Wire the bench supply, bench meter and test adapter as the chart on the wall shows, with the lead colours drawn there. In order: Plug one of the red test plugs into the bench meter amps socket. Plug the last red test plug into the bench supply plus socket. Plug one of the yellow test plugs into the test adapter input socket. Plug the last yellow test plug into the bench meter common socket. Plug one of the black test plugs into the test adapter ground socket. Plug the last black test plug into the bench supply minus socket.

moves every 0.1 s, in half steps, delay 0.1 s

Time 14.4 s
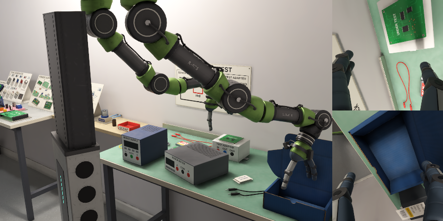C515 R617644526500600500588500548126t500425646i512574647m488574647e552561521 L571632683542588523423548458126t500575645i512426647m488426647e484569636

R496496499 L497498500
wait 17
R496498499500498497500 L493496499501502498500t500499500i500501500m500501500
R501500498502488488500 L477490500505516497500t500497501i500503501m500503501
R502496497503474477500t500501500 L454480499511532493500t500488504i500509503m500509503
R501480493503460467500t500505502i500497501m500497501 L433470500519548492500t500495500i500505500m500505500
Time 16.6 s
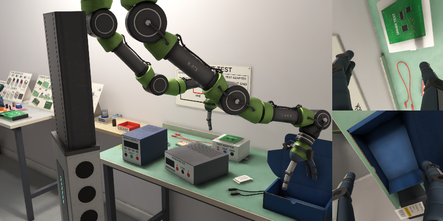C515 R618645526503600500586498550126t500425646i512574647m488574647e550562521 L570631683544587522422549462126t500573646i512428647m488428647e483570636

R496460489502452458500t500502500i500498500m500498500 L416462499529558492500
R492434484499448456500t500509503i500493502m500493502 L405454501536566500500t500494497i500508498m500508498
R489408481497446456500t500501499i500498499m500498499 L393450499542572511500t500491499i500509499m500509499
R490384484491446460500t500508499i500491499m500491499 L389446501547574522500t500490499i500510499m500510499
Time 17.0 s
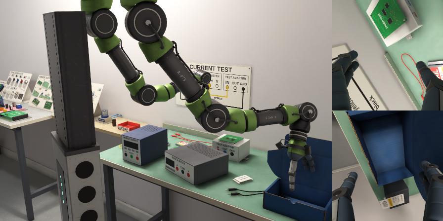C515 R619638524524597505568480571122t500431647i512570648m488570648e534577519 L557625683553582519416555497111t500565646i512437647m488437647e470581630

R495368493489446463500t500507498i500491499m500491499 L388446500547574535500t500491500i500506500m500506500
R501360508487444469500t500509498i500490499m500490499 L389444501545572546500t500489501i500508501m500508501
R506358528486442473500t500510500i500489500m500489500 L392444501540570555500t500497500i500503500m500503500
R510364549483436479500t500511500i500489500m500489500 L395446500533570562500t500492500i500510500m500510500
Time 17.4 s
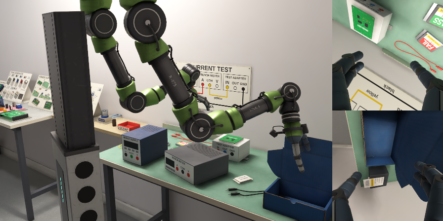C515 R619617524540591510538474589102t500440645i512559647m488559647e521584517 L539616684546587520417534544090t500553646i512446647m488446647e458587623

R513376570481430485500t500512500i500488500m500488500 L398448500522568566500t500490495i500510498m500510498
R518388589479424494500t500511499i500488497m500488497 L399448501514570565500t500489494i500511495m500511495
R522404607476418501500t500511494i500488493m500488493 L399448501510574562500t500487487i500512489m500512489
R528416619474414507500t500512488i500487487m500487487 L393446502514578550500t500488487i500513485m500513485
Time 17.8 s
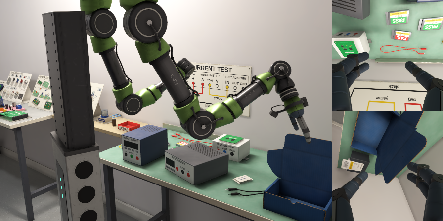C515 R621597535542589517499482598074t500453645i512544645m488544645e523583521 L522608684522596519436500577067t500542641i512458644m488458644e453589620

R531428625472412513500t500513485i500488486m500488486 L386446501524584534500t500489490i500511489m500511489
R534436627471412518500t500512489i500490490m500490490 L380446499532586518500t500489495i500510494m500510494
R535440626469412519500t500511494i500490496m500490496 L377444497536586506500t500490498i500510498m500510498
R536442621469412519500t500510498i500491499m500491499 L388448495534578499500t500488499i500512499m500512499
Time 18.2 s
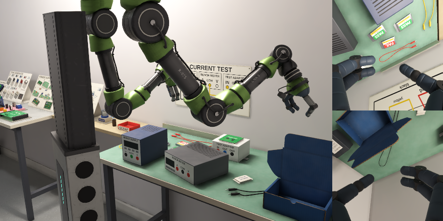C515 R627586556525595519453495588044t500469631i512529631m488529631e533575530 L504600685514596523478480596039t500528630i512472631m488472631e441593614

R535446613469414519500t500512500i500489500m500489500 L410456497528562494500t500494497i500505498m500505498
R532454595471424518500t500506497i500496498m500496498 L437468498519544495500t500487493i500510496m500510496
R527466572476438514500t500503500i500497500m500497500 Lt500499500i500501500m500501500
R517478547483458509500t500504498i500497499m500497499 Lt500493497i500506498m500506498
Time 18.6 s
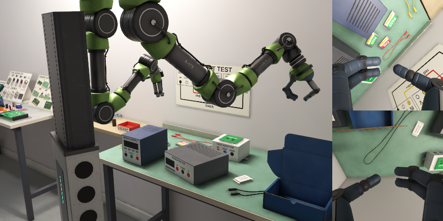C515 R632578573507599509419500558024t500480629i512520630m488520630e544562541 L490593685525592531510466593017t500516626i512482629m488482629e423594601

R508488525491476505500t500511495i500491497m500491497 Lt500503504i500500502m500500502
Rt500501500i500499500m500499500 L497498498t500498500i500503500m500503500
Rt500507497i500494498m500494498 Lt500504503i500499502m500499502
Rt500496504i500502502m500502502
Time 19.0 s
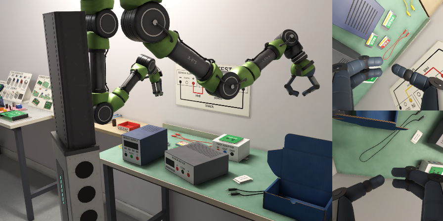C515 R634577578502600504411500546014t500485627i512515629m488515629e547555545 L490592685526591531513465593014t500515628i512484630m488484630e421593599

hold
Lt500501501
Rt500498501
R498498496
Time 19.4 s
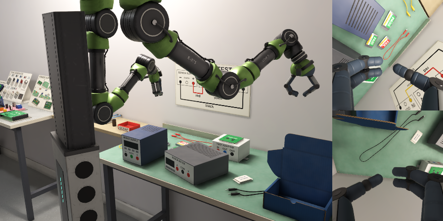C515 R634576578503600504411501546017t500483630i512516630m488516630e547555545 L490592685526591531513465593018t500518629i512483631m488483631e421593599

hold
hold
hold
hold
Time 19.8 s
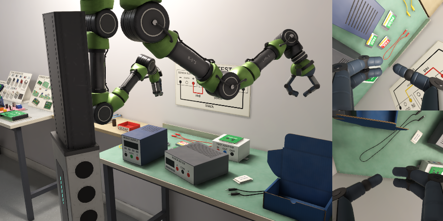C515 R634576577503600504411501546018t500482630i512517630m488517630e547556545 L490592685526591531513465593018t500518629i512483631m488483631e421593599

hold
B499501501
B495505506
B487514515
B477525526
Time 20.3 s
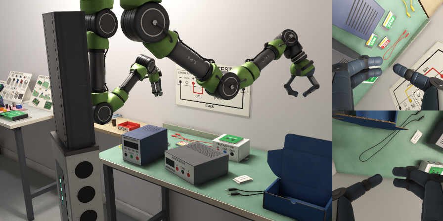C515 R634577578502600504411500545018t500482630i512517630m488517630e546556546 L489592685526591531512465593018t500518629i512483631m488483631e420593599

B468534535
L481500507500500497500 B462540542
L485500505 B458544546
B457545547
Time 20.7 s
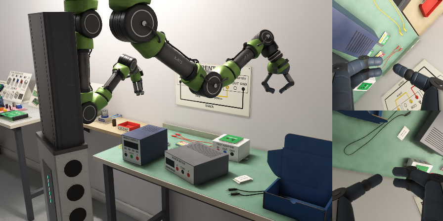C515 R612576603502600504407500536018t500482630i512517630m488517630e528556562 L458592695522591534503465594018t500518629i512483631m488483631e398593602

B459543546
B463538542
B469531535
B478523526
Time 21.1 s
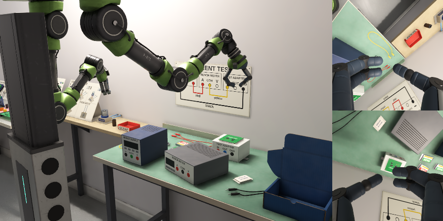C515 R577576634502600504403501523018t500482630i512517630m488517630e502556582 L411592704519591536490465593018t500518629i512483631m488483631e366593604

B487514515
B496507507
B504510510
B509522520
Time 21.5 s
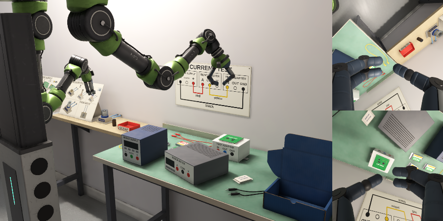C515 R563576644502600504402501518018t500482630i512517630m488517630e491555588 L394592705517591537485465592018t500518629i512483631m488483631e354593603

B512536532
B514546541
B516554548
B517558550
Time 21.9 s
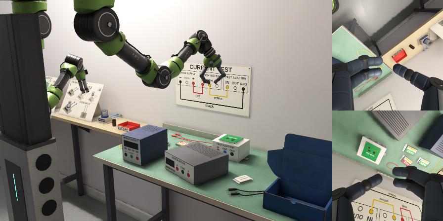C515 R552577671500600505400500510018t500482630i512517630m488517630e481555610 L378592717512591539478464591018t500518629i512483631m488483631e345593613

B517557550
B516551546
B513543540
B510532531
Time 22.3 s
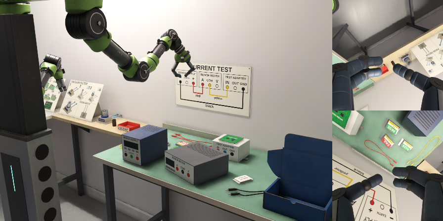C515 R518576718501600504400501495018t500482630i512517630m488517630e460556645 L339593738508591540464465587018t500518629i512483631m488483631e324593628

B507520520
hold
hold
hold
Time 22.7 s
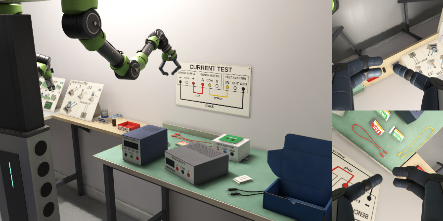C515 R503576735500600504401501489018t500482630i512517630m488517630e450556659 L324593744505591540459465584018t500518629i512483631m488483631e315593633

hold
R494498502
hold
hold
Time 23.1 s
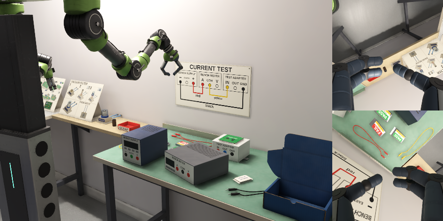C515 R506576733500600505401500489018t500482630i512517630m488517630e451556658 L326592742504591541459464584018t500518629i512483631m488483631e316593633

hold
hold
hold
hold
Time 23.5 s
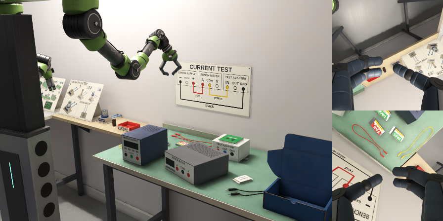C515 R504576734500600505401501489018t500482630i512517630m488517630e450556659 L325592743505591540459465584018t500518629i512483631m488483631e316593633

hold
hold
hold
R497500499 L497502499
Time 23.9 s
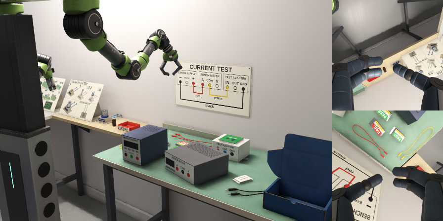C515 R505576733500600505401500489018t500482630i512517630m488517630e450556659 L325592743504591541459465584018t500518629i512483631m488483631e316593633

R499508496e501508502 L499508496e501510504
R499520496e501520502 L499520496e501522504
R499534496e501534502 L499532496e501536504
R499544498e501544502 L499546498e501546504
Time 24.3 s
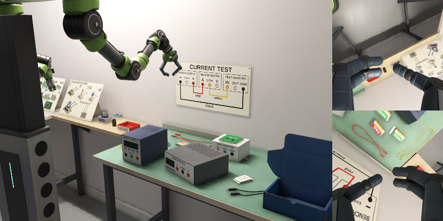C515 R505578733500600505401501489018t500482630i512517630m488517630e450557659 L325594743505591541459465584018t500518629i512483631m488483631e316594633

R499556498e500552500 L499556498e500552500
R499564498e500556500 L499566498e499554496
R499564498e499556498 L499564498e499556496
R499560496e500556500 L499560498e500556500
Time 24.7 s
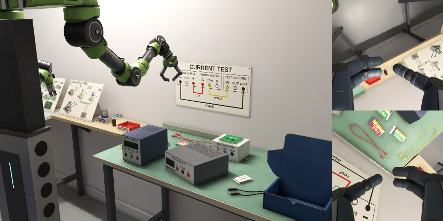C515 R505586733500600505401501489018t500482630i512517630m488517630e450565658 L325602743505591541459465584018t500518629i512483631m488483631e316602632

R499556496e501554502 L499556498e501556502
R499552496e501552502 L499552498e501556504
R499552498e501552502 L499554498e501554504
R499550498e501550502 L499552498e501556504
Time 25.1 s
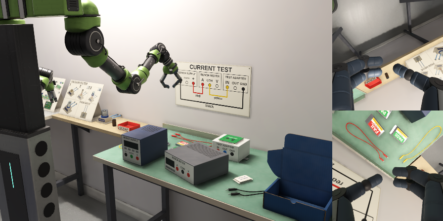C515 R505596733500600505401501489018t500482630i512517630m488517630e450574658 L325612743505591541459465584018t500518629i512483631m488483631e316611632

R499554498e501552502 L499554498e501556502
R499552498e501552502 L499552498e501556504
R499554498e501552502 L499554498e501556502
R499552498e501552502 L499552496e501556504
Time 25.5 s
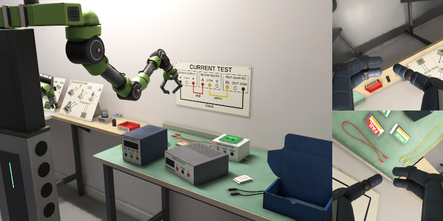C515 R505605733500600505401501489018t500482630i512517630m488517630e450583658 L325621743505591541459465584018t500518629i512483631m488483631e316620632

R499554498e501554502 L499554496e501556504
R499554498e501554502 L499554498e501558504
R499554496e501554502 L499554498e501558504
R499552496e501554502 L499554498e501556504
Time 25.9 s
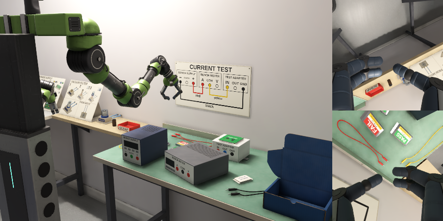C515 R505614733500600505401501489018t500482630i512517630m488517630e450592658 L325630743505591541459465584018t500518629i512483631m488483631e316629632

R499552496e501552502 L499554498e501556504
R499552498e501552502 L499554498e501556504
R499552498e501552502 L499554498e501556504
R499554498e501552502 L499554498e501556504
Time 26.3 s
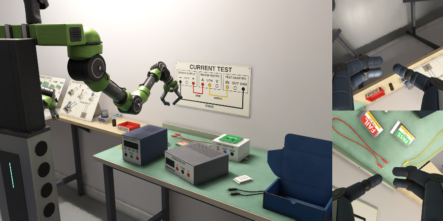C515 R505623733500600505401501489018t500482630i512517630m488517630e450601658 L325639743505591541459465584018t500518629i512483631m488483631e316638632

R499552498e501552502 L499552498e501556504
R499544498e501550504 L499544498e501556508
R499534498e502540506 L499534498e502548512
Re501526504 L497520499e501532510
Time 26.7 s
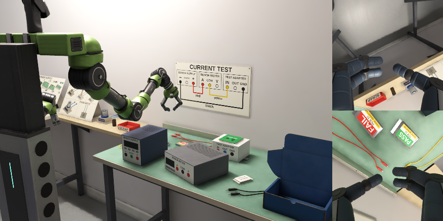C515 R505631733500600505401501489018t500482630i512517630m488517630e450610658 L325647743505591541459465584018t500518629i512483631m488483631e316647632

hold
hold
hold
R497504499500498500500
R497514505500492500500
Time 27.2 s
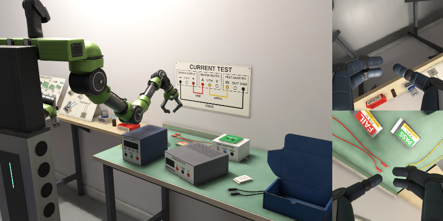C515 R505634733500600505401501489018t500482630i512517630m488517630e451613659 L325650743505591541459465584018t500518629i512483631m488483631e316651633

R496528514500482500500
R495544525500468500500
R495558531503458501500
R495568537503452501500
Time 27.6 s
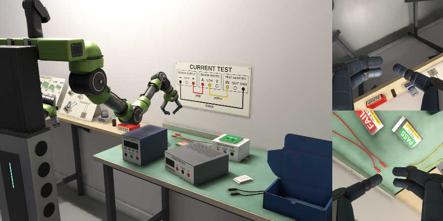C515 R505637735500600505402501480018t500482630i512517630m488517630e450614658 L325650743505591541459465584018t500518629i512483631m488483631e316651633

R494572540503450501500
R494574540503450501500
R494572540502450499500
R494570540502450499500
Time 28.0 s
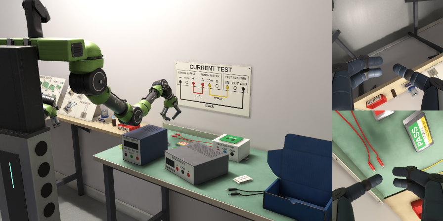C515 R504649742497600504411500455018t500482630i512517630m488517630e450615657 L325650743505591541459465584018t500518629i512483631m488483631e316651633

R493566538503452501500
R493556532503460501500
R497544524503470501500
R498526513502480499500
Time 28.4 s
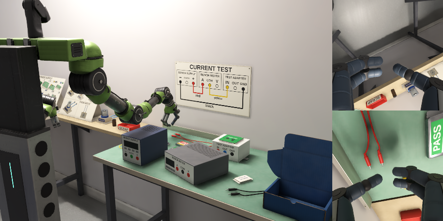C515 R503660748496600504426499433018t500482630i512517630m488517630e451613658 L325650743505591541459465584018t500518629i512483631m488483631e316651633

R499512504502490499500
hold
hold
hold
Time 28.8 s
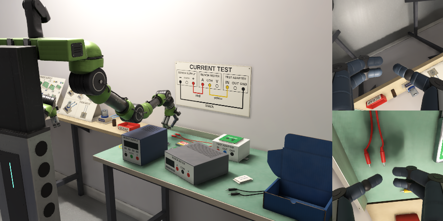C515 R503663750496600504432500427018t500482630i512517630m488517630e452612659 L325650743505591541459465584018t500518629i512483631m488483631e316651633

R511512494500498500500
R522528491
R532544488500496500500
R531554486
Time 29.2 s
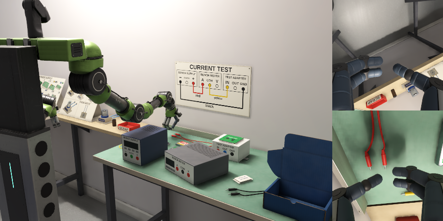C515 R505666750495600504433500426018t500482630i512517630m488517630e453611659 L325650743505591541459465584018t500518629i512483631m488483631e316651633

R524554488
R514548491500498500500
R507532496
hold
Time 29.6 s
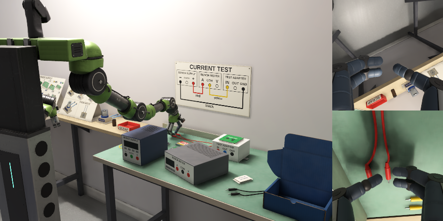C515 R509675748495600504434500425018t500482630i512517630m488517630e455610659 L325650743504591541459465584018t500518629i512483631m488483631e316651633

hold
hold
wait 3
R497496497
hold
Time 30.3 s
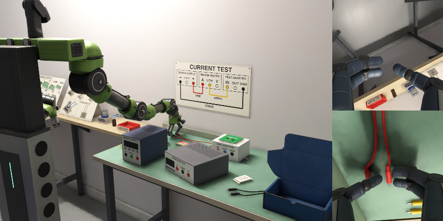C515 R509676749495600504434500425018t500482630i512517630m488517630e456609659 L325650743505591541459465584018t500518629i512483631m488483631e316651633

hold
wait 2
R499500496
R499504496
R499506496
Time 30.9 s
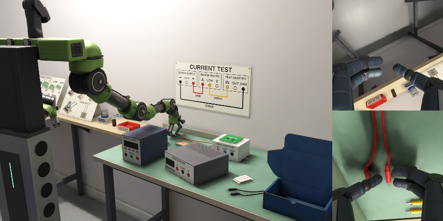C515 R509676748495600504434500425018t500482630i512517630m488517630e456609659 L325650743505591541459465584018t500518629i512483631m488483631e316651633

R499508498
R499508498
R499508498
R499508496
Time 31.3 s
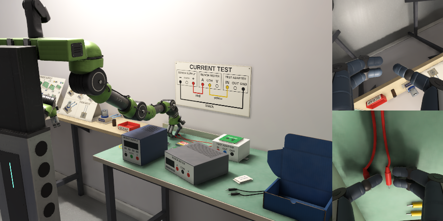C515 R509678748495600504434500425018t500482630i512517630m488517630e456609659 L325650743505591541459465584018t500518629i512483631m488483631e316651633

R499508496
R499512496
R499498496t500499501
hold
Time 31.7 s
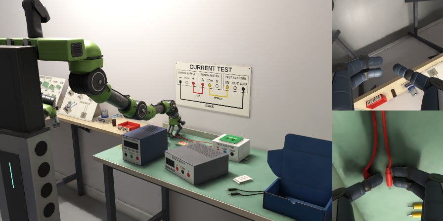C515 R509678749496600504434500425017t500483628i512517630m488517630e456608660 L325650743505591541459465584018t500518629i512483631m488483631e316651633

Rt500498501
Rt500498501
hold
hold
R497504497
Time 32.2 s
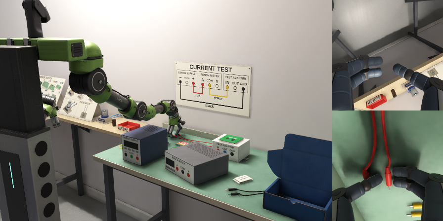C515 R509678748495600504434500425018t500482629i512517630m488517630e456608659 L325650743505591541459465584018t500518629i512483631m488483631e316651633

R497510497t500503501i500496500m500496500
R497512497t500504500i500495500m500495500
R497514497500500500500t500504500i500495500
Rt500504500i500495500m500495500
R496514493t500504501i500495500m500495500
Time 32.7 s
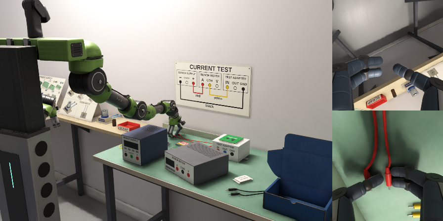C515 R509678749496600505434501425012t500485629i512513630m488513630e456608660 L325650743505591541459465584018t500518629i512483631m488483631e316651633

Ri500495500m500495500
Rt500499501i500500501m500499500
Rt500507496i500495497m500495497
Rt500515490i500489493m500489493
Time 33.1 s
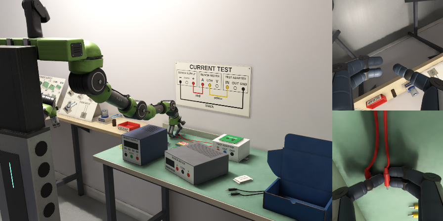C515 R510678749496600505434501425007t500486629i512510631m488509631e456608660 L325650743505591541459465584018t500518629i512483631m488483631e316651633

Rt500520485i500485490m500485490
Rt500518487
Rm500485491
R496498493498502501500t500515490
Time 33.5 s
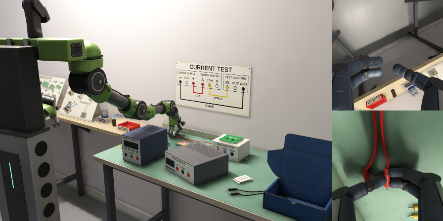C515 R509679749496600504434501425002t500490625i512509629m488508630e456608660 L325650743505591541459465584018t500518629i512483631m488483631e316651633

R495476491498506501500m500485490
R493444492498510501500
R496406495500514500500t500514492
R495378497503516501500
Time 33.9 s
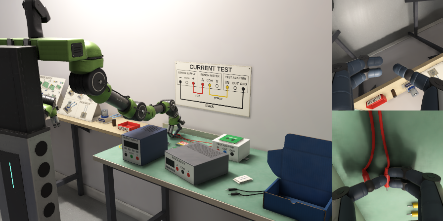C515 R509676748496600503432500426002t500490625i512509629m488508630e455610659 L325650743504591541459465584018t500518629i512483631m488483631e316651633

R497362499504518501500
R497354499507518502500
R497352497512520505500
R495352491514520506500
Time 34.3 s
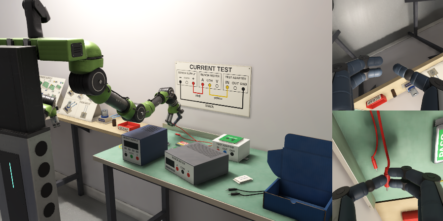C515 R508656748496600506426501433002t500490625i512509630m488508630e454611659 L325650743505591541459465584018t500518629i512483631m488483631e316651633

R494354487517520507500
R490354482518518509500
R486354477520516510500
R485356471523516514500
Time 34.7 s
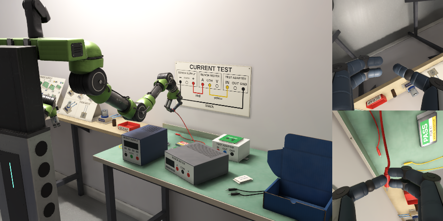C515 R508632747494599516419504442001t500490625i512509630m488508630e455610659 L325650743505591541459465584018t500518629i512483631m488483631e316651633

R482356464526514515500t500513493i500485490m500485489
R482360455528512516500
R478364444528510516500
R478372431528508516500
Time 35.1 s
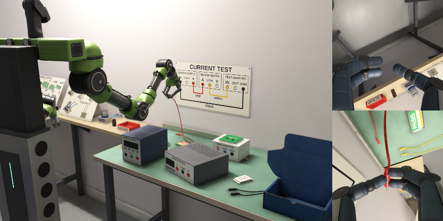C515 R505609743489595530414506450002t500490626i512509630m488508630e458608658 L325650743505591541459465584018t500518629i512483631m488483631e316651633

R478380419529504518500
R480392404529502518500
R482404390528500516500
R486420376525500513500
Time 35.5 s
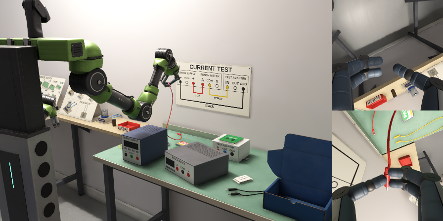C515 R501589731482587546411506454002t500490626i512509630m488508630e463609654 L325650743505591541459465584018t500518629i512483631m488483631e316651633

R489436367522498510500
R495452359519498508500
R502464355518500505500
R508480353515504501500
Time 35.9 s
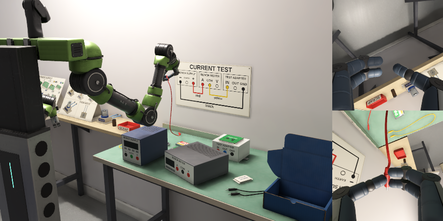C515 R499577711477578558411507455002t500490626i512509630m488508630e470612645 L325650743505591541459465584018t500518629i512483631m488483631e316651633

R511492352512506498500
R510510352510508499500t500513493i500484489m500484488
R506528355508512499500
R502550361506514500500
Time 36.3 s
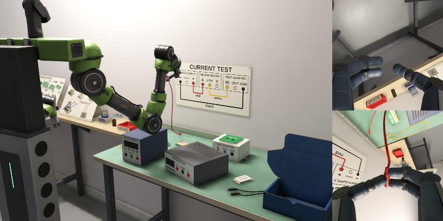C515 R500575688479573565410511459002t500490626i512509630m488508630e476618631 L325650743505591541459465584018t500518629i512483631m488483631e316651633

R496566369503518503500
R495578378500520506500
R495588384497524509500
R500592389494528513500
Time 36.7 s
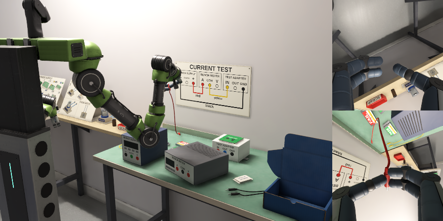C515 R501584666485571569406511468002t500490626i512509630m488508630e472629614 L325650743505591541459465584018t500518629i512483631m488483631e316651633

R505596391490534516500i500484488m500484487
R512596393489538518500
R514598399488540521500
R516598405486542521500
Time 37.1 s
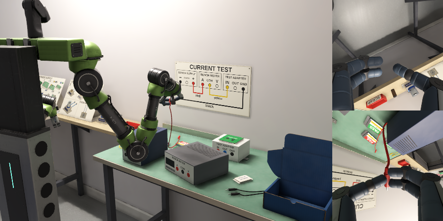C515 R502600649491573568401502485002t500490626i512509630m488508630e459640601 L325650743505591541459465584018t500518629i512483631m488483631e316651633

R513596410484542522500
R508594413482542523500
R503592417482542523500
R496590422479542521500
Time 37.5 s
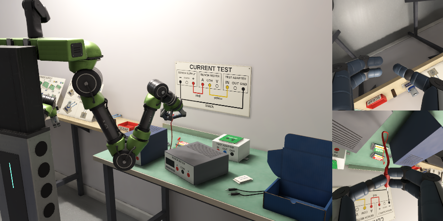C515 R504616634498577564401490509002t500490626i512509630m488508630e447646595 L325650743504591541459465584018t500518629i512483631m488483631e316651634

R490588423479542521500
R485584425477542520500
R479582429476542518500
R476578430474540519500
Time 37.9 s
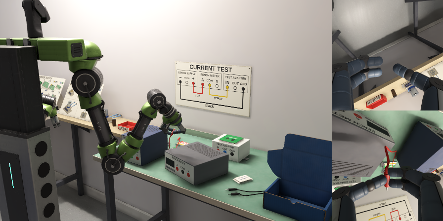C515 R503630621502583556408480533002t500490626i512509630m488508630e435649593 L325650743504591541459465584018t500518629i512483631m488483631e316651634

R472576433474540517500t500513494i500483487m500483487
R471574436471540515500
R469576441471538514500
R470580445466536513500
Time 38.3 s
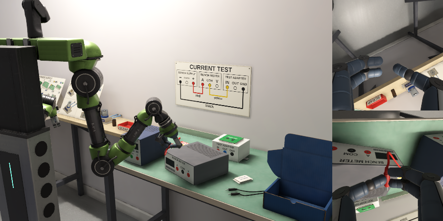C515 R500643610504590543420477556002t500490627i512509630m488508630e424651592 L325650743504591541459465584018t500518629i512483631m488483631e316651634

R472584452464534512500
R482588464461528510500
R491588478460522506500
R502580493463516501500
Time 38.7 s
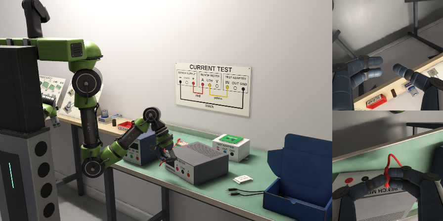C515 R495657602504597524434484574002t500490627i512509630m488508630e413651591 L325650743504591541459465584018t500518629i512483631m488483631e316651634

R510564505470510497500
R511542509478506497500
R509522508
hold
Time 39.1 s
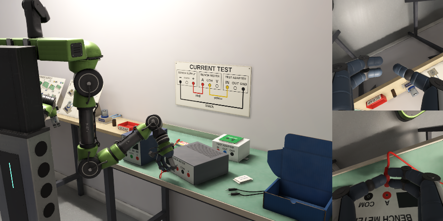C515 R496669601505600506440498580002t500490627i512509630m488508630e409651590 L325650743504591541459465584018t500518629i512483631m488483631e316651634

hold
hold
R509498503500496500500
R519498508500494500500
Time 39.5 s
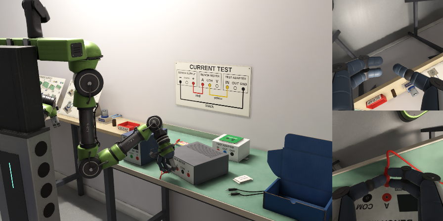C515 R497670602505600504440500580002t500490627i512509630m488508630e410651590 L325650743504591541459465584018t500518629i512483631m488483631e316651634

R525498511500494500500
R525498511500494500500
R523498512
R518498511
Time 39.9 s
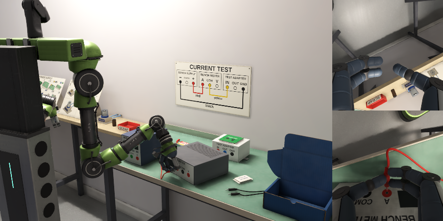C515 R500670603505600503438500578002t500490627i512509630m488508630e413651591 L325650743504591541459465584018t500518629i512483631m488483631e316651634

R516498512
R516498512
R518498511
R519498513t500512494i500483486m500483486
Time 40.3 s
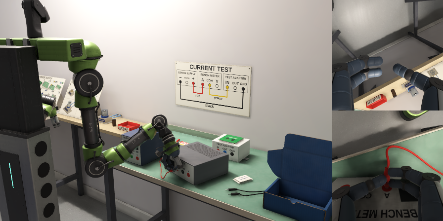C515 R503669605505600503437500578002t500490627i512509630m488508630e416651592 L325650743505591541459465584018t500518629i512483631m488483631e316651634

R521498514500500500500
R521498514
R521498512t500517487i500485490m500485490
hold
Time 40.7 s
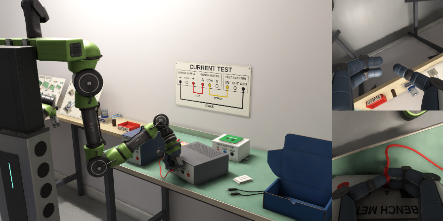C515 R504669606504600503437500578002t500490627i512509630m488508630e418651593 L324650742505591541459465584018t500518629i512483631m488483631e316651634

hold
hold
R508500504
R497500497t500512492i500488493m500488493
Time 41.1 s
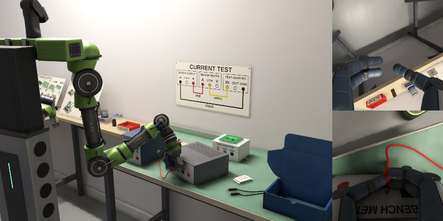C515 R505669606504600503437500578002t500490626i512509630m488508630e419651593 L324650742505591541459465584018t500518629i512483631m488483631e316651634

R494498495t500504498i500496498m500496498
Rt500499500i500501500m500501500
Rt500498500i500502500m500502500
Rt500497500i500503500m500503500
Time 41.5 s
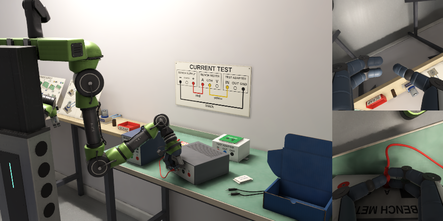C515 R505669606505600504437500578003t500489626i512510630m488509631e418651593 L325650743504591541459465584018t500518629i512483631m488483631e316651634

R497500497t500496500i500504500m500504500
Rt500494502i500506500m500507500
Rt500494502
Rt500497502i500503500m500504500
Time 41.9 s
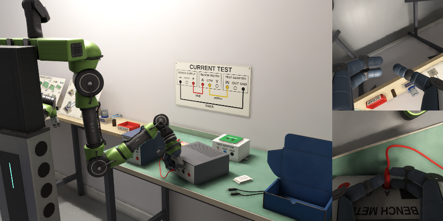C515 R505669606505600503437500578012t500485627i512514630m488513631e418651592 L325650743504591541459465584018t500518629i512483631m488483631e316651634

hold
R497496497t500500501
R492480494503498497500
R487460492504496492500
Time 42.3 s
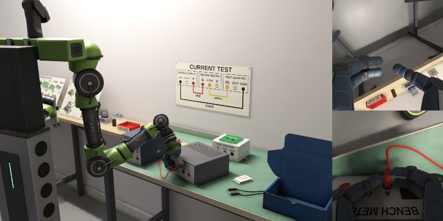C515 R504669606505600503437500578018t500482629i512517630m488517631e418651592 L325650743504591541459465584018t500518629i512483631m488483631e316651634

R485436492508494485500
R487420500510492480500
R492410515514488477500
R497408537518482477500
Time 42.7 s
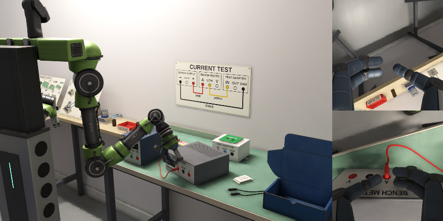C515 R503659605513599508435502576018t500482629i512517630m488517631e416651592 L325650743504591541459465584018t500518629i512483631m488483631e316651634

R503418568521474481500
R506434597527466485500
R506452618529460493500
R506468630530456501500
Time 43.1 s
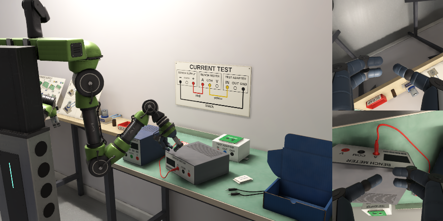C515 R504646617521595522424501565018t500482629i512517630m488517631e419651593 L325650743504591541459465584018t500518629i512483631m488483631e316651634

R508480636530454509500
R509490640528454516500
R511496641529456526500
R519498639530458535500
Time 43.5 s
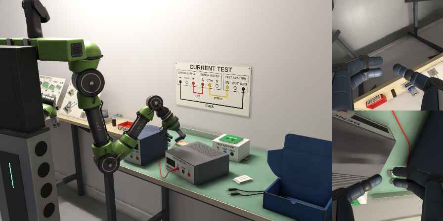C515 R505643640508591540411489544018t500482629i512517630m488517631e427651597 L325650743504591541459465584018t500518629i512483631m488483631e316651634

R538494633530462547500
R562488621526466555500
R592476597519478559500
R609470579511488560500
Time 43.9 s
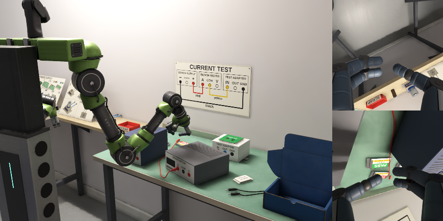C515 R511642661476582552410461521018t500482629i512517630m488517631e445645606 L325650743505591541459465584018t500518629i512483631m488483631e316651634

R601470581496498554500
R577478597485500547500
R534492619477500533500
R496504632473498519500
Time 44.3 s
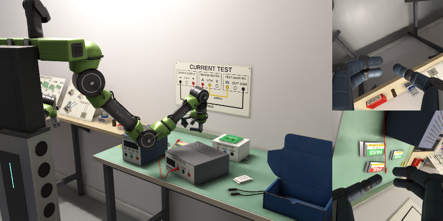C515 R527639676451572550426436519018t500482629i512517630m488517631e470630617 L325650743504591541459465584018t500518629i512483631m488483631e316651633

R465518635471498507500
R450524633470500497500
R443530631470502486500
R443532631469502476500
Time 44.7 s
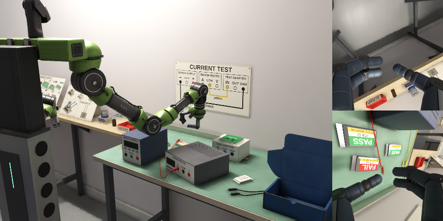C515 R522642697447576537429436529018t500482629i512517630m488517631e474619632 L325650743504591541459465584018t500518629i512483631m488483631e316651633

R448538632468504460500
R455544630467508448500
R465554614468508433500
R477558593470506426500
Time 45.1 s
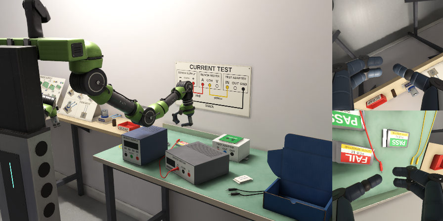C515 R516649718465591523419459541018t500482629i512517630m488517631e467613648 L325650743504591541459465584018t500518629i512483631m488483631e316651633

R487554565476502432500
R494542542484500444500
R498526520491500465500
hold
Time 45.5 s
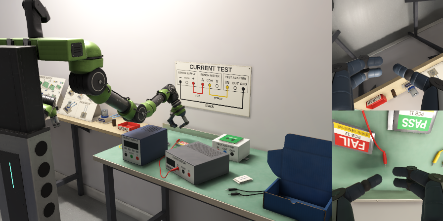C515 R514657729500599510411495546018t500482629i512517630m488517631e456611657 L325650743505591541459465584018t500518629i512483631m488483631e316651633

hold
hold
hold
hold
R498520494
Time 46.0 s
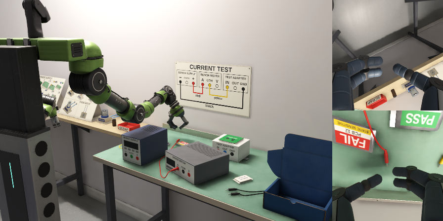C515 R515659730504600509411500546018t500482629i512517630m488517631e453612658 L325650743504591541459465584018t500518629i512483631m488483631e316651633

R497542490
R496564487
R495574485
R496572489
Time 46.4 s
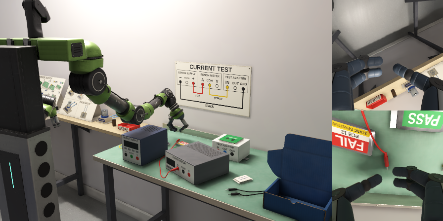C515 R514664729504600509411500546018t500482629i512517630m488517631e453614657 L325650743505591541459465584018t500518629i512483631m488483631e316651633

R497566490
R498550494
R499538496
R499528498
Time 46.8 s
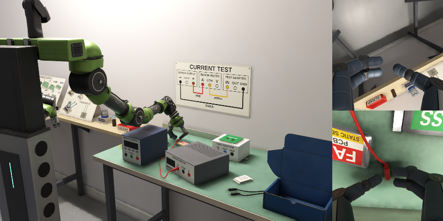C515 R514675728504600509411500546018t500482629i512517630m488517631e452615656 L325650743505591541459465584018t500518629i512483631m488483631e316651633

R499522498t500504500i500496500m500496500
R499514498i500495500m500495500
R497514499m500495500
R497516499498500501500t500504501i500496501m500495500
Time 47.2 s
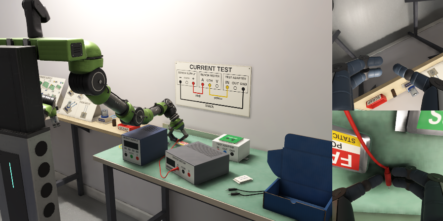C515 R514678727505599509411500546014t500484628i512515630m488515631e453615656 L325650743505591541459465584018t500518629i512483631m488483631e316651633

R496516499i500496501m500495500
Ri500496501m500495500
Rt500504501i500495501m500495500
R496516499501500502500t500499501m500500499
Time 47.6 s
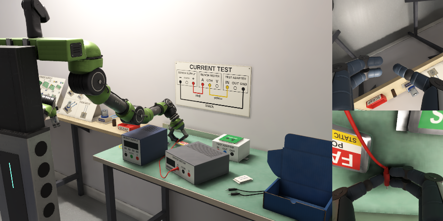C515 R515678727505600508411501546008t500485629i512511630m488509631e453614657 L325650743505591541459465584018t500518629i512483631m488483631e316651633

Ri500499500m500499499
Rt500508496i500495497m500493496
Rt500516490i500489493m500487492
R495512497t500521485i500485490m500484489 L502496499
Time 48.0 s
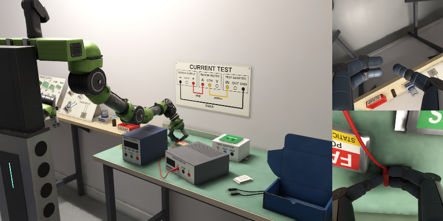C515 R514678728505600508411501546007t500485628i512509630m488508630e453614657 L325650743505591541459465584018t500518629i512483631m488483631e316651633

R497502497t500518487i500486492m500485490e499492498 L500488500e500490500
R497490497t500517489i500486493e500478500 L499476498e500478500
R497472497t500515491e501460502 L499462498e500462500
R497452497e500450500 L499450496e501452502
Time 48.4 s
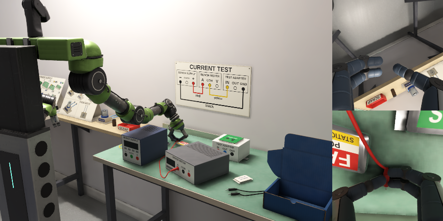C515 R514679728504600508411500546002t500489625i512508629m488507630e453613657 L325649743504591541459465584018t500518629i512483631m488483631e316650634

R497434497t500512494i500487493m500486491e500444500 L499438496e502446506
R499430496t500509496i500490494m500488493e501442502 L499432496e501444508
R499432496e501440502 L499432498e501444510
R499436498m500488492e501438504 L500438500e501444508
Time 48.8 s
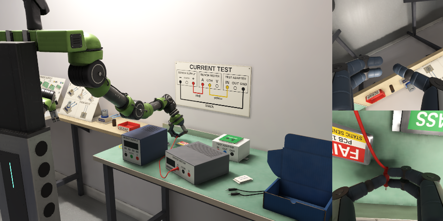C515 R514670728504600508411500546002t500489626i512509630m488507630e453605656 L325640743504591541459465584018t500518629i512483631m488483631e316642634

R499440498e501438504 L500442500e501444504
R499442498t500511494i500489493e501438504 L499442498e501444502
R499444498e501438504 L497444499e500444500
R499442496e501438504 L497444497e501444502
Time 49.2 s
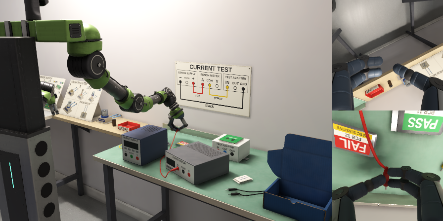C515 R514660728504600508411500546002t500488627i512508630m488506630e453596656 L325630743504591541459465584018t500518629i512483631m488483631e316633635

R499442496e501440504 L499444498e501444502
R499440496e501440504 L499442498e501444502
R497442499t500511495i500488493m500487491e501438504 L499442498e501444502
R497444499e501438504 L499444498e501444502
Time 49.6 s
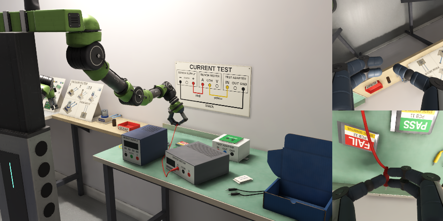C515 R514651727504600508411500546002t500488626i512508630m488506630e453587656 L325621743505591541459465584018t500518629i512483631m488483631e316623634

R497442499e501438504 L499444498e501444502
R499442498e501438504 L499444498e501444502
R499442496e501438504 L499444498e501444502
R499442496e501438504 L499442498e501444502
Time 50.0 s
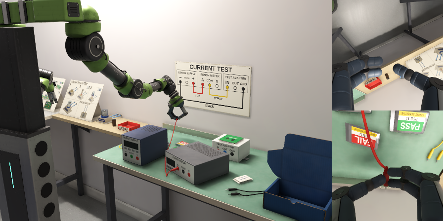C515 R514642728504600508411500546002t500488627i512508630m488507631e453578656 L325611743505591541459465584018t500518629i512483631m488483631e316614634

R499444496e501438504 L499444498e500444500
R499450498e502436506 L499452498e499442496
R499462498e504444505 L497464499e498450494
R499476498e502460506 L497478497e499468496
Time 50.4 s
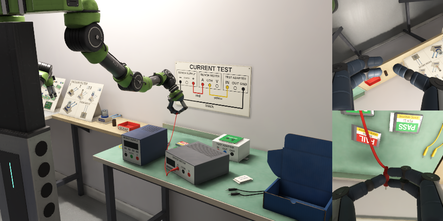C515 R514633728504600508411500546002t500488627i512508630m488507631e453569656 L325603743505591541459465584018t500518629i512483631m488483631e316605634

L497488497
Rt500510495i500488492m500486490
L499496498
hold
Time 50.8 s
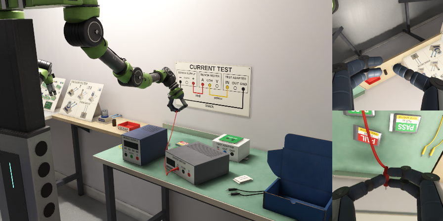C515 R514631728504600508411500546002t500488627i512508630m488506631e453564657 L325600743505591541459465584018t500518629i512483631m488483631e316601633

hold
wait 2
R491496471
R484496442
R476498405500502500500
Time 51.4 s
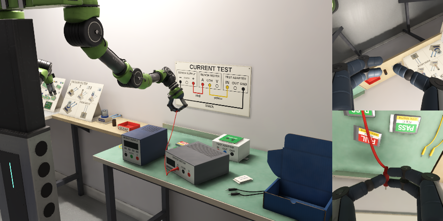C515 R514630726504600508411500546002t500488627i512508630m488506631e452565656 L325600743505591541459465584018t500518629i512483631m488483631e316601633

R469496378t500511494i500487491m500485488
R464498360t500513493i500486490m500484487
R462498353500502500500t500515491i500484488m500483485
R462498353498504501500t500516490m500482485
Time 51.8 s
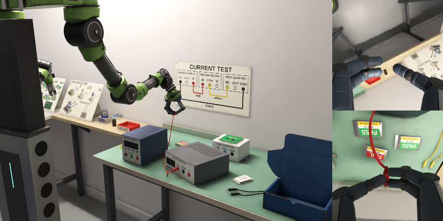C515 R509630707505600509412500547002t500488627i512508630m488506631e446582640 L325600743505591541459465584018t500518629i512483631m488483631e316601633

R462498353i500483488m500481485
R462496353t500516491
R462498353498502501500
R462498353
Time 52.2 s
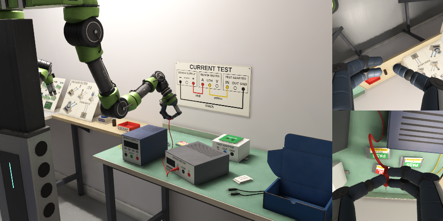C515 R502630684505600508413500548002t500489627i512508630m488506631e436594622 L325600743505591541459465584018t500518629i512483631m488483631e316601633

R462498353500502500500
R462498353500502500500
R462498353498504501500
R453498358
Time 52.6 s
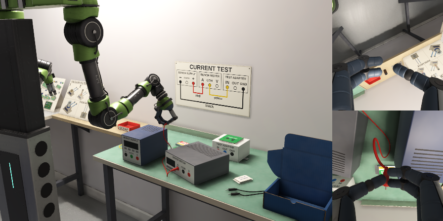C515 R496630660505600509413500549002t500489627i512508630m488506631e426600604 L325600743505591541459465584018t500518629i512483631m488483631e316601633

R442500363
R419504379498502501500t500515492i500483487m500481483
R400508396
R378510421500504500500t500512495i500485489m500483485
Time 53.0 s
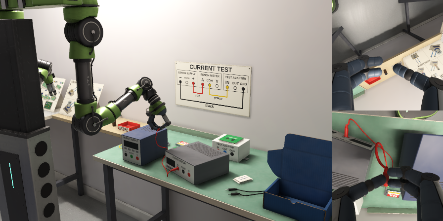C515 R486631639505600508414500551002t500489627i512508630m488506631e412601588 L325600743504591541459465584018t500518629i512483631m488483631e316601633

R365514444t500509497i500487491m500485487
R359522465500504500500
R360532475t500512495i500486490m500483486
R372556482498502501500t500515492i500485489m500482485
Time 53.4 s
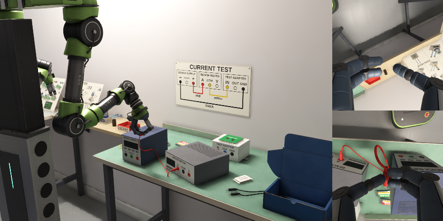C515 R464633631505600508415501552003t500488628i512508630m488506631e398597569 L325600743505591541459465584018t500518629i512483631m488483631e316601634

R393582486499502503500t500517490i500483487m500481483
R428612491499504503500
R461628496t500516491
R487628504
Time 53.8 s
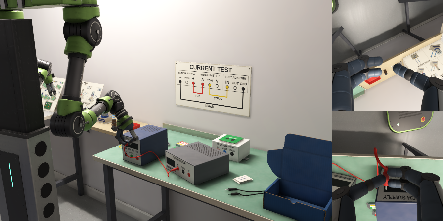C515 R448647629505600507416501554002t500489628i512508630m488506631e402592554 L325600743505591541459465584018t500518629i512483631m488483631e316601634

R504616513
R512594519
R517570520
R513542515
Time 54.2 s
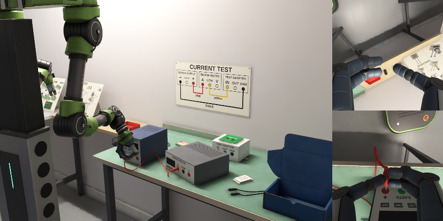C515 R448665631505600507416500554002t500488628i512508630m488506631e403594556 L325600743505591541459465584018t500518629i512483631m488483631e316601634

R507520508
Rt500512494i500485489m500482484
Rt500509497i500487491m500484486
hold
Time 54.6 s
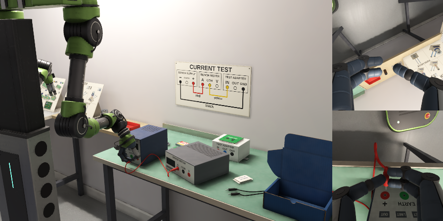C515 R450669633505600507416500554002t500488628i512508630m488506631e404595559 L325600743505591541459465584018t500518629i512483631m488483631e316601634

hold
hold
hold
R500502500
hold
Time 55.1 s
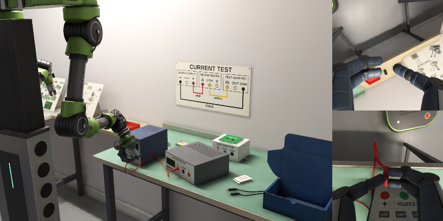C515 R450669633505600507416500554003t500487629i512508630m488506631e404595559 L325600743505591541459465584018t500518629i512483631m488483631e316601634

hold
hold
R508498506498502501500
R514498512498504501500
R518498517497506503500
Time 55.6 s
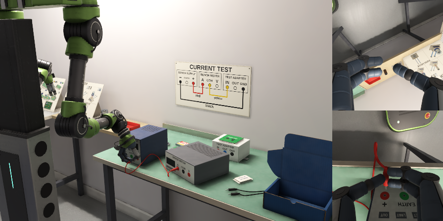C515 R450669633505600507416500554003t500487629i512508630m488506631e404595560 L325600743505591541459465584018t500518629i512483631m488483631e316601634

R519498519
R516498518
R513500515
R512500513
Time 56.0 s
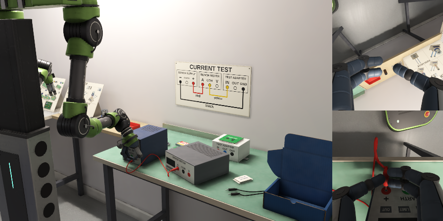C515 R453669636504600505417500556003t500487629i512508630m488506631e404597565 L325600743505591541459465584018t500518629i512483631m488483631e316601634

R512500513
Rt500513493i500486490m500483485
Rt500515492i500485489m500481484
Rt500517490i500484488m500480482
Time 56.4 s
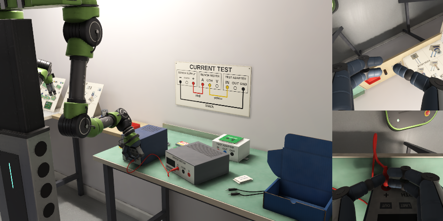C515 R454669638503600505417500556003t500488629i512508630m488507631e405598567 L325600743505591541459465584018t500518629i512483631m488483631e316601634

hold
Rt500516491
hold
hold
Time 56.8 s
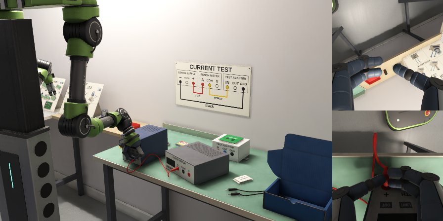C515 R454669638503600505417500556002t500489628i512508630m488507631e405598567 L325600743505591541459465584018t500518629i512483631m488483631e316601634

R502500499
R501500497t500508496i500491494m500489491
Rt500499500i500499500m500499500
Rt500498500i500501500m500501500
Rt500497500i500503500m500503500
R500500500t500497500i500504500m500504500
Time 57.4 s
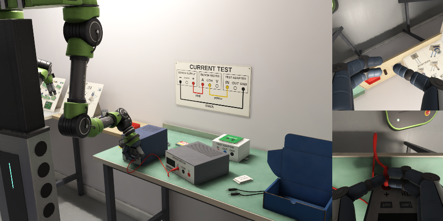C515 R455669638504600505417500556005t500487628i512509631m488508631e405598567 L325600743505591541459465584018t500518629i512483631m488483631e316601634

Rt500495500i500507499m500508499
Rt500495501i500507500m500508500
Rt500498501i500504500m500505500
R499500496500502500500t500501501m500502500
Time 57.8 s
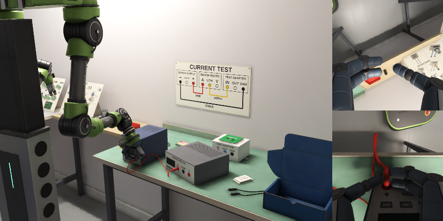C515 R455669638503600505417500556015t500482628i512515630m488514631e405598567 L325600743505591541459465584018t500518629i512483631m488483631e316601634

R498502494498506501500
R498504492498508501500
R498504492498510501500
R498504492498508501500
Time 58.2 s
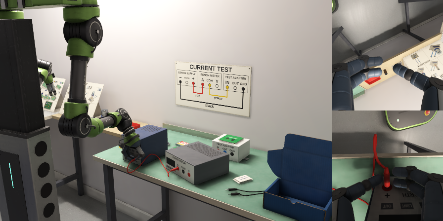C515 R454669637503600504419500558016t500483629i512516630m488516631e405598567 L325600743505591541459465584018t500518629i512483631m488483631e316601634

hold
hold
hold
Rt500505500i500495500m500495500
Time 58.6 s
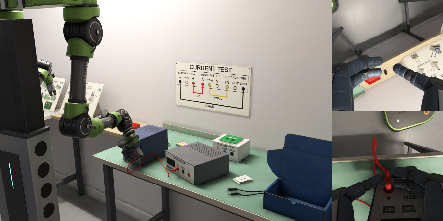C515 R454670636503600503421501561016t500483629i512516630m488516631e405598568 L325600743505591541459465584018t500518629i512483631m488483631e316601634

hold
Ri500495500m500495500
Ri500495500m500495500
Rt500499500i500495500m500500499
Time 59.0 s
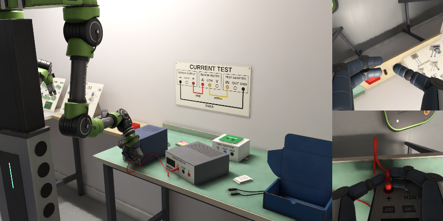C515 R454670636503600503421501561008t500487629i512512631m488512631e405598568 L325600743505591541459465584018t500518629i512483631m488483631e316601634

Rt500504498i500498499m500497498
Rt500513492i500493495m500491495
Rt500520485i500487491m500485491
R499500498502500499500t500521484i500484490m500483490
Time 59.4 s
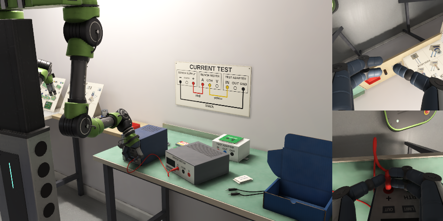C515 R454670636503600503421501561005t500489629i512510630m488511630e405598568 L325600743505591541459465584018t500518629i512483631m488483631e316601634

R499500498504500499500t500519485
hold
hold
hold
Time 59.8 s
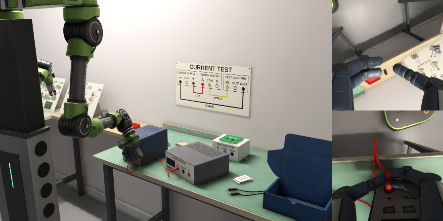C515 R454670636504600505421500561003t500490627i512510630m488511630e405598567 L325600743505591541459465584018t500518629i512483631m488483631e316601634

R503500503
R507500508
R509498514501500497500
R512498517
R515496520
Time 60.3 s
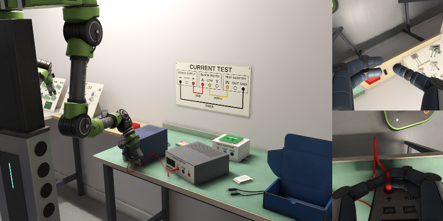C515 R455670637504600505421500561003t500491627i512510630m488511630e405598567 L325600743505591541459465584018t500518629i512483631m488483631e316601634

R516496522
R512496519
R512496519
hold
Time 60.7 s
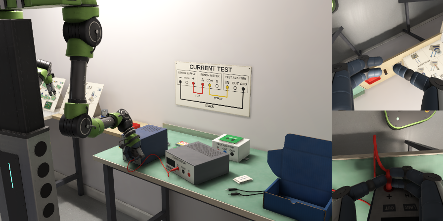C515 R455670637504600504421501561003t500491626i512510630m488511631e405598569 L325600742505591541459465584018t500518629i512483631m488483631e316601634

hold
hold
R505498509 L508502504
R500498500t500517488i500484490 L511502503
R499500498500500500500t500511492i500489493m500488492
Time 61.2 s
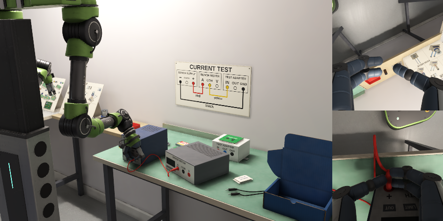C515 R455670637505600505421501561003t500491626i512510630m488511631e405598569 L324600742505591541459465584018t500518629i512483631m488483631e316601634

Rt500500499i500499498m500498497
Rt500492503i500506500m500505499
Rt500491504i500507501m500506500
Rt500491504i500507501m500506500
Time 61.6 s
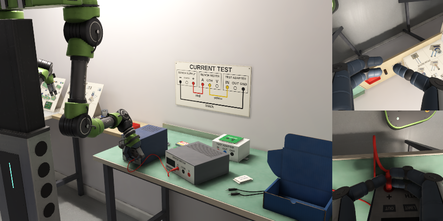C515 R455670637505600505421501561007t500489626i512512630m488513630e405598568 L326600743504591541459465584018t500518629i512483631m488483631e316601634

Rt500495502i500503501m500503501
Rt500499500i500501500
R499496498502502499500m500499500
R494478494509506495500m500499500
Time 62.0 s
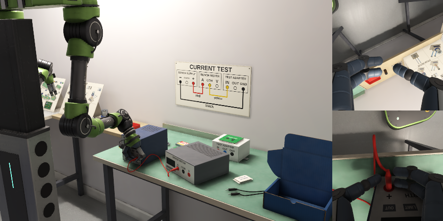C515 R455670637505600505421501561020t500481630i512518631m488518631e405598568 L326600743504591541459465584018t500518629i512483631m488483631e316601634

R488456487518514490500
R483434480530526488500t500501500
R482418476541540489500
R484412476550554492500
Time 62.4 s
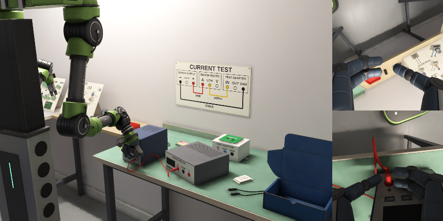C515 R454665636509599512425499566019t500481630i512517631m488517631e403596562 L326600743504591541459465584018t500518629i512483631m488483631e316601634

R487412479555566495500
R491418484557572501500
R493426492556576505500
R497434499555576508500
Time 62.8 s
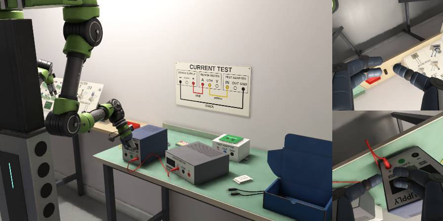C515 R452651634521591535450479584018t500482630i512517631m488517631e397590550 L326600742505591541459465584018t500518629i512483631m488483631e316601634

R501440504556578510500
R503444510554578512500
R506448513554578517500
R509452520552578519500
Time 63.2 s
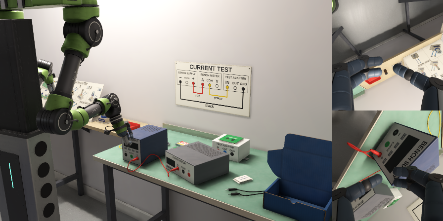C515 R452640634536579550490451586018t500482630i512517631m488517631e392586545 L326600743505591541459465584018t500518629i512483631m488483631e316601634

R510454524553578521500
R512456532552578523500
R515456535552576525500
R517456539551576528500
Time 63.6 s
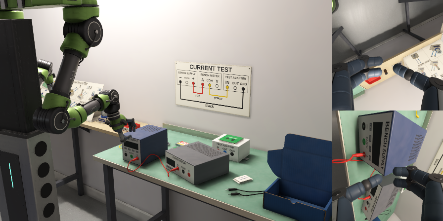C515 R454633638551568552530429564018t500482630i512517631m488517631e390585545 L326600743505591541459465584018t500518629i512483631m488483631e316601634

R519458540551576530500
R518458543550576530500
R518458545548574533500
R519458546547574535500
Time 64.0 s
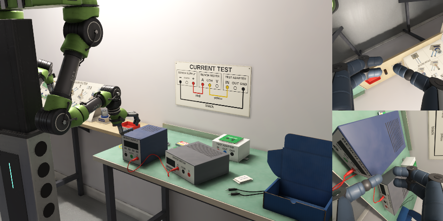C515 R457625645562563546561424522018t500482630i512517631m488517631e390587549 L326600743505591541459465584018t500518629i512483631m488483631e316601634

R521458548548574539500
R520458550546574540500
R520458548545572542500
R518458551546572544500
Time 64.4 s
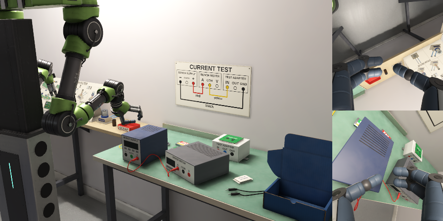C515 R461619652567565536574438474018t500482630i512517631m488517631e394592556 L326600743505591541459465584018t500518629i512483631m488483631e316601634

R518456551544570547500
R518456551545570549500
R520454550543570549500
R523456545544568551500
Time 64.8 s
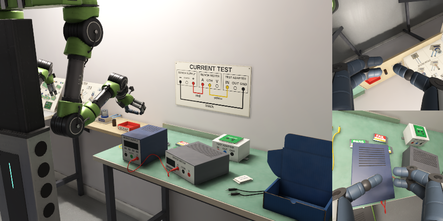C515 R464612661562573527567468433018t500482630i512517631m488517631e399596565 L326600743505591541459465584018t500518629i512483631m488483631e316601634

R527458538542568552500
R531460530540566554500
R531464524541566556500
R531466519539564557500
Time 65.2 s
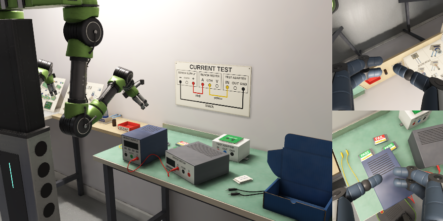C515 R468606667549584524540503408018t500482630i512517631m488517631e404599575 L326600743505591541459465584018t500518629i512483631m488483631e316601634

R528470516538558555500
R523476512532548547500
R515482508524536536500
R509488503516522522500
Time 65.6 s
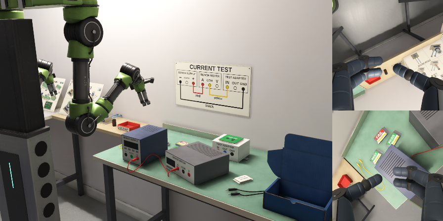C515 R473601671531590529503530405018t500482630i512517631m488517631e407601582 L326600743505591541459465584018t500518629i512483631m488483631e316601634

hold
R499496498503504503500
hold
hold
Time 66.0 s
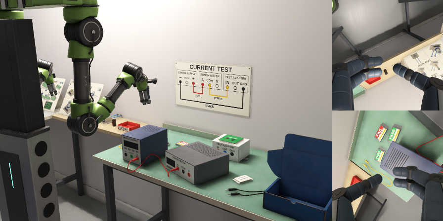C515 R474600671525591533491536407018t500482630i512517631m488517631e408601584 L326600743504591541459465584018t500518629i512483631m488483631e316601634

hold
R499500498
hold
L499498496
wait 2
B500498499
B502492498
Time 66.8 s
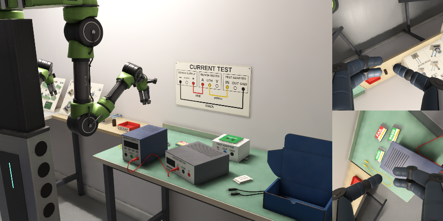C515 R474600672525591533491536407018t500482630i512517631m488517631e408601584 L326600743505591541459465584018t500518629i512483631m488483631e316601634

L499498496 B503484496
L504498494501498502500 B505475494
B507467491
L509496495 B508459489
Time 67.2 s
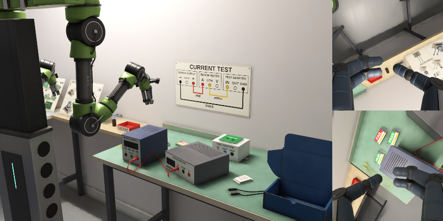C515 R479599669526591532490536407018t500482630i512517631m488517631e413601581 L332600741505591540460465584018t500518629i512483631m488483631e322601632

B509452487
B510446485
B511442484
B512438483
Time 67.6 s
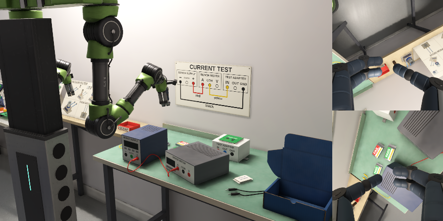C515 R502600658527591531486536408018t500482630i512517631m488517631e432601573 L358600736506591540463464586018t500518629i512483631m488483631e342601627

B513435482
B513433482
B512433482
L500498496 B512433482
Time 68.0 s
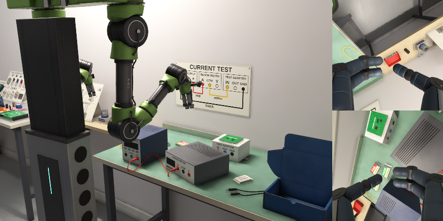C515 R532599642529591530481536409018t500482630i512517631m488517631e457601561 L392600727508591540467464587018t500518629i512483631m488483631e371601620

B512434482
B512437483
B511441484
B511446485
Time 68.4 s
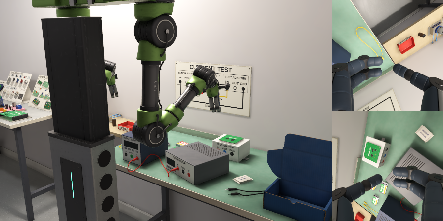C515 R561600623530591529477536410018t500482630i512517631m488517631e482601547 L426600716510591540472464589018t500518629i512483631m488483631e399601610

B510452487
B508459489
B506466491
B505474493
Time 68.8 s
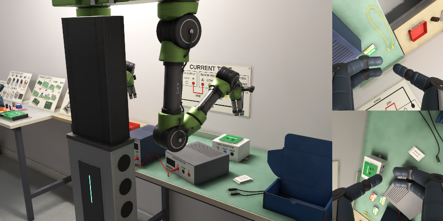C515 R583600608531591527473536411018t500482630i512517631m488517631e501601535 L452600707511591539476464590018t500518629i512483631m488483631e420601602

B504483495
B502492497
B505498499
B515500500
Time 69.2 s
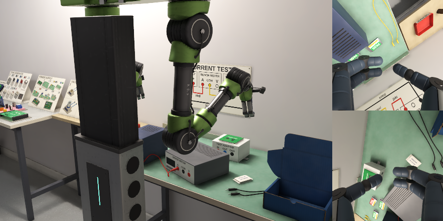C515 R591600602531591527472536411018t500482630i512517631m488517631e508601531 L461600703512591539477464590018t500518629i512483631m488483631e428601599

B527500500
B531500500
B526500500
B513499500
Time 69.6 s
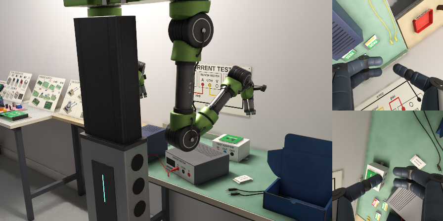C515 R595599609532591527472536411018t500482630i512517631m488517631e513601538 L465600710512591539477464590018t500518629i512483631m488483631e434601606

hold
hold
hold
hold
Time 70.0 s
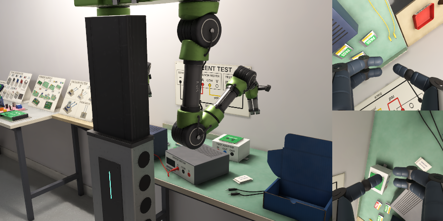C515 R599600612531591527472536411018t500482630i512517631m488517631e515601540 L469600713512591539477464591018t500518629i512483631m488483631e436601607

hold
hold
hold
hold
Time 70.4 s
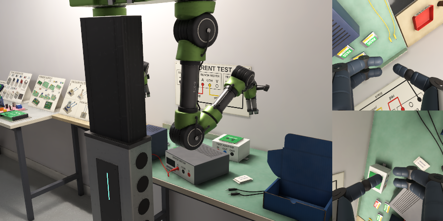C515 R598600612532591527472536411018t500482630i512517631m488517631e516601540 L468600712512591539477464591018t500518629i512483631m488483631e436601608

hold
hold
hold
hold
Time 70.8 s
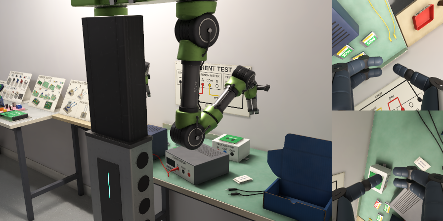C515 R598599612532591527472536411018t500482630i512517631m488517631e516601540 L468600712512591539477464590018t500518629i512483631m488483631e436601608

hold
L504518511496494500500
L507538524494488501500
L513562543489482501500
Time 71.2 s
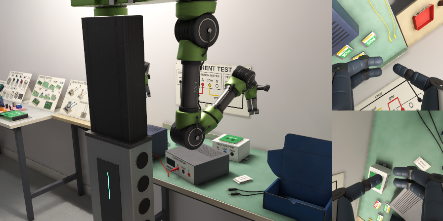C515 R599600612532591527472536411018t500482630i512517631m488517631e516601540 L469601713512591539476465591018t500518629i512483631m488483631e436601608

L517582557485476502500
L520596567482472501500
L523602572479470500500
L523604572479470500500
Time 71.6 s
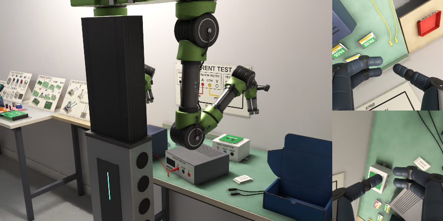C515 R599599612532591527472536411018t500482630i512517631m488517631e516601540 L471613721507594533466471590018t500518629i512483631m488483631e440602617

L523604572480468498500
L521604573480468498500
L521604573481468495500
L521604573481468495500
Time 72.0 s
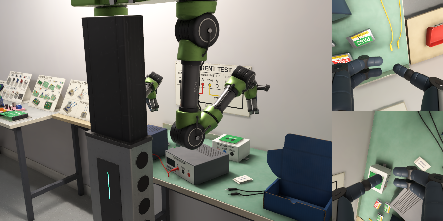C515 R599600612532591527472536411018t500482630i512517631m488517631e516601540 L475630733502598522450482585018t500518629i512483631m488483631e446600630

L521604573481468495500
L521602569481468495500
L519594565483470494500
L515578554487474494500
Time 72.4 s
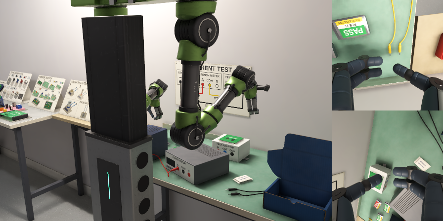C515 R599600612532591527472536411018t500482630i512517631m488517631e516601540 L479647745502599511435493576018t500518629i512483631m488483631e454596647

L509558541490480494500
L506536522
hold
hold
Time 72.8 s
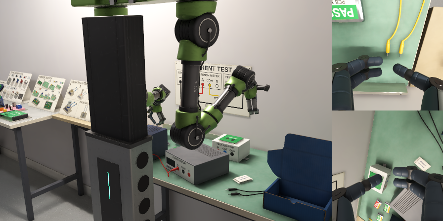C515 R599600612532591527472536411018t500482630i512517631m488517631e515601540 L481659753504600504426500568018t500518629i512483631m488483631e458589660

hold
hold
L499498498
L498508497
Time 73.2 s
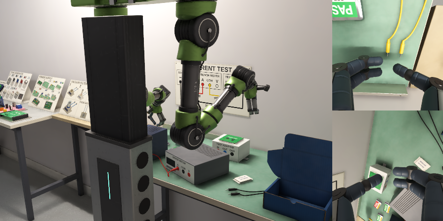C515 R599600612532591527472536411018t500482630i512517631m488517631e515601540 L482659753504600504426500567018t500518629i512483631m488483631e459589660

L493528492500498500500
L490548487
L488566484501496502500
L488570484
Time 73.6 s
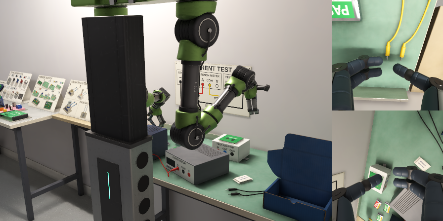C515 R599600612532591527472536411018t500482630i512517631m488517631e516601540 L481664752504600504425500567018t500518629i512483631m488483631e459589660

L491568489502496499500
L496556493502498499500
L498542497
L498530497
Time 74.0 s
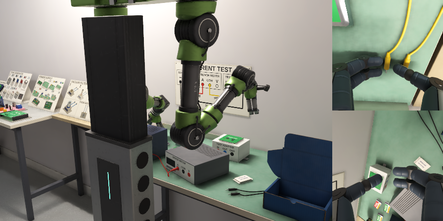C515 R599600612532591527472536411018t500482630i512517631m488517631e516601540 L480675751504600505424500565018t500518629i512483631m488483631e459588662

L498524497
L499518498t500495500i500505500m500505500
hold
L500512496m500505500
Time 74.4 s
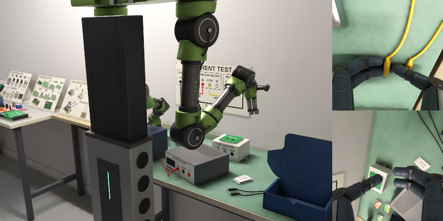C515 R598599612532591527472536411018t500482630i512517631m488517631e516601540 L479678751504600505424499565014t500516629i512485630m488485631e460587664

L501514495t500496501i500505500m500505500
Lt500496501i500505500m500500499
Li500505500m500499500
Lt500501501i500500501m500501500
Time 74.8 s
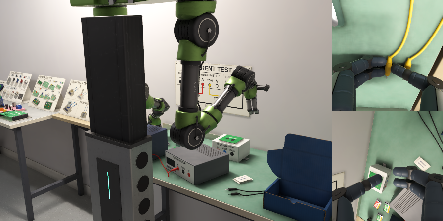C515 R598600612532591527472536411018t500482630i512517631m488517631e516601540 L479678751503600506424499565008t500514629i512490630m488489630e460586665

Lt500493496i500505497m500507497
Lt500485490i500511493m500513493
Lt500480485i500515490m500516490
Lt500482487i500514492
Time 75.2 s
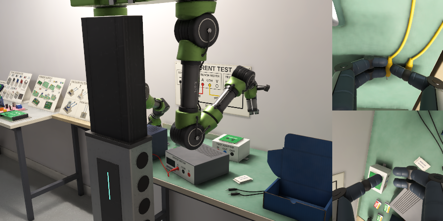C515 R599600612532591527472536411018t500482630i512517631m488517631e516601540 L479679751503600505424499565003t500512626i512492628m488491629e460586665

L500504496t500483489i500513493m500514492
L500486493498500501500t500484490
L500462493
L506424494498500501500
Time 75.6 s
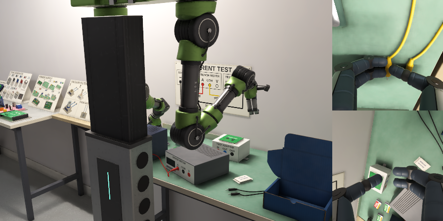C515 R599600612532591527472536411018t500482630i512517631m488517631e516601540 L480678751503600504424500565001t500510625i512491629m488492629e460586665

L509392500498500501500t500486491i500516490m500515490
L513370499
L516358500499502503500
L517354497501502502500
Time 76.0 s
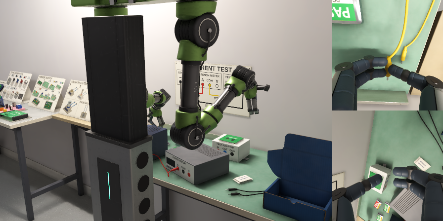C515 R599599612532591527472536411018t500482630i512517631m488517631e516601540 L481662751503600504424499565001t500510625i512491630m488492630e459589660

L517352497
L515350494504500500500
L514350492506500499500
L514350488508498498500t500486492i500516489
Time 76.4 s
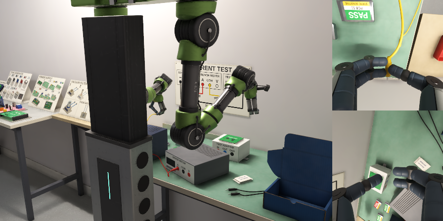C515 R599600612532591527472536411018t500482630i512517631m488517631e516601540 L484638751502600506425498566001t500510625i512491630m488492630e459590658

L516352484511498496500
L524354477515498494500
L532358468518498492500
L546368455519498489500
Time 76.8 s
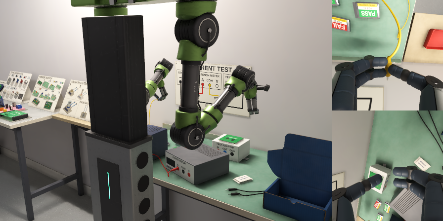C515 R599599612532591527472536411018t500482630i512517631m488517631e516601540 L487614748505599513424495565001t500510626i512491630m488491630e460590658

L560380443520498486500
L574400428521500484500t500487492i500516488m500516489
L585422415520502482500
L592448404517504481500
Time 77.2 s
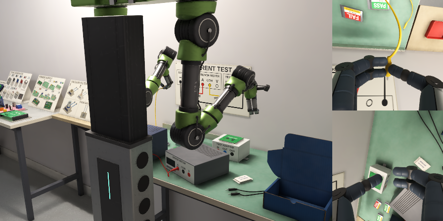C515 R599600612532591527472536411018t500482630i512517631m488517631e516601540 L497595740512596524423494564001t500510626i512491630m488492630e464590655

L597472396512506481500
L596498394508506482500
L594522394504506484500
L583550395499504489500
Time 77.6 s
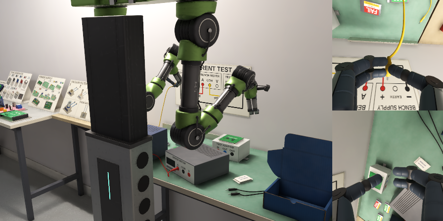C515 R599600612532591527472536411018t500482630i512517631m488517631e516601540 L513591723523592531424497565001t500510626i512491630m488492630e467593646

L573572398495504491500t500487493i500517487m500516488
L563588404491502496500
L555600411490502499500
L548610415488500502500
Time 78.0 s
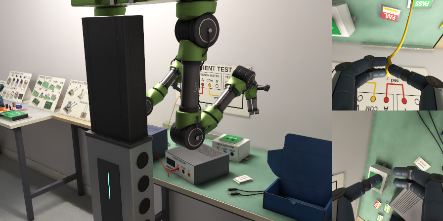C515 R599600612532591527472536411018t500482630i512517631m488517631e516601540 L525602707527592528425501567001t500510626i512492630m488492630e465596636

L543614418487498505500
L541616419487498505500
L541616419485500506500
L545612417485500506500t500488494
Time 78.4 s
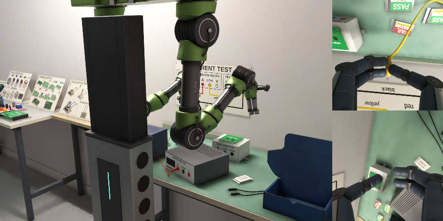C515 R599600612532591527472536411018t500482630i512517631m488517631e516601540 L532621694524594522425504566001t500510626i512492630m488492630e462598630

L549606412487500505500
L560596408487502505500
L569584403489504504500
L580568402488506502500
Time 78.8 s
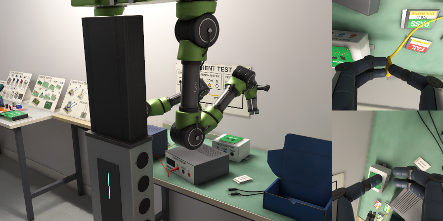C515 R599600612532591527472536411018t500482630i512517631m488517631e516601540 L541638679521597515425506566001t500510626i512492630m488492630e463598627

L585558399488506502500
L579556397487506505500
L569560399487506510500
L544570412487506514500
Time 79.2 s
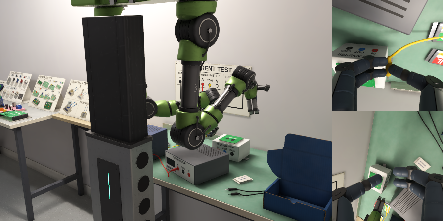C515 R599600612532591527472536411018t500482630i512517631m488517631e516601540 L554649663518598508427508568001t500510626i512492630m488492630e472596626

L521576433488502516500
L504578463493498516500
L496572489496496516500t500488495i500517486m500516487
L494562501499496514500
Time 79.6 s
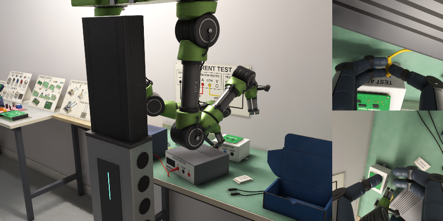C515 R599600612532591527472536411018t500482630i512517631m488517631e516601540 L558661652509600503427505568001t500510626i512492630m488492630e481592624

L497550502500496512500
L495532499500498509500
L496516498
hold
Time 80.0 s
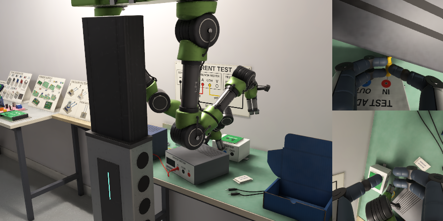C515 R599600612532591527472536411018t500482630i512517631m488517631e516601540 L558669653502600503425500567001t500510626i512492630m488492630e487588625

hold
hold
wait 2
Lt500489496i500518485
L498498501
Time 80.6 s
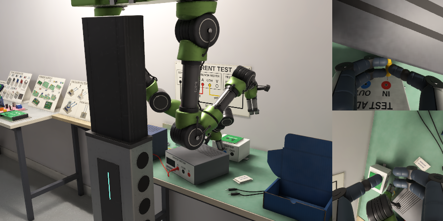C515 R599600612532591527472536411018t500482630i512517631m488517631e516601540 L558670653502600503425499567001t500510626i512492630m488492630e488588625

hold
hold
L504498507499500498500
L511498512501502497500
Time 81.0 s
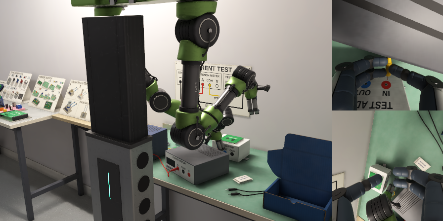C515 R599600612532591527472536411018t500482630i512517631m488517631e516601540 L558670653502600503425499567001t500510627i512492630m488492630e488588625

L514496517
L514496517501502497500
L512496516
L511498515
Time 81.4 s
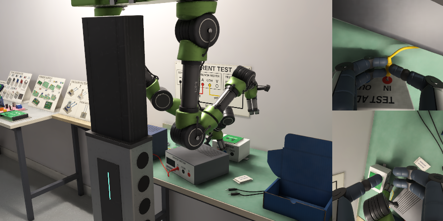C515 R599600612532591527472536411018t500482630i512517631m488517631e516601540 L560669655503600503426500567001t500510627i512492630m488492630e490586626

L512498516
L513498518
L514496520
L515498522
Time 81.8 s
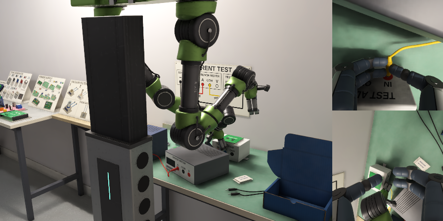C515 R599599612532591527472536411018t500482630i512517631m488517631e516601540 L562669657503600503426500567002t500510627i512492630m488492630e493585627

L518498524i500518484m500517486
L517498525
L516498523t500483487i500515490m500515490
hold
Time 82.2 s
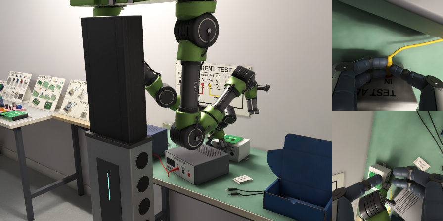C515 R598599611532591527472536411018t500482630i512517631m488517631e516601540 L562669658503600503426500568002t500510627i512492630m488492630e495583628

hold
hold
L507498512
L499498503t500488492i500512493m500512493
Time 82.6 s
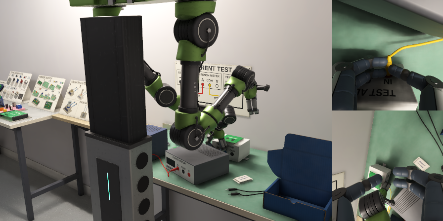C515 R598599611532591527472536411018t500482630i512517631m488517631e516601540 L562669658503600503426500568001t500510626i512491630m488491630e496583629

L497498502t500496498i500504498m500504498
L497500502498500501500t500501500i500499500m500499500
Lt500502500i500498500m500498500
L499500503t500504500i500497500m500497500
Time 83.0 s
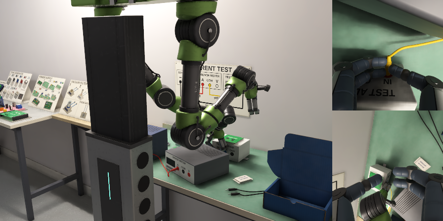C515 R599600612531591527472536411018t500482630i512517631m488517631e516601540 L562669658503600503426500568003t500511626i512490630m488491630e493584628

Lt500505500i500496500m500496500
Lt500507502i500493500m500492500
Lt500505503i500493500m500492501
L500494500t500502502i500496500m500491501
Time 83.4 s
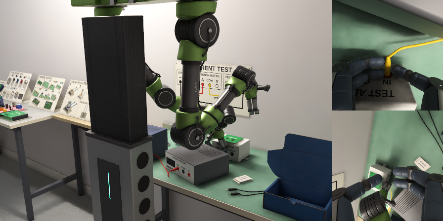C515 R599600612532591527472536411018t500482630i512517631m488517631e516601540 L562669658503600503426500568013t500516627i512485630m488487629e494584628

L495476496t500501502i500499501m500493502
L490456494502498499500t500500501i500501500
L473440501501496497500
L457436513501492495500m500501500
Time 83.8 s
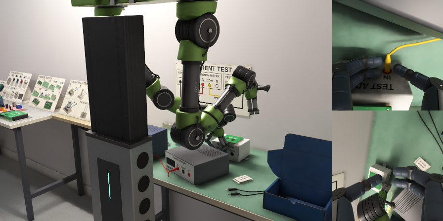C515 R599600612531591527472536411018t500482630i512517631m488517631e516601540 L562665658503600503426500567020t500518629i512482631m488479631e492585628

L441448534502488492500m500503500
L431464553505484488500
L424480569506480490500m500503500
L421486580506480490500
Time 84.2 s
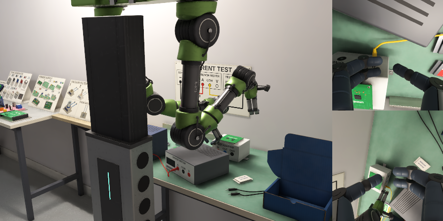C515 R599600612532591527472536411018t500482630i512517631m488517631e516601540 L553658663508600505422503562019t500518629i512483630m488482631e481592627

L418490586503478494500
L412490592502476496500
L408490596503474498500
L403488601503474501500
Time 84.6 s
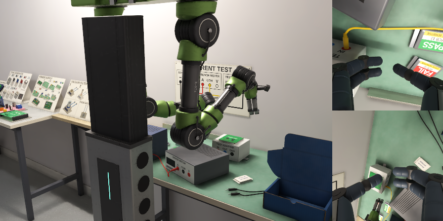C515 R599600612532591527472536411018t500482630i512517631m488517631e516601540 L540656678511599508415505552018t500518629i512483630m488483631e471596630

L402488602503474501500
L401488605503474501500
L400490603501474502500
L403490604499472503500
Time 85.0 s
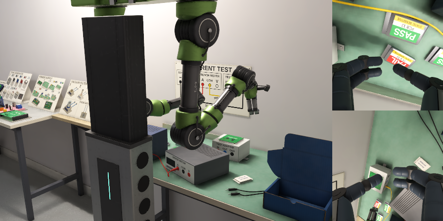C515 R599600612532591527472536411018t500482630i512517631m488517631e516601540 L525654695510599510408505539018t500518629i512483630m488483631e465597633

L403488604499472505500
L404488606495474507500
L402488607493474508500
L404488606491474508500
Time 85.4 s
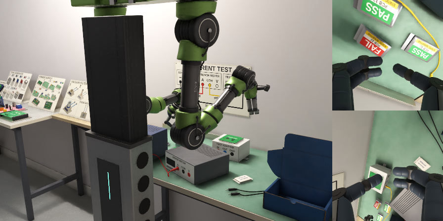C515 R599600612532591527472536411018t500482630i512517631m488517631e516601540 L510653712506599509403503525018t500518629i512483630m488483631e463596639

L403488604492474507500
L403488604496474505500
L400488603498474504500
L400488603501472502500
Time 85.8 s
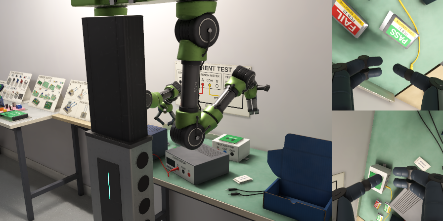C515 R599600612532591527472536411018t500482630i512517631m488517631e516601540 L494651730501600505401501510018t500518629i512483630m488483631e464592651

L403486601501474502500
L409488595500474500500
L424488580500480500500
L441492562502484499500
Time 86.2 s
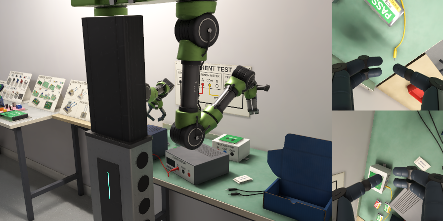C515 R599599612532591527472536411018t500482630i512517631m488517631e516601540 L479649746500600505400500496018t500518629i512483630m488483631e462586664

L463494535503490501500
hold
hold
hold
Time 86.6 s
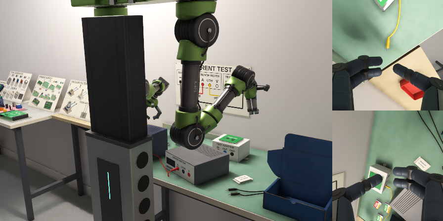C515 R598599612532591527472536411018t500482630i512517631m488517631e515601540 L473649753500600506401501490018t500518629i512483630m488483631e460582671

hold
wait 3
L501498497
L502496496
hold
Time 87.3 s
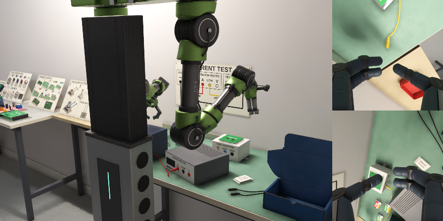C515 R599600612532591527472536411018t500482630i512517631m488517631e516601540 L473649753500600506401500490018t500518629i512483630m488483631e460582671

hold
hold
hold
R498504497 L499504498
R498516497e501518502 L499516498e502516503
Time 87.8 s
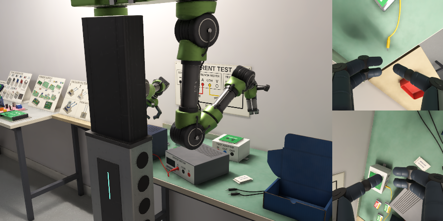C515 R599600612532591527472536411018t500482630i512517631m488517631e515601540 L474649753500600506401500490018t500518629i512483630m488483631e461582671

R498534497e503536501 L499534498e502534503
R501550497e504552502 L498550497e501550502
R501554497e504556502 L499554498e501554502
R501548497e504552502 L499546498e501550502
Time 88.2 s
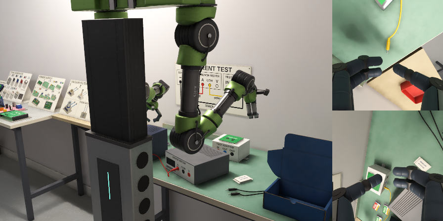C515 R598605612532591527472536411018t500482630i512517631m488517631e515605540 L473655753500600506401500490018t500518629i512483630m488483631e461586671

R499530498e504536502 L499530498e501534502
hold
hold
hold
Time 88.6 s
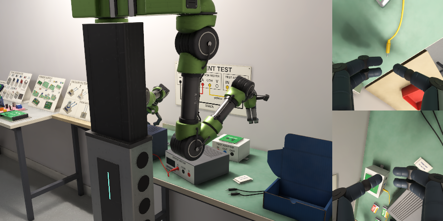C515 R599610612532591527472536411018t500482630i512517631m488517631e516612540 L473660753500600506401500490018t500518629i512483630m488483631e461593671

L501496497
L502494496
hold
L502496496
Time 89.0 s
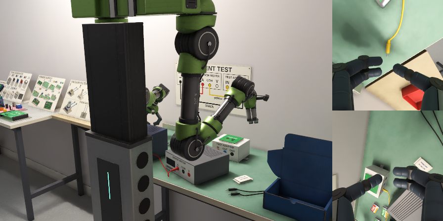C515 R598610612532591527472536411018t500482630i512517631m488517631e515612540 L474659753500600506401500490018t500518629i512483630m488483631e461593671

hold
hold
hold
L499518494
L499538489500502500500
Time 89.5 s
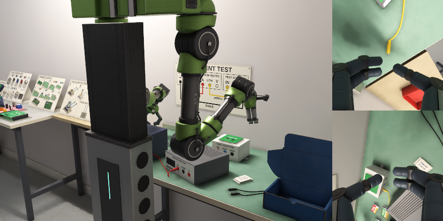C515 R598610612532591527472536411018t500482630i512517631m488517631e515612540 L474659752500600506401500490018t500518629i512483630m488483631e461593671

L499560482
L499572482
L500572484
L499564489
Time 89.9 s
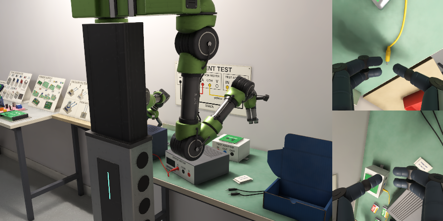C515 R598610612532591527472536411018t500482630i512517631m488517631e515612540 L474669750500600506400500491018t500518629i512483630m488483631e461593670

L499548494
L500536496
L500526496
L500522496t500496500i500504500m500505500
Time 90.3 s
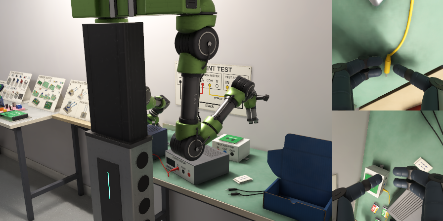C515 R598610612532591527472536411018t500482630i512517631m488517631e515612540 L474677750500600506400500491018t500518629i512483630m488483631e462592672

L499514498t500495500i500505500
Lm500505499
L502512499500500500500t500496501i500505500m500506500
Lt500496501i500505500m500505500
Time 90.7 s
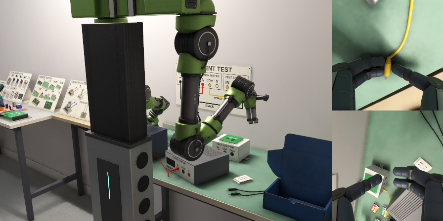C515 R598610612532591527472536411018t500482630i512517631m488517631e515612540 L473678750499600506400500490010t500515629i512487630m488488631e462590674

Li500505500m500505500
Lt500501501i500505500m500500499
R500500500 Lt500497499i500502499m500503498
Lt500489493i500508495m500509494
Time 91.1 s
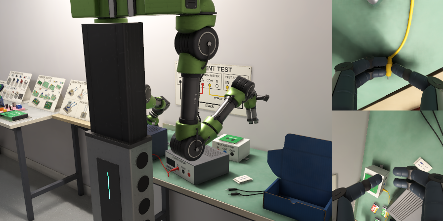C515 R598610612532591527472536411018t500482630i512517631m488517631e516612540 L473678750499600506400499490007t500515629i512491631m488491631e462590674

Lt500481487i500512492m500515491
L501510497t500480486i500514491m500515490
Lt500482488m500514491
Lt500484490i500513493
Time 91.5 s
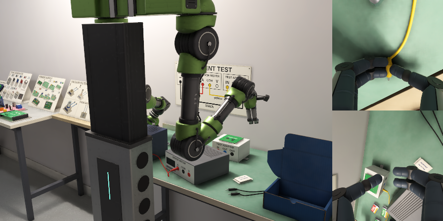C515 R599611612532591527472536411018t500482630i512517631m488517631e516612540 L474679750499600506400500491002t500511625i512492628m488493629e463590674

hold
L500496496m500515491
L499476494
L501450481501506502500
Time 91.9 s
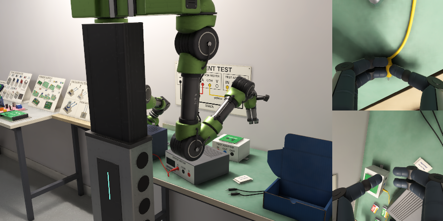C515 R599611612532591527472536411018t500482630i512517631m488517631e516612540 L474679750499600506400500491001t500511625i512492629m488493630e462590674

L499420462504516502500t500486492i500514491m500515490
L499402434504526502500
L497394410505534504500
L496392396505540504500
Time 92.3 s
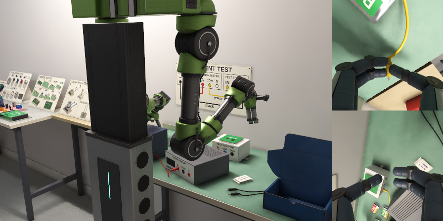C515 R598610612532591527472536411018t500482630i512517631m488517631e515612540 L474667744499600507400499500001t500511625i512492630m488493630e459598663

L497392389506542506500
L497392389506544503500
L497392389506544503500
L496392387506544503500t500487492i500514490m500515488
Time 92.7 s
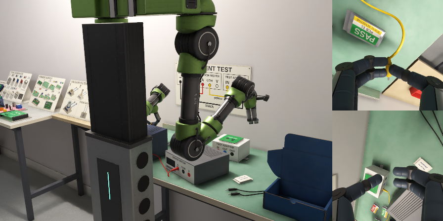C515 R599611612532591527472536411018t500482630i512517631m488517631e515612540 L473650727499599512403496523001t500511625i512492630m488493630e453608643

L496392387506544503500
L495394390506544503500
L494396393506544503500
L496406404505540501500
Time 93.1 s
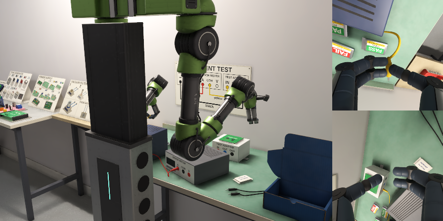C515 R599610612532591527472536411018t500482630i512517631m488517631e516612540 L473633710501599516411493545001t500511625i512492630m488493630e446612627

L497424421505532501500
L497446446503522501500t500487493i500515490m500516488
L497470470
hold
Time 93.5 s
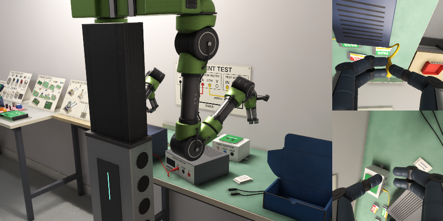C515 R599611612532591527472536411018t500482630i512517631m488517631e516612540 L472621698503598519420491560001t500511626i512492630m488493630e441613618

hold
hold
L498500497
hold
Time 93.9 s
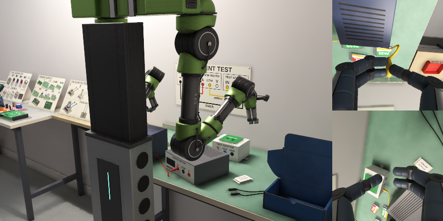C515 R599611612532591527472536411018t500482630i512517631m488517631e516612540 L472620697503598518421491561001t500511626i512492630m488493630e441613618

B499494503
B497484507
B495472513
Li500515489m500517487 B493461517
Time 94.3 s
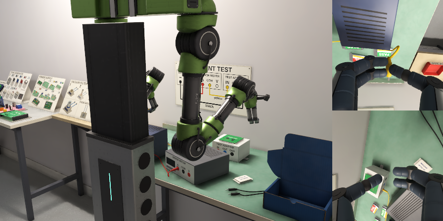C515 R600610612532591527473536411018t500482630i512517631m488517631e518612538 L472621695503598518420492560001t500511626i512492630m488493630e442613615

B491452521
B490445525
B489440527
B489437528
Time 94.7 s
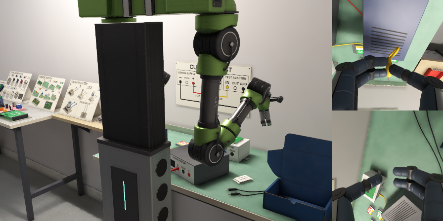C515 R611611602529591529479536409018t500482630i512517631m488517631e532612526 L479620677502598518417491554001t500511626i512492630m488493630e452613598

B489437529
Lt500487494i500515488m500517486 B490439528
B490443526
B491449523
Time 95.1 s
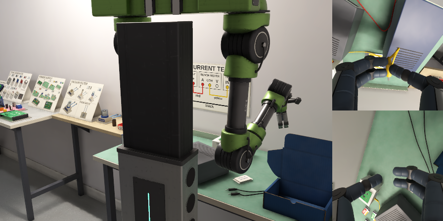C515 R626611594527591532487536408018t500482630i512517631m488517631e553612511 L487620657500598518412491547001t500511626i512492630m488493630e467613576

B492457520
B494466515
B496477510
B498489505
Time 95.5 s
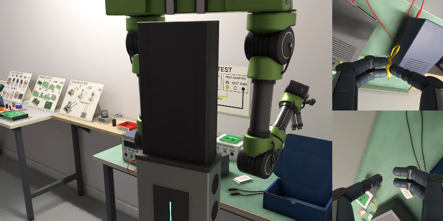C515 R636611589525591533491536407018t500482630i512517631m488517631e569612502 L494620644499598519410491542002t500511626i512492630m488493630e479613561

hold
hold
hold
hold
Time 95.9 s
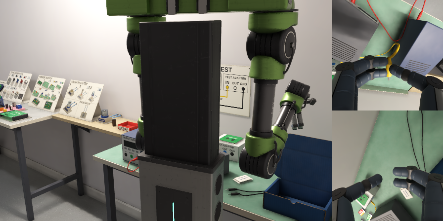C515 R636610589525591533492536407018t500482630i512517631m488517631e571612500 L494620644499598518410492542002t500511626i512492630m488493630e481613559

hold
hold
hold
hold
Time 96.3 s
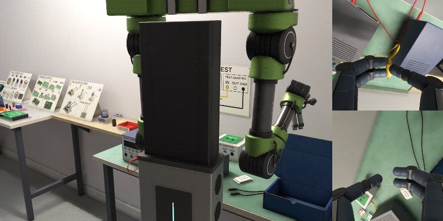C515 R636611589525591533492536407018t500482630i512517631m488517631e571612500 L494620643499598518410491542002t500511626i512492630m488493630e481613559

hold
hold
hold
L502514479498506501500
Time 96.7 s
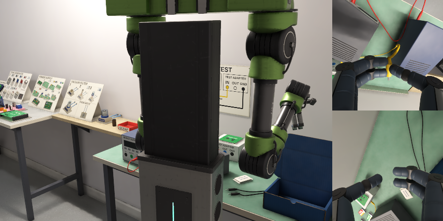C515 R636611589525591533492536407018t500482630i512517631m488517631e571612500 L494620644499598518410491542002t500511626i512492630m488493630e481613559

L506530456498512499500
L508552429496520499500t500487495i500516488m500517485
L508566410494526500500
L510578397491530498500
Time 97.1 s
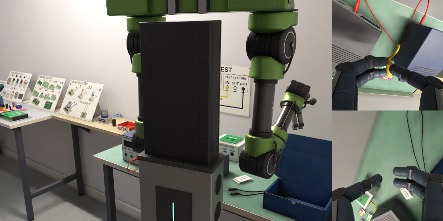C515 R636611589525591533492536407018t500482630i512517631m488517631e571612500 L495626637500599517413492548002t500511627i512492630m488493630e478612553

L511582392491532498500
L512584390489534499500
L512584390490534501500
L512584390490534501500
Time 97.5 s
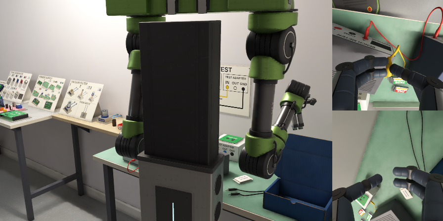C515 R636611589525591533492536407018t500482630i512517631m488517631e571612500 L497639619503599511423495563002t500512628i512492630m488493630e465608534

L512586390492534500500
L511586390492534500500
L514586393492532500500
L518586413492526500500
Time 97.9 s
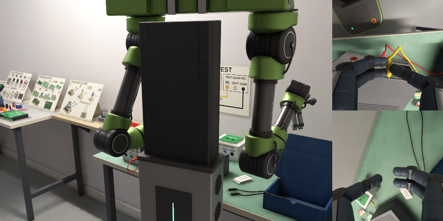C515 R636610589525591533492536407018t500482630i512517631m488517631e571612500 L499653602503600506436497577002t500512628i512492630m488493630e448600526

L523582439494520500500
L527572471496514499500
L525558492
L518538503
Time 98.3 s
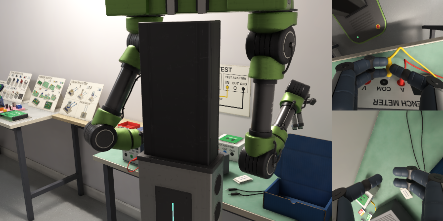C515 R636610589525591533492536407018t500482630i512517631m488517631e571612500 L502666592503600503446500584002t500512628i512492630m488493630e436597533

hold
hold
hold
hold
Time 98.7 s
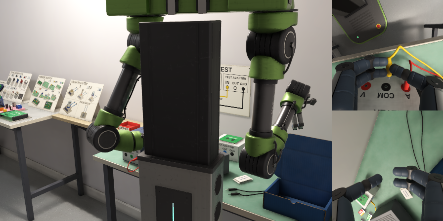C515 R636611589525591533492536407018t500482630i512517631m488517631e571612500 L504670593503600502446500584002t500512628i512492630m488493630e438599534

hold
hold
L511498503499504502500i500516487m500518484
L521498506499508502500
L526498511499508502500
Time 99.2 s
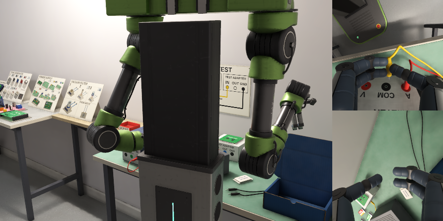C515 R636610589525591533492536407018t500482630i512517631m488517631e571612500 L505670593503600502447500585002t500512628i512492630m488493630e438599535

L524498511501508502500
L521498513
L518498511
L516500510
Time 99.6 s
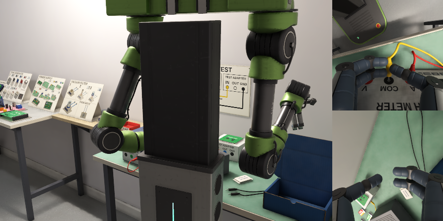C515 R636611589525591533492536407018t500482630i512517631m488517631e571612500 L509669595502600502450500587002t500512628i512492630m488493630e441601537

L517500509
L521500513
L521500514
L524498516499500498500
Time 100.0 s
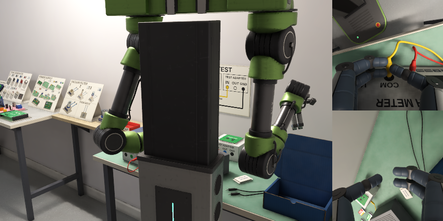C515 R636610589525591533492536407018t500482630i512517631m488517631e571612500 L510669596502600502450499587002t500512628i512492630m488493630e444603538

L526498515
L521500513
hold
Lt500483486i500514490m500515490
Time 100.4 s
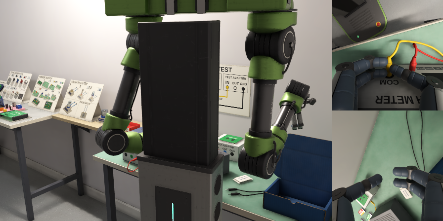C515 R636610588525591533492536407018t500482630i512517631m488517631e571612500 L512669597502600501450500587002t500512628i512492630m488493630e446604539

hold
hold
Lt500485490
L508498506
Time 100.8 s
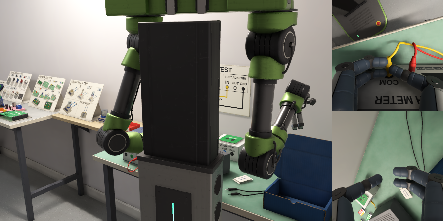C515 R636610589525591533492536407018t500482630i512517631m488517631e571612500 L513669598502600501450500587001t500510625i512492630m488493630e446604539

hold
hold
hold
hold
L499498498
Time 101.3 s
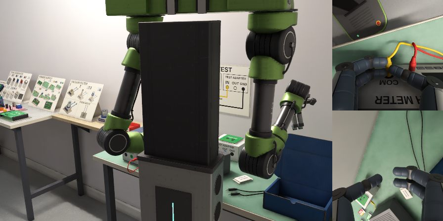C515 R636610589525591533492536407018t500482630i512517631m488517631e571612500 L513669598502600501450500587001t500510626i512492630m488493630e447604539

L496500495499500502500t500489493i500512492m500512492
L494500495t500496498i500504498m500504498
L494500495t500501500i500499500m500499500
L494500495500500500500t500502500i500498500m500498500
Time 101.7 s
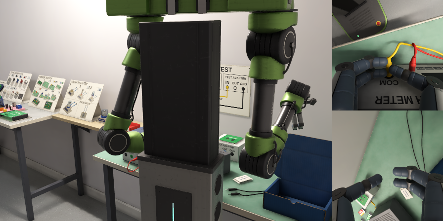C515 R636611589525591533492536407018t500482630i512517631m488517631e571612500 L513669598502600501450500587002t500511626i512491630m488492630e447604539

Lt500503500i500497500m500497500
Lt500504500i500496500m500496500
Lm500496500
hold
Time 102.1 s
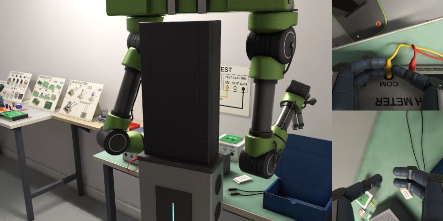C515 R636611589525591533492536407018t500482630i512517631m488517631e571612500 L513669597502600501450500587009t500515626i512488630m488489630e446604539

L499496498t500501501i500496500m500495500
L496480495503500497500t500501502
L491462492506498494500t500501503
L490440486512494490500t500501502
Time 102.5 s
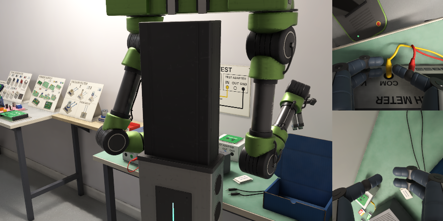C515 R636611589525591533492536407018t500482630i512517631m488517631e571612500 L512668597503600502450500587016t500517628i512484631m488484630e446604539

L493428483516484485500
L506430479520466475500
L522440477523448466500
L535448477520436456500
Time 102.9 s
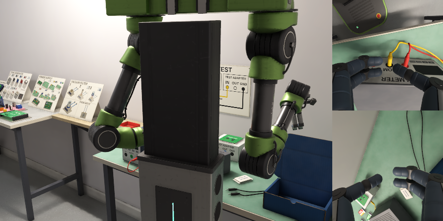C515 R636610589525591533492536407018t500482630i512517631m488517631e571612500 L512657595512599511441498580017t500517629i512483631m488483630e438600539

L539454478516430449500
L543458476506430444500
L545462476498430440500
L547468475488430439500
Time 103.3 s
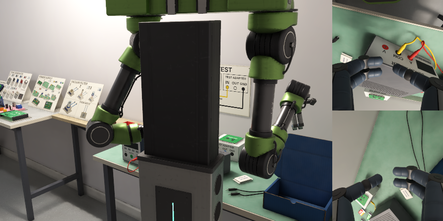C515 R636611589525591533492536407018t500482630i512517631m488517631e571612500 L519650591531591527416513553017t500517629i512483631m488483630e433599547

L551474476478432440500
L557484474467432445500
L563492473459434448500
L567496471453436454500
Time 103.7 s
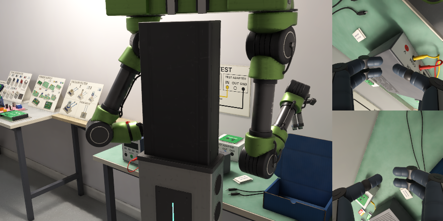C515 R636610589525591533492536407018t500482630i512517631m488517631e571612500 L528646587548582532412546515017t500517629i512483631m488483630e432599548

L567498471447436457500
L568498471440438462500
L568500471438438467500
L568502471436438474500
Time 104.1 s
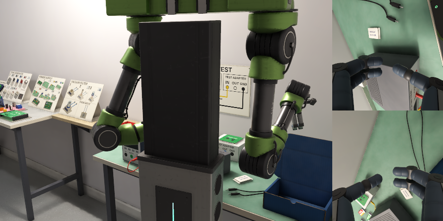C515 R636610589525591533492536407018t500482630i512517631m488517631e571612500 L539646583556578527428562469017t500517629i512483631m488483630e439602545

L567506471436436482500
L565514474435434493500
L561524475436434503500
L556532477439432512500
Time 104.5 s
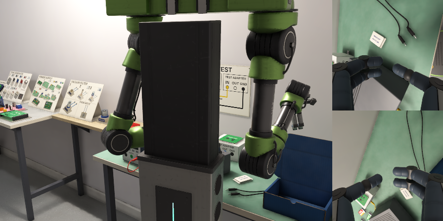C515 R636610589525591533492536407018t500482630i512517631m488517631e571612500 L550647578555581519453549426017t500517629i512483631m488483630e449606544

L552538480442432522500
L551542480447430531500
L549542481453432539500
L543536483463440551500
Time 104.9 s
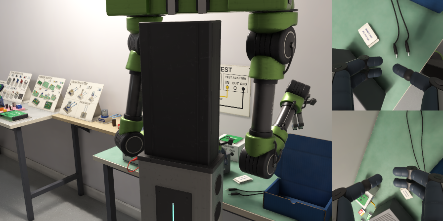C515 R636611589525591533492536407018t500482630i512517631m488517631e571612500 L558654574538592510483518403017t500517629i512483631m488483630e461610550

L535528485472450559500
L526520490480464556500
L517512493487474548500
L509506495492486530500
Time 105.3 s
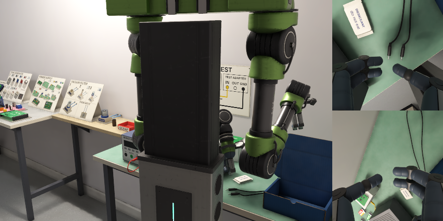C515 R636611589525591533492536407018t500482630i512517631m488517631e571612500 L564659572506600501507501400017t500517629i512483631m488483630e477612557

hold
L499500498499498504500
L498498499
hold
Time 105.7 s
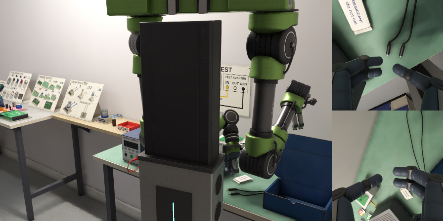C515 R636611589525591533492536407018t500482630i512517631m488517631e571612500 L564659572497600499512500401017t500517629i512483631m488483630e483612560

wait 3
L498500499
hold
hold
L502520499501502502500
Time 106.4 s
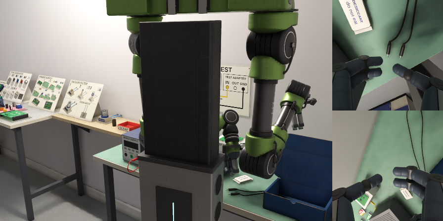C515 R636611589525591533492536407018t500482630i512517631m488517631e571612500 L564659572497600500512500401017t500517629i512483631m488483630e483612560

L508542498499504504500
L511564497499508504500
L511574495499508504500
L509572495
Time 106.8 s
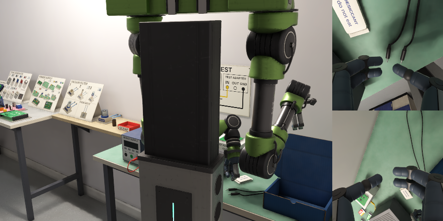C515 R636611589525591533492536407018t500482630i512517631m488517631e571612500 L565666572495600499509500400017t500517629i512483631m488483630e485612560

L505562496
L501548498500502500500
L498536499
L498528499
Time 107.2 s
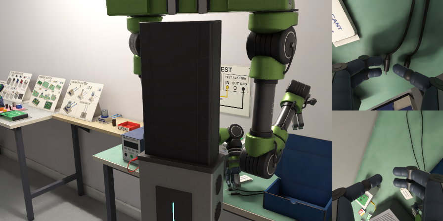C515 R636611589525591533492536407018t500482630i512517631m488517631e571612500 L567676571493600499507500400017t500517629i512483631m488483630e488612561

L498522501t500497500i500504500m500504500
L498516501t500496500i500505500m500505500
L498516501
Lt500497501i500505500m500505500
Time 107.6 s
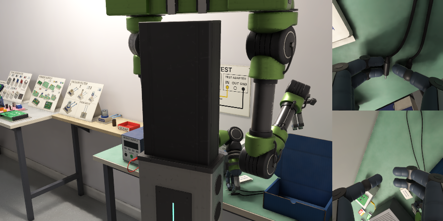C515 R636610589525591533492536407018t500482630i512517631m488517631e571612500 L566678571494600499507499400013t500516628i512486630m488486631e488612561

L499516502t500497501m500502500
Li500504501m500499500
Lt500502502i500504501
Li500504501
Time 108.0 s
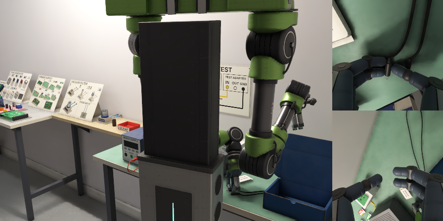C515 R636610588525591533492536407018t500482630i512517631m488517631e571612500 L566679571495600499507499400009t500515628i512489630m488488631e488612561

Li500504501
Lt500502502i500504501
Lt500502502i500504501
Li500504501
Lt500502502i500504501
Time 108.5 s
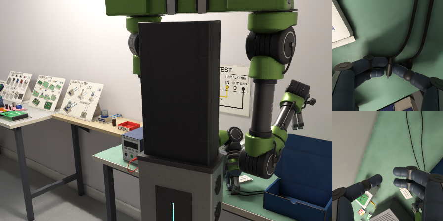C515 R636610589525591533492536407018t500482630i512517631m488517631e571612500 L566679571495600499507499400011t500517628i512491630m488487631e488612561

Lt500502502i500504501
Lt500499501i500501500m500502499
Lt500491496i500507497m500508496
Lt500483490i500512493m500514492
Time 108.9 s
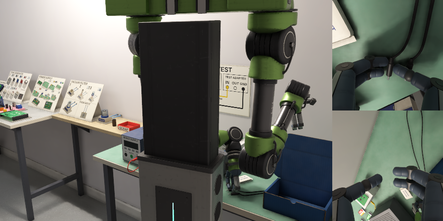C515 R636610589525591533492536407018t500482630i512517631m488517631e571612500 L566679571495600499507499400011t500518627i512492630m488487630e488612561

Lt500481487i500514491m500515491
Lt500484490i500514493
Lm500512493
Lt500486492
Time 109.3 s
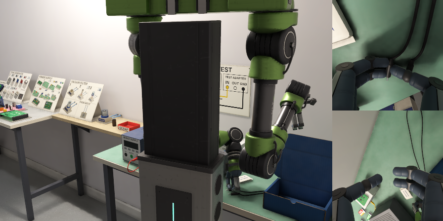C515 R636610589525591533492536407018t500482630i512517631m488517631e571612500 L567679571495600499507500400003t500513624i512494627m488492628e488612561

L498508499
L498502499
L498498499t500491495i500509496m500507496
Lt500498499i500502499m500502499
Lt500501500i500499500m500499500
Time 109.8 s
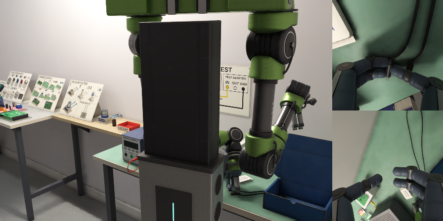C515 R636611589525591533492536407018t500482630i512517631m488517631e571612500 L567679571494600500507500400003t500513625i512494628m488492628e488612561

Lt500502500i500498500m500498500
Lt500501499
hold
L498492499
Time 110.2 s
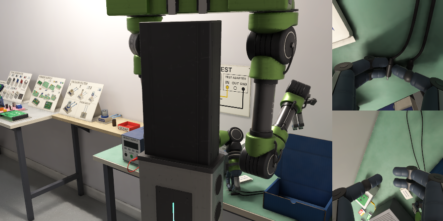C515 R636611589525591533492536407018t500482630i512517631m488517631e571612500 L566679571494600499507500400007t500516625i512492628m488490628e488612561

L498472499i500499500
L496446499501498498500
L489420499501496496500t500500501i500496500m500497500
L482408497501496496500t500500503i500494501m500494501
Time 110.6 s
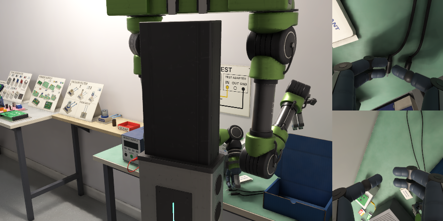C515 R636611589525591533492536407018t500482630i512517631m488517631e571612500 L566675571494600499507500400008t500516624i512491628m488490628e487612561

L482412497501496496500t500501504i500493502m500494502
L485430498501496496500t500502504
L491458498i500497502
hold
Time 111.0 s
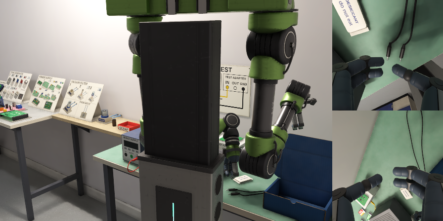C515 R636610589525591533492536407018t500482630i512517631m488517631e571612500 L564662571497600500510500400015t500517628i512485629m488485630e483612560

Li500499501m500499500
hold
hold
L503520497501502502500
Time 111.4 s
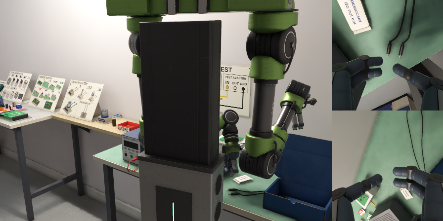C515 R636611589525591533492536407018t500482630i512517631m488517631e571612500 L564659571497600500510500401017t500518629i512484630m488483630e483612559

L509540495499506504500
L513562494499508504500
L515572493499508504500
L511572495499506504500
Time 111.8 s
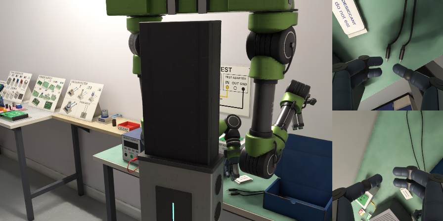C515 R636611589525591533492536407018t500482630i512517631m488517631e571612500 L565666571495600500507500400017t500518629i512484630m488483630e485612560

L505564496501504502500
L501550498
L498538499
L498528499
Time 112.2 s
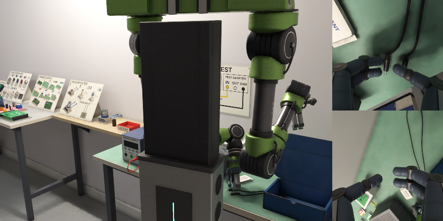C515 R636611589525591533492536407018t500482630i512517631m488517631e571612500 L567676570494600500505500400017t500518629i512484630m488483630e488612561

L498522499t500496500i500504500m500504500
L498516499t500495500i500505500
L498514501t500496501m500505500
L499514502i500505500m500505500
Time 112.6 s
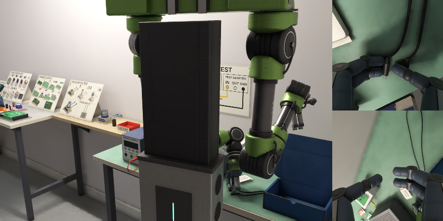C515 R636610589525591533492536407018t500482630i512517631m488517631e571612500 L567678570494600499505500400012t500515628i512487630m488486630e488612561

Lt500497501i500505500m500505500
Lm500505500
Lt500499501i500504500m500500501
Lt500498499i500502499m500502498
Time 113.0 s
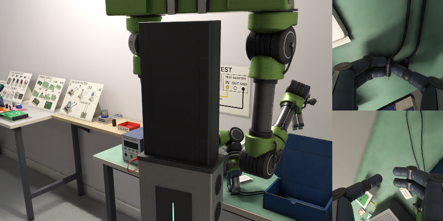C515 R636610588525591533492536407018t500482630i512517631m488517631e571612500 L567678570495600499505499400007t500514628i512490630m488491631e488612561

Lt500490494i500508496m500508495
Lt500482488i500513492m500514491
Lt500481488i500514492m500515491
Lt500483489
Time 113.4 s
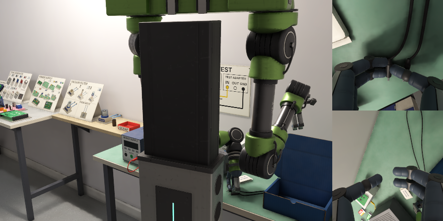C515 R636611589525591533492536407018t500482630i512517631m488517631e571612500 L567679570495600500505500400003t500512625i512492628m488492629e488612561

L498496501501502498500t500484490
L496476501500502494500
L495452506504510480500
L495432512508520464500t500486491i500516490m500515490
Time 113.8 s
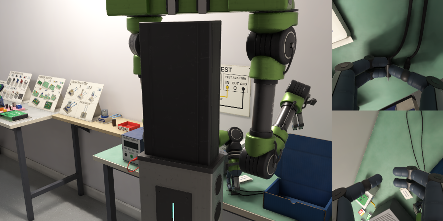C515 R636611589525591533492536407018t500482630i512517631m488517631e571612500 L567677570497600500504500400001t500510625i512492629m488492630e487612561

L493424519516532449500
L492426523524540436500
L492420530533550438500
L496410537542558445500
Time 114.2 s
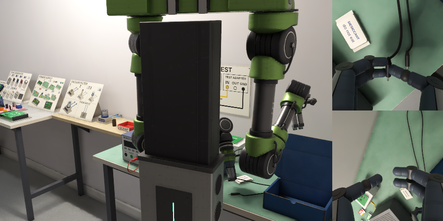C515 R636610589525591533492536407018t500482630i512517631m488517631e571612500 L567666574526596507488510401001t500510625i512492630m488492630e476612557

L498398542552564457500
L501394544560564465500
L501396550568562471500
L502404556573560480500t500486492i500516489m500516489
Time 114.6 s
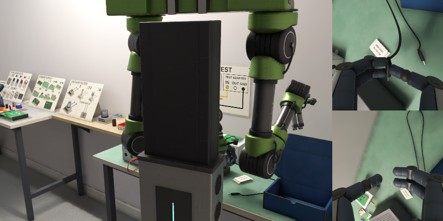C515 R636611589525591533492536407018t500482630i512517631m488517631e571612500 L567650581553582518462543418001t500510625i512492630m488492630e467611553

L502420568577558491500
L504440580578554503500
L508462596578552516500
L512482609576548529500
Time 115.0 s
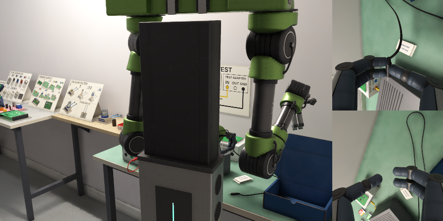C515 R636610589525591533492536407018t500482630i512517631m488517631e571612500 L568637593566568531445572458001t500510625i512492630m488492630e465611552

L513494617572548543500
L513502619566548551500
L513512617555552558500
L513524611543554566500
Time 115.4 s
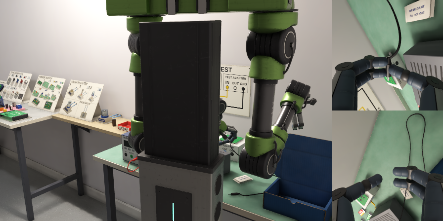C515 R636611589525591533492536407018t500482630i512517631m488517631e571612500 L571636612561568539424565505001t500510625i512492630m488492630e473612555

L512542601532558570500
L510560593522560573500t500487493i500516488
L510568583507560571500
L509566570489556572500
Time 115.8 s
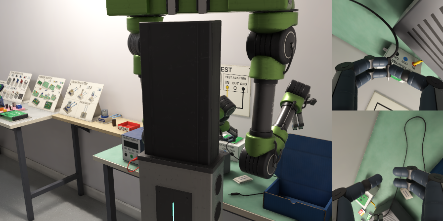C515 R636611589525591533492536407018t500482630i512517631m488517631e571612500 L573643628545582535414530541001t500510625i512492630m488493630e487612562

L509564556475548570500
L507566544467538564500
L505572532468528552500
L503578522476520537500
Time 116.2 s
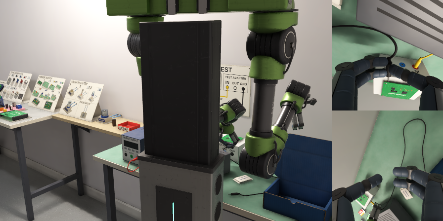C515 R636611589525591533492536407018t500482630i512517631m488517631e571612500 L574655637517597515421504561001t500510626i512492630m488493630e503609572

L500576513482512522500
L497568505488506514500
L498550501492502509500
L498528499i500517487
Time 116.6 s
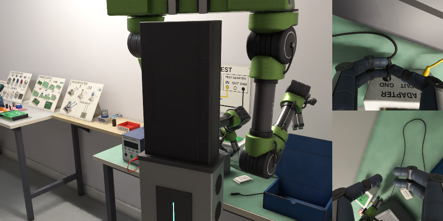C515 R636611589525591533492536407018t500482630i512517631m488517631e571612500 L574667639504600504425500566001t500510626i512492630m488493630e512605578

hold
hold
hold
L499500498500502500500
L506500505500506500500
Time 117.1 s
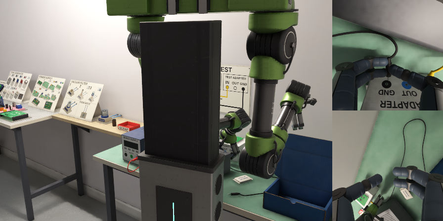C515 R636611589525591533492536407018t500482630i512517631m488517631e571612500 L574669639502600503425500567001t500510626i512492630m488493630e513604580

L511502509498510501500
L515500514
L513500515500506500500t500487494i500517486m500516488
L511498515
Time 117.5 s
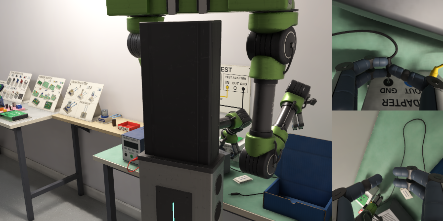C515 R636611589525591533492536407018t500482630i512517631m488517631e571612500 L576670641502600502428500570001t500510626i512492630m488493630e515603581

L510498514
L513496517
L514498519
L517498520
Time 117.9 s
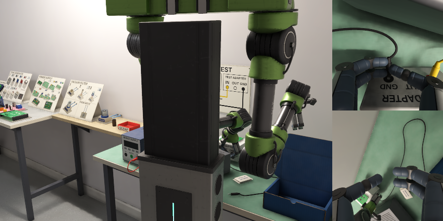C515 R636610589525591533492536407018t500482630i512517631m488517631e571612500 L577670643502600502429500570001t500511626i512492630m488493630e517602582

L517498520
L520496523t500484488i500515490m500514490
L521498527
L518500524
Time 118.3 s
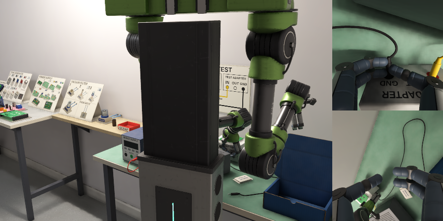C515 R636610588525591533492536407018t500482630i512517631m488517631e571612500 L578669644502600502429500570001t500510625i512492630m488493630e519601584

L517498520
L517498520
hold
hold
L507498510
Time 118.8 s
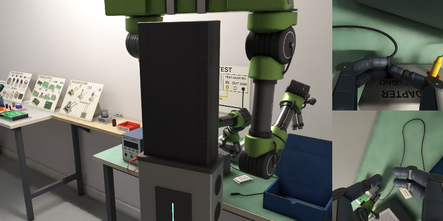C515 R636610588525591533492536407018t500482630i512517631m488517631e571612500 L578670644501600502429500570001t500510625i512492630m488492629e520600584

L500500500500500500500t500488492i500512493m500511493
L498500499t500496498i500504498m500504498
Lt500501500i500499500m500499500
L500500500498500501500t500502500i500498500m500498500
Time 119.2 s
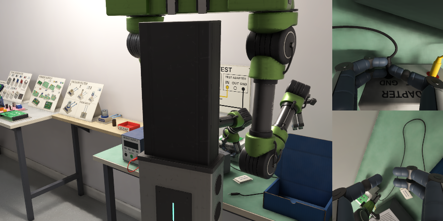C515 R636611589525591533492536407018t500482630i512517631m488517631e571612500 L578669644502600502429500570002t500511625i512491630m488492630e519601584

Lt500503500i500497500m500497500
Lt500504500i500497500m500497500
Li500497500m500497500
Lm500497500
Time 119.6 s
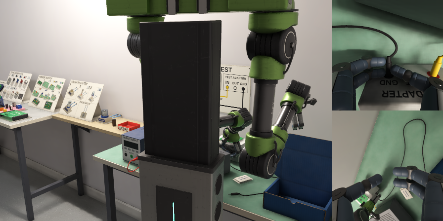C515 R636611589525591533492536407018t500482630i512517631m488517631e571612500 L579670644501600502429500570009t500514625i512488630m488489630e519601584

L498496499t500500501i500499500m500497500
L494480494503500497500t500497500
L490460488506498492500
L485436477510494486500t500498500i500499500m500499500
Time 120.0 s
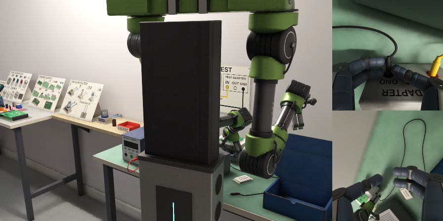C515 R636611589525591533492536407018t500482630i512517631m488517631e571612500 L578668644502600502429500570011t500514626i512486630m488486630e518601583

L482420468515486481500t500502502i500497500m500497501
L483420459524474468500t500504503
L484428453531464451500t500504503
L484436446532456440500t500503502
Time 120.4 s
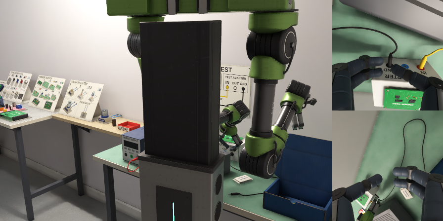C515 R636611589525591533492536407018t500482630i512517631m488517631e571612500 L576657639514598512423503564014t500515627i512484630m488484630e510606577

L482438441528450433500
L482432434515444433500t500501501
L482428428502440432500
L484430421490438432500
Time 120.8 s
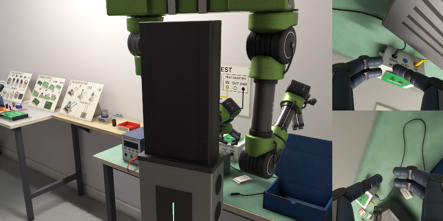C515 R636611589525591533492536407018t500482630i512517631m488517631e571612500 L575646630542585533413526542017t500518629i512484630m488484630e494611566

L484442413479440431500
L483458403469442434500
L480474393458444438500
L480486387448448445500
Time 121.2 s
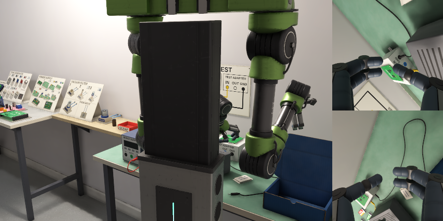C515 R636611589525591533492536407018t500482630i512517631m488517631e571612500 L573637616558570542421561508017t500518629i512484630m488484630e481613559

L479494383439450450500
L481498382431452460500
L483500382424452469500
L485506388421452480500
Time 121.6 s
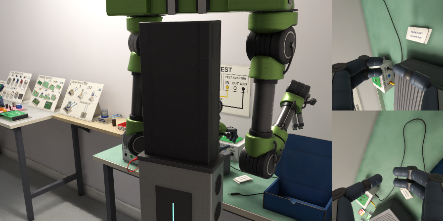C515 R636611589525591533492536407018t500482630i512517631m488517631e571612500 L569635598565567537444575465017t500518629i512484630m488484630e468612554

L486518393419452489500
L487534403421450503500
L490550411422448513500
L492566419428446524500
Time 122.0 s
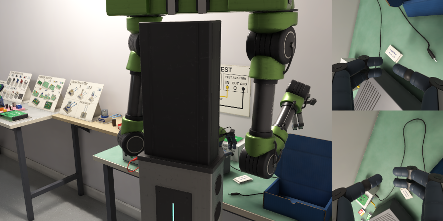C515 R636611589525591533492536407018t500482630i512517631m488517631e571612500 L567639580560577523463552423017t500518629i512484630m488484630e463611552

L494574425435444532500
L495572435444444544500
L497564442455448558500
L498554452466454567500
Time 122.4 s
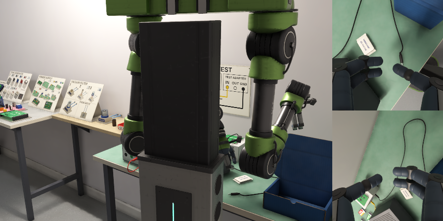C515 R636611589525591533492536407018t500482630i512517631m488517631e571612500 L565650568538592509485516402017t500518629i512484630m488484630e465611553

L501542462476460572500
L501530470484470563500
L502520480490478551500
L498512488495488533500
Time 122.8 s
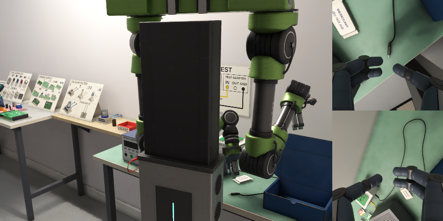C515 R636611589525591533492536407018t500482630i512517631m488517631e571612500 L565658562501600500503500400017t500518629i512484630m488484630e479613558

hold
L497500497
hold
hold
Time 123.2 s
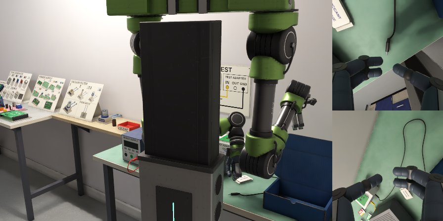C515 R636611589525591533492536407018t500482630i512517631m488517631e571612500 L564659561490599499507500400017t500518629i512484630m488484630e485612560

hold
L504520499
L508542500
L513564500501500498500
L513574500
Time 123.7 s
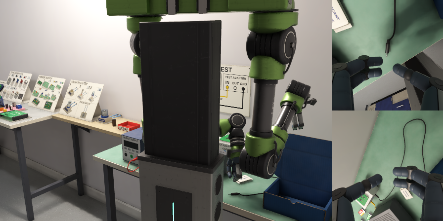C515 R636611589525591533492536407018t500482630i512517631m488517631e571612500 L565661561490599499507500400017t500518629i512484630m488484630e486612560

L510574499
L506566498
L502550499
L499538498
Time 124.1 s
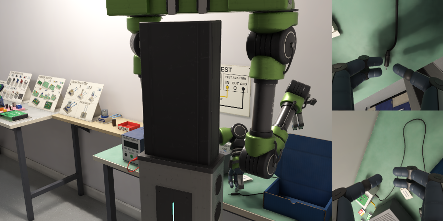C515 R636611589525591533492536407018t500482630i512517631m488517631e571612500 L567673561490600499507500400017t500518629i512484630m488484630e487612560

L498528499
L498524499t500496500i500504500m500504500
L498516499t500495500m500505500
L498514501t500496501i500504501
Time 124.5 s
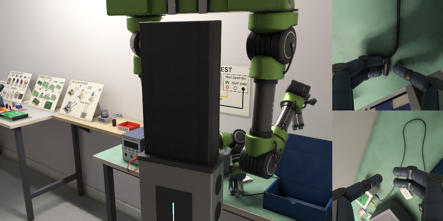C515 R636611589525591533492536407018t500482630i512517631m488517631e571612500 L568678561491600499507500400016t500517629i512484630m488484630e488612560

Li500504501m500505500
L497514505t500497501i500504501m500500501
Li500505500m500499500
hold
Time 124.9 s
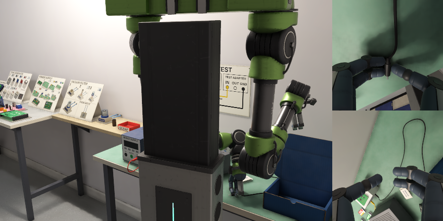C515 R636610588525591533492536407018t500482630i512517631m488517631e571612500 L568678561492600499507499400009t500515628i512488630m488489631e488612560

Lt500497501i500504500
Li500499501
Lt500501501i500500501m500501500
Lt500493497i500505498m500507497
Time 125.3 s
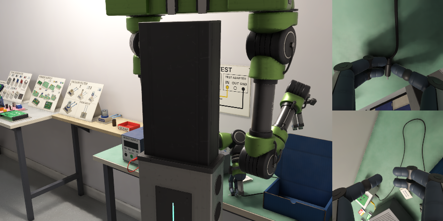C515 R636610588525591533492536407018t500482630i512517631m488517631e571612500 L568678561492600499507499400009t500514628i512490630m488487631e488612560

Lt500486491i500511494m500513493
Lt500481486i500515491m500516490
Lt500483488m500513492
L498510501t500484490i500514493
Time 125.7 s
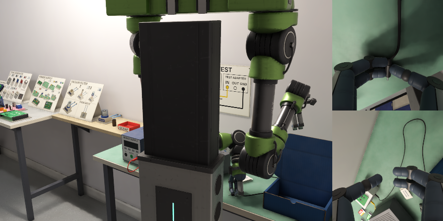C515 R636611589525591533492536407018t500482630i512517631m488517631e571612500 L568679561492600499507500400003t500512625i512492628m488492629e488612560

hold
L496502501501502498500
L494486502506510486500
L481464506513522473500
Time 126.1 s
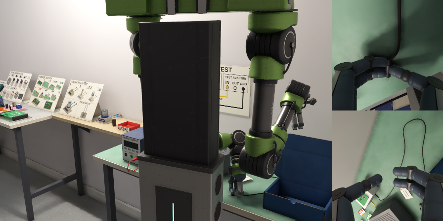C515 R636610589525591533492536407018t500482630i512517631m488517631e571612500 L568679561492600500507500400002t500510624i512492628m488492629e487612560

L458438513522534462500
L433420520529544458500t500488493i500513492m500512493
L413412531536550460500t500490494i500511493m500510494
L403410538542552466500t500488493i500513492m500512493
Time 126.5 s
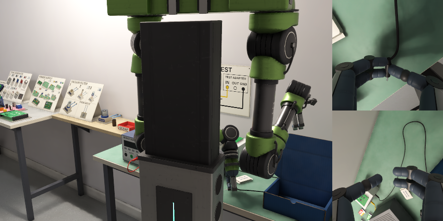C515 R637611589525591533492536407018t500482630i512517631m488517631e571612500 L563671564511599509492510401001t500509625i512492630m488491629e474612557

L399408545546552473500t500486491i500514491m500513492
L401410551549552481500t500485490i500515490m500514491
L402412557551554489500i500516490m500515491
L402420561553554496500
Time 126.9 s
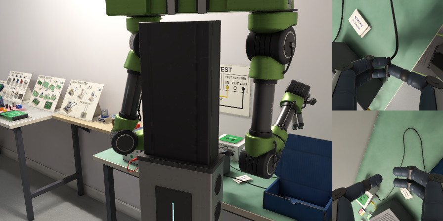C515 R636610589525591533492536407018t500482630i512517631m488517631e571612500 L548657571533591525468536412001t500509625i512492630m488491630e452608551

L396432565553554509500
L389448567552552520500
L383466569549552531500
L379484570544552543500
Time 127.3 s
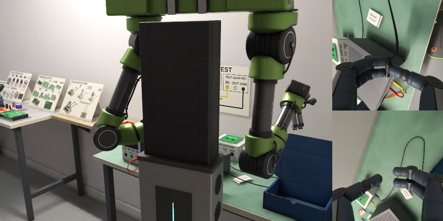C515 R636610589525591533492536407018t500482630i512517631m488517631e571612500 L532645582543582538445557439001t500509625i512492630m488491630e437601544

L379498568538552555500
L379510568530550564500
L378518566520548571500
L379526568509546577500
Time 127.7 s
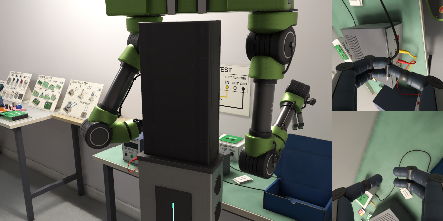C515 R636610589525591533492536407018t500482630i512517631m488517631e571612500 L513643594534583545417549472001t500509625i512492630m488491630e433595533

L381532568495544581500
L384536571480540579500
L387536574466536575500
L386534579455530566500
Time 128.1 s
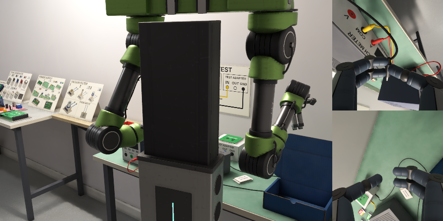C515 R636610589525591533492536407018t500482630i512517631m488517631e571612500 L494648605509591540401511498001t500509625i512492630m488491630e444598524

L385530581449522551500
L378524581448516537500
L373520576453510523500
L366518562459508510500
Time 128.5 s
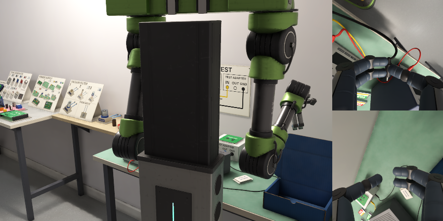C515 R636611589525591533492536407018t500482630i512517631m488517631e571612500 L475653617484597515403482514001t500509625i512492630m488491630e467606527

L360522542463508503500
L359528532469514495500
L364536535476522489500
L378540552488534481500
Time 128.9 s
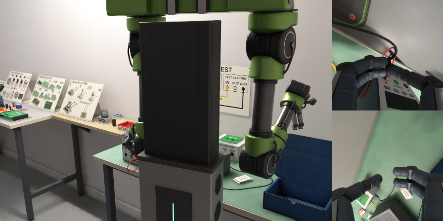C515 R636611589525591533492536407018t500482630i512517631m488517631e571612500 L454656625481598494404483523001t500509625i512492630m488491630e480610538

L397538575501544477500
L421536591513550475500
L446536592522552477500
L471536576525548478500
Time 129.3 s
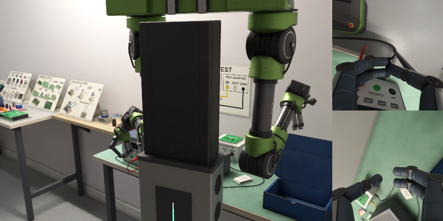C515 R636611589525591533492536407018t500482630i512517631m488517631e571612500 L437663635491599492410496544001t500509625i512492630m488491630e484612549

L491538553521540481500
L501532531518530484500
L504520513
Lt500487492i500514491m500513492
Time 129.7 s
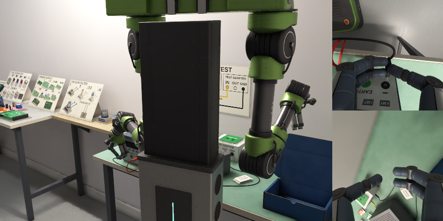C515 R636611589525591533492536407018t500482630i512517631m488517631e571612500 L434669645503600503423500564001t500509625i512492630m488491630e483612554

Lt500490494i500512493m500510494
L500500500
hold
hold
hold
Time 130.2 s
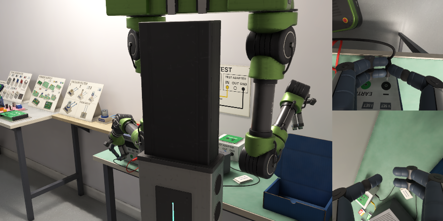C515 R636611589525591533492536407018t500482630i512517631m488517631e571612500 L435670646505600506425500566001t500510625i512492630m488491630e483612553

L501498498
L501498498499500498500
hold
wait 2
L507498504499500502500
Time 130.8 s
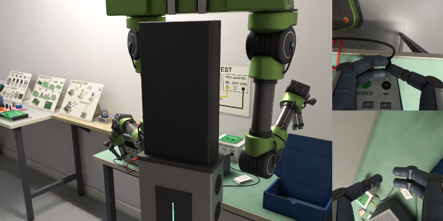C515 R636611589525591533492536407018t500482630i512517631m488517631e571612500 L435670646506600506425500566001t500510625i512492630m488491630e483612554

L514498510497502503500
L517498516
L515498516
L513498515
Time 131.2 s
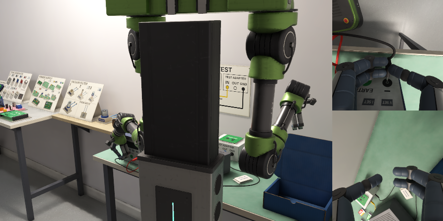C515 R636611589525591533492536407018t500482630i512517631m488517631e571612500 L437670648504600504426500567001t500510625i512492630m488491630e482612554

L512498513
L512498513t500488493i500513492m500511493
L512498513t500486492i500514491m500513492
L515498516t500485490i500516490m500514491
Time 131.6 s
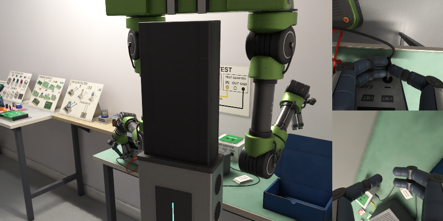C515 R636610589525591533492536407018t500482630i512517631m488517631e571612500 L438670650504600504426500567001t500510626i512492631m488491630e482612555

L516498518t500484489i500517489m500515491
L518498519
L519498521
L519498521
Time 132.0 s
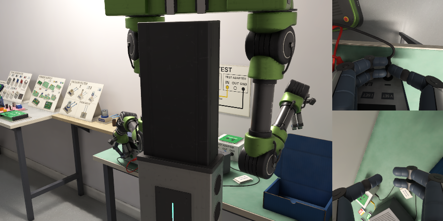C515 R635610588525591533492536407018t500482630i512517631m488517631e571612500 L439669651504600504425500567001t500510626i512492631m488492630e481612556

hold
hold
hold
hold
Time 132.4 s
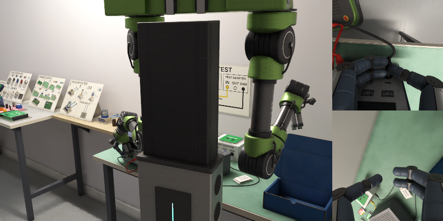C515 R635610588525591533492536407018t500482630i512517631m488517631e571612500 L440669651504600504425500567001t500510626i512492631m488492630e481613557

L506500506
L501500498t500488492i500513492m500512493
L499500498t500496498i500505498m500504498
L501500498t500501500i500499500m500499500
Lt500502500i500498500m500498500
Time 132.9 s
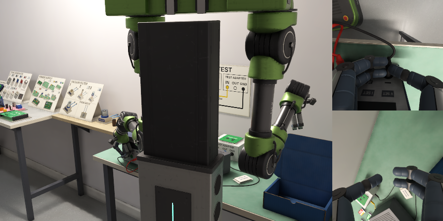C515 R636610588525591533492536407018t500482630i512517631m488517631e571612500 L440669651505600505426500567001t500510626i512492631m488492630e482612556

Lt500503500i500497500m500497500
Lt500504500i500496500m500496500
Lt500507502i500492500m500493500
Lt500508503
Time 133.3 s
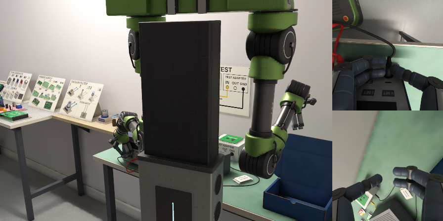C515 R636610589525591533492536407018t500482630i512517631m488517631e571612500 L440669651505600505426500567007t500513626i512489631m488489631e482612556

Lt500505503i500496500m500496500
Lt500500502
L499496498
L496482495
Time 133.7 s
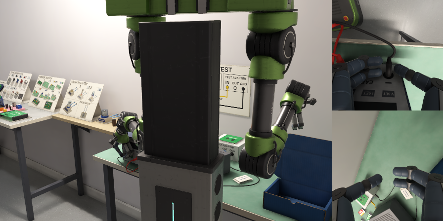C515 R636611589525591533492536407018t500482630i512517631m488517631e571612500 L440669651505600505426500567019t500519629i512483631m488483631e482612556

L493464490
L487444485
L486430481499500502500
L483414478
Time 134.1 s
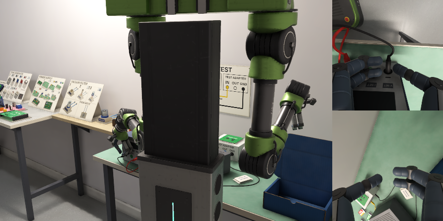C515 R636611589525591533492536407018t500482630i512517631m488517631e571612500 L439664650504600504426500567018t500518629i512483631m488483631e482612556

L482402474497500503500
L479390473497500503500
L479382473495500504500
L480382475495500504500
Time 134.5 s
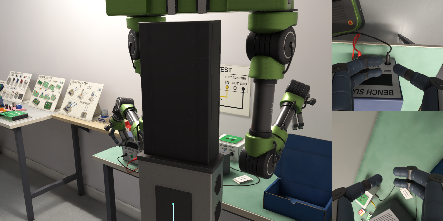C515 R636611589525591533492536407018t500482630i512517631m488517631e571612500 L435648646502600503426500567018t500518629i512483631m488483631e482612556

L482388474495500504500
L485408477495500504500
L488428483
L492456488
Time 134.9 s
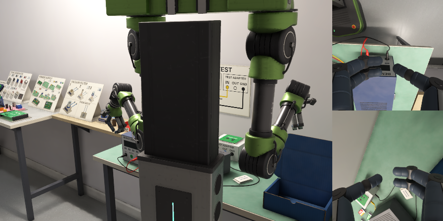C515 R636611589525591533492536407018t500482630i512517631m488517631e571612500 L433631642500600501426500567018t500518629i512483631m488483631e480613560

hold
hold
hold
hold
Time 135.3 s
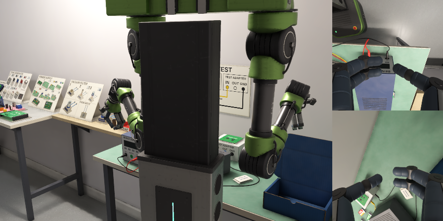C515 R636611589525591533492536407018t500482630i512517631m488517631e571612500 L432627642500600500426500567018t500518629i512483631m488483631e479612562

hold
hold
hold
hold
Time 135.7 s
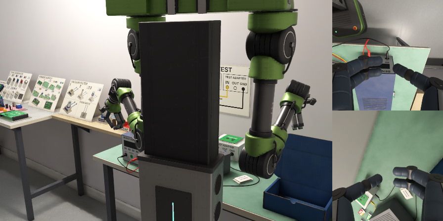C515 R636611589525591533492536407018t500482630i512517631m488517631e571612500 L432627642500600500426500567018t500518629i512483631m488483631e479612562

hold
hold
hold
hold
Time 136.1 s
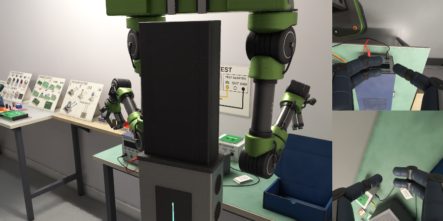C515 R636611589525591533492536407018t500482630i512517631m488517631e571612500 L432627642500600500426500567018t500518629i512483631m488483631e479612562

done
